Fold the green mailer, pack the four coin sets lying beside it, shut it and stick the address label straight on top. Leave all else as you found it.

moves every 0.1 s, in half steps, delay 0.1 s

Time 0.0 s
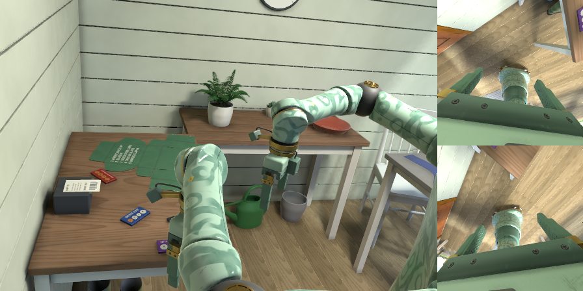C525 R547631454500600500550500587110e607571494 L499636393499600500550500587110e513591322

hold
B500499500
B502496501
L502498501 B503493502
R501500503 B505489503
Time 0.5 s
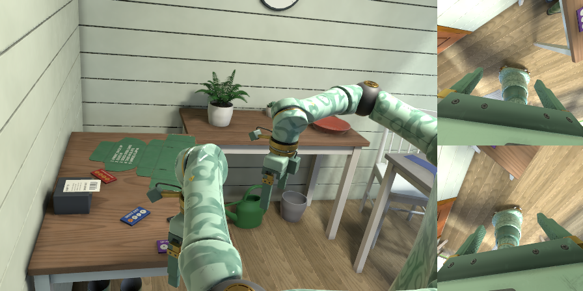C525 R547631456500600500550500587110e607571496 L499636395500600500549500587110e513591323

B506485504
B508481505
B509478506
L500500500 B511474507
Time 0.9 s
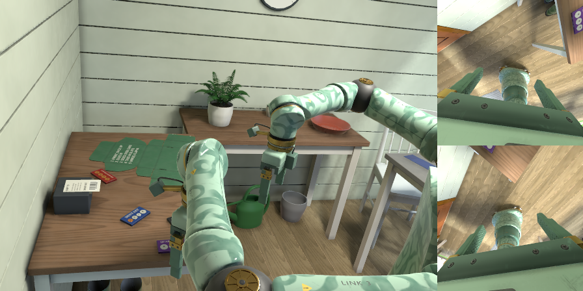C525 R547631462500600500548500588110e606571504 L499636401499600500548500588110e514591330

L500500500 B513471507
B514468508
B515465509
B516461510
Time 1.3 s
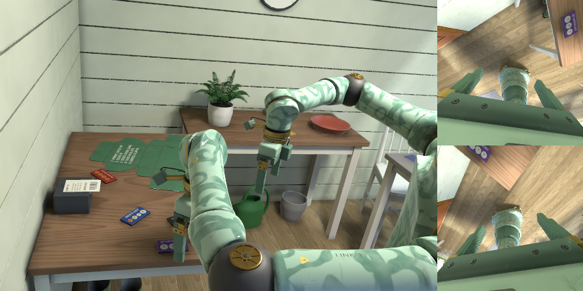C525 R545631478500600500546500589110e603571519 L500636414499600500546500589110e516591342

B518458511
B519456512
B520454513
B521451513
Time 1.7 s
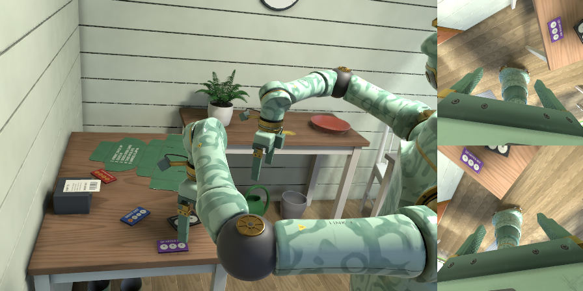C525 R543631493500600500543500590110e600571538 L500636429499600500543500590110e519591359

B522448513
B523446514
B524444515
B525443515
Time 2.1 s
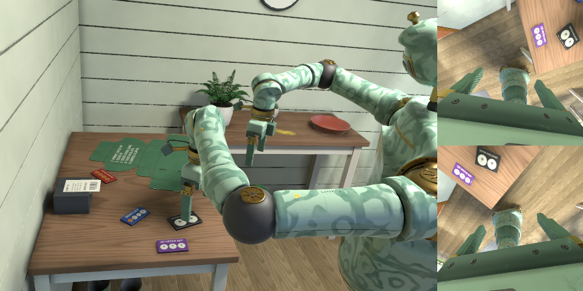C525 R540631515500600500539500592110e594571563 L499636449499600500539500592110e521591380

B526442515
B527440516
B527439516
B527438516
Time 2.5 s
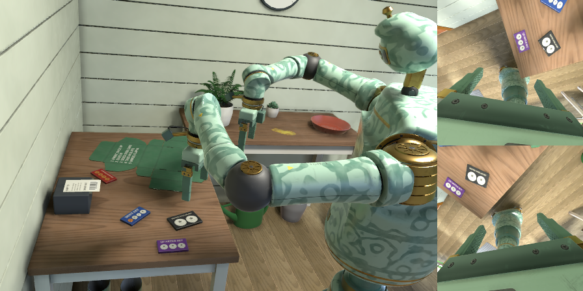C525 R534631539500600500535500594110e586571589 L497636471499600500534500594110e522591403

B527437517
B527436517
B528437517
B528437517
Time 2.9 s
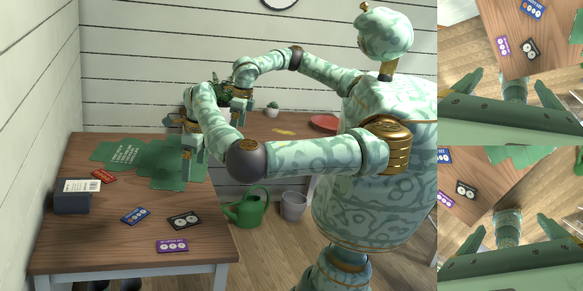C525 R528631565500600500530500595110e577571617 L494636494499600500529500596110e523591428

B528436517
B527437516
B527438516
B527438516
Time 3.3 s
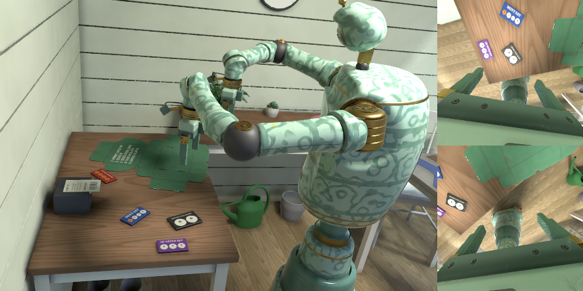C525 R520631589500600500525500597110e566571644 L490636518499600500525500597110e522591453

B526439516
B526441516
B525442515
B524444515
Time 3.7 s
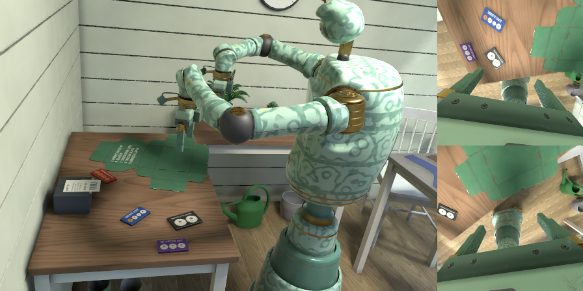C525 R511631612500600500520500598110e555571670 L484636539499600500520500598110e520591476

B524446514
B523448514
B522449513
B520452513
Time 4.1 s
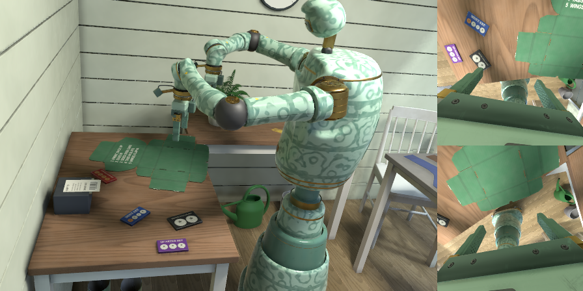C525 R502631632500600500516500599110e544571691 L479636558499600500516500599110e517591497

B519455512
B518458511
B517460510
B516463509
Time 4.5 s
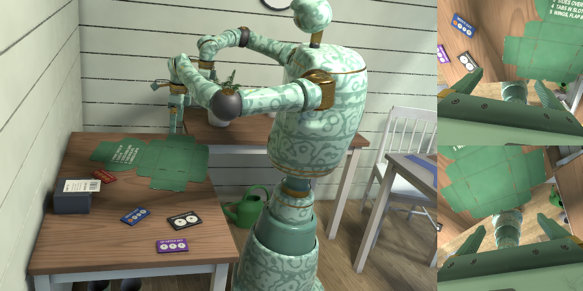C525 R495631648500600500512500599110e534571709 L474636573499600500512500599110e514591513

B515466509
B513470508
B511473507
B510477506
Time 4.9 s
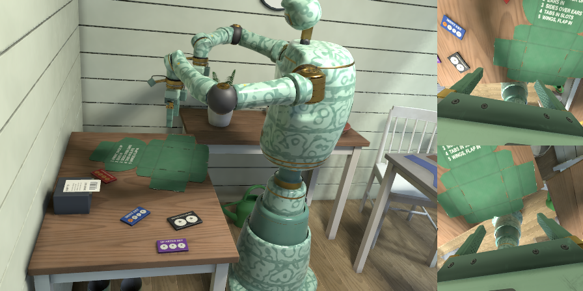C525 R489631660500600500510500599110e527571721 L470636584499600500510500600110e511591525

B509480505
B507484504
B505487504
B503491503
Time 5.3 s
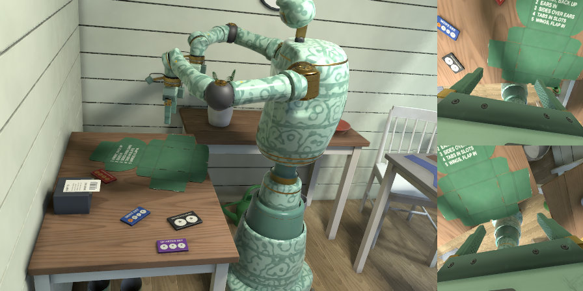C525 R485631666500600500509500600110e523571728 L467636590499600500508500600110e510591531

B502495501
hold
hold
hold
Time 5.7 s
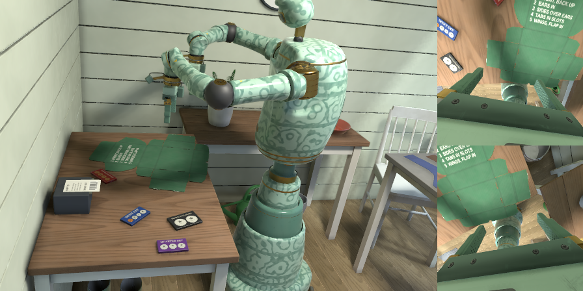C525 R485631667500600500508500600110e522571729 L467636591499600500508500600110e510591532

hold
hold
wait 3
R501500496498500499500
R503502491494502498500
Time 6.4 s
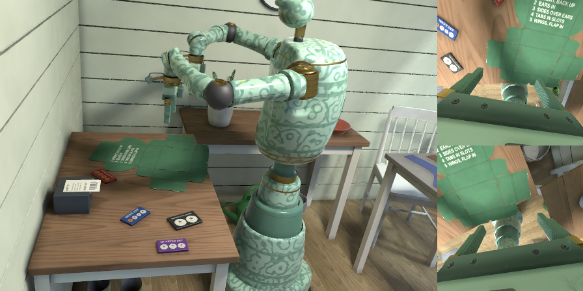C525 R485631666500600499508501600110e522571729 L467636591499600500508500600110e510591532

R504504482490504498500
R507506475486506497500e501504503
R508506467482508496500e501504503
R509504457476510496500e499516502
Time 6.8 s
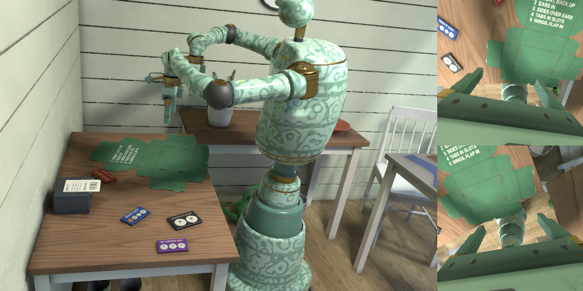C525 R486632662502600491512509599110e522573729 L467636591499600500508500600110e510591532

R510504448471514492500e501520504
R513502441465518490500e499520502
R513496435462522488500e504522508
R513490428457526484500e502526505
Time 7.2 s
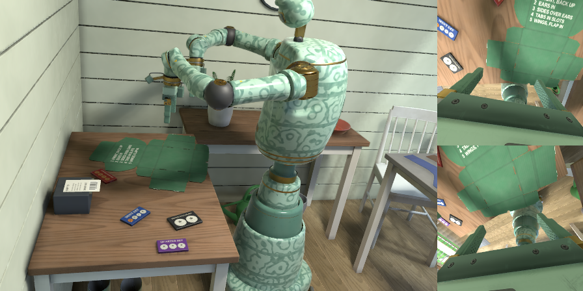C525 R489633650506595469525529592110e522577730 L467636591499600500508500600110e510591532

R509480422452530479500e502528505
R505470421449534475500e505532508
R501460422447540470500e504536506
R491448424443546464500e506536506
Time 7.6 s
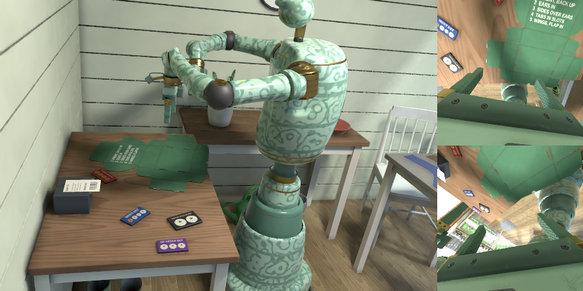C525 R490628634510576436552551569110e523584731 L467636591499600500508500600110e510591532

R480440433440550459500e508538507
R466432447438554454500e512540509
R452430463437558445500e512542509
R437432481436560441500e514542509
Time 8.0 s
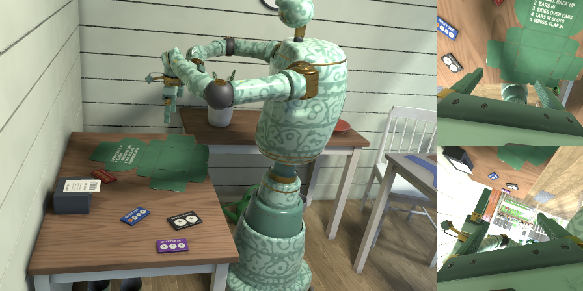C525 R483613620496535406590542512110e524591732 L467636591499600500508500600110e510591532

R420440503436564436500e514544507
R408454526434566429500e518544509
R401474549434568425500
R394496568435568421500
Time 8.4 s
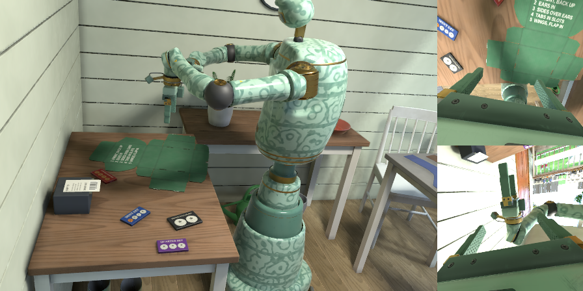C525 R467603622464505407593493464110e528600734 L467636591499600500508500600110e510591532

R391510573428564410500
R389520570416558397500e496530482
R396536571407556394500e491524478
R410556572405556398500e490524475
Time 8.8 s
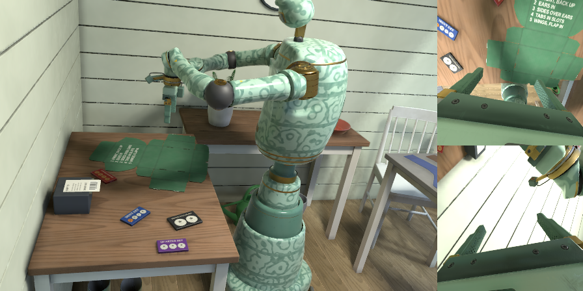C525 R443606637426501432537417458110e528606731 L467636591499600500508500600110e510591532

R428574570406558400500e492526474
R447590564406560402500e492526474
R469602557406562406500e492524474
R487610546412564408500e494524475
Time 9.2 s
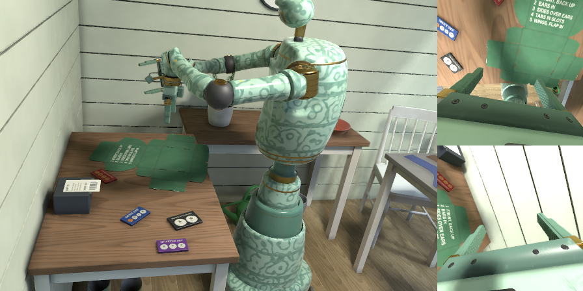C525 R428624652412527460461412526110e526612725 L467636591499600500508500600110e510591532

R503600527414562414500e491520471
R513584500414558420500e488516468
R520572486418558426500e487514465
R525562503447552434500e489508472
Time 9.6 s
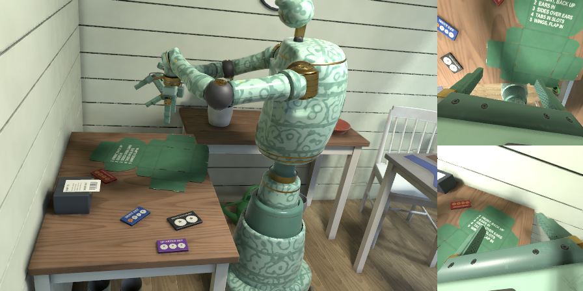C525 R429645655426559469451483586110e524616719 L467636591499600500508500600110e510591532

R528552536484540445500e489498483
R532542552503532450500e490494488
R538534552508526454500e491494490
R541526547509522458500e493494491
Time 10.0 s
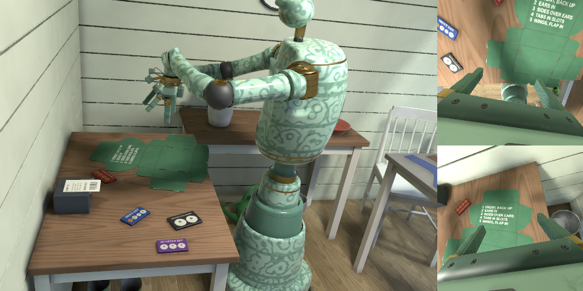C525 R435656663447583481479510597110e522616716 L467636591499600500508500600110e510591532

R541520540509518463500e493494491
R538514535508516467500e493494491
R537510533507512469500e493494491
R534504529508510473500e494494494
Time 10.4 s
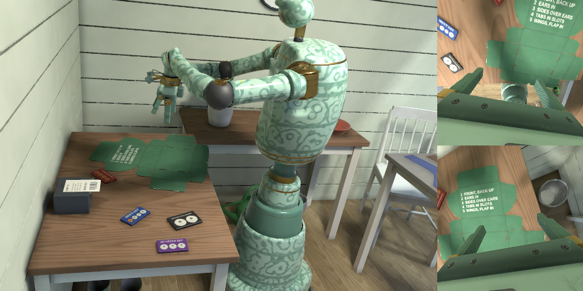C525 R444660671470595492495507600110e521615714 L467636591499600500508500600110e510591532

R530500524508508477500e495496492
R525500520507506481500e496496494
R522500516505504485500e495496496
R517498512504504489500e497498497
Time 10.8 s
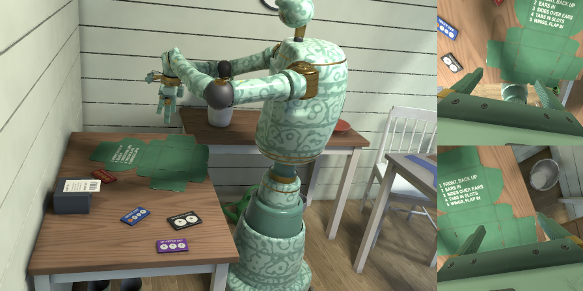C525 R450661677486599499502502600110e520614713 L467636591499600500508500600110e510591532

R512498509503502491500e498498495
R509498505502502494500
hold
R503498503501500498500
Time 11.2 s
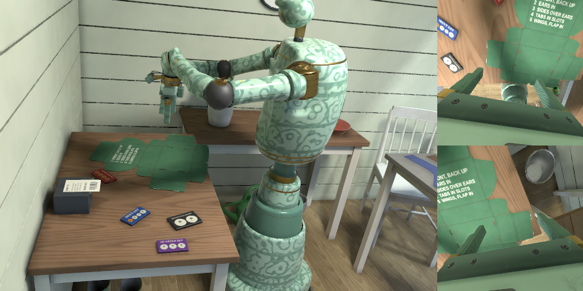C525 R452661678491600500504500600110e520614713 L467636591499600500508500600110e510591532

hold
hold
R501500498500500500460 L478530485501498503460
R501500498500500500460 L453562472500496506460
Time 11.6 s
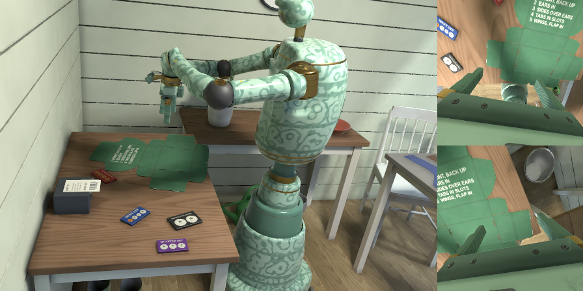C525 R452660679492600500504500600109e520613713 L467637591499600500508500600107e510593532

R501500498500500500460 L444576467500496506460
R500500500500500500460 L444576467501496509460
R502500501500500500460 L444576467501496509460
R502498501499500502470 L448570468501496509469
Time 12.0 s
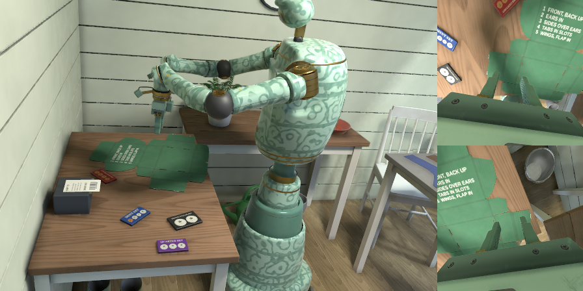C525 R452661678492600500504500600018e520613712 L453655582494600500505500600021e511603534

L467544480
R502500501500500500500
hold
hold
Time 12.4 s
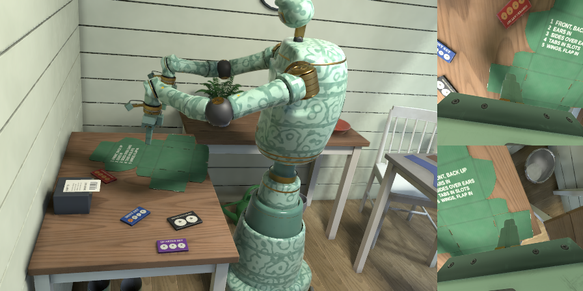C525 R452661678491600500504500600000e520614713 L449661580492600501504500600000e512606536

R500498500
hold
R500502500 L500504500
R502516501e497514503 L500516500e498520499
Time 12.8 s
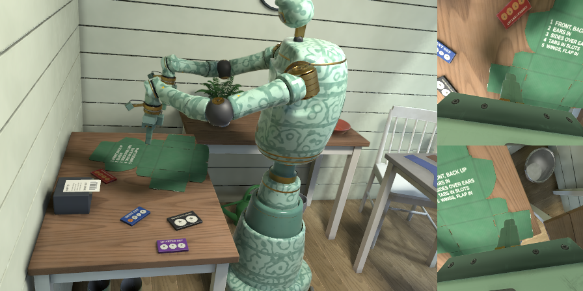C525 R452661678491600500504500600000e520614713 L449661580491600500504500600000e512606536

R502534501e495532507 L500532500e495538496
R500548500e493542508 L500548500e493548495
R498552499e493542508 L500552500e493548495
R500544500500500500500e492540510 L503546499e494544494
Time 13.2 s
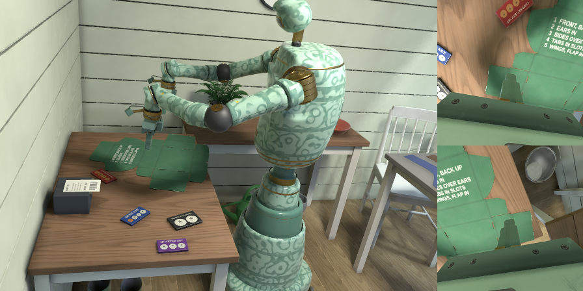C525 R452669678491600500504500600000e519622714 L449669580492600501504500600000e511615535

R502538501e492538510 L503540499500500500500e492542493
R502538501e491536512 L500538500e492540493
R503538499e491536512 L500538500e492540493
R503536499e491534512 L500534500e493538491
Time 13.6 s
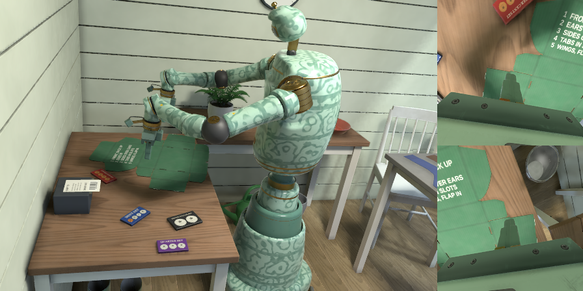C525 R452679679491600500503500600000e518630717 L449679580492600500504500600000e509625533

R502534501e491530514 L502532501e491534490
R500522500e488524515 L502524501e490530488
Re491512514 Le491516488
L502498501
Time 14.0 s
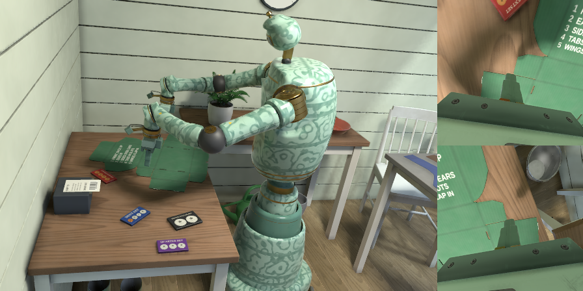C525 R452685679491600500504500600000e516635720 L449685580492600501504500600000e507631531

L503496499
L503498499
hold
R500504500 L500504500
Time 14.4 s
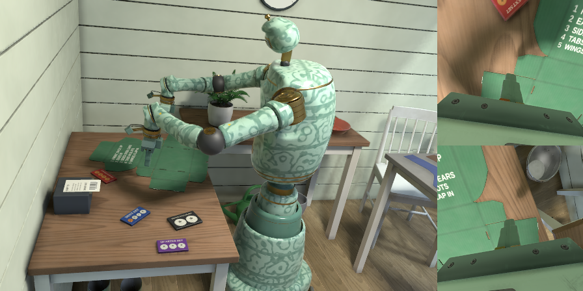C525 R452685678491600500504500600000e516635720 L449685580492600500504500600000e507630531

R496520501505500493500 L494520500496500494500
R489540502507500486500 L485540499490500488500
R485556501507500486500 L485554501491500488500
R491558501505500493500 L491556501494500494500
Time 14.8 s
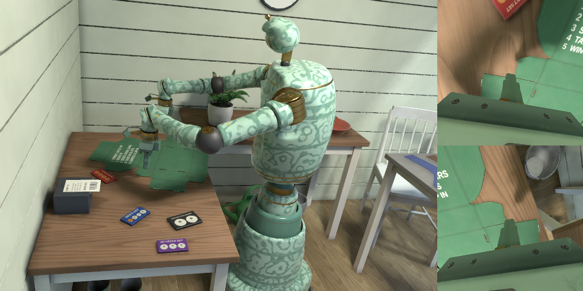C525 R450691679498600504503496600000e513636713 L447691579498600496504504600000e505632538

R498542499 L498542499
R502524501 L502524501
R502514501500500500500 L500512500
R500508500 L500508500
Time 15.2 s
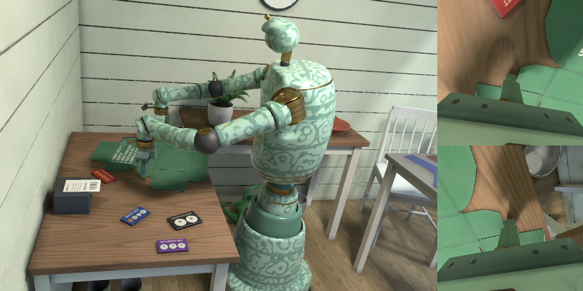C525 R450699679500600505503495600000e513639710 L446699579500600494504506600000e505635541

hold
hold
R500500487 L502500511
R499498478 L503498520
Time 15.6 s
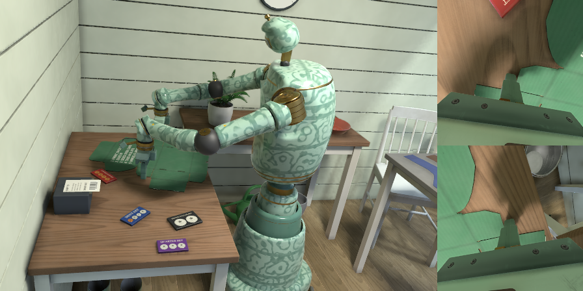C525 R449700679500600505503495600000e513639709 L446699579499600494504506600000e505636542

R500492483 L503492516501500498500
R500482487 L502482513503500499500
R502468484 L503468516
R501458479 L503458520
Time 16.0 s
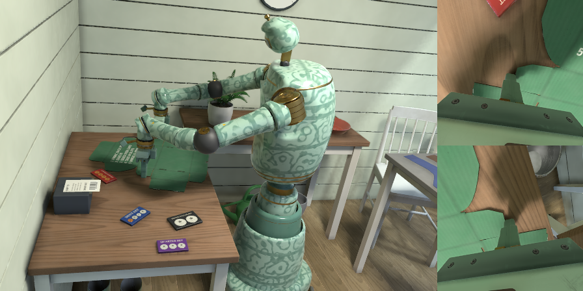C525 R449698677500600507504493600000e512638709 L446697581500600493503507600000e504634542

R501454468 L502454530
R500456466 L503456533
R502484490 L501480509
R501516520 L499516480
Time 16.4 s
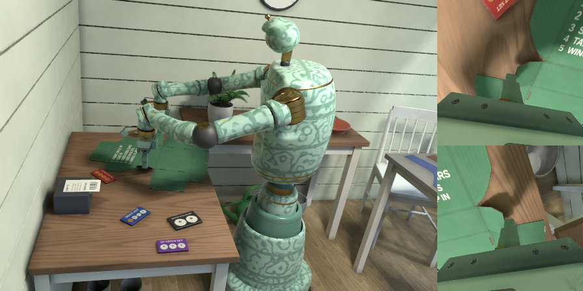C525 R449688673500600506504494600000e510634709 L446688585500600494504506600000e503630543

R502546529 L498546470
R503560522 L500560477
R502544511 L502542490
L501514498
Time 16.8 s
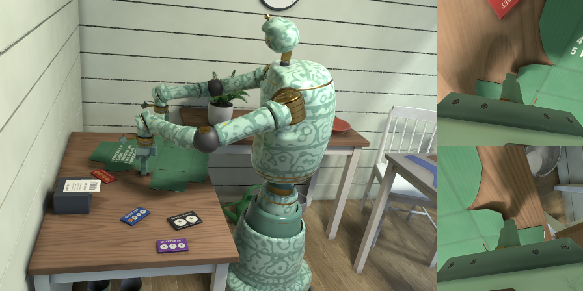C525 R450699678501600505503495600000e513639710 L446698580500600495504505600000e505635541

hold
hold
hold
hold
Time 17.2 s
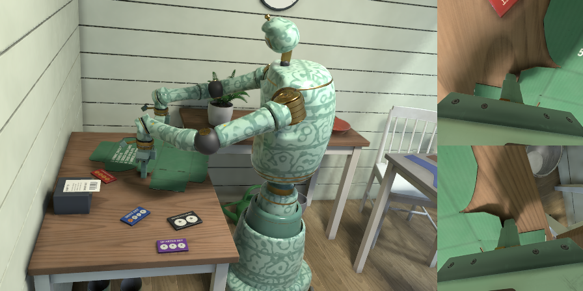C525 R449699678500600505503495600000e513639710 L446699580500600495504505600000e505635541

R501498492 L502498507
R499494485 L503492516
R499474478 L503474520
R499456472 L503456527
R500452460497500501500 L503452539502500501500
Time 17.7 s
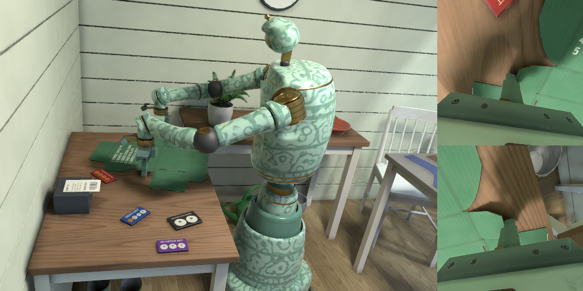C525 R449694674500600506504494600000e511637708 L446693584500600494504506600000e504633542

R499460451496500501500 L503460550506500500500
R498474435489500500500 L504472565513500498500
R498488425481500500500 L505488574518500498500
R497500433472500501500 L503500567526500499500
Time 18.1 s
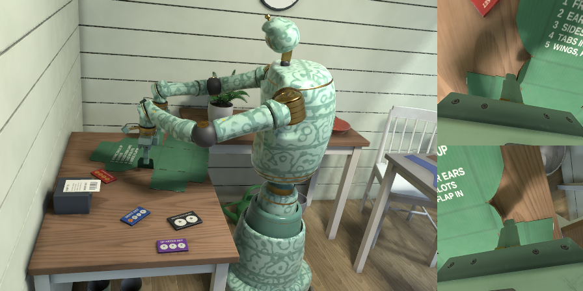C525 R449688664500600500504500600000e509635703 L446687594500600501504499600000e501631548

R498512442467500503500 L505512557532498499500
R499526451467500503500 L503526550534498500500
R499534455469500504500 L503536544532500499500
R500540466480500501500 L503540533520500499500
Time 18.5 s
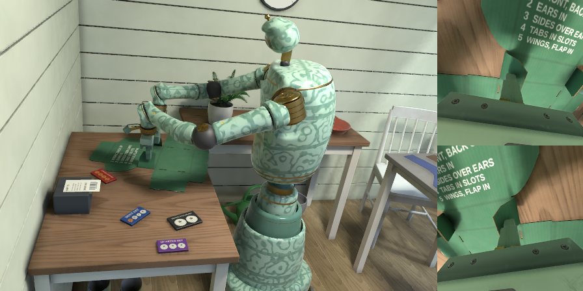C525 R448693650499597474504526597000e511641702 L447692608501596526503474596000e504638549

R500538477 L503536522
R500522487 L502522513
R501500496 L503502503
R502468501504500499500 L503468499496500501500
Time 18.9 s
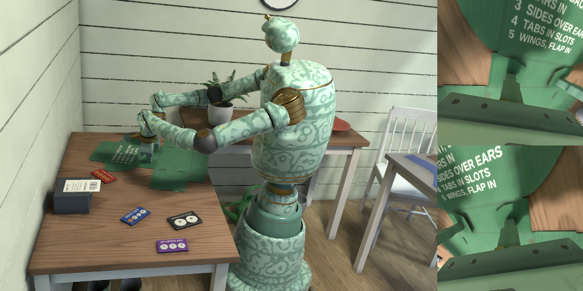C525 R448698647499596471504529596000e512643699 L447697611501596529503471596000e504640551

R501432509511500500500 L501434492489500500500
R503410527520500499500 L499410474480500501500
R509414546524500498500 L502414454476502502500
R530450568520500499500 L521450429480502501500
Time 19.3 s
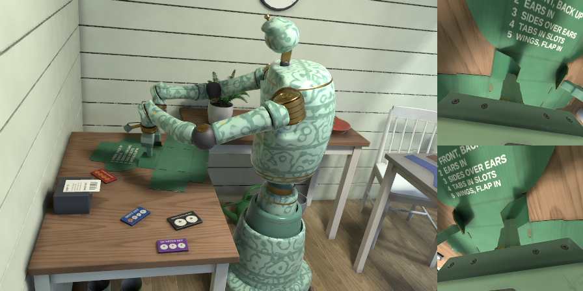C525 R449681652499599484504516599000e508634703 L447681606500599517503483599000e501631548

R558490581515500499500 L549490411485500501500
R585514571511500498500 L574512418487500500500
R598520553511500498500 L591520437488500498500
R605526538511500498500 L601524451488500498500
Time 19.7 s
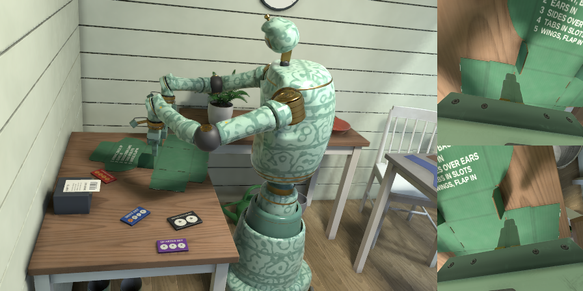C525 R462681666499600492504508600000e516636721 L459681591499600508503492600000e508630530

R608528531510500497500 L604526459490500498500
R610528525510500497500 L607528462490500498500
R611528523510500495500 L607528462490500498500
R610528525512500496500 L607528462490500498500
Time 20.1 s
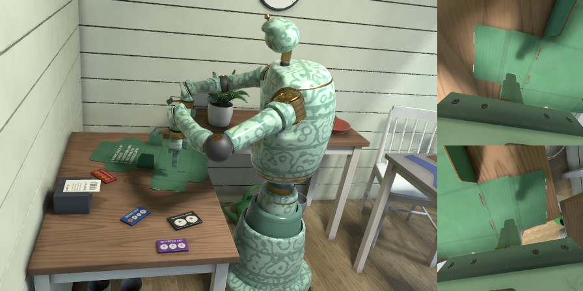C525 R485687672499600499504501600000e526637734 L481687583499600501503499600000e517631517

R604528525510500497500e545510535 L598526465490500498500
R565516515505500498500 L563516478492500499500
R526506505 L524506492
hold
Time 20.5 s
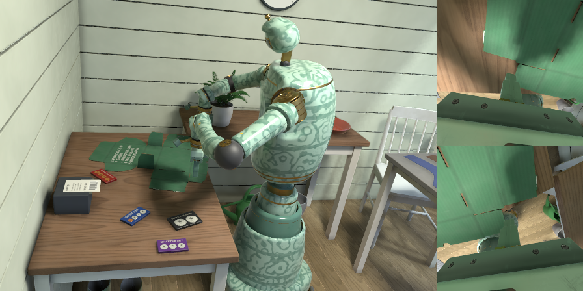C525 R501691677500600505504495600000e532638739 L498691578499600495503505600000e522632512

R500500500
R500502500 L502502501
R502522501 L503522499
R501540498 L501542498
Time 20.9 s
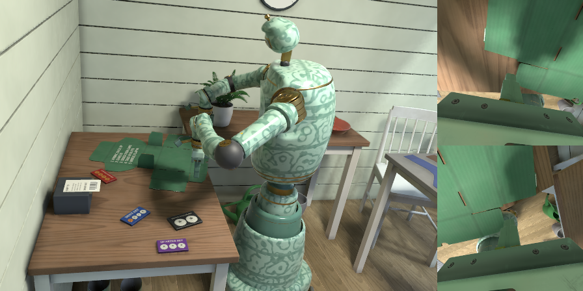C525 R501692677500600505504495600000e533639739 L498692578499600495503505600000e522633512

R501536498 L501538498
R500522500 L501522498
R502512501 L500512500
R500506500 L502508501
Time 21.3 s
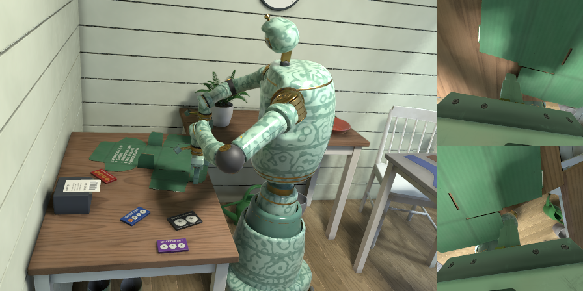C525 R502699677501600505504495600000e534643738 L498699577500600494503506600000e523636513

R500502500
hold
L500500500501500498500
hold
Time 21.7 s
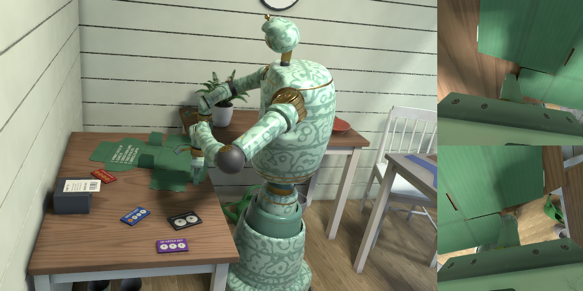C525 R502700677500600505504495600000e534643738 L498700577500600495503505600000e523636513

hold
R498498489 L500500513
R496496482 L499498521
R497490486 L500492517
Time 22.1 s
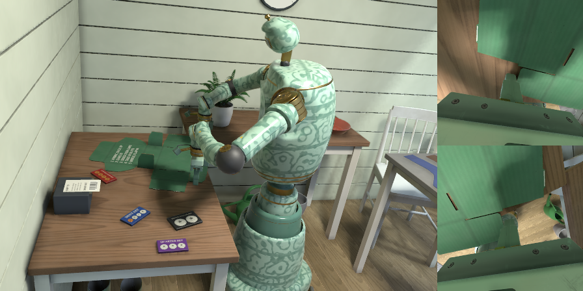C525 R501700675500600505504495600000e533643736 L498700579500600495503505600000e522637514

R500480489 L500482511
R503468486 L502468513
R502460482 L502458518
R501456473 L502454529e483486513
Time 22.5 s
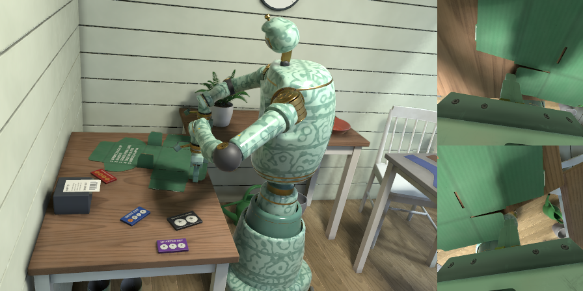C525 R501694674500600507504493600000e530639736 L497694580500600493503507600000e519633515

R500458470 L504456531
R500482494 L502482507
R503514522 L499516478
R502544529e539532516 L499544472
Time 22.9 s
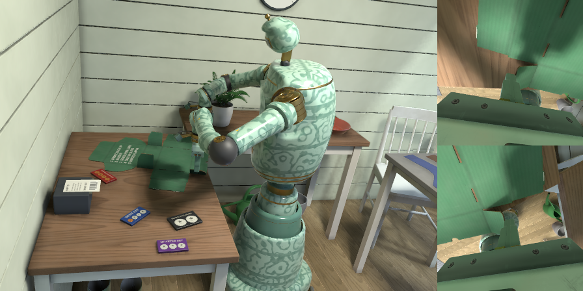C525 R501689672501600506504494600000e529637737 L498689582501600494503506600000e519632515

R501560522 L501560479
R502544511 L500544487
hold
R502500501
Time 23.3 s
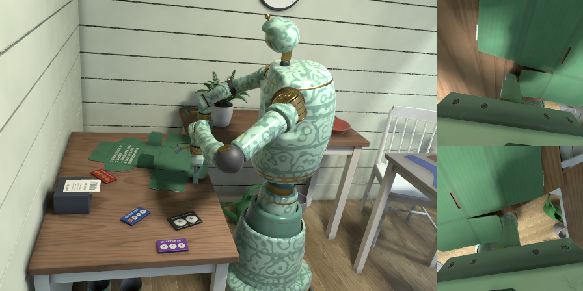C525 R501699676501600505504495600000e534643737 L497699578501600495503505600000e523637513

hold
R500500500
hold
R499498496 L501498504
R498498489 L500496513499500502500
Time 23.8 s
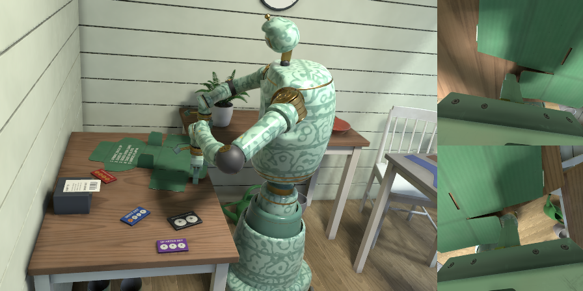C525 R501699676500600505504495600000e534643737 L498699578500600495503505600000e523636514

R496486482 L497484520
R497464478 L498466523
R499452468 L503454533503500499500
R499456457497498501500 L503456544504500499500
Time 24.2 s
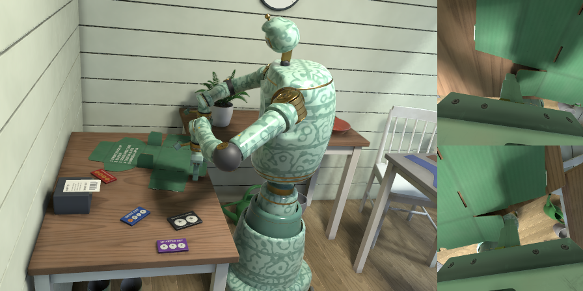C525 R500694673500600506504494600000e529639735 L497693582500600494503506600000e518634517

R497466444491498501500 L503468556509500499500
R498480429485500501500 L504482570515500499500
R496494428478500501500e491528471 L506496572522500499500
R497506437470500502500 L505506562530500498500
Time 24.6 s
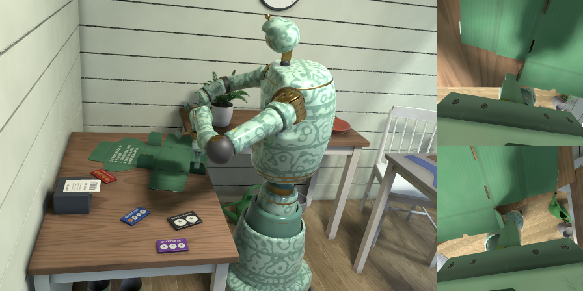C525 R500688658500600496503504600000e524640728 L498688597500600505504495600000e514634523

R498520446465500502500 L504518553535498498500e532552495
R499530451465500502500 L504530548535498498500
R499538461473500503500 L505538540526500499500
R499540472487500502500 L502542529513500500500
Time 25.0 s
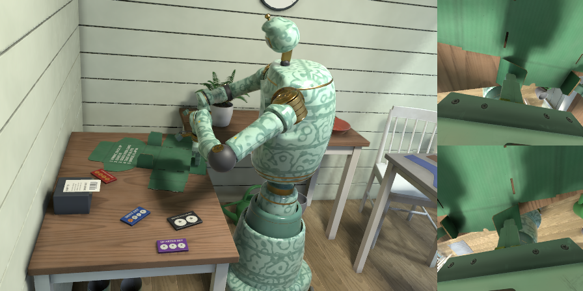C525 R500693648499597474503526597000e531651727 L498692606502597526503474597000e520645523

R500532483 L502532518
R501516492 L502514507502500501500
R502484501502500501500 L502484501497500501500
R501448504509500499500 L501450498491500501500
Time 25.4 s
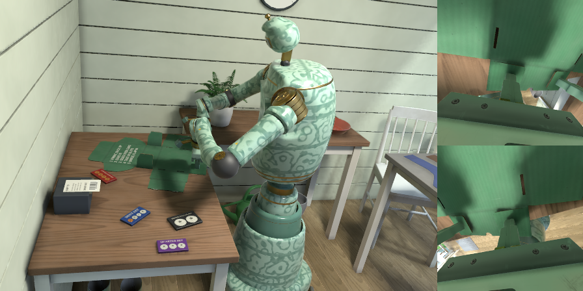C525 R500696645499596472503528596000e531653725 L498696609501596528503472596000e520647525

R502420518515500499500 L499422485485500501500
R504410536522500499500 L498410463478502501500
R503430537522500499500 L499428461480500501500
R501466522 L499464478489500500500
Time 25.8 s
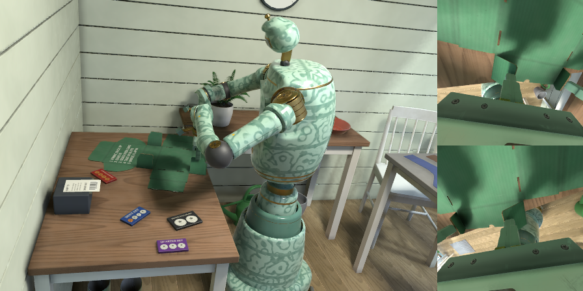C525 R500681650498599483503517598000e522639727 L498681604500599517504483598000e513633524

R502490507
hold
hold
hold
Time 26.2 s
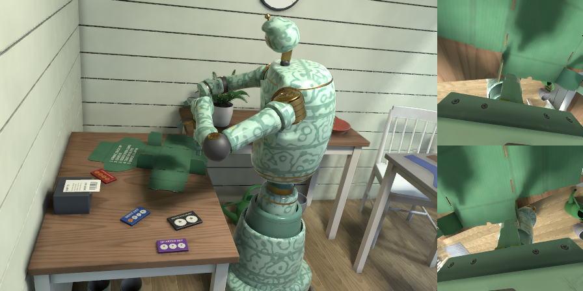C525 R500679652499599486504514599000e521637727 L498678603500599514503486599000e512632524

R500500500
hold
R497498501499502497540e503506499 L501500503
R479496511487522489540e514510514 L503500516509500499500
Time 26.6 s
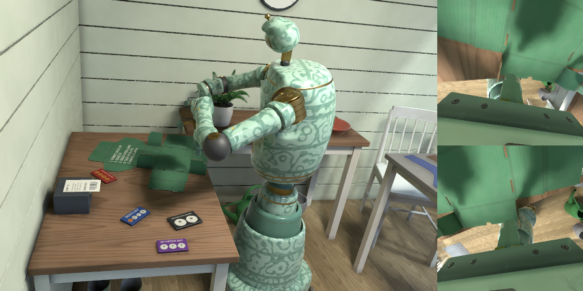C525 R500679652499599486504514599000e521638727 L498678603500599514503486599000e512632524

R454494526474546478540e530510530 L505498534518500498500
R442492532468560471518 L504498542522500499500
R439492533465562473500 L504498542523500500500
R439492533465560473500 L507500541524500498500
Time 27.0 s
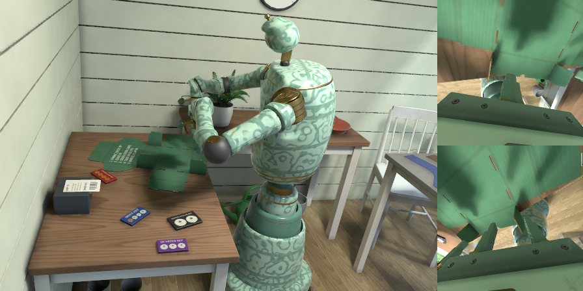C525 R489678657508594466541528587058e528639734 L498678610501596527503473596000e514637525

R441492534465560473500 L506498543524500498500
R440492531467560473500 L506498543523500500500e516536508
R440494529467560473500 L506500543523500500500
R441496521469558469500 L507500541524500498500
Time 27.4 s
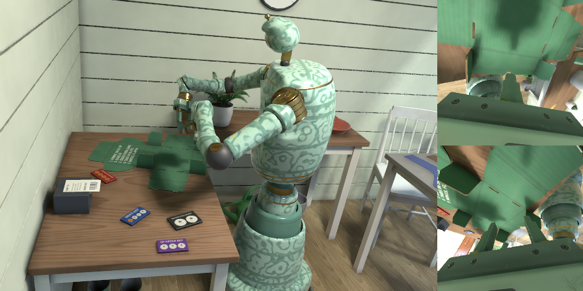C525 R476676664505580440580532551058e533641737 L499678619501590543504457590000e517644527

R441498515469556463500 L507500541524500498500
R442502507469552457500 L510504538522500499500
R444506501471546451500 L514506539522500499500
R446506495472544449500 L520512544520500499500
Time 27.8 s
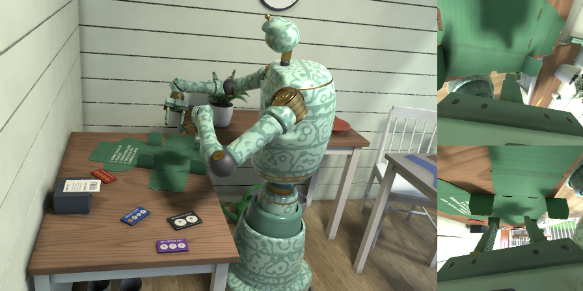C525 R463676667499563423599510508058e530643734 L501679628502582558503442582000e521651529

R446508491472544447500 L529516549517500500500
R444508490470544447500 L535520551513500500500
R445508488470542449500 L538524548513500500500
R447508489472542449500 L539526544513500498500
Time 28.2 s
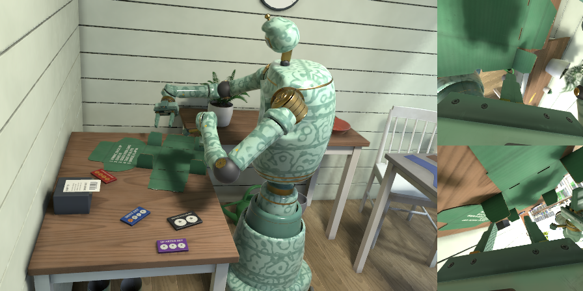C525 R451678665494546412592468477058e524644725 L506683639503574567503433574000e525660535

R448510485472542447500 L539526544513500498500
R452518468477536458500 L533526550511498500500
R457526448483526470500 L525526554508498501500
R474524444491514484500 L512524555504500499500e516530550
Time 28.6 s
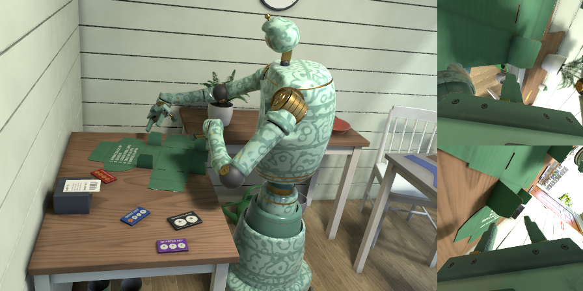C525 R440682660482533407566434464058e519646714 L514689650503568573502427568000e531668542

R490518452 L501522556e506522555
R498510471 L499512538
R500502489502500501500
R501498496 L500500500
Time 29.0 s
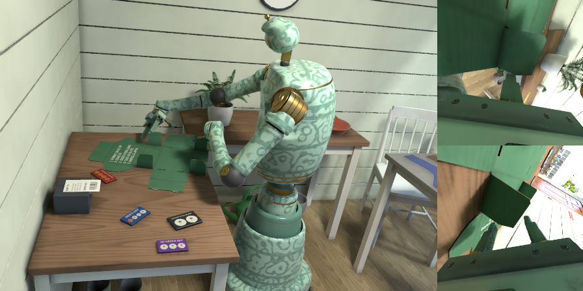C525 R437685651480532407561430463058e517648709 L514693659503567574503426567000e531671550

hold
hold
R511498500 L489496500
R520498497 L477494500503500499500
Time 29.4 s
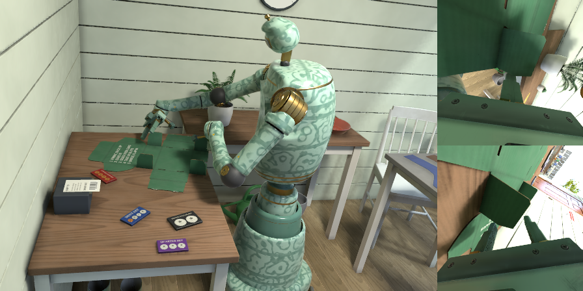C525 R437685651480532408561430462058e518648711 L514693659503567574502426567000e531670550

R518498498 L477484500505502498500
L481476500506504496500
L475472499508506496500
L468468499508506495500
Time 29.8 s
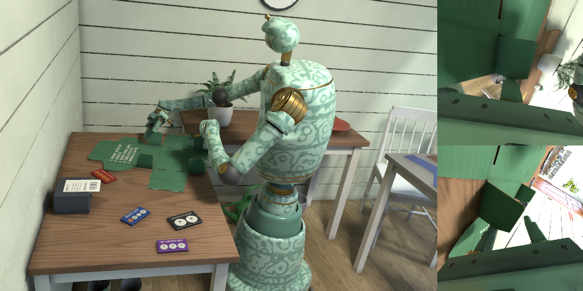C525 R440685651480532408562431462058e520649713 L509689659507564576502423564000e527668549

L460468498509508493500
L453472500511508493500
L446478502511504498500
R504504499 L441488500513500500500
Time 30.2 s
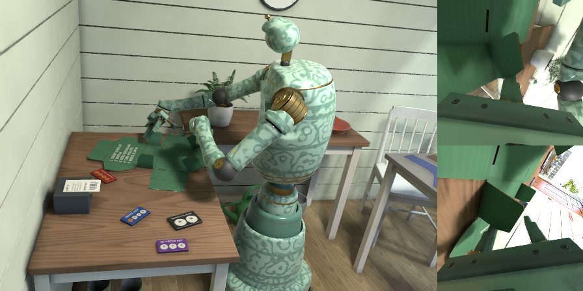C525 R440684651480532408562431462058e520649713 L502682659515557581502418558000e522664550

R509500499499498502500 L441500500510498502500
R513498498500494506500 L444510501508496503500
R524492498500490517500 L459518502503496503500
R535484498502486529500 L474520501499496502500
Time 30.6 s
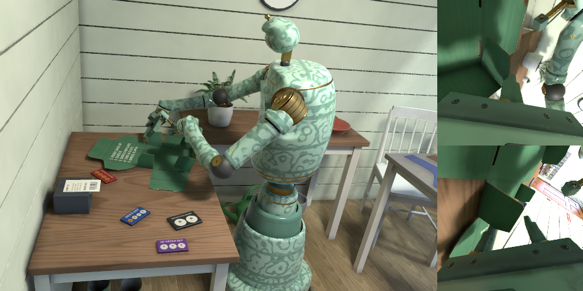C525 R442683651480530407568436465059e522650715 L489681659513551585502414551000e521663552

R545482499502480537500 L489518500
R551482499500478540500
R558486498500478542500
R565490498497478544500
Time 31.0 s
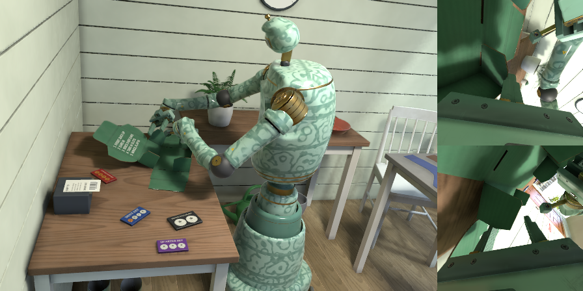C525 R450679651484526405587457474059e529654721 L487682659512550586501414551000e521663552

R566498499495478543500
R566506499496480541500
R563514497494482534500
R558520498492484527500
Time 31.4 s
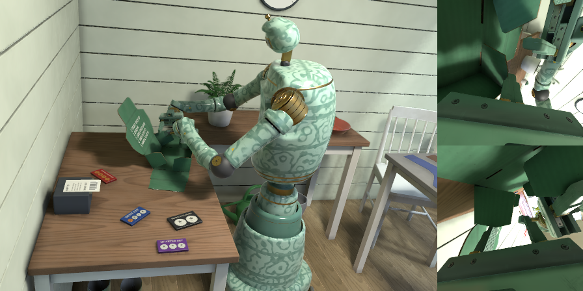C525 R463678651490518402598487488058e538660725 L488682659512550586501414551000e521663552

R548526498493488519500
R537528498496490511500 L500512500
R522522499499494504500 L502496494
L502476484
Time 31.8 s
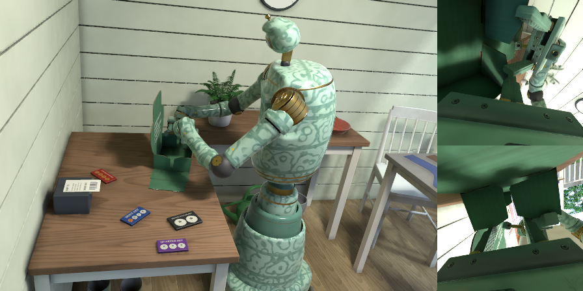C525 R471681651495511401600501495058e543664725 L488682659512551585501414551000e521663552

R509520499 L500444466
R507522498 L500422460
R507524498 L499444474
L499478491
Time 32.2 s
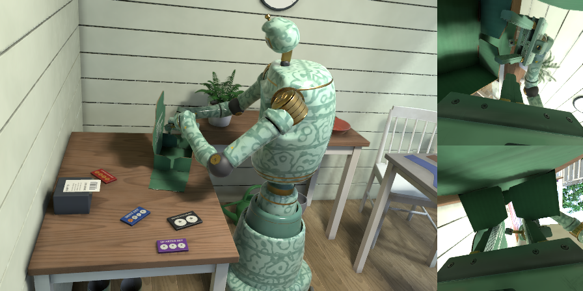C525 R472681651495510401600500495058e543664724 L488670652511551585502414552000e518657545

hold
hold
R504524499506498506500 L497500450482498502540
R500524500506498513500 L494502400466498507540
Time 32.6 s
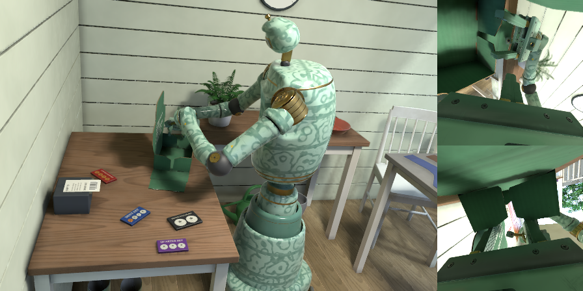C525 R472681651495510401600501495058e543664724 L488669651512553584502415553001e517655541

L493504378459498507540e492442423
L492504380457496506538e496440428
L494504381457496506500e499436434
L493504378456496505500e504436437
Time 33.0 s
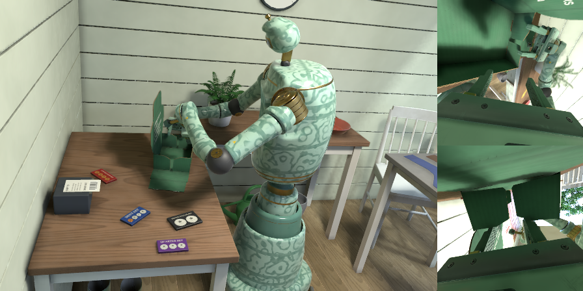C525 R471681651495510401600506496058e542664723 L487669625506576565503435576078e517642525

L491504378456496505500e507440445
L491506380457498506500
L488516381462500505500
L483524383465500502500
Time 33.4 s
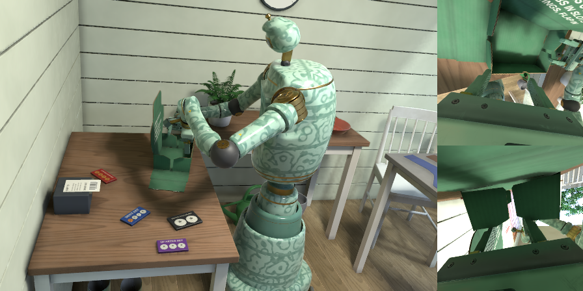C525 R471681651495510401600506496058e542664723 L486671596501593536503464593078e520631513

L480532384470500502500
L480538386472500501500
L479540388472500501500
L476542389472500501500
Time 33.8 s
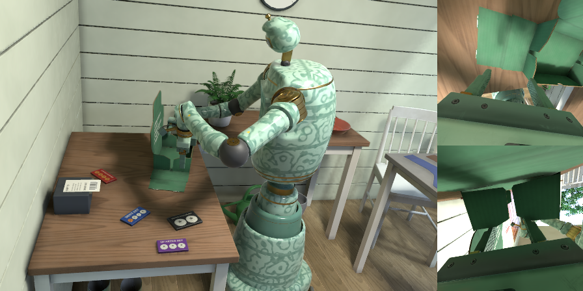C525 R471681651495510401600506496058e542664723 L482679571500599516503484599078e527627506

L476542389474500501500
L479544394474500501500
L481564417478500501500
L488582445487500502500
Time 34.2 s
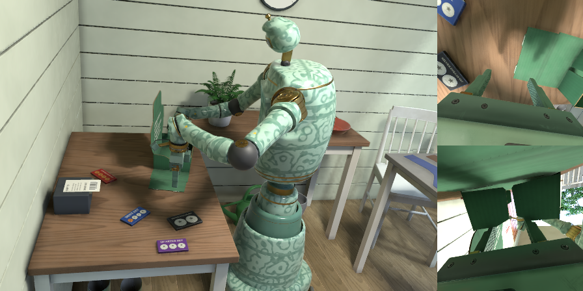C525 R471681651495510401600506496058e542664723 L479687551500600499503501600078e532628502

L493562472493500502500
L498530493
L499514502
L499508504
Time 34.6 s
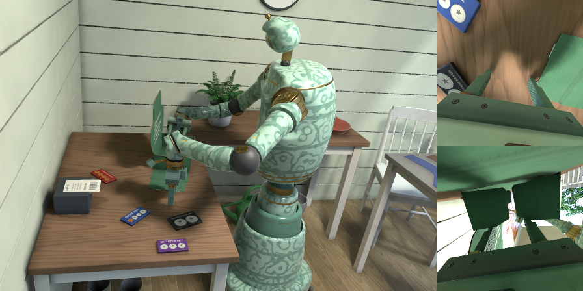C525 R471681651495510401600506496058e543664723 L478698545500600495503505600078e533631503

hold
hold
L499500515
L501498526
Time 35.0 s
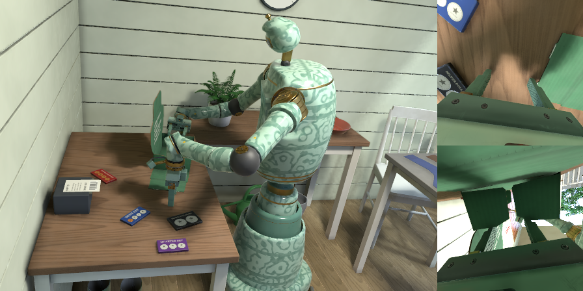C525 R471681651495510401600506496058e543664723 L478699545500600495503505600078e532631503

L501484522
L500470513
L500454517
L501442522
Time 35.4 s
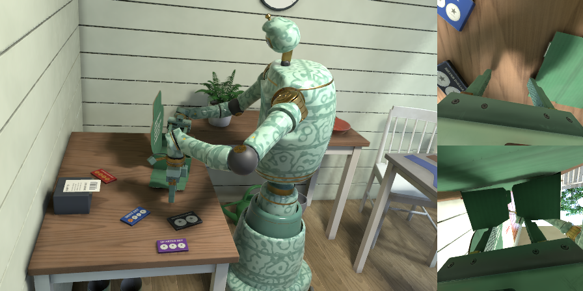C525 R471681651495510401600506496058e542664723 L478693549500600494503506600077e531629503

L500442530
L500452536
L499472538
L500492530
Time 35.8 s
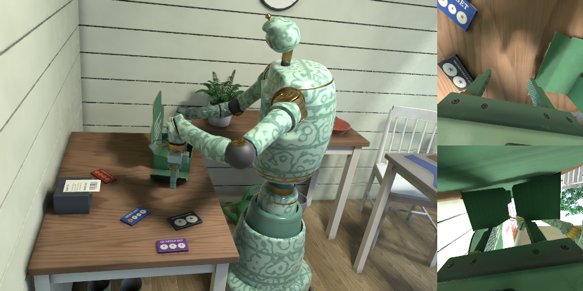C525 R471681651495510401600506496058e542664723 L478683554500600494503506600078e527626505

L498510493
L496530458
L497566450
L498588459
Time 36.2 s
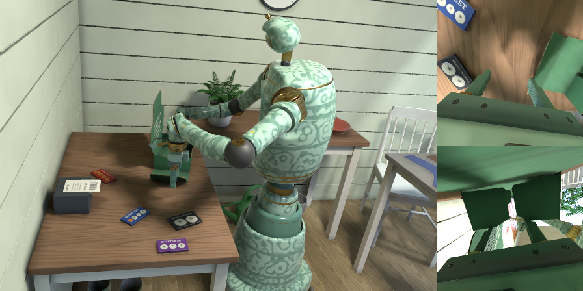C525 R471681651495510401600506496058e543664723 L478687550500600495503505600078e531628503

L497562478
hold
L500502500
L500500500
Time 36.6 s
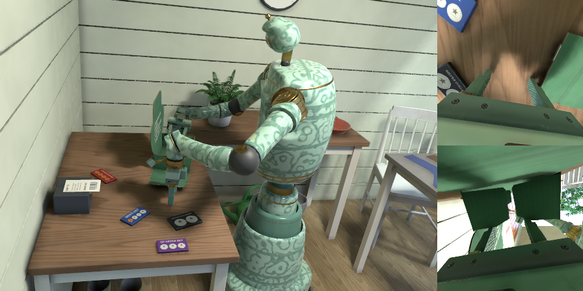C525 R471681651495510401600506496058e543664723 L478698546500600495503505600078e533631503

L499500502
L500502511503498499500
L501496522509498499500
L502458537526500499500
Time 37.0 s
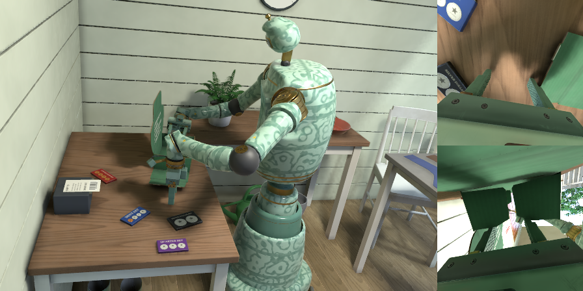C525 R471681651495510401600506496058e543664723 L478698548500600497502503600078e532631503

L502418554543500499500
L502406582548500496500
L502410605548500498500
L503430620541500498500
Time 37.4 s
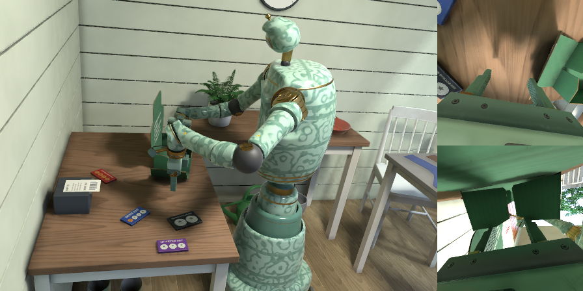C525 R471681651495510401600506496058e542664723 L478679564500595530503470595078e533627501

L504454623537500497500
L504486618537500497500
L505512608541500498500e494556530
L503532584544500497500
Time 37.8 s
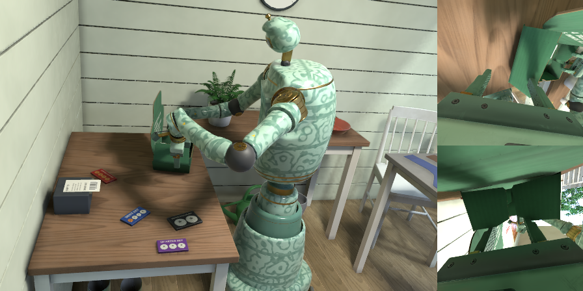C525 R471681651495510401600506496058e543664723 L479674587502585553502447585078e529634507

L502540558541500498500
L502534537526498499500
L500524523
L500516511500500500500
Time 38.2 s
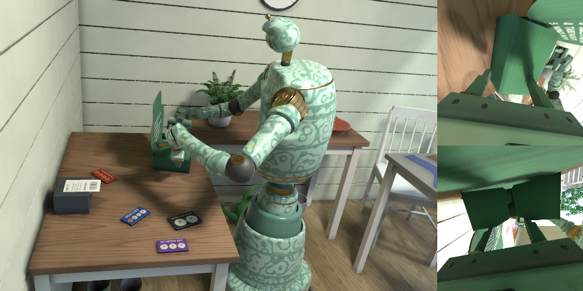C525 R471681651495510401600506496058e543664723 L479680598502569572501428569078e531643510

hold
L500504500
hold
L499502502496502501462
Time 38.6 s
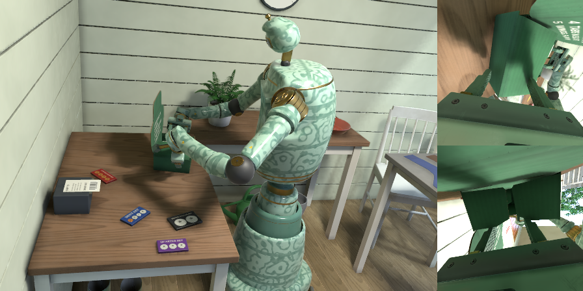C525 R471681651495510401600506496058e543664723 L479681599502569572501428569078e531643510

L500504511480502501500
L500508519461498503500
L495512519441492515500
L484518514430488530500
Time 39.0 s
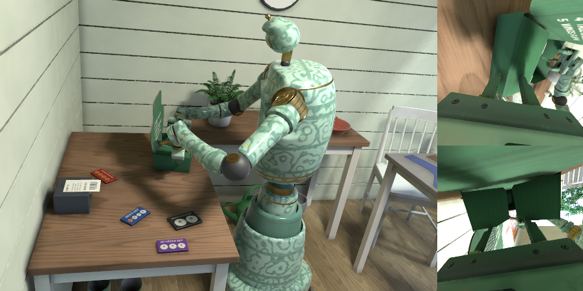C525 R471681651495510401600506496058e542664723 L479683602500583556502444583040e523640516

L473528505426486539500
L463536502433488544500
L467530498457494537500
L482518498
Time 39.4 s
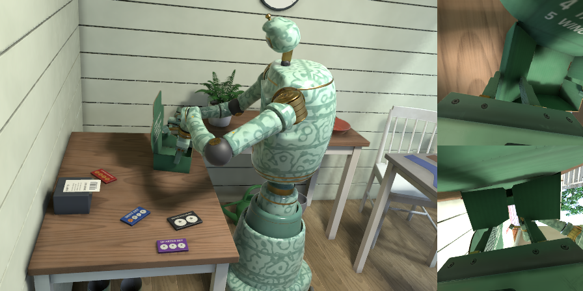C525 R471681651495510401600506495058e543664723 L474688603471595509503491600040e511637529

R498500499500500500500 L504496501507500492500
L508492503509500488500
hold
hold
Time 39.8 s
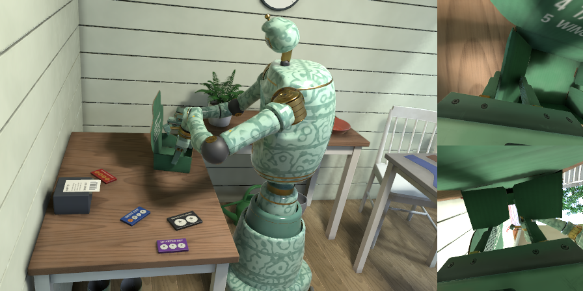C525 R470681651495509401600505495058e543664723 L473688603472595510502491600040e511637529

hold
hold
hold
R502508501 L487518495491500518500
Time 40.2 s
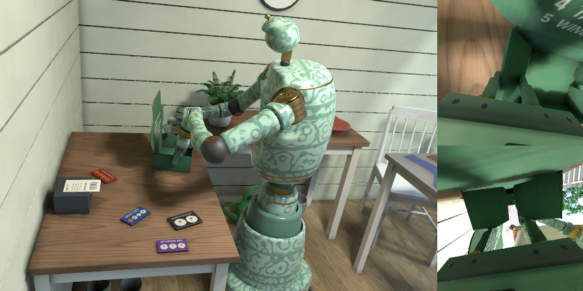C525 R471681651495510401600505495058e543664723 L474688603472595510502491600040e511637529

R502512501 L472532490483498536500
R502516501 L468530488488498540500
R502518501 L469518491497500533500
L481510493500500519500
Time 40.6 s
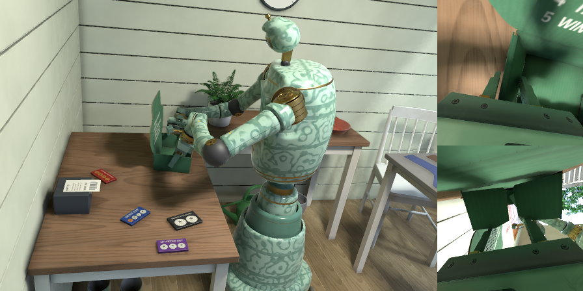C525 R470681651495509401600506495058e542664723 L469693602451587502503499600040e513642530

hold
hold
hold
R503522499503500499494 L495504490500500500469
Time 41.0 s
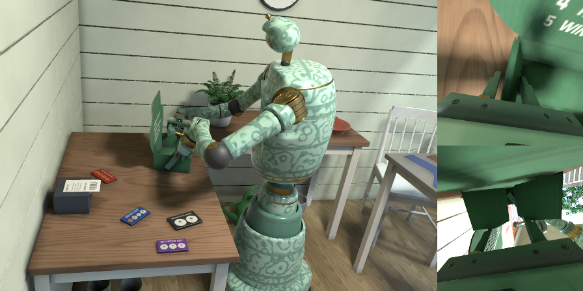C525 R470681651495508400600506495058e542664723 L467693601446584502503500600040e514642530

R503524499 L495504483
L496502488
R502522501 L494504487496500501500
R500522500505498498500
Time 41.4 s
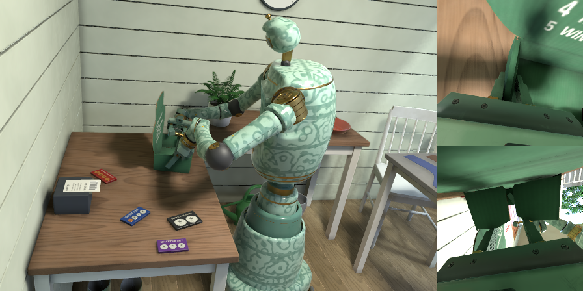C525 R471681651494508400600507495051e543665722 L467693600446584506503495600019e515642527

hold
L495506492
hold
hold
hold
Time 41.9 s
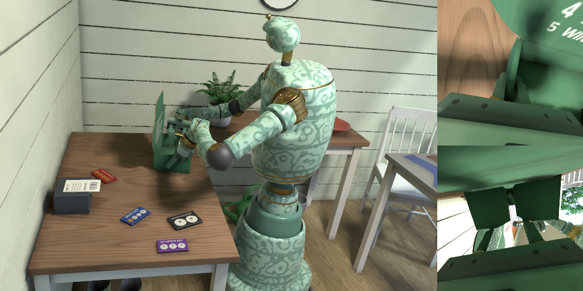C525 R470681651495508400600507495051e542664722 L467693600446584506503495600017e516642527

hold
hold
L494506494496500501500
L494506494500500500500
L495504496504498501500
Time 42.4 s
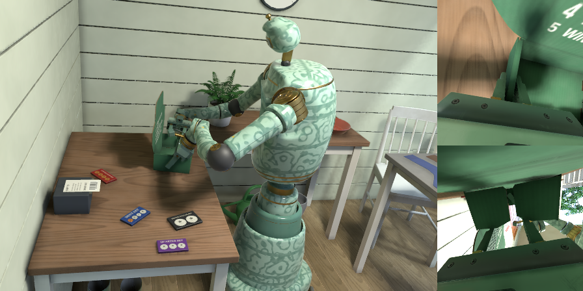C525 R470681651495508400600507495051e542664722 L467693599446584509503492600016e516642525

L495502496506498500500
hold
hold
L496500499500498500490
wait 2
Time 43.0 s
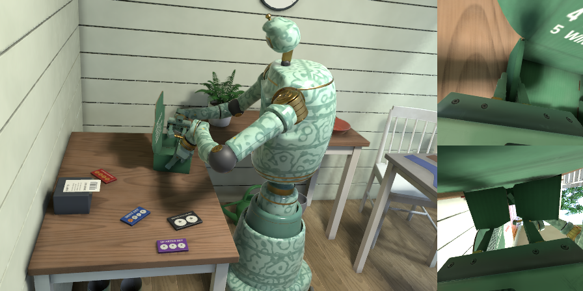C525 R470681651495508400600507495051e542664722 L467694599446584510503490599013e517642524

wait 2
L496502499485498501510
L496504499471500502509
L497502501478500501500
L497500501
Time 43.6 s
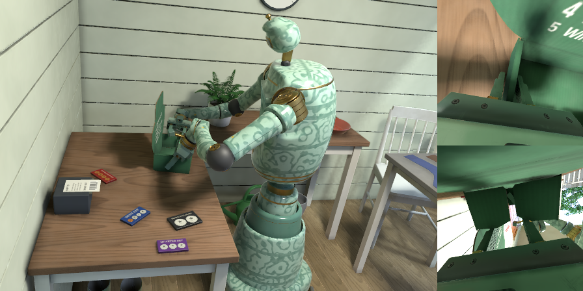C525 R470681651495508400600507495051e542664722 L467694599446584500503502600022e514643529

hold
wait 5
L497502501
hold
L496502501
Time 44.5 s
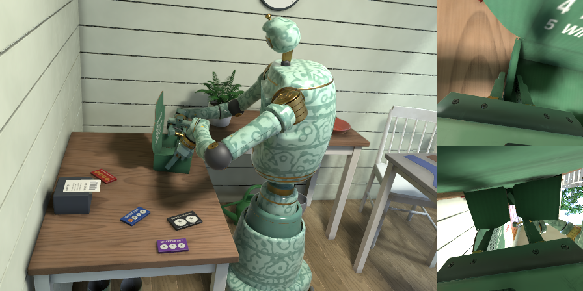C525 R470681651495508400600507495051e542664722 L467694599446584499503503600022e514643530

hold
hold
L496502499502500501486
L496502499504500499500
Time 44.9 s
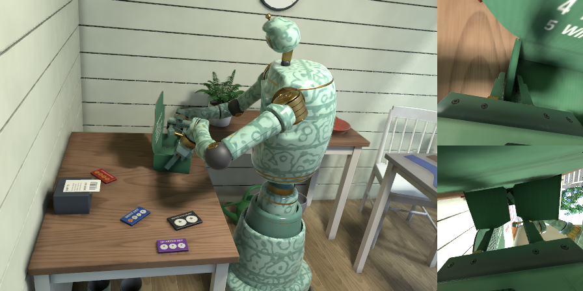C525 R470681651495508400600507495051e542664722 L466694599445584499503503600010e514642529

L498504499509500499497
R502522501 L498502499511500500500
L498502499509500499500
hold
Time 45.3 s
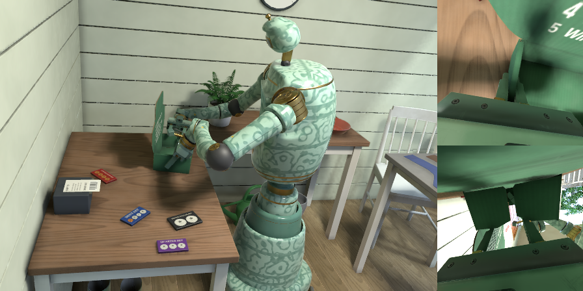C525 R470681651495508400600507495051e542664722 L466694599445584502503499600009e515643528

hold
L497504501503500499504
L497506501498500499500
L498514499e499498502
L498520499
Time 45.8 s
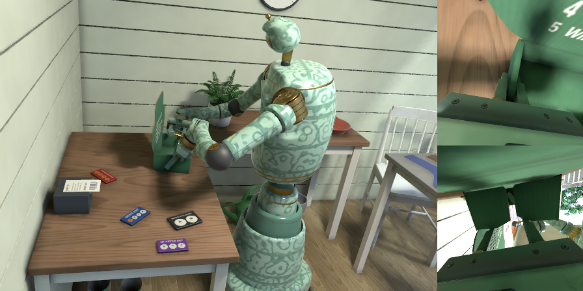C525 R470681651495508400600507495051e542664722 L466695599446584501503501600013e515643528

L498526499
L499534497500500500497
L499534497
hold
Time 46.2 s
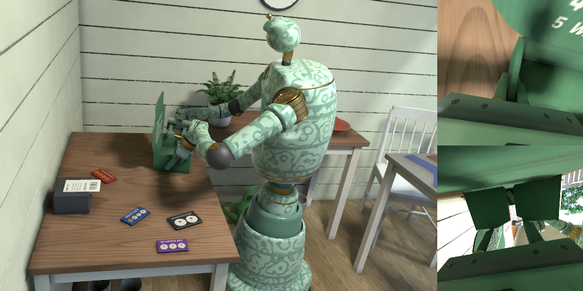C525 R470681651495508400600507495051e542664722 L466696599446584502503500600011e515643528

L497532497499500502497
hold
hold
hold
L496516499499502502497
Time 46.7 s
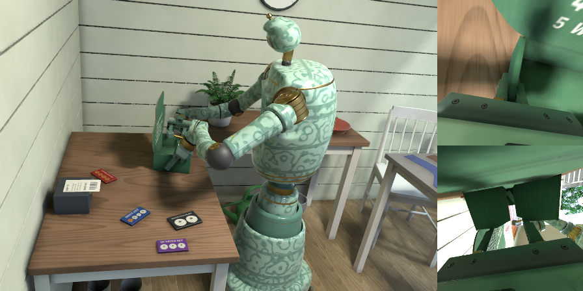C525 R471681651495508400600507495051e542664722 L466696599446584502502499600010e515643528

L496502499
L498498499
L497498501
hold
L497500501
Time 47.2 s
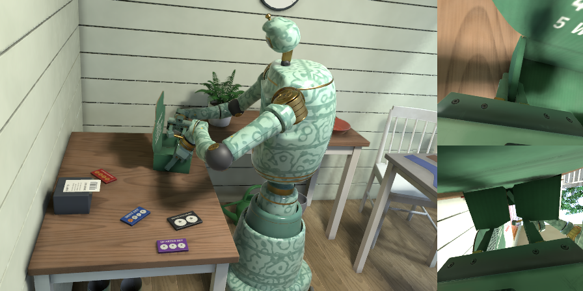C525 R470681651495508400600507495051e542664722 L466696599447584501502500600009e515643528

L497506501
L497514501
L497524501
L498532499
L498534499
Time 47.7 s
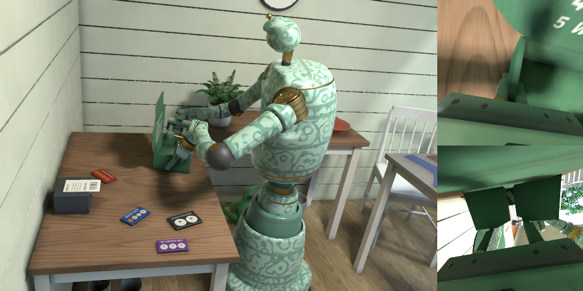C525 R470681651495508400600507495051e542664722 L466696599447584501502500600009e515643529

hold
hold
L497538501
L497540501
L497542501
L498544499
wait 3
L497546501
hold
hold
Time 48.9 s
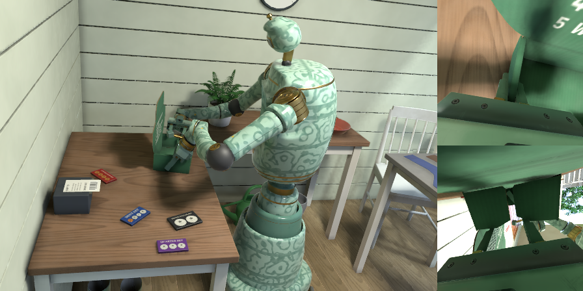C525 R471681651495508400600506495051e542664722 L466696599447584501502500600009e515643529

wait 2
L497524501
L497508501
L497504501
L497502501
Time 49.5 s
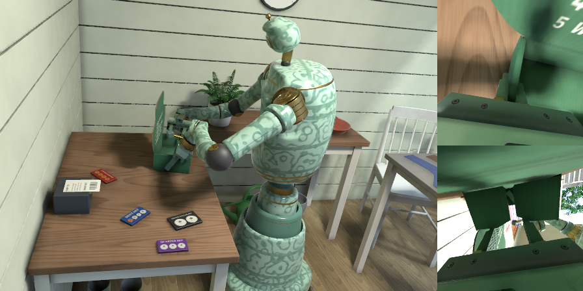C525 R470681651495508400600507495051e542664722 L466696599447584501502500600009e515643528

hold
hold
L497502501501502503504
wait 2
L498506499499500502500
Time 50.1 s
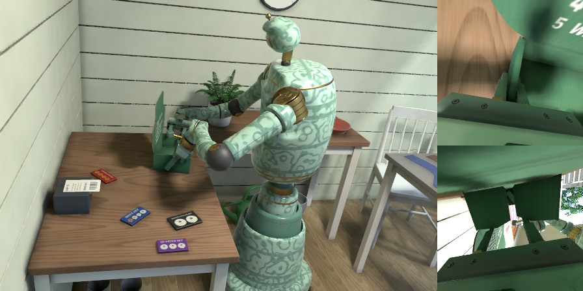C525 R470681651495508400600507495051e542664722 L466695599446584502503500600013e515643528

hold
L498508499500500500497
hold
L498506499
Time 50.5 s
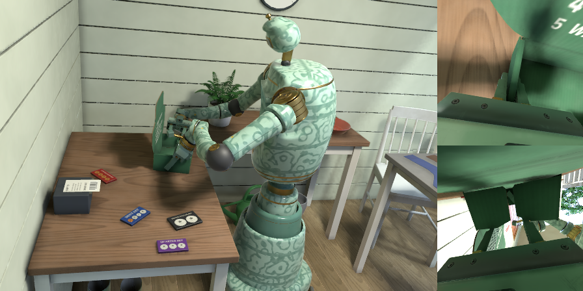C525 R470681651495508400600507495051e542664722 L466695599446584502503500600010e515643528

L498506499499500502497
hold
hold
R502500501503500497527 L497510501499500502504e498498499
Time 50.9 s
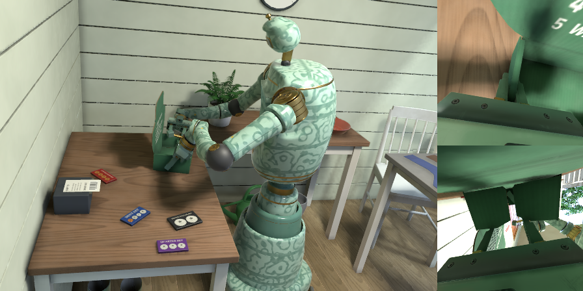C525 R470681651495508400600507495051e542664722 L466695599446584502503500600009e515643528

R502482505506496500500 L497512501
R514480526519482511500 L498514499499500502497
R518482549534468525500 L499516497
R521488561540460531500
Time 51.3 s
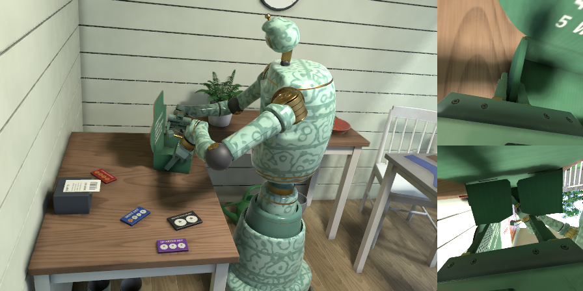C525 R472678655502518402599512504078e539658728 L466696599446584502503500600010e515642528

R519492564540460531500 L499516497499500502497
R519494564540460531500
R519494564542458532500 L499516497499498502495
R517500564542458532500
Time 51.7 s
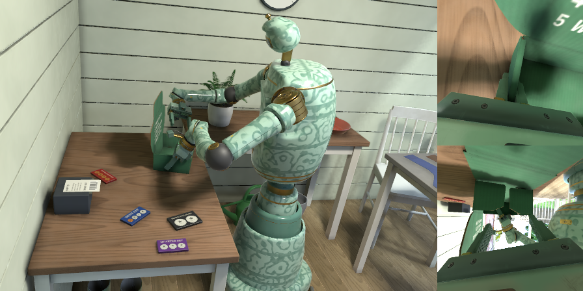C525 R476676669521548415587530539078e534647734 L466696599446584502504500600009e515642528

R513506564542460532500
R511512564540460531500
R509518563540460530500
R508524560542460530500
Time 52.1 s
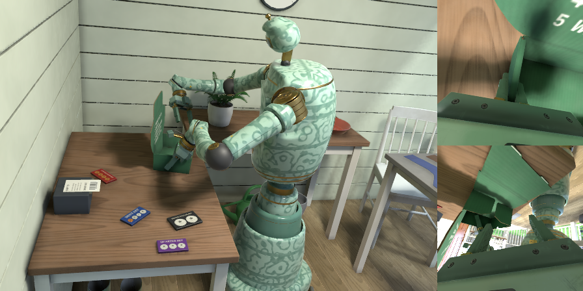C525 R479677683528577442562532571078e532639738 L466696599446584502504500600009e515642528

R506528560542460532500
R506528560540460531500e517504512
R507530562540460530500e523512513
R506530560540460530500
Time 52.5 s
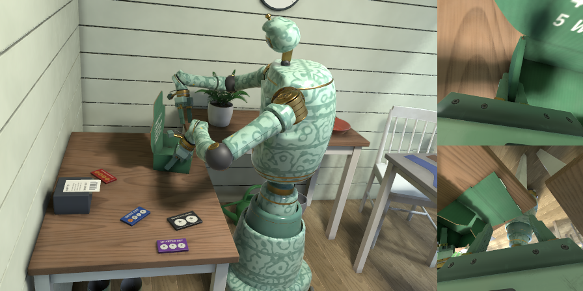C525 R481683696519595476531518593078e536640741 L466696599446584502504500600009e515643528

R506534555538462531500
R505556544530472524500
R502574530520482516500
R500558517510490508500
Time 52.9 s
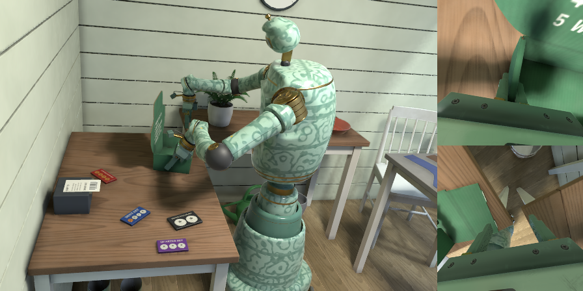C525 R482693707502600503505497600078e543646743 L466696599446584502504500600009e515643528

R501530504
R498514499
R499508497
R498504499
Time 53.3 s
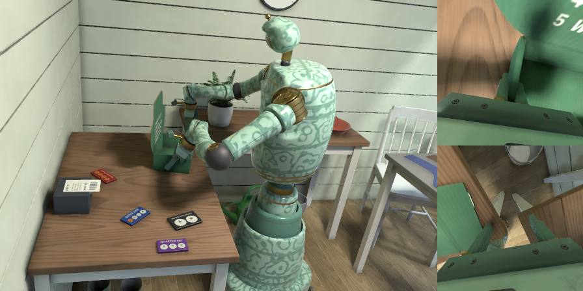C525 R482699709499600505502495600078e545647742 L466696599446584502504500600008e515643528

hold
hold
R507504488500502500500
R513500477500504500500
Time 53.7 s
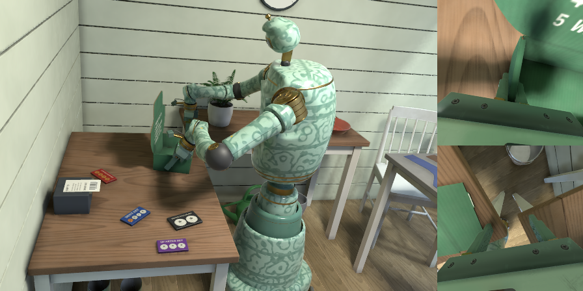C525 R482699708499600505502495600078e545648742 L466696599446584502504500600008e515643528

R512488479501504498500
R504470489
R499454485
R499442480e482478502
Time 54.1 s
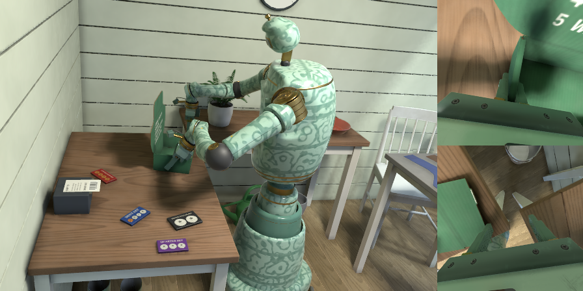C525 R484694706500600506504494600078e543645743 L466696599446584502504500600009e515643528

R498442471
R498452465
R497472463
R496490469
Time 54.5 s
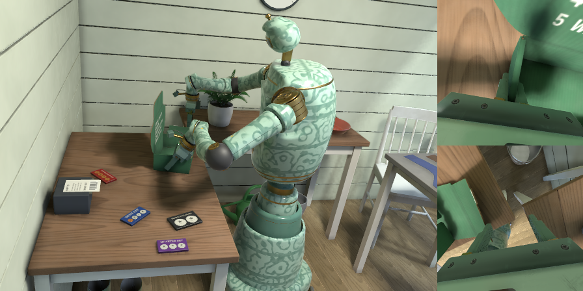C525 R484683699499600506504494600078e538640742 L466696599446584502504500600009e515642528

R500510506
R502530541
R503566550
R502588541e540546495
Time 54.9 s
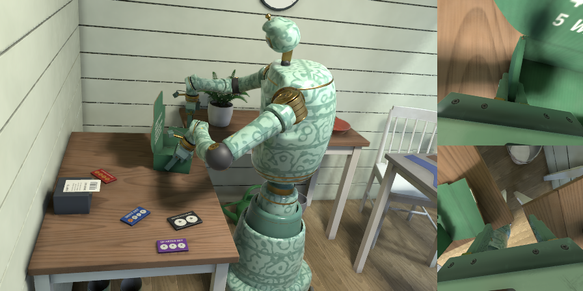C525 R484690705500600505504495600078e543643744 L466696599446584502504500600008e515643528

R500564523
hold
hold
hold
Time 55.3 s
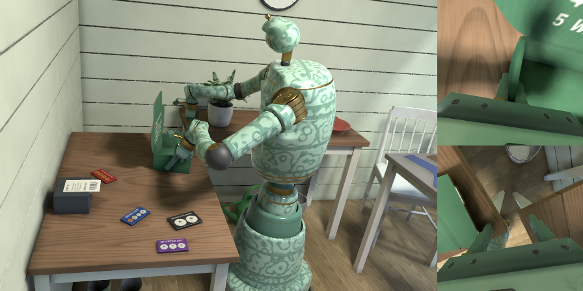C525 R484698708500600505504495600078e546648743 L466696599446584501503500600008e515643528

R500502500
hold
hold
R493500489497500501500
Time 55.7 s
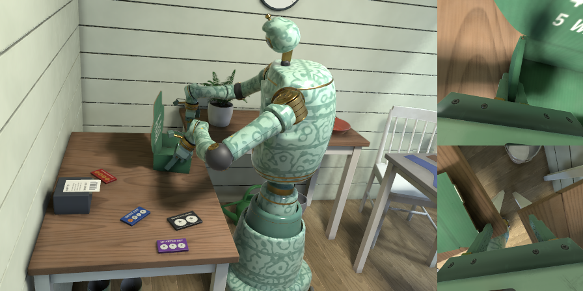C525 R484699708500600505504495600078e546648743 L466696599446584501503500600008e515643528

R489496477491498501500
R490462462476498502500
R493422449459500502500
R494404421452500502500
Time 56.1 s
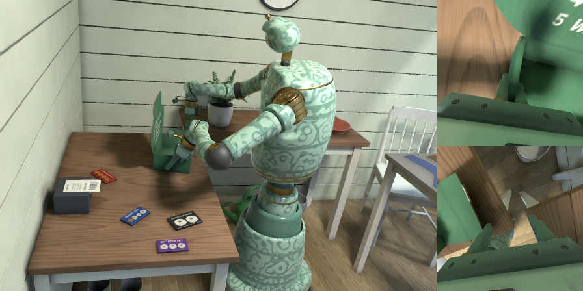C525 R483688699498599484503516599078e545645744 L466696599446584501502500600008e515643528

R493408397452500502500
R492428382457500501500e473510475
R493452378463500502500e469528461
R492484382463500502500e481544453
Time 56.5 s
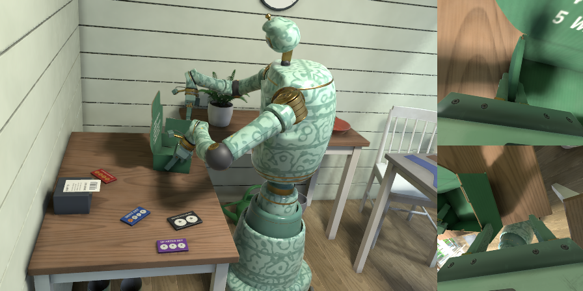C525 R482674674498589455503545589078e540646739 L466696599446584501502500600008e515643528

R493510391459500502500e499560449
R493528414456500503500e522568451
R496538441457500501500e537568458
R497536463472502501500e529548468
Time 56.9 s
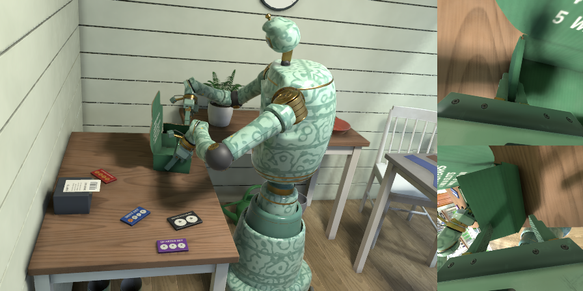C525 R481680657498571429503571571078e543660729 L466696599446584501502500600008e515643528

R498528476
R498516489499500502500
hold
hold
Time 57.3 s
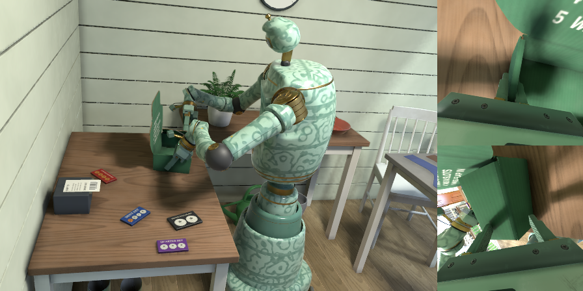C525 R481681654497569427502573569078e545663726 L466696599446584501502500600008e515643528

hold
hold
hold
hold
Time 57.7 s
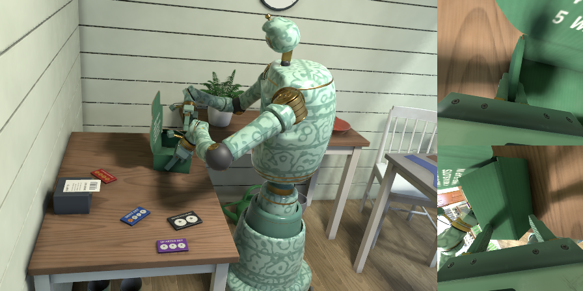C525 R481681654497569427502573569078e545663726 L466696599446584501502500600008e515643528

R496508492522498497466
R493510485545498499500
R486516486564506511500
R480522491575514523500e439474467
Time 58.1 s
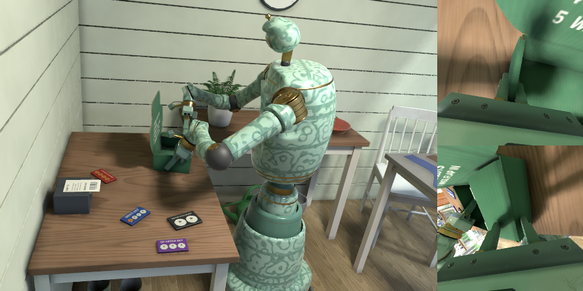C525 R480683652494586450501551586044e535658724 L466696599446584501502500600008e515643529

R474532497576514532500e448486451
R466538500569510538500e460498445
R460540505551508542500
R460538511530504541500
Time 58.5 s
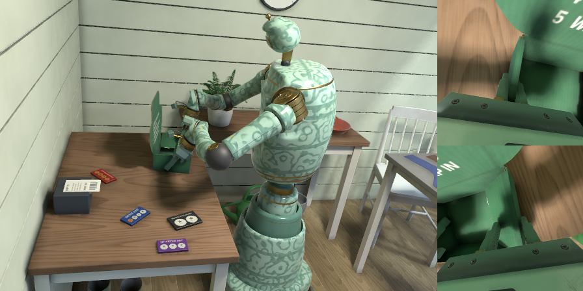C525 R473691651462593498502503600044e527657714 L466696599446584501501500600008e515643529

R464534512514502537500
R469524510505502534500
R483514507501500520500
hold
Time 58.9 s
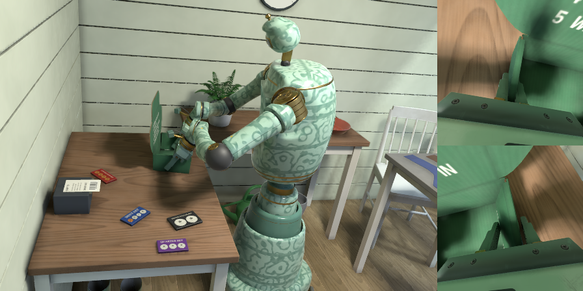C525 R468695653445584502502499600044e531661714 L466696599446584500501500600008e515643529

R497502503
hold
R497500503500500500478
R497498509
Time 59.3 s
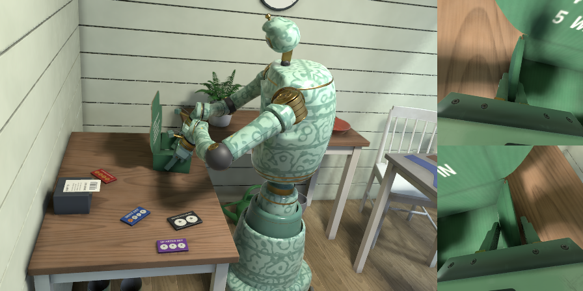C525 R468695653445584501502500600028e532661715 L466696599446584501502500600008e515643529

R495498519
R496500522 L498516499500502500500
R496498522
R495502513 L499516496
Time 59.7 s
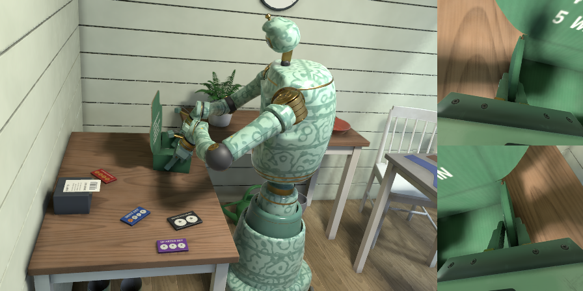C525 R468694655445584499501502600023e532660717 L466696599446584502502499600008e515643529

R496506505
R497506503
hold
hold
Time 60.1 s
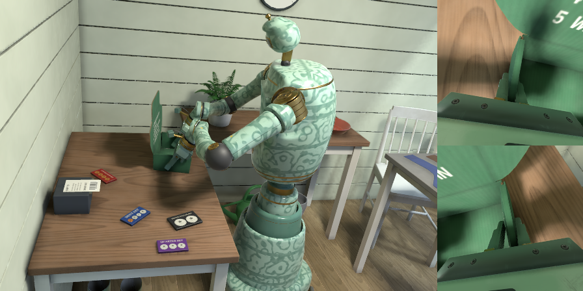C525 R467695655445584500502500600023e532660717 L466696599446584501502500600008e515643529

R497502503502500501500
R498500499500500500500 L498500499500500500500
hold
hold
R502500501
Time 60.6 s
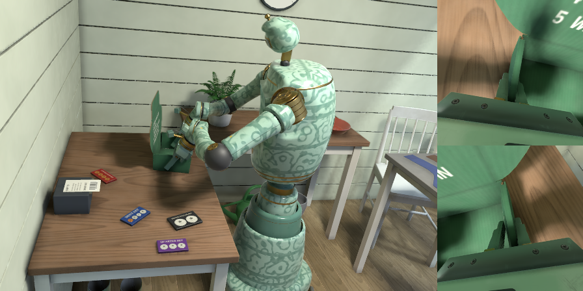C525 R467695655445584500501501600023e532660717 L466696599446584501502500600008e515643529

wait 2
R501500503
R501500504503500499500
R500500506
hold
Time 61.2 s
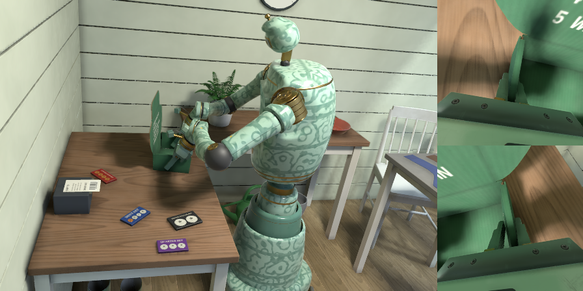C525 R467695655446584501501500600023e532660717 L466696599446584501502500600008e515643529

R501500504500500500497
hold
hold
hold
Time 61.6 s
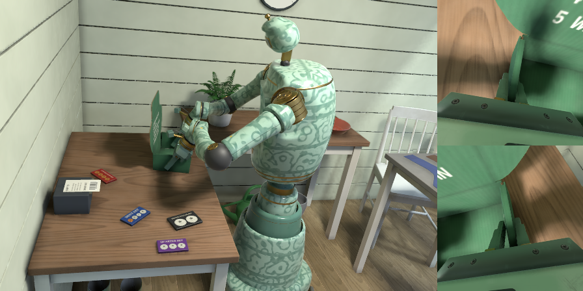C525 R467695655446584500501501600021e532660717 L466696600446584501502500600008e515643529

R501502503503500499490
R501504503503500499490
R501506503504500499492
hold
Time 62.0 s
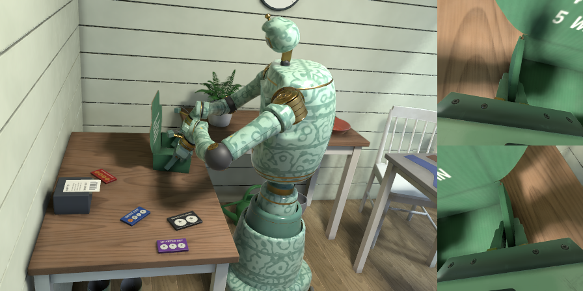C525 R467695655446584499501502600015e533660718 L466696599446584501502500600008e515643529

hold
hold
R500504500504500499494
R500504500506500500510
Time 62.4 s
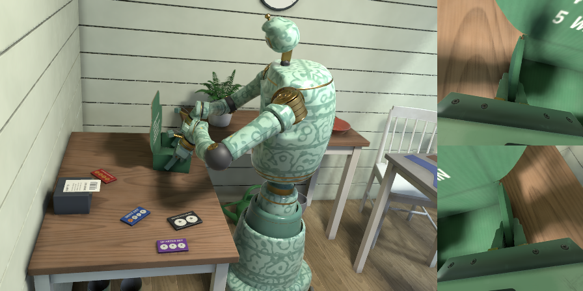C525 R467695656446584499501502600013e533660718 L466696599446584501502500600008e515643529

R501504498511502500509
R499502497511502500500
R500500500506500500500
hold
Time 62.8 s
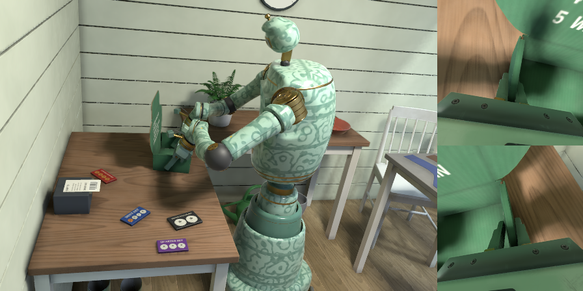C525 R467695655446584503502497600022e532660715 L466696599446584501502500600008e515643529

hold
R500500500
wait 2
R502500501498500499490
R501500503496500501490
R501500504493500502489
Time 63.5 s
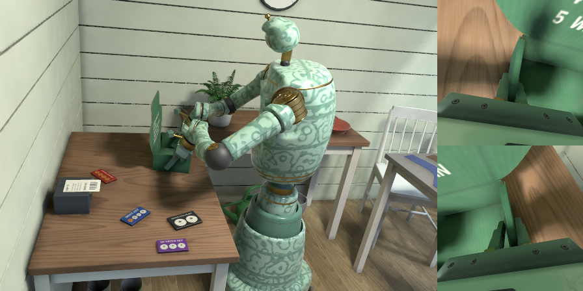C525 R467695655446584502502498600017e532660716 L466696599446584501502500600008e515643529

R499500502491500501500
R501500498493500502497
hold
hold
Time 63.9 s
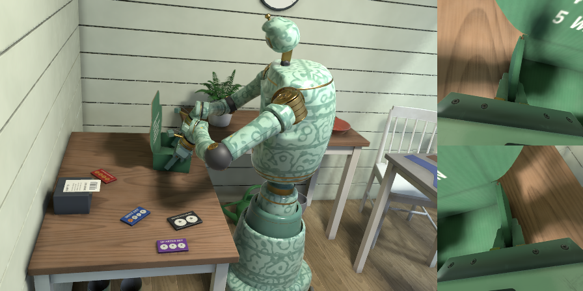C525 R467695656446584500502502600009e533660718 L466695599446584501502500600008e515643529

hold
R499502496497498501500
R499506496502498501500
R499514496
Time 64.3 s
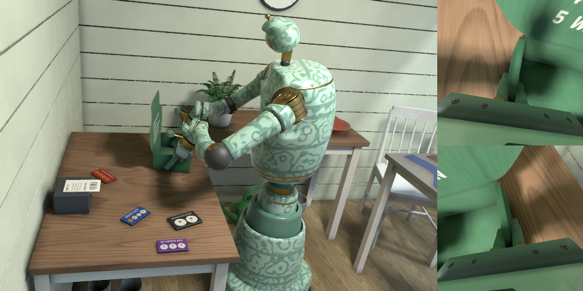C525 R467695656446584501502500600009e533660717 L466696599446584501502500600008e515643529

R499522496
R501532496
R501540496
R501542496
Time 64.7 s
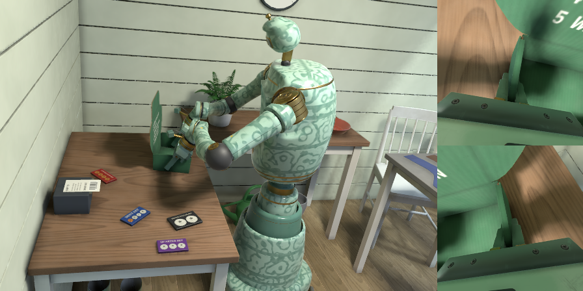C525 R467695656446584501502500600009e533660717 L466696599446584501502500600008e515643529

hold
hold
hold
hold
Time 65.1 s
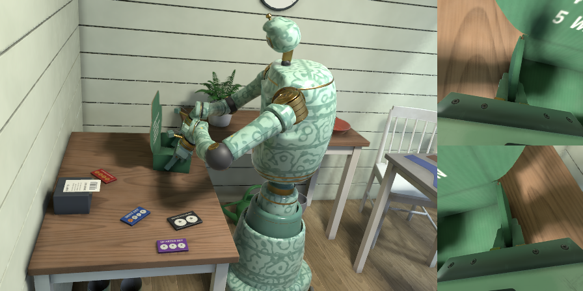C525 R467695656446584501502499600009e533660717 L466696599446584501502500600008e515643529

hold
hold
R501530496500500500504
R501518498
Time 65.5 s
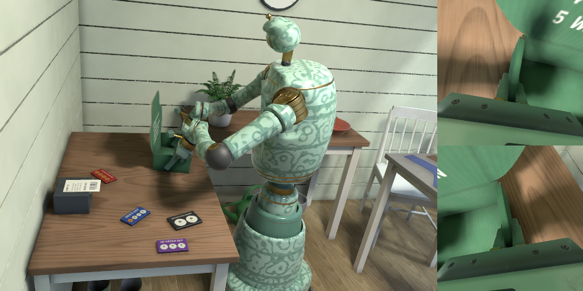C525 R467695656446584502502499600009e533661716 L466696599446584501502500600008e515643529

R499512497
hold
hold
R498508499499502504497
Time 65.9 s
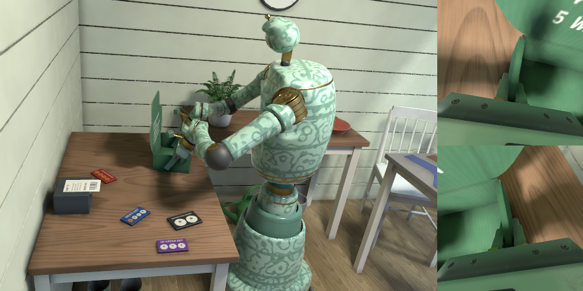C525 R467696656447585501501500600013e533661716 L466696599446584501502500600008e515643529

hold
hold
hold
R498508499501500504497
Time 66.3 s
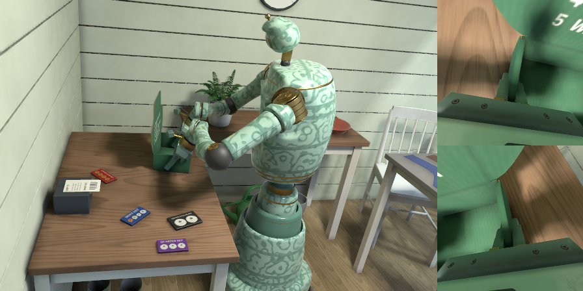C525 R467696656447585501502500600011e533661716 L466696599446584501502500600008e515643529

R495508502 L494500504
R484504515501504504500 L476500519500506500500
R473502527501506504500e495488513 L461500532502508501500
R479502522499504504500 L471500526
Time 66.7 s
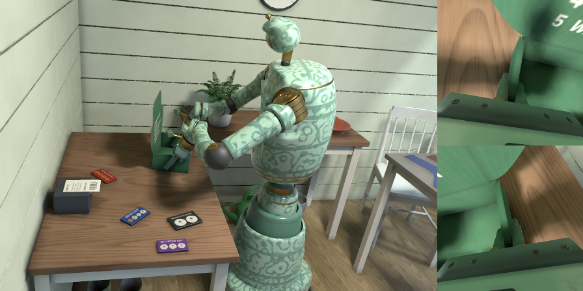C525 R466696658447585503505499600009e532659717 L463696601446584502504501600008e513643532

hold
hold
R498502499
B501500500
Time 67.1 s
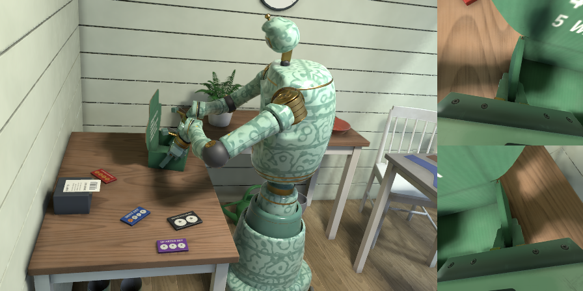C525 R464696660447585503506500600009e532659718 L460696603445584503506500600008e512643533

B504499500
B508498499
L499502504 B512497499
B516496500
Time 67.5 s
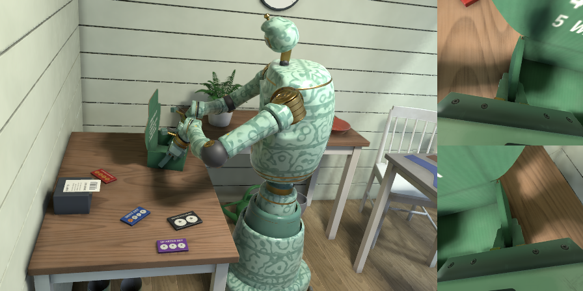C525 R462696661447585503506500600009e529659719 L458696604445584503506500600008e509643534

B519495500
B521494499
B523494499
B524494499
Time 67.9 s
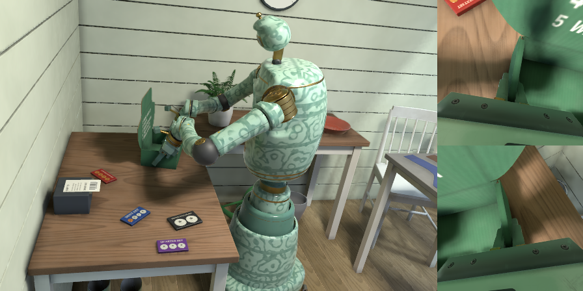C525 R452696664447585503506500600009e520659722 L448696608446584503506500600008e500643537

B524494499
B524494499
B524494499
B522494499
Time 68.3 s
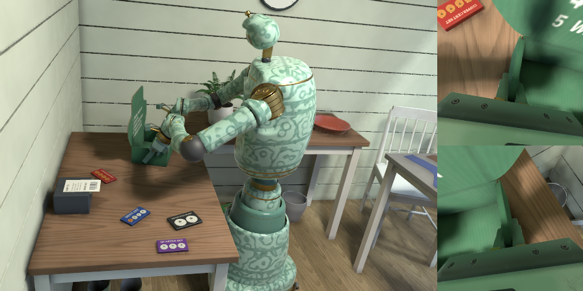C525 R443696667447585504506500600009e510659726 L439696611446584503506500600008e489643540

B519495499
B517496500
B514496500
B510497500
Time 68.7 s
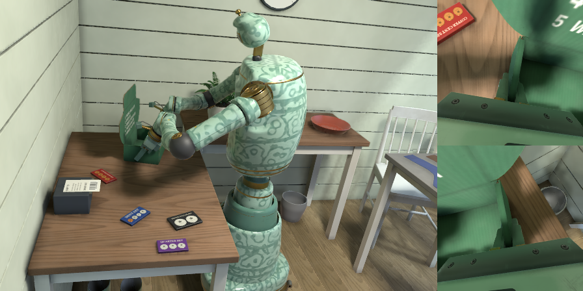C525 R435696670447585504507500600009e503659728 L431696613446584503506500600008e482643543

B505499499
hold
hold
R499498497501500504521 L501498503500500500540
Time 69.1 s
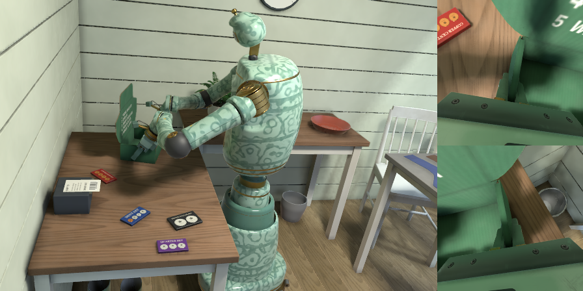C525 R433696671447585504507500600009e502659729 L429696614446584503507500600008e480643543

R501492498 L502488501500500500540
R505462498 L503448497500500500540
R511430500499500502500 L505406491502500501540
R515414501 L520392486501498498534
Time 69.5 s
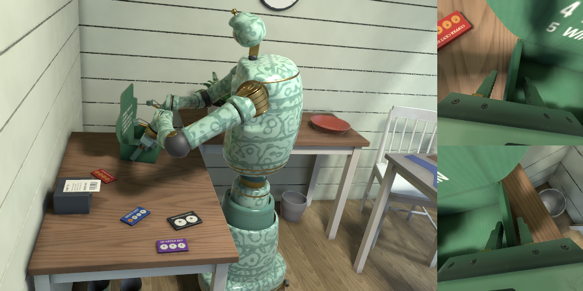C525 R434691671446584504507500600030e501658729 L429688614446584504507500600070e479638541

R514416503 L536404477501496496500e490446475
R514426516496500494500 L563440461500492494500
R514436533492498487500 L588476445501488492500
R515452552489498479500 L593496432502486488500
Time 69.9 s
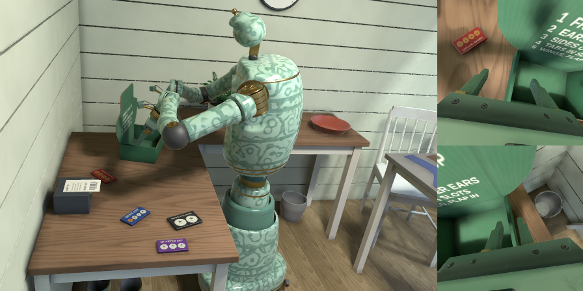C525 R437674673448586501506502600030e497652732 L440672608448586503503498600089e480630533

R514462567484498475500 L587502423501486485500
R515466571482496472500 L573508410499482478500
R515466571482496472500 L558514398500478470500
R515466571482496472500 L548516392502478467500
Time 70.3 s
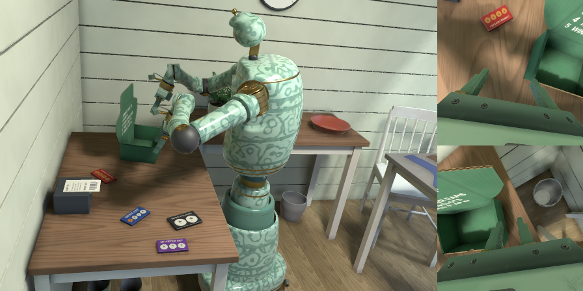C525 R440665689468594488505514599030e501643745 L459673588462593498488497599089e492625517

R514470567484498475500 L546516391503480467500
R508480541489500483500 L546516391506480472500
L544516390508480479500
L544516390504480489500
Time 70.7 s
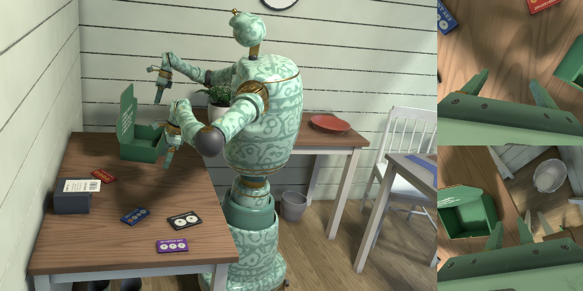C525 R441660698480596480506522597030e503637751 L468676567480598499475496597089e515617502

L543516392502480494500
L543516394501480496500
L543514392500480494500
L543514392500480489500
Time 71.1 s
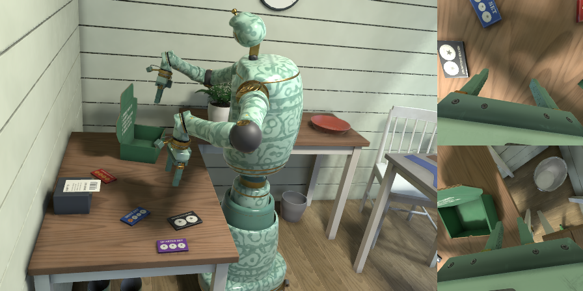C525 R441660698480596480506521598030e503637751 L478680544485599499460495592089e539604496

L543516392502480484500
L545516395504480482500e558470504
L540514402504482484500
L524508439502488490500
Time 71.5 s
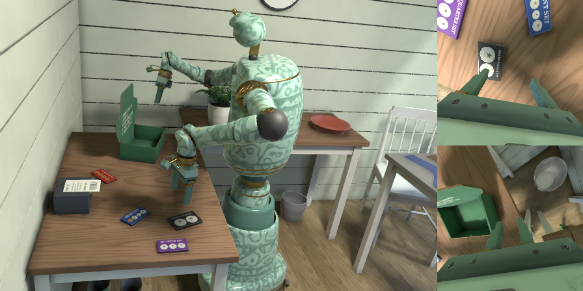C525 R441660698480596481506521598030e503637751 L489684518498600500446498584089e551596497

L510502478
hold
hold
hold
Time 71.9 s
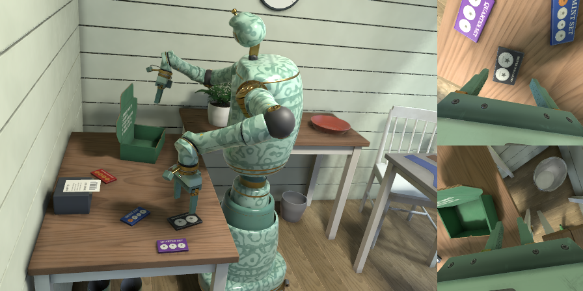C525 R441660698480596481506521598030e503637751 L490684516500600500444500583089e552595498

hold
hold
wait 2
L506524496
L511548493
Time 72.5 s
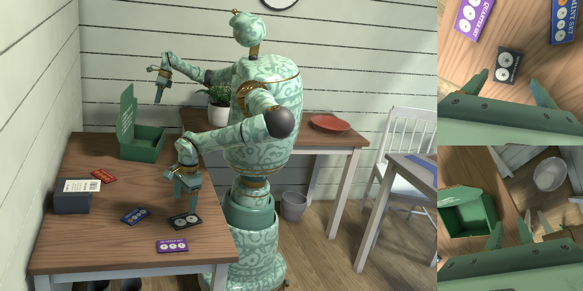C525 R441660698480596481506521598030e503637751 L490686515500600500444500583089e551596497

L510560495
L505558498
L503542499
L502524501
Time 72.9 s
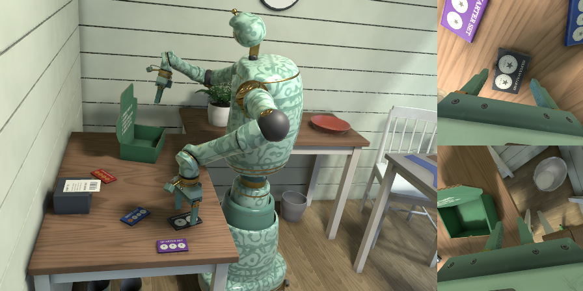C525 R441660698480596481506521598030e503637751 L492697515500600500444500583089e547599497

L500510500
hold
hold
L502498501500502500497
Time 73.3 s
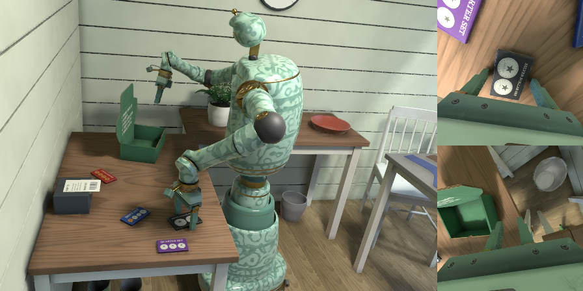C525 R441660698480596481506521598030e503637751 L491700515500600500444500583089e546600496

hold
L500498500500500500497
hold
L500500500500500500497
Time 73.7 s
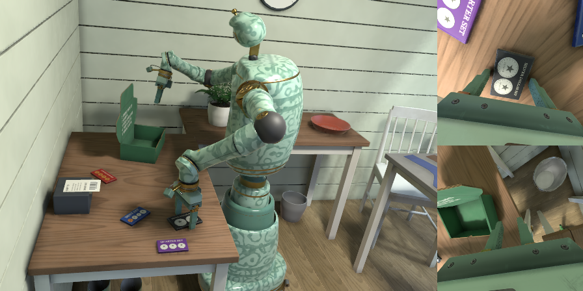C525 R441660698480596481506521598030e503637751 L492699515500600500444500583083e546600497

hold
L502500501500500500497
hold
L500498500500500500497
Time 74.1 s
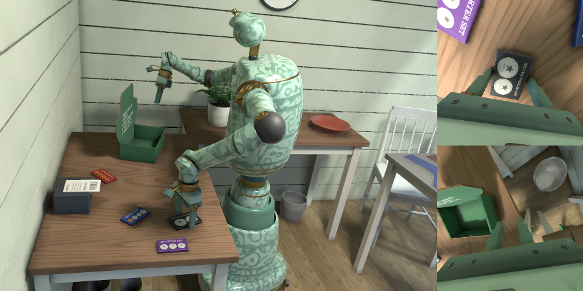C525 R441660698480596481506521598030e503637751 L492699515500600500444500583074e546600497

hold
L500500500500500500497
hold
L503500499500500500497
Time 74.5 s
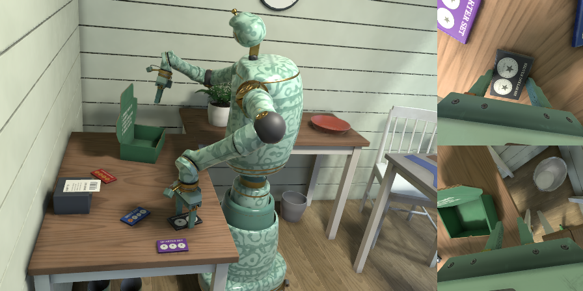C525 R441660698480596481506521598030e503637751 L491699515500600500444500583071e546600496

hold
L500498500500500500497
hold
L500498500500500500497
hold
L502498501500500500497
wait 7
L497448508
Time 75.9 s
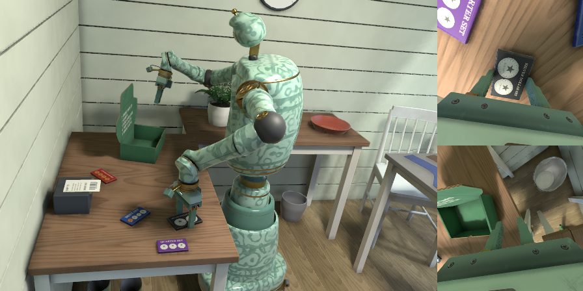C525 R441660698480596481506521598030e503637751 L492699515500600500444500583067e546600497

L492404521e537476505
L480414555500510500500
L466446588500518500500
L455468605500520500500
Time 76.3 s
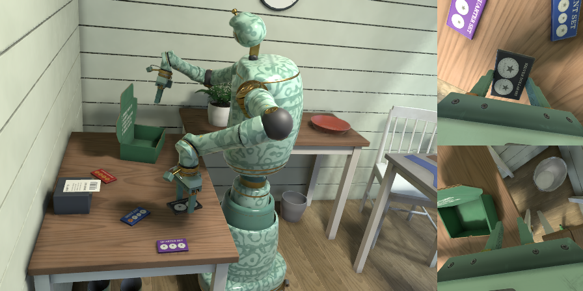C525 R442660698480596481506521598030e503637751 L488684523500600500449500586067e547598497

L453480611500522500500
L455484611500522500500
L455482611500520500500
L453482611500520500500
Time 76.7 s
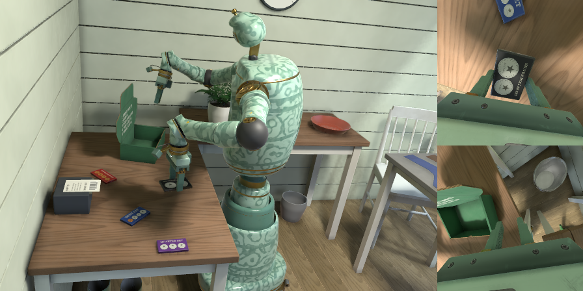C525 R441660698480596481507521598030e503637751 L478679547500600500463500593067e526612498

L453482613500520500500e380550548
L455484611502520501500
L455482611502520501500
L455482611500522500500
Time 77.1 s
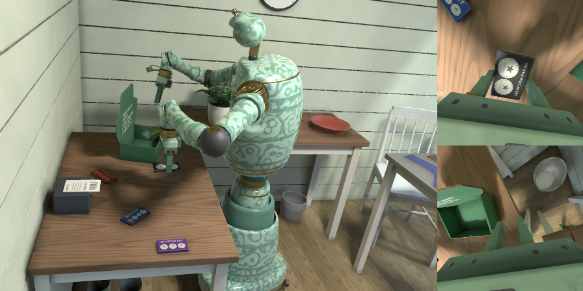C525 R441660698480596481507521598030e503637751 L467676571500600500477500597067e500621510

L455482611500522500500
L455484611502520501500
L455486611502520501500
R502498501 L457492612502516501500
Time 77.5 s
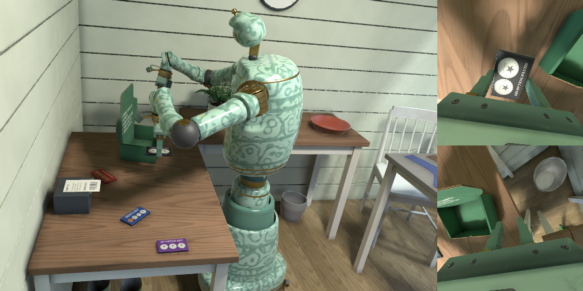C525 R441660698480596481507521598030e503637751 L456672595501600499493501600067e480623530

L457496614501510503500e446510608
L457500614501506503500e455512611
L457502612502506501500e465508613
L455502611502508501500e475506615
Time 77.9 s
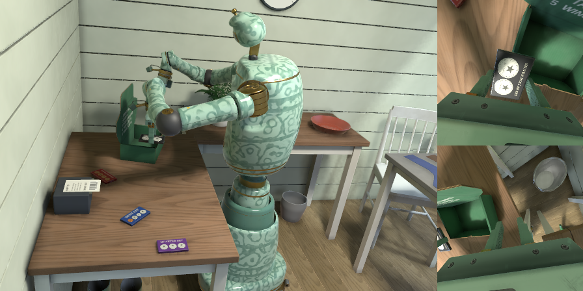C525 R441660698480596481507521598030e503637751 L446672620500600499500501600067e468624555

L457508608502508501500e486510614
L466540588502506501500
L474576561
L483604528503502503500
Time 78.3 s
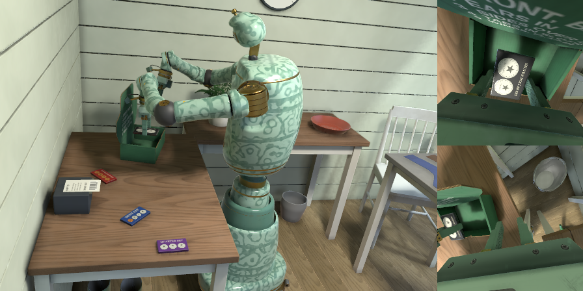C525 R441660699480596481507521598030e503637751 L437678641501600499506501600067e467629577

L494610506
L499580497
L499542496
L499518496
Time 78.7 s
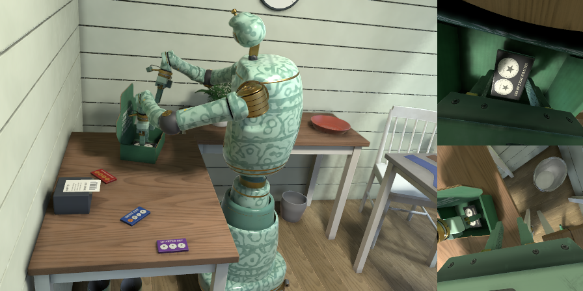C525 R441660698480596481506521598030e503637751 L435697643500600499506501600067e471639580

L501508498
L501504498
hold
hold
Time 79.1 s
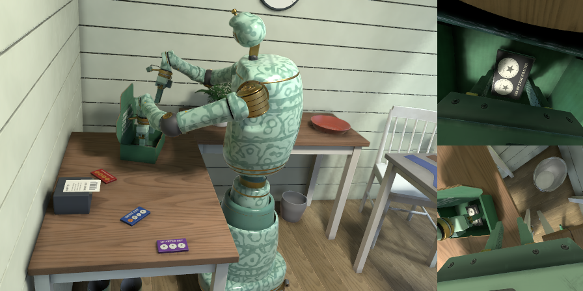C525 R441660698480596481506521598030e503637751 L435698643500600500506500600067e471639580

L501500498500500500517
L501490498
L503444497
L505396493
L507380481498498499500
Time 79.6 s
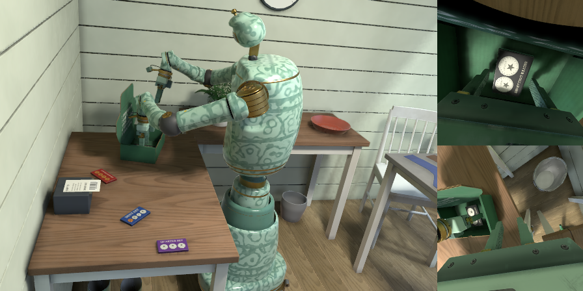C525 R441660698480596481506521598030e503637751 L436687642500600500506500600084e469633577

L507390464498496499500
L508430426500492500500
L510472391501488498500
L510492374499486497500e519498383
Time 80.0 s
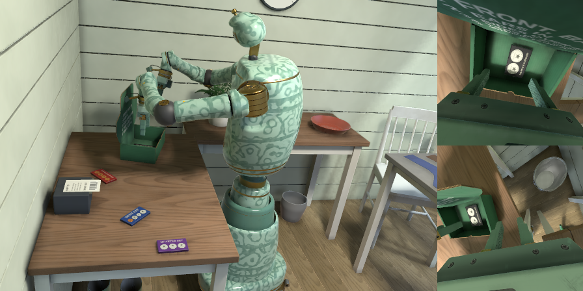C525 R441660698480596480506521598030e503637751 L438671627499600500501500600084e467624561

L510496372499484497500e530500388
L512500373499482497500e540500389
L510504372498478499500
L512512373498470499500
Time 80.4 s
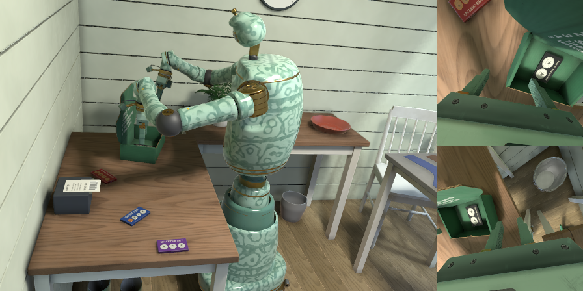C525 R441660698480596480506521598030e503637751 L440671600499600500487500599084e476624537

L512516373498464499500
L514518373499462497500
L513518375501462498500
L513518375500460500500
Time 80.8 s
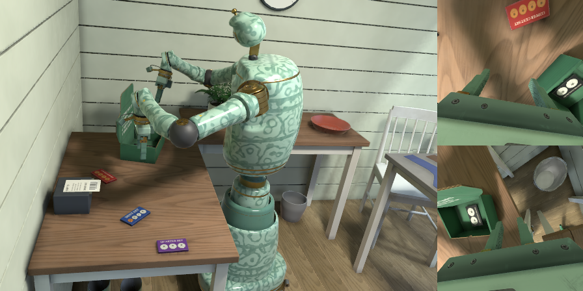C525 R441660698480596480506521598030e503637751 L443675576500600500463500593084e491622517

L513518377498462499500
L512518379498462499500
L511518376498462499500
L513518377500462500500
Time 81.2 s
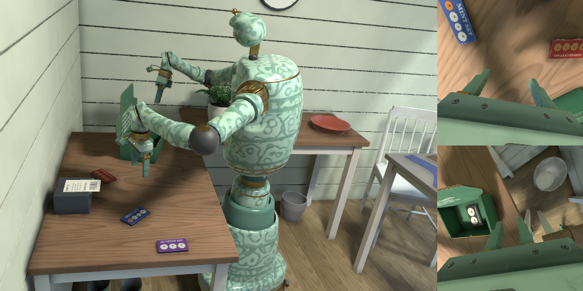C525 R441660698480596480506521598030e503637751 L446679549500600500438500578084e507619506

L513516377500462500500
L513516377498460499500
L512516385497464501500
L506510430499478502500
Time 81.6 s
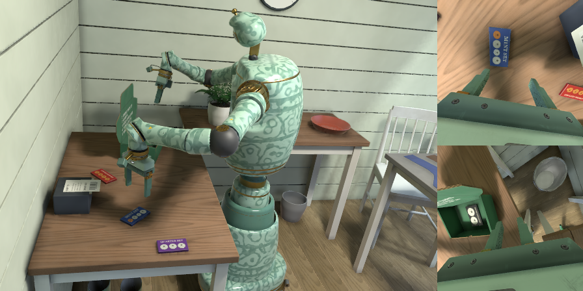C525 R441660698480596481506521598030e503637751 L450683522501600500418500557084e519615500

L503502475
hold
hold
hold
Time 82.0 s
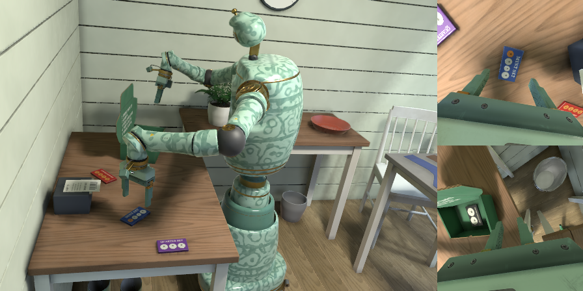C525 R441660698480596481507521598030e503637751 L450684516500600500414500551084e520614500

hold
L499526497
L498552493
L500560494
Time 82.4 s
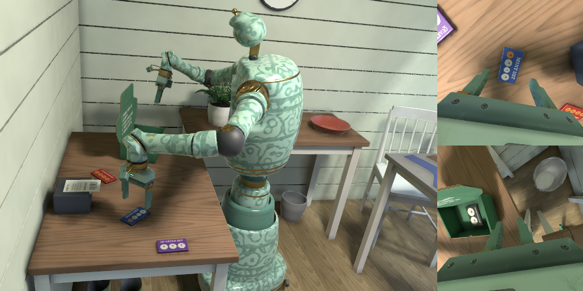C525 R441660698480596481506521598030e503637751 L450690515500600500414500552084e519616500

L501556498
L501542498
L500526500
L502512501
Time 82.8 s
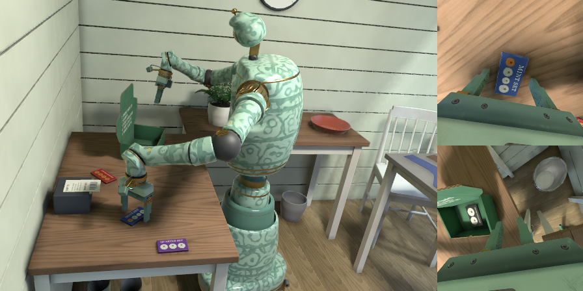C525 R441660698480596481506521598030e503637751 L450699515500600500414500552084e517620502

hold
hold
hold
L500498500498500499497
hold
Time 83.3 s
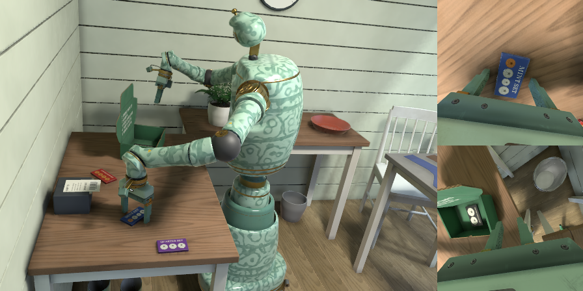C525 R441660698480596481506521598030e503637751 L450700515500600500414500552084e517620502

L500498500500500500500
L500498500502500501497
hold
L502498501500500500497
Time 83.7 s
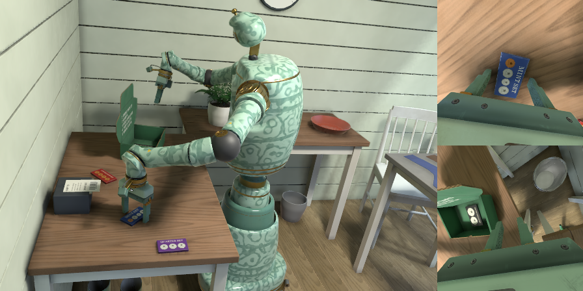C525 R441660698480596481506521598030e503637751 L450699515500600500414500552078e517620502

hold
L500500500500500500497
hold
L502500501500500500497
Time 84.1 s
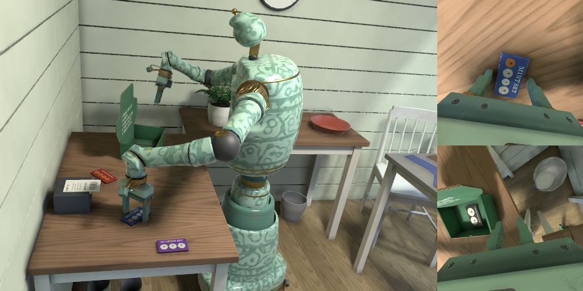C525 R441660698480596481506521598030e503637751 L450700515500600500414500552069e517620502

L502498501
L500498500500500500497
hold
L500500500500500500497
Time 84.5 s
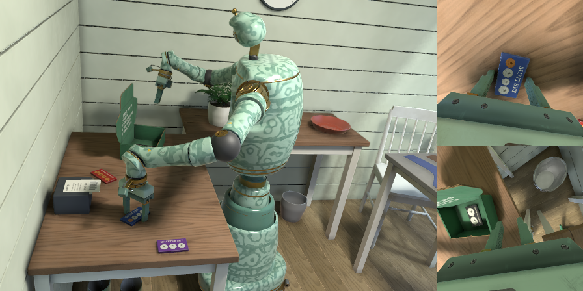C525 R441660698480596481506521598030e503637751 L450699515500600500414500552066e517620502

hold
L502498501500500500497
hold
L501498498500500500497
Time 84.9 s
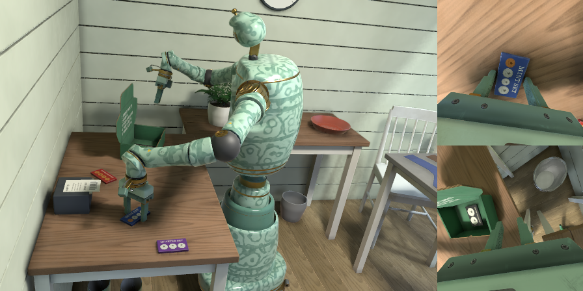C525 R441660698480596481506521598030e503637751 L450699515500600500414500552060e517620502

L501500498
L500500500500500500497
hold
L502498501500500500497
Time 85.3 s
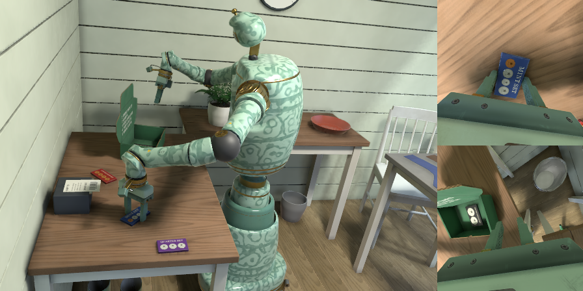C525 R441660698480596481506521598030e503637751 L450700515500600500414500552054e517620502

hold
L500498500500500500497
L500500500
L500500500500500500497
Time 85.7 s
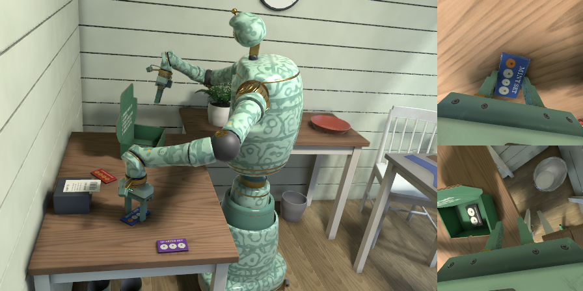C525 R441660698480596481506521598030e503637751 L450700515500600500414500552051e517620502

hold
hold
L501448509
L498404523500502500500
L496412558500516500500
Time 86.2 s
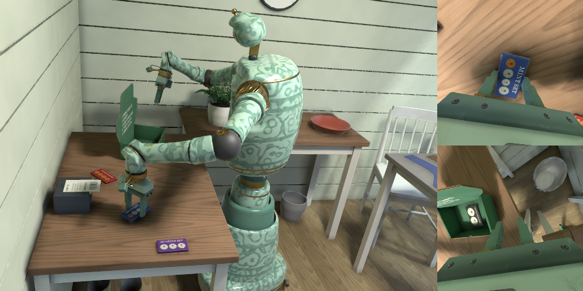C525 R441660698480596481506521598030e503637751 L450689517500600500415500552051e518617501

L494446593500532500500
L489468613500538500500
L489476619500538500500
L491480620500538500500
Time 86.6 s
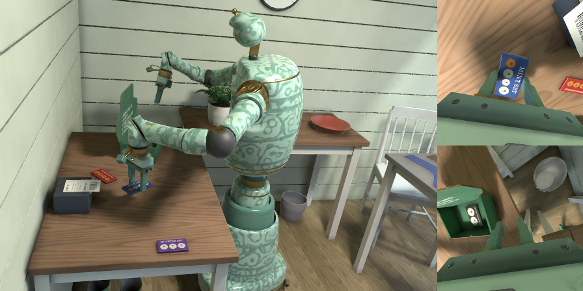C525 R441660698480596481507521598030e503637751 L447681540500600500431500572051e510619504

L492482621500538500500
L490482622500538500500
L488480621502536501500
L491480620503536499500
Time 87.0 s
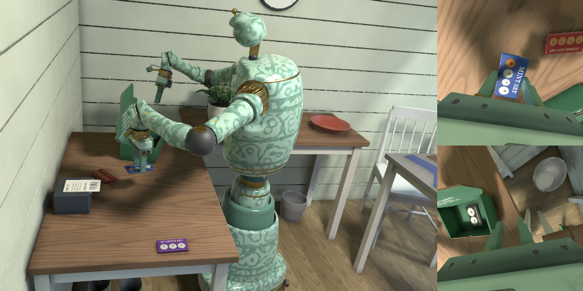C525 R441660698480596481507521598030e503637751 L444677566500600500454500589051e495623515

L491482618500536500500
L491482618500536500500
L491482620502536501500
L491486620502532501500
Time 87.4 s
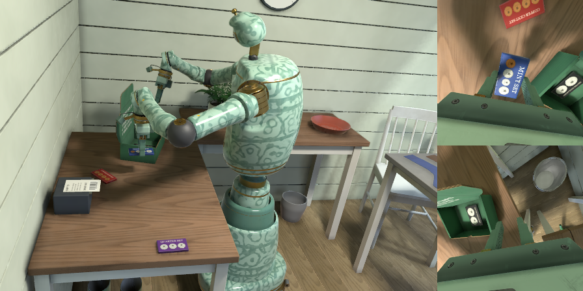C525 R441660698480596481507521598030e503637751 L441673592500600500480500598051e479624531

L491490620500526500500
L492496621500520500500e456506603
L492498621502516501500e466510607
L492502621502514501500e475508610
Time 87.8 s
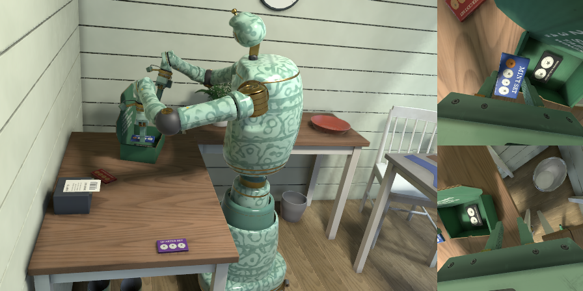C525 R441660698480596481507521598030e503637751 L438672622500600499498501600051e469624554

L491506618502512501500
L493532602502510501500
L493562578501508503500
L494594540
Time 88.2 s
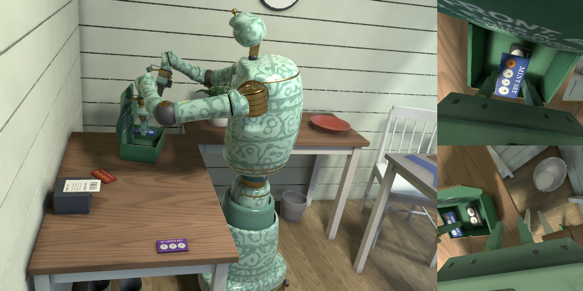C525 R441660698480596481507521598030e503637751 L436679641500600499505501600051e467628576

L496606511
L499580497502500501500
L499542496
L499518497
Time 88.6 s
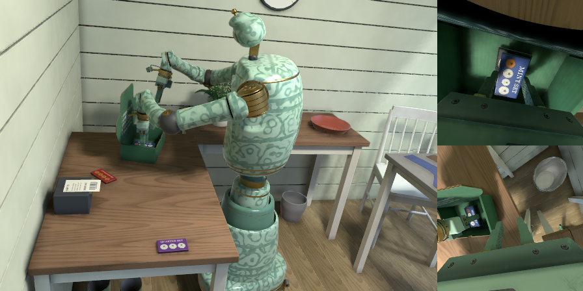C525 R441660698480596481506521598030e503637751 L436695643500600499506501600051e471638580

L499508497
L501504498
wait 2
L501502498502500501530
L501490498
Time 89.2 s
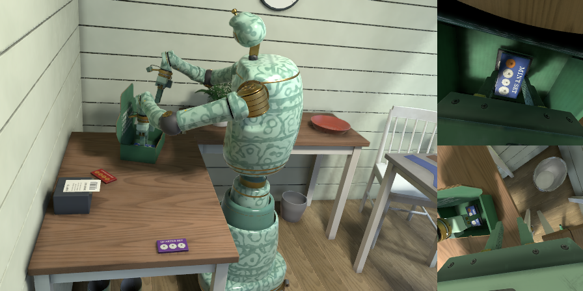C525 R441660698480596481506521598030e503637751 L435696643500600499506501600051e471638580

L502448494
L505402491
L511386476
L514398456
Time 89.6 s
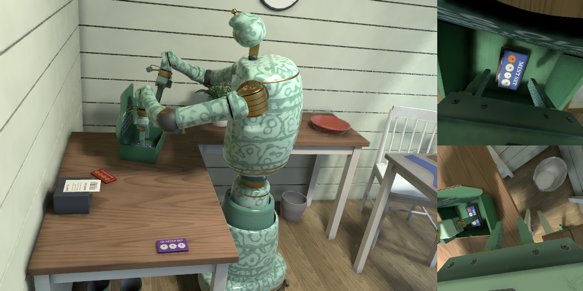C525 R441660698480596481506521598030e503637751 L436682642499600501506500600081e467629574

L522438423498498499500e495468420
L528476393498496499500e509492393
L532494377499496497500e522500380
L534498376499496497500
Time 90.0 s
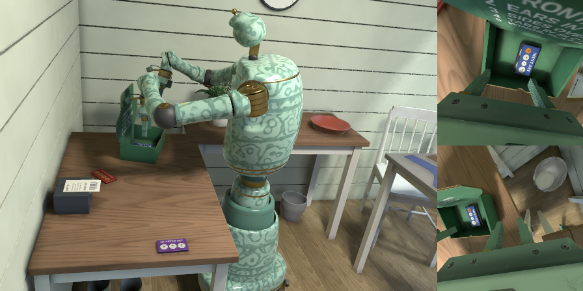C525 R441660698480596480506521598030e503637751 L441671624499600500504500600081e469625553

L534500378499494497500
L534502378
L534506378499494497500e564500394
L535510379498492499500e575502399
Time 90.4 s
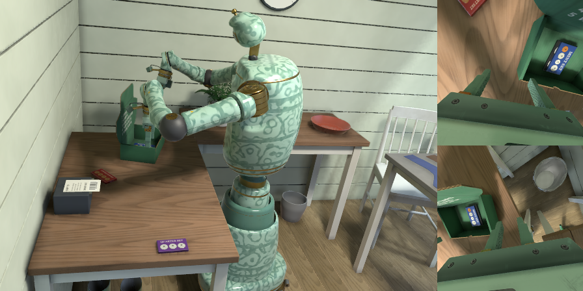C525 R441660698480596480506521598030e503637751 L449671598499600501501499600081e481624529

L535512379498492499500e584498403
L535512379498492499500
L535512379498492499500
L535512381499492497500
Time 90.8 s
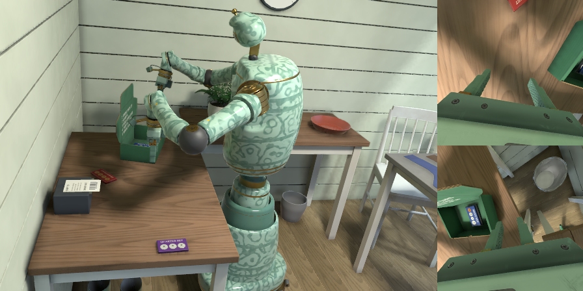C525 R441660698480596480506521598030e503637751 L458674569499600500494500600081e501622510

L535512381499494497500
L534512383500494500500
L534512383500492500500
L534512383498492499500
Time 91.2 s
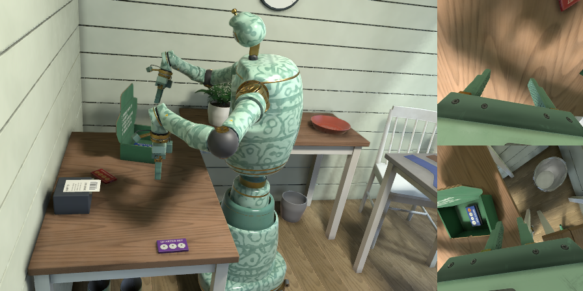C525 R441660698480596480506521598030e503637751 L465677546500600501490499599081e523613499

L534512383498492499500
L534512383500492500500
L532512382500492500500
L532512382500492500500
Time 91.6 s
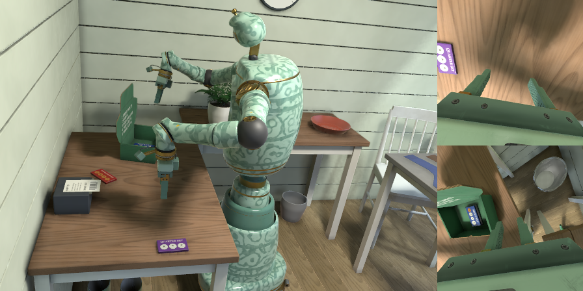C525 R441660698480596480506521598030e503637751 L473680520500600500484500599081e539601496

L534512383500494500500
L534510383498494499500e533484502
L534510383497492501500
L531510392499492502500
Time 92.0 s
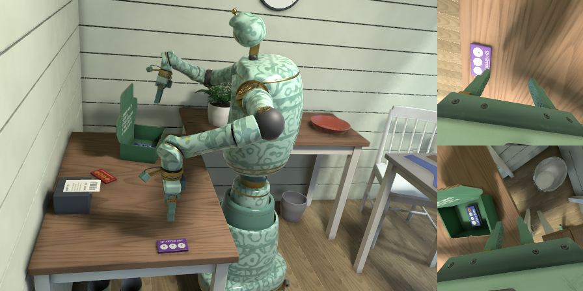C525 R441660698480596481506521598030e503637751 L481683495500600500478500598081e547596497

L519508435
L506502479
hold
hold
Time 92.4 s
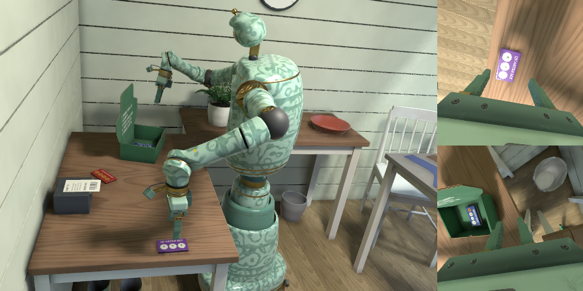C525 R441660698480596481506521598030e503637751 L484684483499600500476499597081e548596497

hold
hold
hold
L499500502
hold
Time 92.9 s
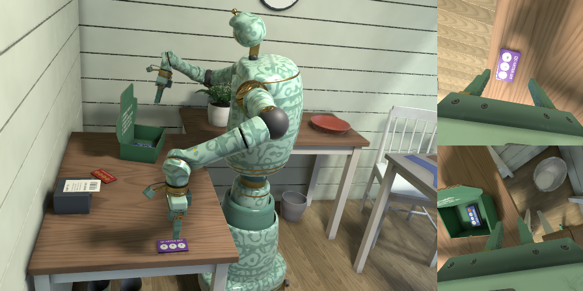C525 R441660698480596481506521598030e503637751 L484684483500600500476500597081e548596497

hold
hold
L502524494
L502550488
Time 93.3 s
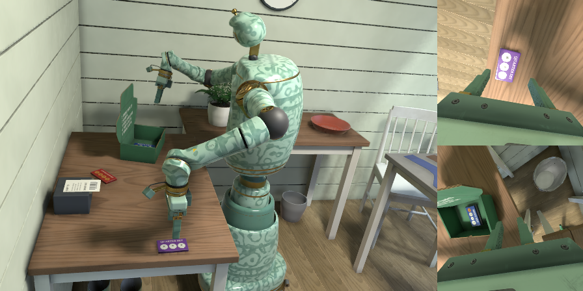C525 R441660698480596481506521598030e503637751 L484686482500600500476500597081e547597497

L502562490
L502558494
L503542499
L502524501
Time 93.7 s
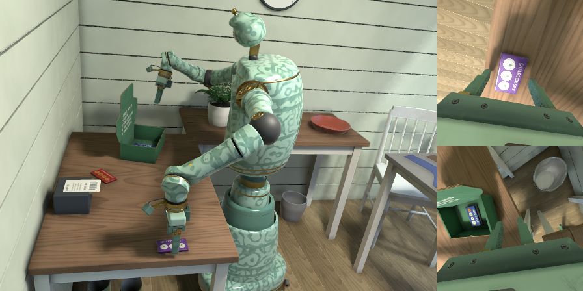C525 R441660698480596481506521598030e503637751 L484698481500600500476500597081e542601496

L502510501
hold
hold
hold
L500498500498500499497
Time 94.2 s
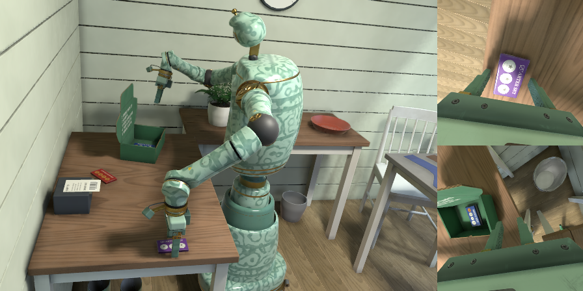C525 R441660698480596481506521598030e503637751 L484700481500600500476500597081e541602496

hold
L500498500500502500497
L500500500502502501497
L500500500500500500497
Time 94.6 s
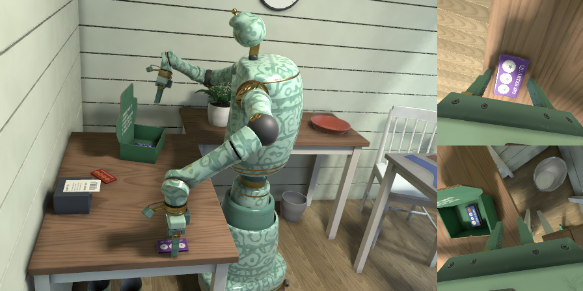C525 R441660698480596481506521598030e503637751 L484700481500600500476500597073e541602496

L502500501500500500497
L502498501500500500497
L500498500500500500497
L500498500500500500497
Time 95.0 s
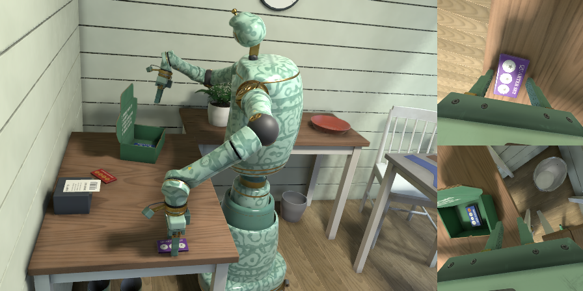C525 R441660698480596481506521598030e503637751 L484699481500600500476500597069e541602496

L500500500500500500497
L502500501500500500497
L502500501500500500497
L500498500500500500497
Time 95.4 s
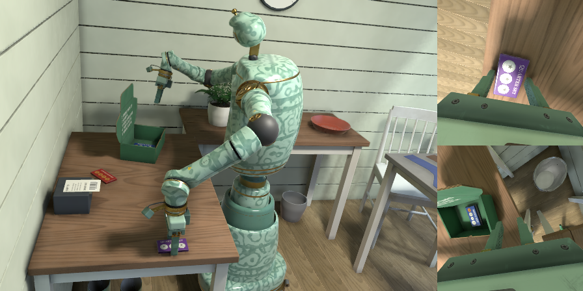C525 R441660698480596481506521598030e503637751 L484700481500600500477500597063e541602496

L500498500500500500497
L500500500500500500497
L500500500500500500497
L502500501500500500497
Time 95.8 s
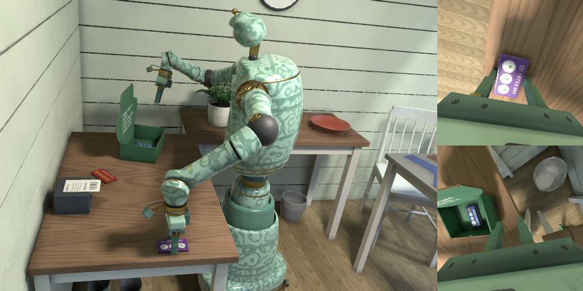C525 R441660698480596481506521598030e503637751 L484700481500600500477500597057e541602496

L502498501500500500497
L500498500500500500497
L500498500
L500498500500500500497
hold
L500500500500500500497
hold
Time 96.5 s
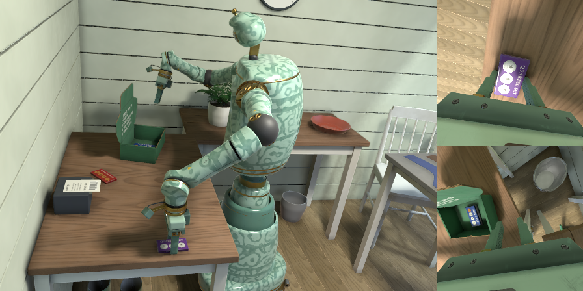C525 R441660698480596481506521598030e503637751 L484700481500600500477500597053e541602496

hold
L499450508
L496406522
L487414555500502500500
L475448591500506500500e508494501
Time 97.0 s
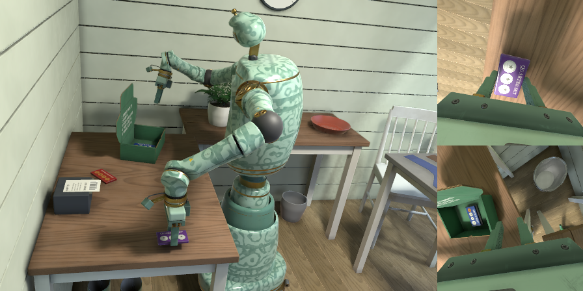C525 R442660698480596481506521598030e503637751 L483686487500600500477500597053e546597497

L469472610500508500500e490512498
L467482616500508500500
L471486615501506498500
L471488615503506499500
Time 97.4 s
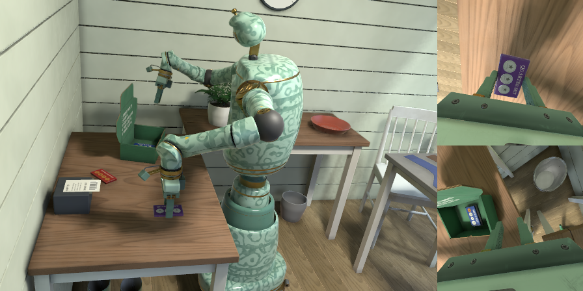C525 R441660698480596481506521598030e503637751 L476681508500600499482501598053e541600496

L468488616502508501500
L468488616500508500500
L468486616500508500500
L469486614502506501500
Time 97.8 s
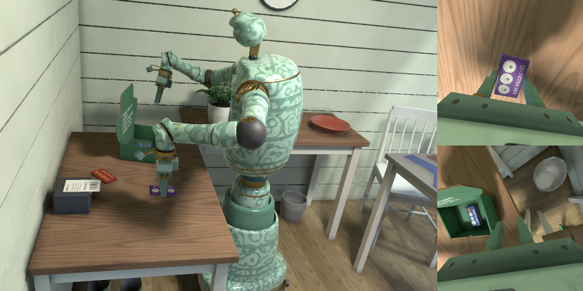C525 R441660698480596481506521598030e503637751 L469679533500600499487501599053e527610498

L469488614502506501500
L469488614500508500500
L469488614500508500500e402538552
L469488614502506501500
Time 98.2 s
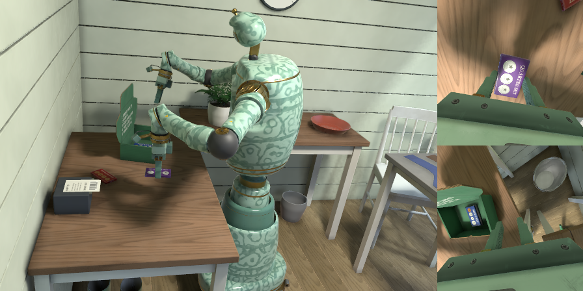C525 R441660698480596481507521598030e503637751 L460676562500600499493501600053e507621506

L467486614502506501500
L469486614500506500500
L469486614500508500500
L468488616502508501500
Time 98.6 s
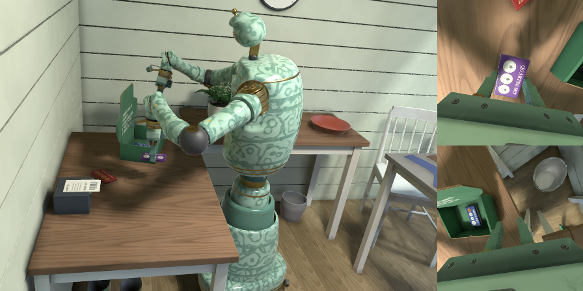C525 R441660698480596481507521598030e503637751 L452673587500600499499501600053e486625523

L470490617502506501500
L471494615502506501500e442506602
L471498615e453512606
L470500617502504501500
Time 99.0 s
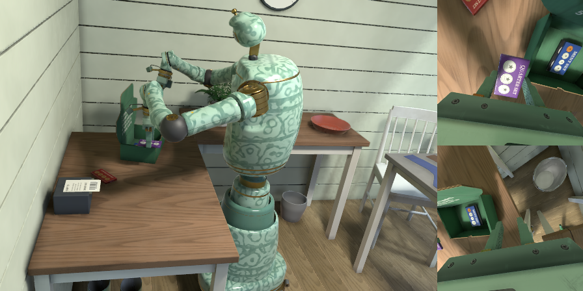C525 R441660698480596481507521598030e503637751 L446672609500600499502501600053e472626545

L470502617
L471506615502504501500
L473524603
L476550585
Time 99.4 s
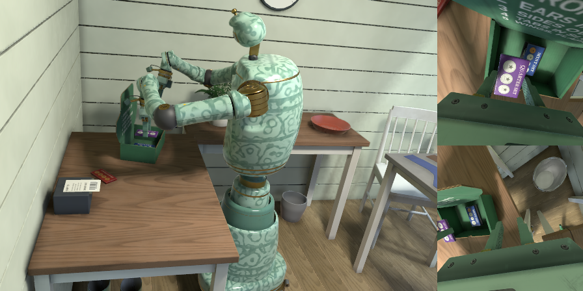C525 R441660698480596481507521598030e503637751 L438674636501600499505501600053e467626570

L484584550e519558560
L492602516501502503500
L496578499
L499540496
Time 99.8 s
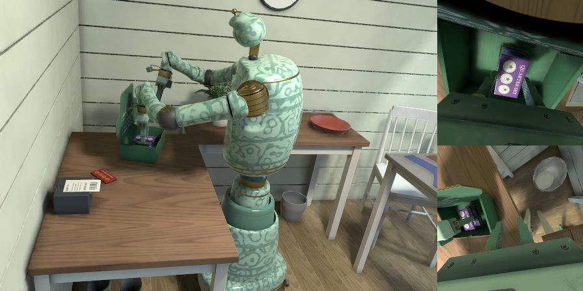C525 R441660698480596481506521598030e503637751 L436691643501600499506501600053e470637580

L501518498
L501510498
hold
hold
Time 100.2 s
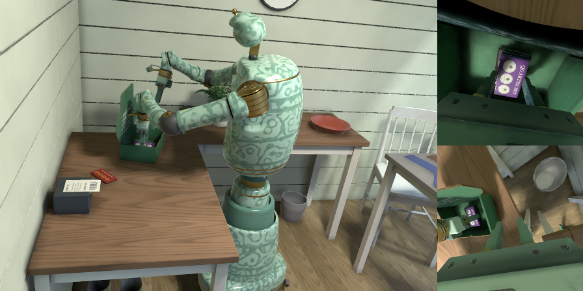C525 R441660698480596481506521598030e503637751 L435694643500600500506500600053e471638580

L499502497500500500521
L501490496
L502446494
L504402489
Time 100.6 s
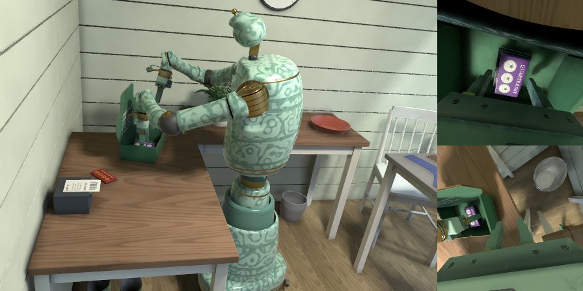C525 R441660698480596481506521598030e503637751 L436689643500600500506500600074e470636578

L506396466500502500500
L507414441500504500500
L503448410501506498500
L501480386499508497500e512496396
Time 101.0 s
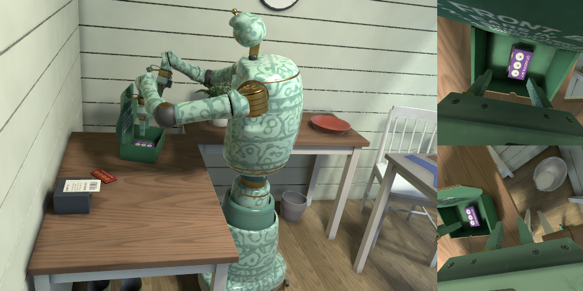C525 R441660698480596480506521598030e503637751 L437672631499600500509500600074e467626565

L503496375499508497500e524508392
L501498375499508497500e533506393
L490502375498516499500
L477504377500524500500
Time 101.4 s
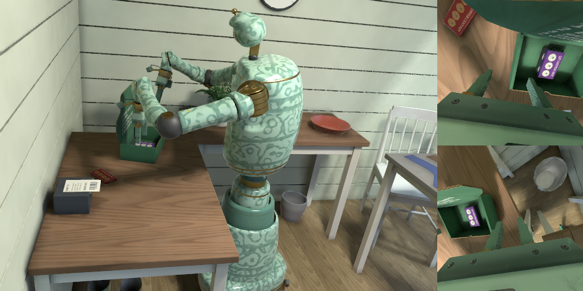C525 R441660698480596480506521598030e503637751 L436671601499600500520500598074e474627543

L460508381500530500500
L447510389498536499500
L431522409498540499500
L416536431500544500500e497532525
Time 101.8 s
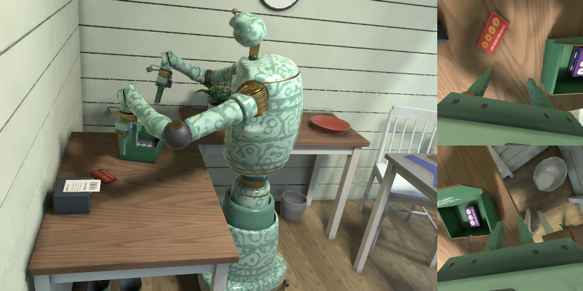C525 R441660698480596481506521598030e503637751 L423675578500600501546499589074e480630533

L404548465499542502500
L407556492499538502500
L441538504497524501500
hold
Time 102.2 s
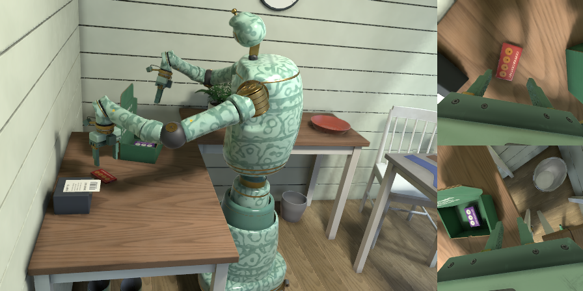C525 R441660698480596481507521598030e503637751 L408684575501600500565499576074e474634547

hold
hold
hold
hold
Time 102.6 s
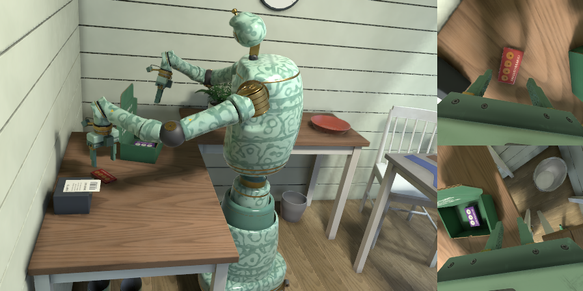C525 R441660698480596481506521598030e503637751 L408684575500600500565500576074e474634547

L500526500
L501550498
L500560500
L500556500
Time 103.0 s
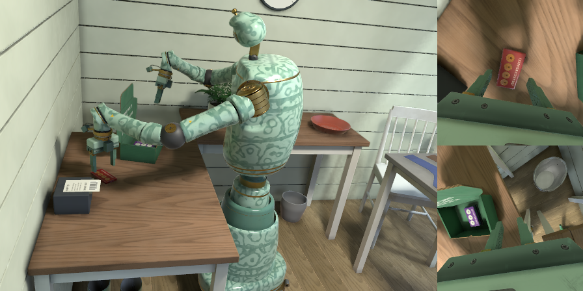C525 R441660698480596481506521598030e503637751 L408693575500600500565500576074e475638549

L501542498
L502526501
L502512501
hold
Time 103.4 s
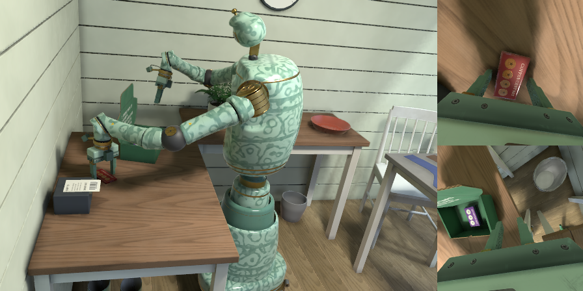C525 R441660698480596481506521598030e503637751 L408700575500600499565500576074e476640551

hold
L500498500502500501497
hold
hold
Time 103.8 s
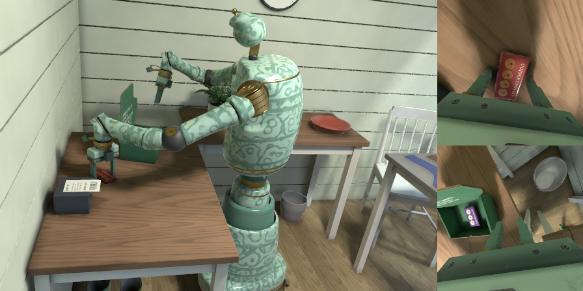C525 R441660698480596481506521598030e503637751 L407699575500600500565500576074e476640551

hold
hold
L500498500500500500497
hold
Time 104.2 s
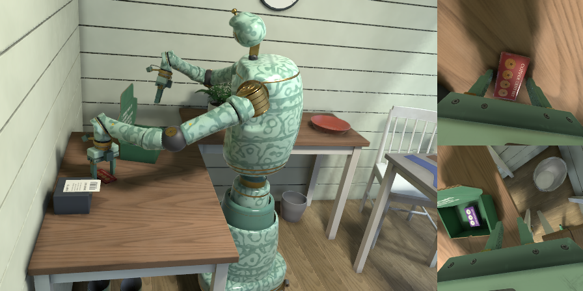C525 R441660698480596481506521598030e503637751 L407699575500600500565500576068e476640551

L501498498500500500497
hold
L502498501500500500497
hold
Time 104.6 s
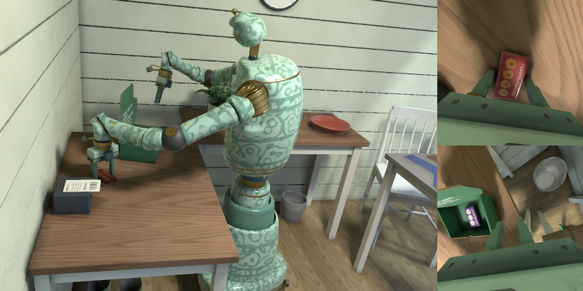C525 R441660698480596481506521598030e503637751 L407699575500600500565500576062e476640551

L500500500500500500497
hold
L500498500500500500497
L502498501
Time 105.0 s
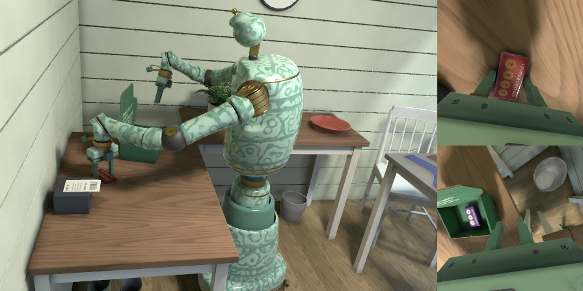C525 R441660698480596481506521598030e503637751 L407699575500600500565500576056e476640551

L503498499500500500497
hold
L500500500500500500497
hold
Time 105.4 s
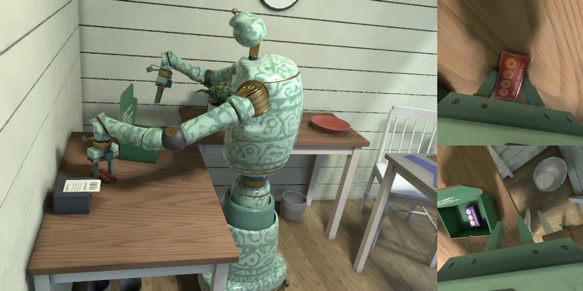C525 R441660698480596481506521598030e503637751 L407699575500600500565500576052e476640551

L500500500500500500497
hold
L504474499499500502497
L509426499
L529398498500492500500
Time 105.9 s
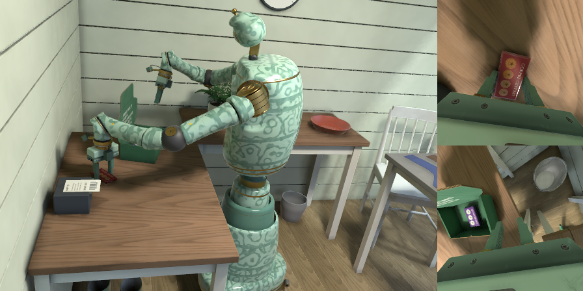C525 R441660698480596481506521598030e503637751 L408692575499600500565501576051e476638548

L559402496501478498500
L580422508501466498500
L589442530499460497500
L585462559499458497500
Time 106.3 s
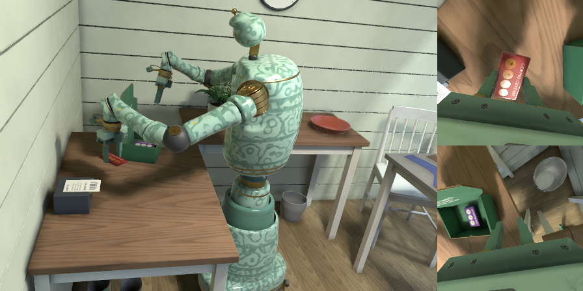C525 R441660698480596481506521598030e503637751 L421676577499600500550501587051e480632534

L571478585501460498500
L556488603501464498500
L545494612501466496500
L532496616501472498500
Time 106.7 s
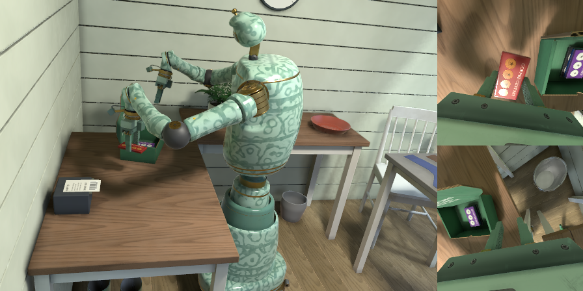C525 R441660698480596481507521598030e503637751 L434672596499600499523501597051e476628540

L519498618501484498500e464496587
L506500619501490498500e468502599
L501502620500492500500e474500606
L498508616502492501500e485502605
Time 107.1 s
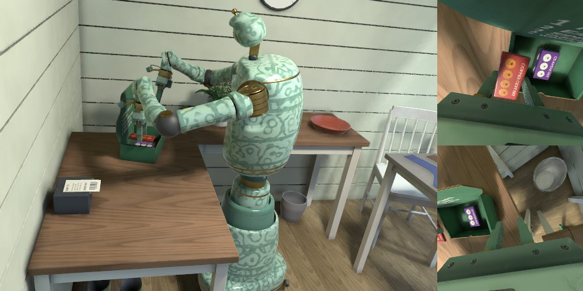C525 R441660698480596481507521598030e503637751 L437672622501600499511501599051e468627561

L498522610502494501500e497510603
L497550584502496501500e508528584
L497586544e521552548
L498588512
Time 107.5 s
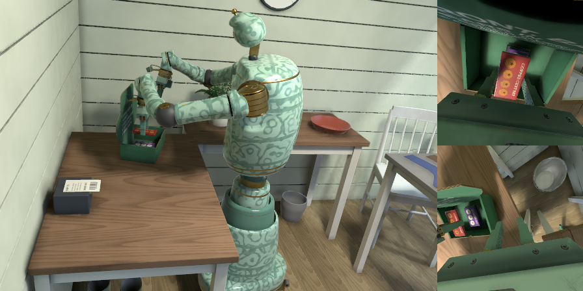C525 R441660699480596481506521598030e503637751 L436684643501600499506501600051e469633579

L500556500501500503500
L501526498
L501512498
L501506498
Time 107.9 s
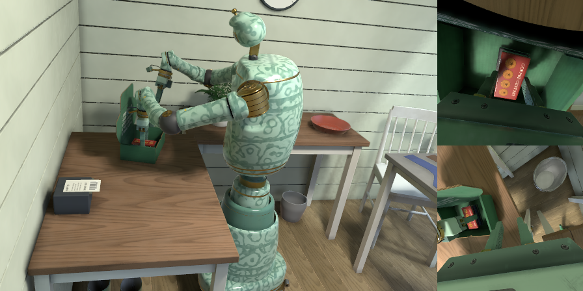C525 R441660698480596481506521598030e503637751 L436692643500600499506501600051e471638580

hold
hold
R487492495497472509500 L501500498500500500509
R473484492495446519500e494526481 L501488498
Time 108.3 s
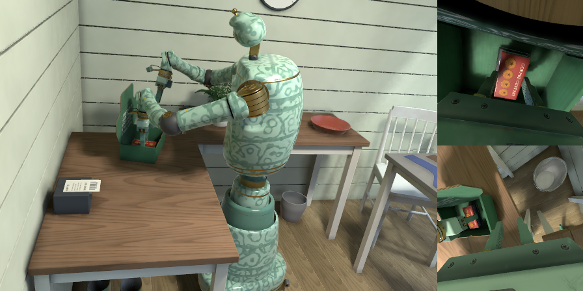C525 R441660698480596480504521598030e503638750 L435692643500600500506500600051e471638579

R467480490494438523500e490528475 L504448495
R467480490494436521500e484522473 L510408491500502500500
R469478491494436521500e481516472 L511398474504510501500
R469480491494436523500e477512470 L507406456507522505500
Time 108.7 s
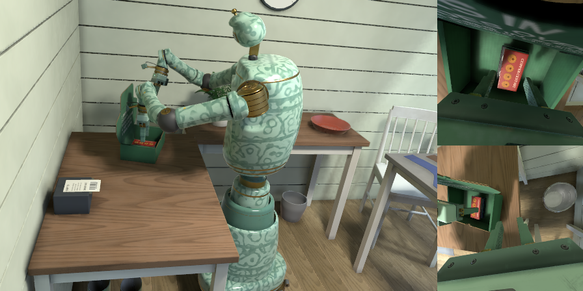C525 R434656696479591465455523586030e500642744 L437679641499600500508500600060e468630574

R467480490496436524500e474506467 L502430430514540509500
R467480490496438524500e468500465 L497450409519554513500
R468478488494438523500e464492464 L496460399520560516500
R468480488494436521500e461484462 L494462398522562516500
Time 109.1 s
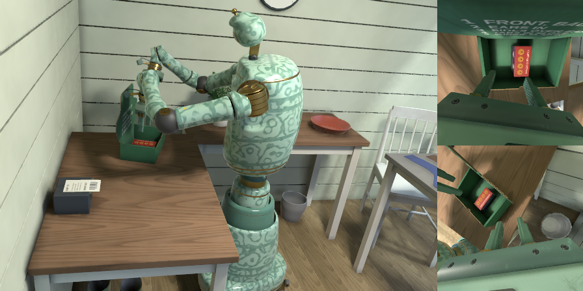C525 R427652694484586451417516554030e494642737 L437665625492599513539491592060e472631551

R469484491496436522500e459478462 L491462403522560516500
R473492486496442522500e462480459 L484464409519560518500
R479524469496460516500 L470466430519562518500
R485552454497480508500 L456468450522562516500
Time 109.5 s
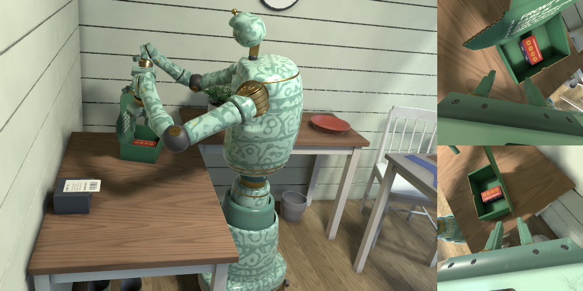C525 R420650691496582443401503511030e486639727 L434657605489594532577487563060e482636535

R491552461499494504500 L443472469522560516500
R496532477 L435474479519560518500e482506532
R501512492 L435472487521560518500e470496549
L438482495519556518500
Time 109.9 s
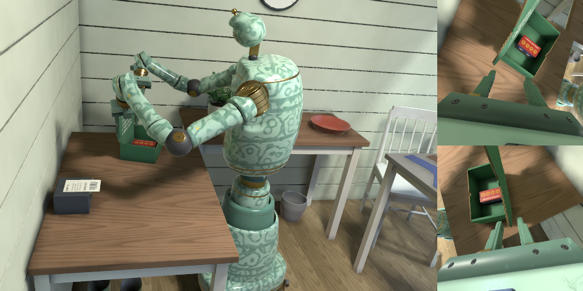C525 R419659684498581441400501506030e486645722 L422651598497586550598492520060e478636540

L457518518512538513500
R502500501 L481554540505520508500
L495552538
L502532524
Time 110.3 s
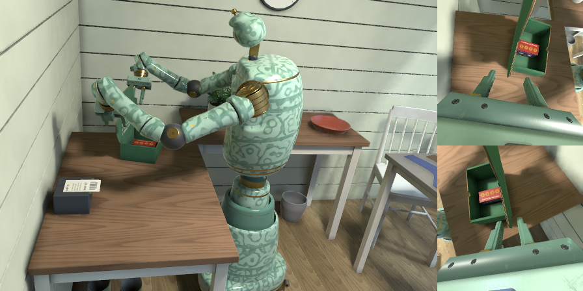C525 R419660684497581442400501506030e486645722 L414656602505582557600499494060e475639550

L503512510
L503502503500500500500
hold
L500500500
hold
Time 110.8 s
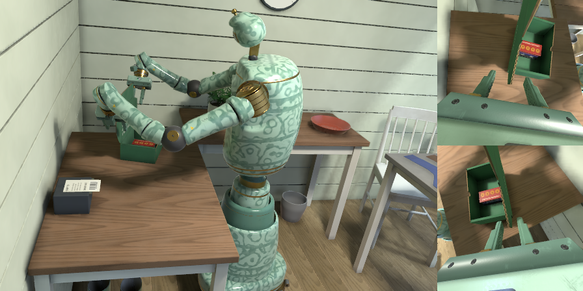C525 R419659684497581442400501506030e486645722 L414659604504582557600499494060e476640551

R501498498502500501470 L502498501500500500460
R503498499 L503498499500500500460
R504498499 L503498497501500503460
L503498499501500503479
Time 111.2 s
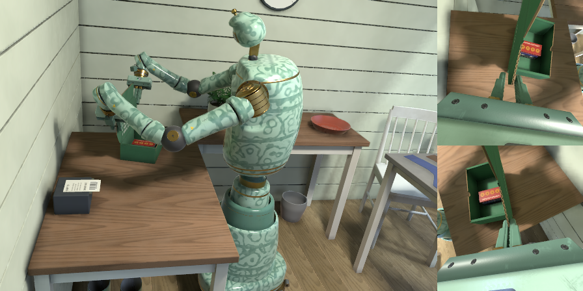C525 R419659683497581442400501506002e486645722 L414659604504582557600500494011e476641550

L502498501500500500500
hold
R503498499
hold
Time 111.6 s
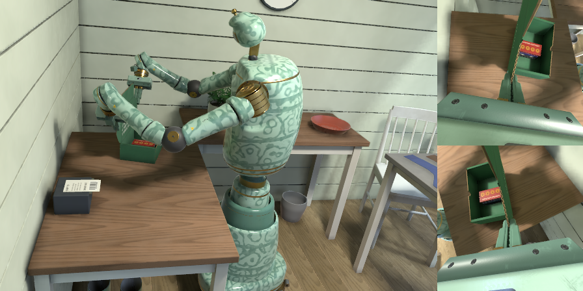C525 R419659684497581442400501506002e486645722 L414659604504582557600500494002e476641550

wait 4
L503498499
hold
L503498499
hold
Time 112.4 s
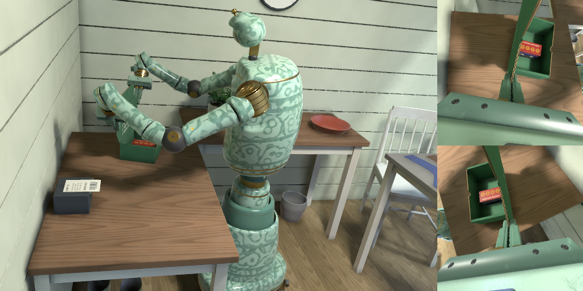C525 R419659683497581442400501506002e486645722 L414659604504582557600500494002e476641550

hold
R514500497502526501500 L515498499498474499500
R528500493502554501500e550556520 L529498502498444499500e543544458
R536500488502568501500e558562515 L538498505498430499500e549548458
R535500485501574498500e553552511 L538498512499426497500e542536466
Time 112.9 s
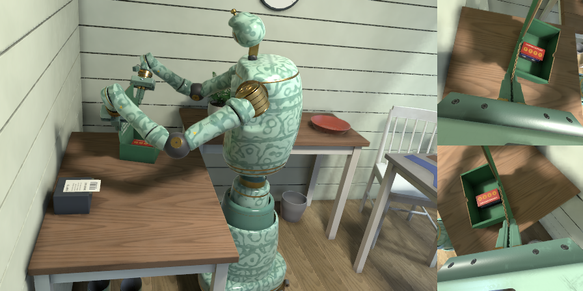C525 R423659683481581445405500533002e495654725 L418659604487582556598501522002e484649543

R531500479501576496500e544540503 L534500517499424497500e531524479
R529500474501578496500e527528495 L532502522497424497500e517516493
R524500470501576498500e512518485 L529500525497424497500e500506513
R520502469501576498500e498514471 L526502529498424499500e485504529
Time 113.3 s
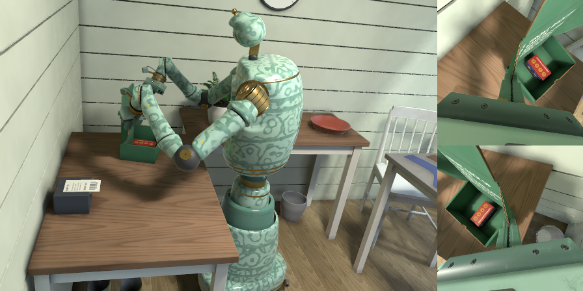C525 R429659678454582465440501580002e502662725 L425659608458582540569500572002e489653541

R517504466501574504500e495518456 L523504532501426504500e482508544
R519508466500570511500 L524508532502432511500e488518557
R522516468498564523500 L527516531504438523500
R525524473496554535500 L531524526509448535500
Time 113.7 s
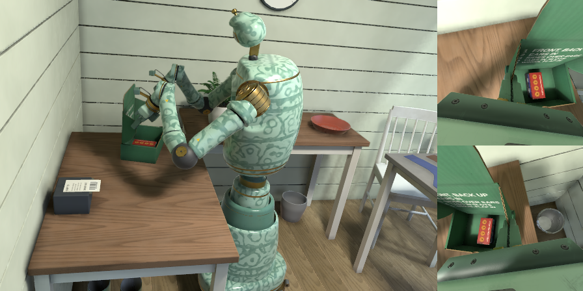C525 R434660671436577495492499600002e504668714 L430660614437577511519501598002e487658552

R530532481497536544500e549524524 L534532517510466542500e539538504
R531538492499516549500 L531538507508486548500e537518462
R527542497503504550500 L529544502507496551500e532506448
R524544498505502551500 L526546499505500551500e526502456
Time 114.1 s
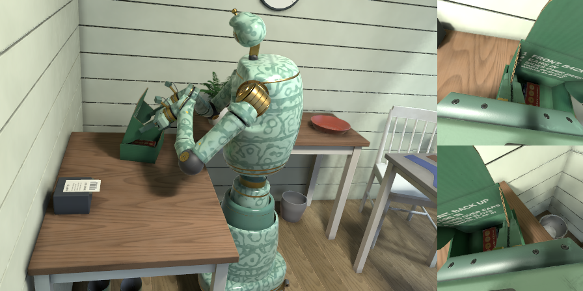C525 R440667668413549510514504599002e514670725 L437666617413549500498497600002e495663548

R519544500506498549500 L520548497501504549500e521500465
R515542501510496544500 L515544495499506544500e515500476
R508526501508496524500 L510528497499504525500
L504512499
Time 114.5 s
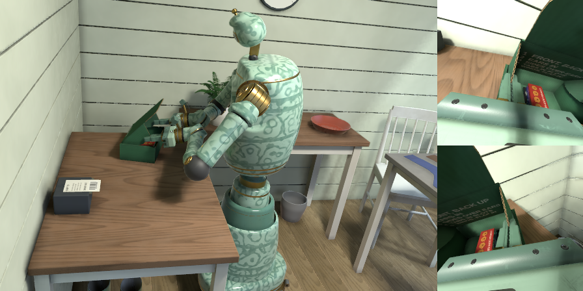C525 R444676668401513509510505599002e520669732 L441675617401514503502497600002e499663543

hold
hold
L511502500501502496540
L522500497499504496540
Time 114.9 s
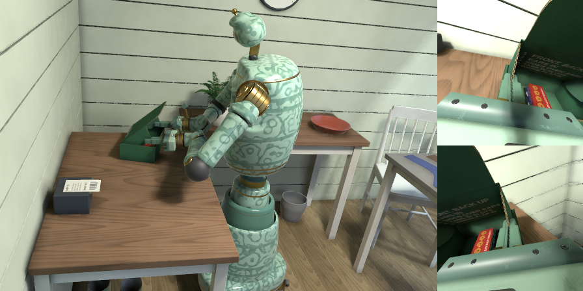C525 R444676668401512508509504599002e520669732 L441675617401513503502496600008e499663543

L546494491491512497540
R500500500 L556486482482524496540e501468445
L537484475470544495540e478416413
L506482470458558493511e467366392
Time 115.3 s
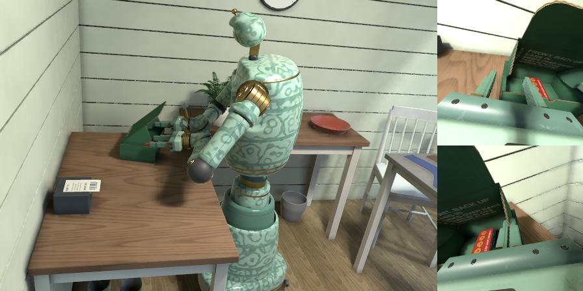C525 R444676668401512508509504600002e519669732 L451673614404518520522509597082e499655531

L493484468452566491500
L493484468450566492500
L492482469450566492500
L492478476452564491500
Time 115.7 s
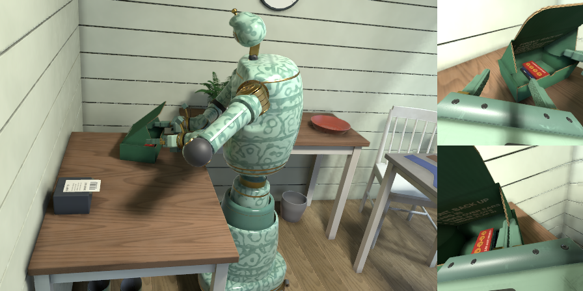C525 R444676668401513508509504599002e520668732 L450671608420535549560535572083e500624511

L489466483458552487500
L487456489462538482500e490390498
L486450493463530480500e480390514
Re498506499 L487446500464524481500e473388533
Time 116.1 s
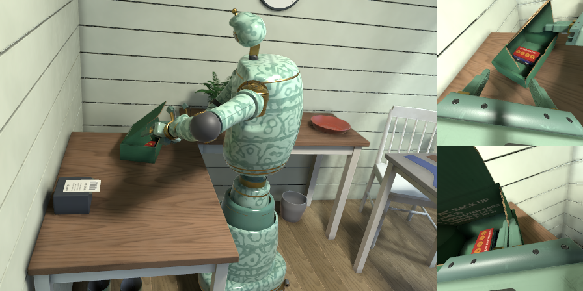C525 R444676668401512508509504599002e519669732 L448662604448563559586542531083e499600509

L487442506464520481500e468372554
L485440507464516481500e471370568
L482438508463516480500e476392572
L477434523456516475500e461420590
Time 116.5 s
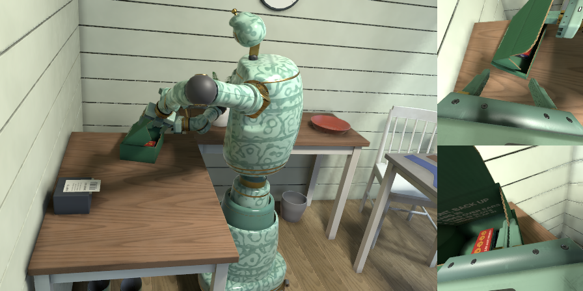C525 R444676668401513508509504600002e519669732 L445650605467583545594533509083e493576521

L474432548448518473500e443438617
L475452580449512477500e433448655
L476482602456500486500e443458679
L491510607466494494500e458482668
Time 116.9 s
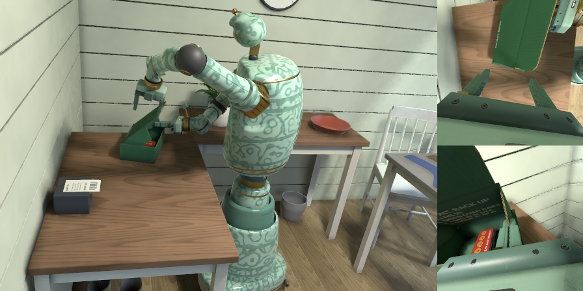C525 R444676668401513509509504599002e519669732 L440641618484597517598517493083e480564553

L509526599473494499500e468510640
L512520562485496499500
L505508521
L502502501
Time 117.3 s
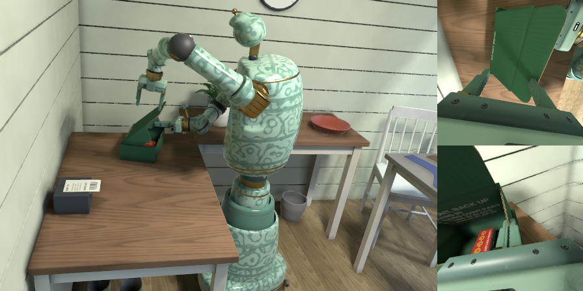C525 R444676668401513508509504600002e519669732 L440644635487599500599513494083e475566572

L501500498
hold
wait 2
L498500499
hold
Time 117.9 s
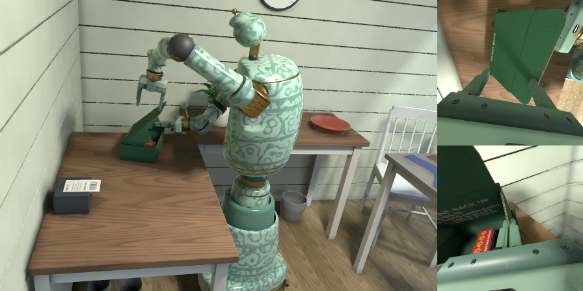C525 R444676668401513508509504600002e520669732 L440645635486599501599514494083e475566572

hold
hold
L510518497499500502500
L518536496501500504500
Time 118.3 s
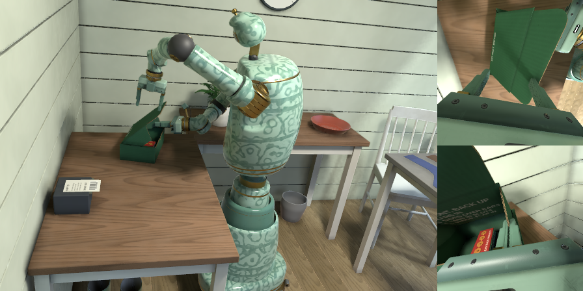C525 R444676668401513508509504600002e520669732 L441646635486599501599514494083e475566572

L518546496500498506500
L511552498
L499558497498500493500
L487558500498502482500
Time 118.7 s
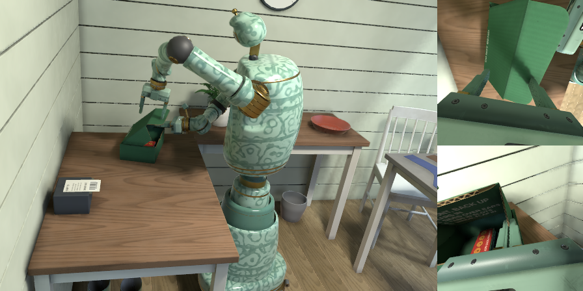C525 R444676668401512508509504600002e519669732 L443656635486599501599514495084e473570573

L478552501497500478500
L474546501497500478500
L474536501499500478500e478566507
L476528502500500483500e482560508
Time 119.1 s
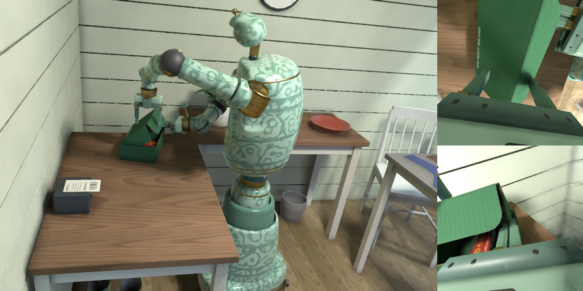C525 R444676668401513508509504600002e519669732 L439665635505600499600495494084e467584575

L478520501498500487500e489546513
L485514501498500487500e493536512
L491512501500498483500e493540512
L496512501500498481500e493544512
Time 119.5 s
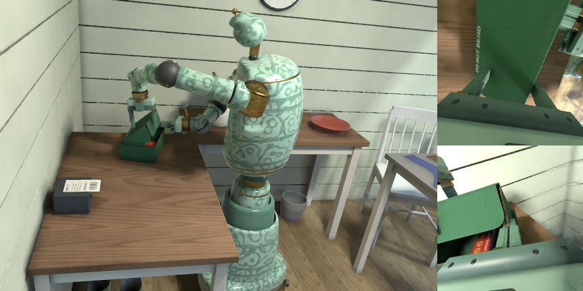C525 R444676668401513509509504600002e519669732 L436668635518598499598482494084e465593578

L497508501500500487500e497530508
Le499514504
hold
hold
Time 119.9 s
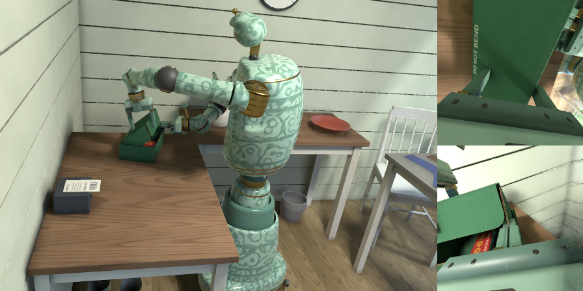C525 R444676668401513509509504599002e519668732 L436669635523597499597477494084e465596579

R503500499500500500515
R511500498
R540494495
R560490494
R544492497
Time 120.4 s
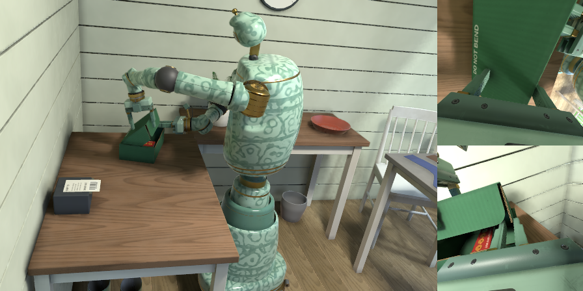C525 R450675667401513509509504600017e524670732 L436669635522597499597478494084e465596579

hold
hold
hold
hold
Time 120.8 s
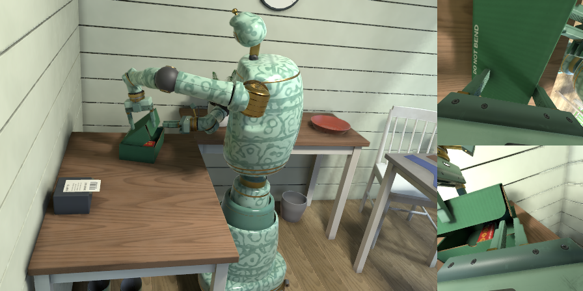C525 R454675667401513509509504599017e525671732 L436669635522597499597478494084e465596579

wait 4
R498496516489494472500e494484528 L497508501501500504492
R502490530479486446500e495468549 L497510501500500511500
R505488532478484439500 L503516499501498520500
R504488529478484437500 L507522498501498526500
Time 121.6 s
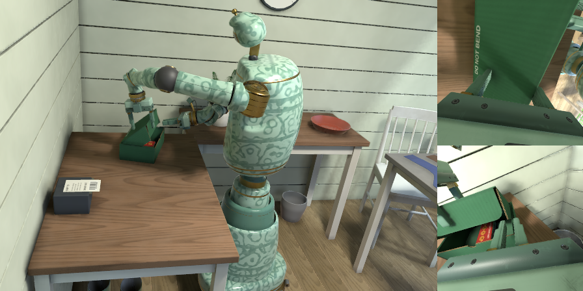C525 R454673672410543499505513599017e524666740 L436670635514599499599486494076e465595576

R505490527479484435500 L507524498501498528500
R506490525479486435500 L507524498501500528500
R507490528479488441500 L505524498503500527500
R505488532478490456500 L505524498503500527500
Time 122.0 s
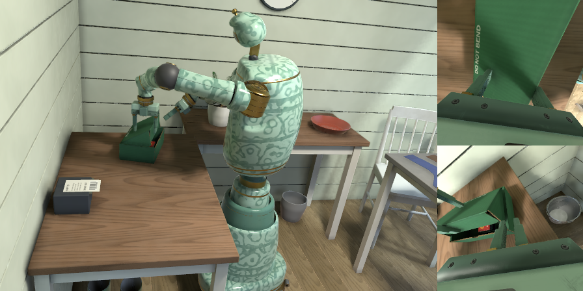C525 R455670678440578481503526597017e518656747 L438674635492600500600508494076e465591572

R505488532476494468500 L503520499501500522500
R507488532474494471500 L501512498
R505490527478494477500
R502494513 L501504498500500500500
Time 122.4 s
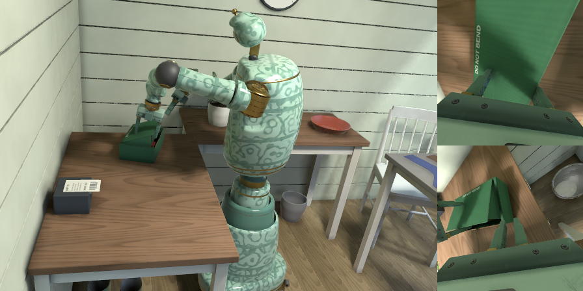C525 R456668685457584466505540592017e522647756 L438677635483598501598517494076e466590572

R499500502497500497500
hold
hold
hold
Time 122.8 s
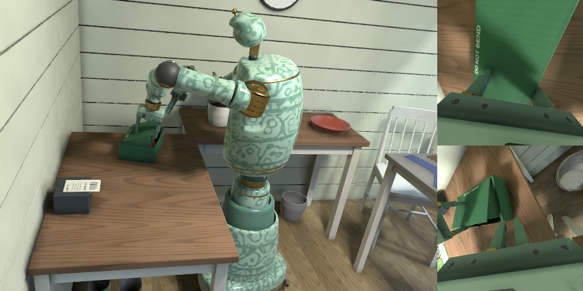C525 R456668685460584464506542590017e522646757 L438677635482598501598518494076e466590572

hold
R503500499
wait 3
L516510497499500496534
L529516496499500491500
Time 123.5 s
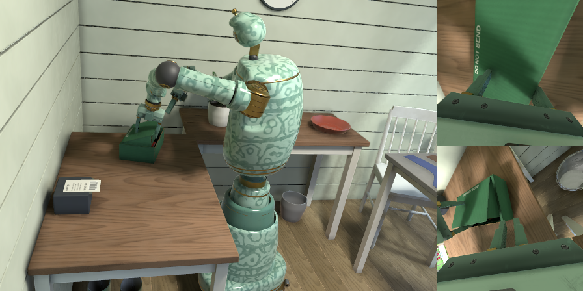C525 R456668685460584464506542590017e522646757 L439677635482598501598518494076e466590572

L527520495497500484500
L511516498498500482500
L507518498500500483500
L504516499498500487500
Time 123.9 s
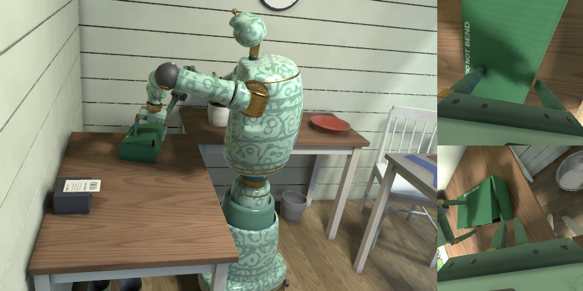C525 R456668685460584464506542590017e522646757 L442680635491600500599509494110e465593572

L503514499500500489500
L500514500499500491500
hold
hold
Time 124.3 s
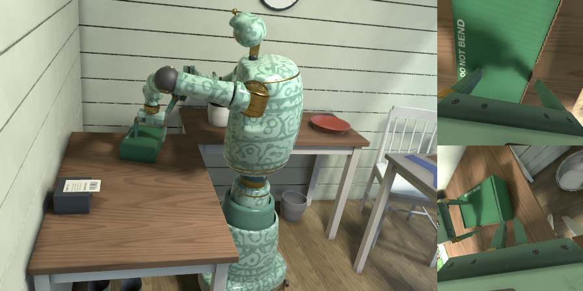C525 R456668685460584464506542591017e522646757 L443681634497600500600503494110e465595573

hold
L498464476500500500460
L494424447499498508460e515434446
L486434410498494533460
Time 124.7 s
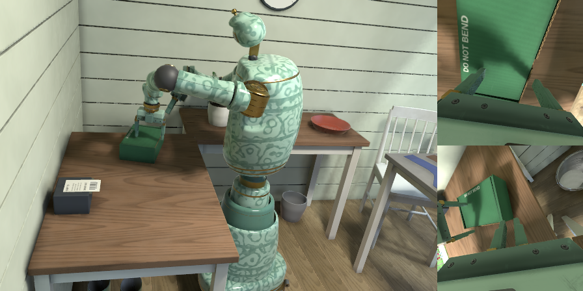C525 R455668685460584463506542590017e522646757 L442674629493600500600507495071e466588567

L483468383496490558460
L482488374496490564465e529480402
Re502500501 L481494376495490566500e523538383
L477496375496490569500e529584374
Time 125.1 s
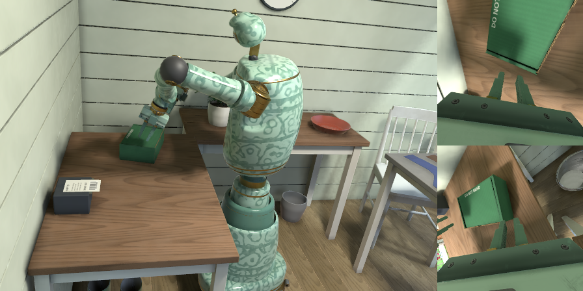C525 R456668685460584463506542590017e522646757 L438669600445583493583555500026e473584545

L477494375498488570500e545616371
L477492375498488570500e567630373
R500500500 L478494373496488569500e588622385
L477494370495488566500e599592404
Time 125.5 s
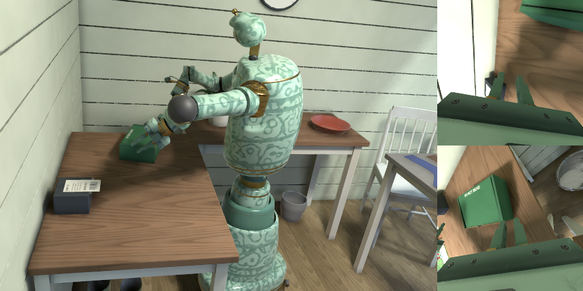C525 R456668685460584464506542590017e522646757 L434669576416552487552585504026e488609518

L481496370496490558500e598556425
L483502370496492539500e599526434
L483510370498496523500e597506444
L481512372499498515500
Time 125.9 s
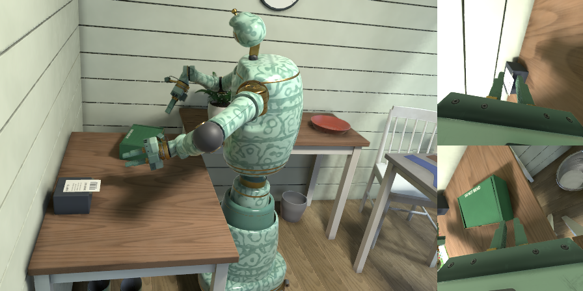C525 R456668685460584463506542590017e522646757 L430669549405524481523597504026e509616504

L482510381498498510500
L491506426498498506500
L499502474
hold
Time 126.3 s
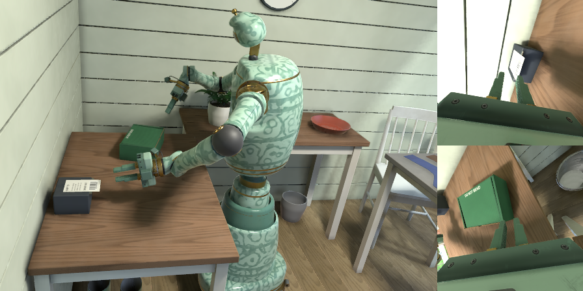C525 R456668685460584464506542590017e522646757 L428671532404519480519598503026e518615500

L500498500500500500500
hold
hold
L484518498499500508500
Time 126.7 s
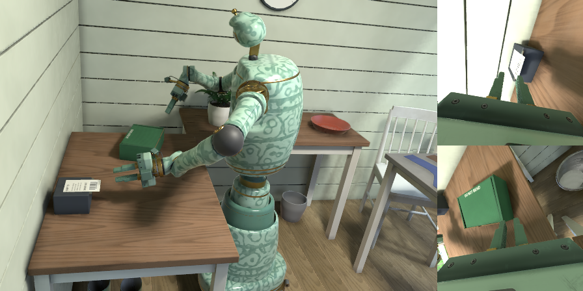C525 R456668685460584464506542590017e522646757 L428671532404518480518598503026e518615500

L467536497499502515500
L461542496496504516500
L459536496497502514500
L453522494498500510500
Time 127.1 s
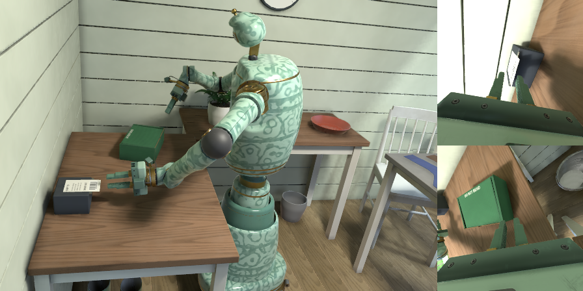C525 R456668685460584464506542591017e522646757 L419680531402507482507600501026e508621505

L451508493500500506500
L470500495
hold
hold
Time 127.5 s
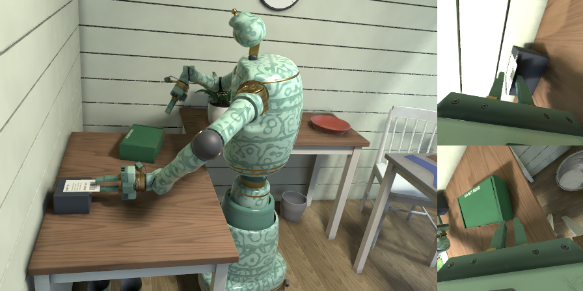C525 R456668685460584464506542591017e522646757 L413680530402505482505600501026e504623508

hold
hold
hold
L501500498500500500474
hold
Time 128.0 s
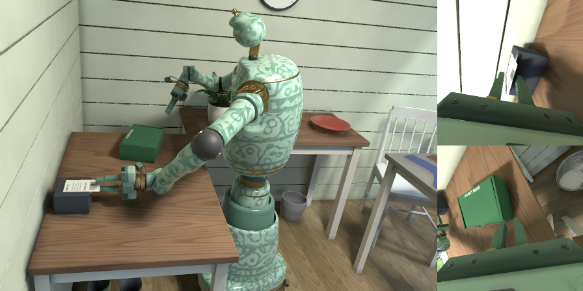C525 R456668685460584464506542590017e522646757 L413680529402505482505600501007e504623508

hold
hold
hold
hold
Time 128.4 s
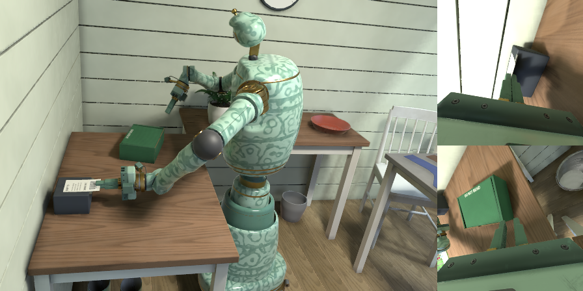C525 R456668685460584464506542590017e522646757 L413680529402505482505600501000e504623508

R500500500500500500514 L500492500
L503478503e502484494
R502498501 L510442512e517468483
L522414527e536460472
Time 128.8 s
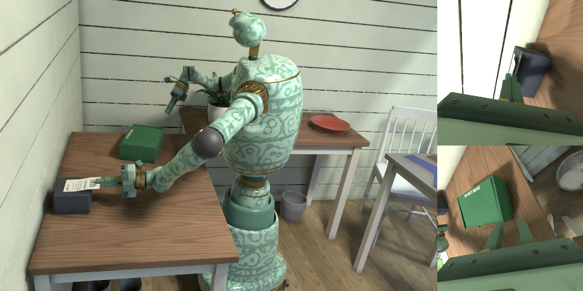C525 R456668685460584464506542590031e522646757 L415672531402505482505600501000e506620506

L533432563500504500500e517478487
L535468596501508498500
L533492614499508497500
L534498617498508499500
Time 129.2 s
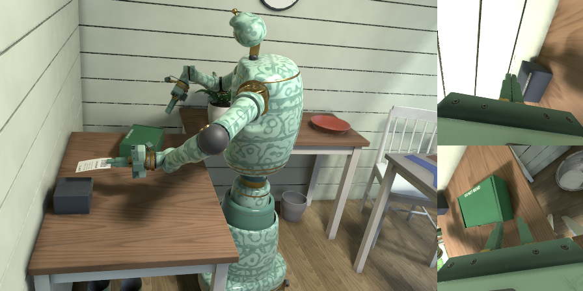C525 R456668685460584464506542590031e522646757 L422665552401507486507600500000e505619506

L536500617500508500500e450534539
L537500615501508498500e446536549
L534500617501508498500e448542556
R497500497501500498500 L534500617501508498500e452550561
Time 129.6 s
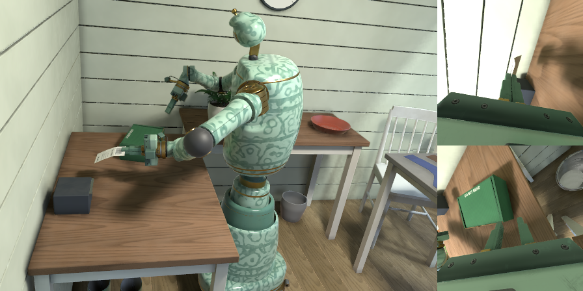C525 R456668685460584464506542591031e522646757 L428665575401508491508600500000e494627516

R477498477507498492500 L537500615501508498500e456556569
R454496456514496486500 L537500615499508497500e460558575
R443494445517496483500 L533500614501508498500e468560582
R446494444519496482500 L536500613501508498500e474560589
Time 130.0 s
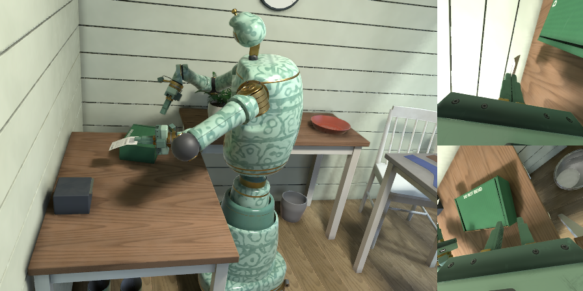C525 R446667676470591472508532595031e505646747 L436665603401510497510599500000e485640532

R448496443519496483500 L539500614501508498500e481558593
R451500442517496483500 L537500615501508498500e488552598
R456506439517496483500 L535500615500508500500e495546602
R461512437517496483500 L534508610500508500500e500540600
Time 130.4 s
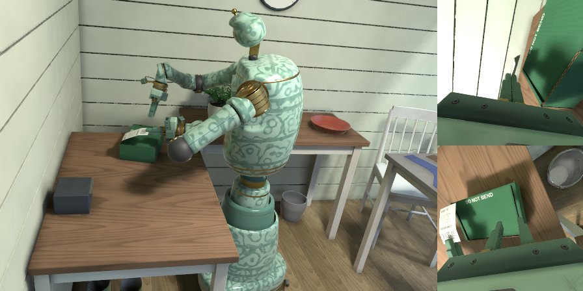C525 R436668662484597485508517598031e486639729 L443666629401511503511599500000e482652554

R464516434517494483500 L529538596501506498500e506534589
R463518431517496483500 L520566575
R463520431516496485500 L508558541500504500500
R468518435514496486500 L504534512
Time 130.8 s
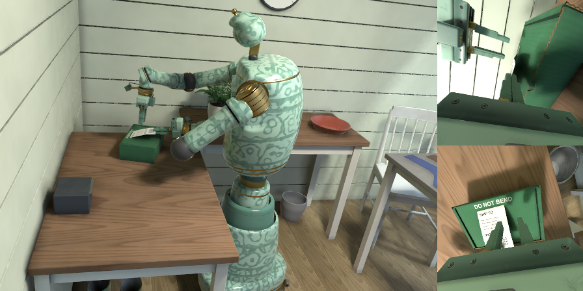C525 R429672650496600496506504600031e476632706 L446676642401511505511599499000e484658570

R483510460508498490500 L501516498
R497504486
R502502501499500502500
hold
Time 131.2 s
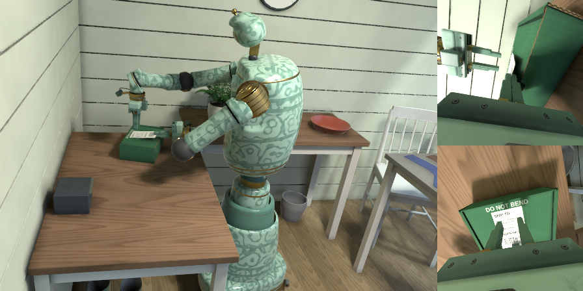C525 R427673644500600500505500600031e474630697 L446678642401512506512599499000e484658570

R501504498
R496524494
R492542493500502500500
R493538495
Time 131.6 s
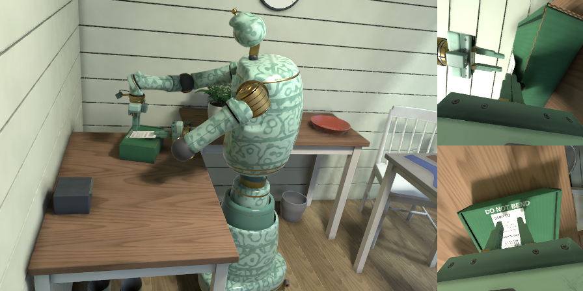C525 R426678643500600500506500600031e475632695 L446678642401512506512599499000e484658570

R497524497
R500514500
R502510501
hold
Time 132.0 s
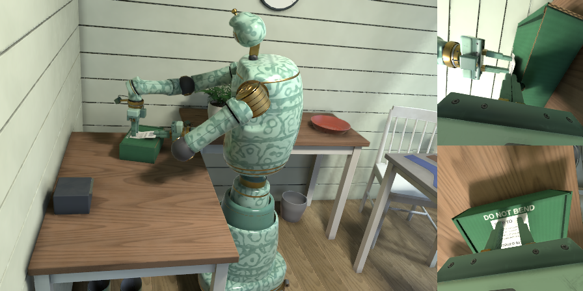C525 R425681643500600500506500600031e476634694 L446678642401512506512599499000e484658570

hold
L504496499500500500510
L511494500500500500508
L526496499
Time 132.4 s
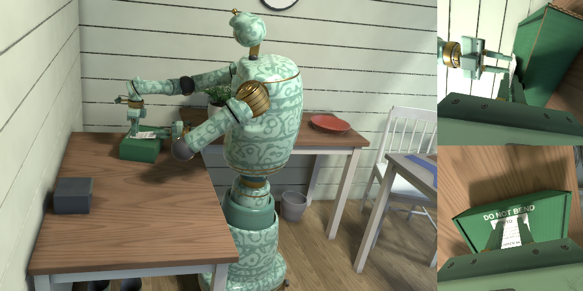C525 R425681643500600500506500600031e476634694 L446677642401512505512599499007e484658570

L544498497500504500500
L542500496500526500500
L533506497501546498500e450436450
L518518498499546497500
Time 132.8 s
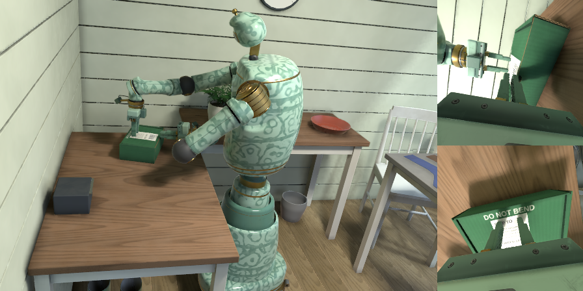C525 R425681643499600500506500600031e476634694 L456678641405512528512599497006e482655564

R504508501 L503528503499536496500
R522508499 L494520506499520497500
R544508497 L490506505
R559510496 L494498504
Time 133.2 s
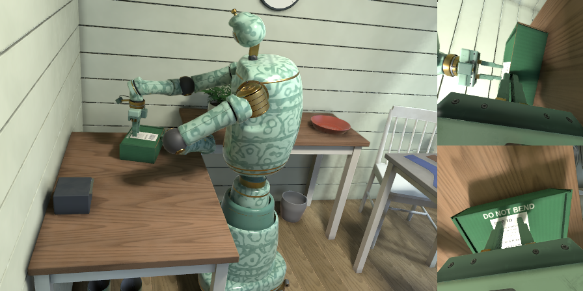C525 R430681643498600501506500600031e476635697 L455682642409514539513599494006e476646561

R561510497
R561510497e512520526 L495498502500500500500
R561510497e513520524
R561510497
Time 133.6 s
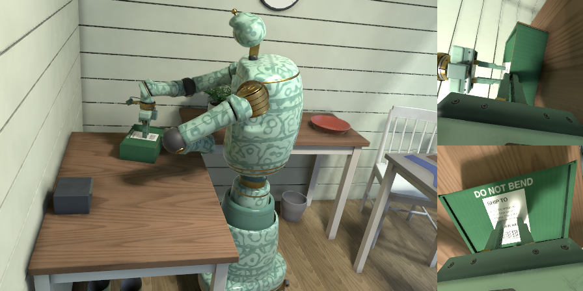C525 R440682642498600501506500600031e478639703 L455681643409514539513599494006e476646561

R556504497 L500494500
R539480497 L508478501
R517454500 L517462500
R504460501 L516470497
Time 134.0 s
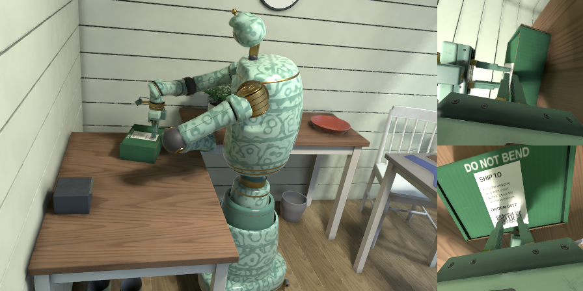C525 R447676642499600500506500600031e477635706 L457676643409514539513599494006e476646560

hold
hold
hold
hold
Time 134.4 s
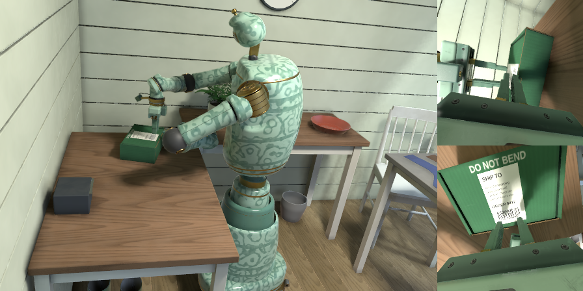C525 R448675642500600500506500600031e477634707 L457676642409514539513599494006e476646559

hold
L502500501e496496505
L504500501
hold
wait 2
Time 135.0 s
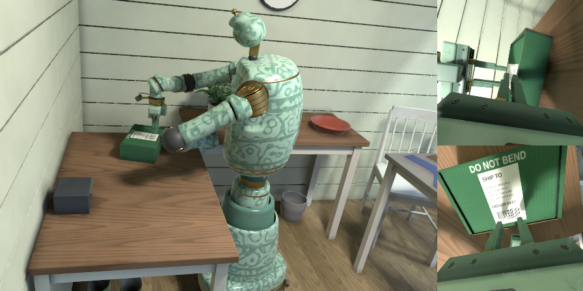C525 R448675642500600500506500600031e477634707 L458676642409514539513599494006e476646560

R499484538494500500520e513504541 L490488462499492497524
R497470578487500502500e523504583 L481478423499484496500
R498464595483500500500e533502597 L480474410499482496500
R496464592483500500500e537500590 L479474412498482495500
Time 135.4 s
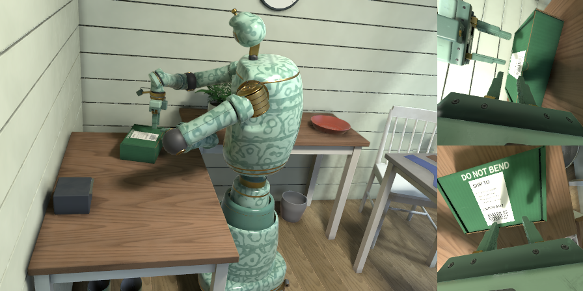C525 R447670655499600492506508599051e481634721 L455672630406517531516599495030e478643549

R496464592485500501500e541496585 L476474408498482495500
R496466592485500501500e543496580 L476474408499480496500
R496464594485500501500e546494574 L478474409500478500500
R496466588485500501500e543492563 L477474411499478504500
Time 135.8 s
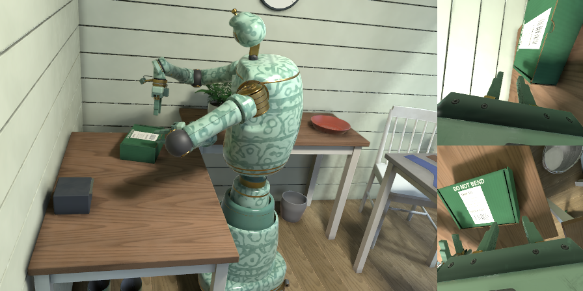C525 R445662678498598478506522597051e490634738 L450666607403520515519598497030e483636533

R498478552 L478474409499476508500
R500492517498500499500 L479476416500476513500
L487486447500484511500
L496494482
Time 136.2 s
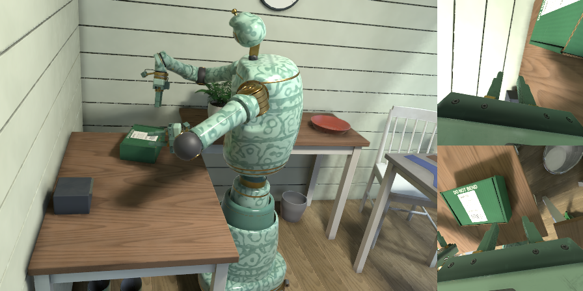C525 R445660682498597476506524597051e493633743 L447662593401514503514599499030e489634523

hold
hold
hold
hold
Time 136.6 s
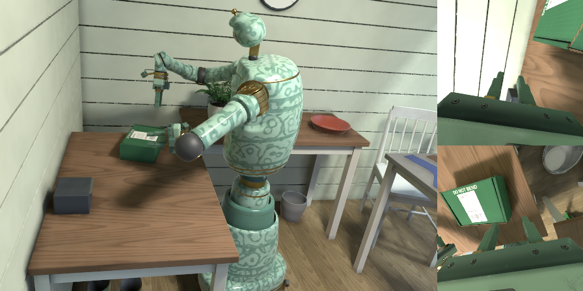C525 R445660682498597476506524597051e493633743 L447662593401513502513599499030e490634523

hold
L502500501
hold
hold
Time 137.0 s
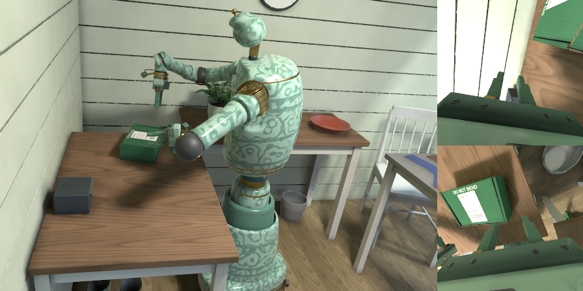C525 R445660682498597476506524597051e493633743 L447662593401513502513599499030e490634523

hold
hold
hold
hold
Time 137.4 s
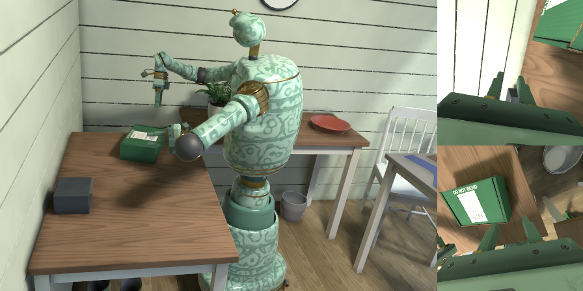C525 R445660682498597476506524597051e493633743 L447662593401513502513599499030e490634523

done
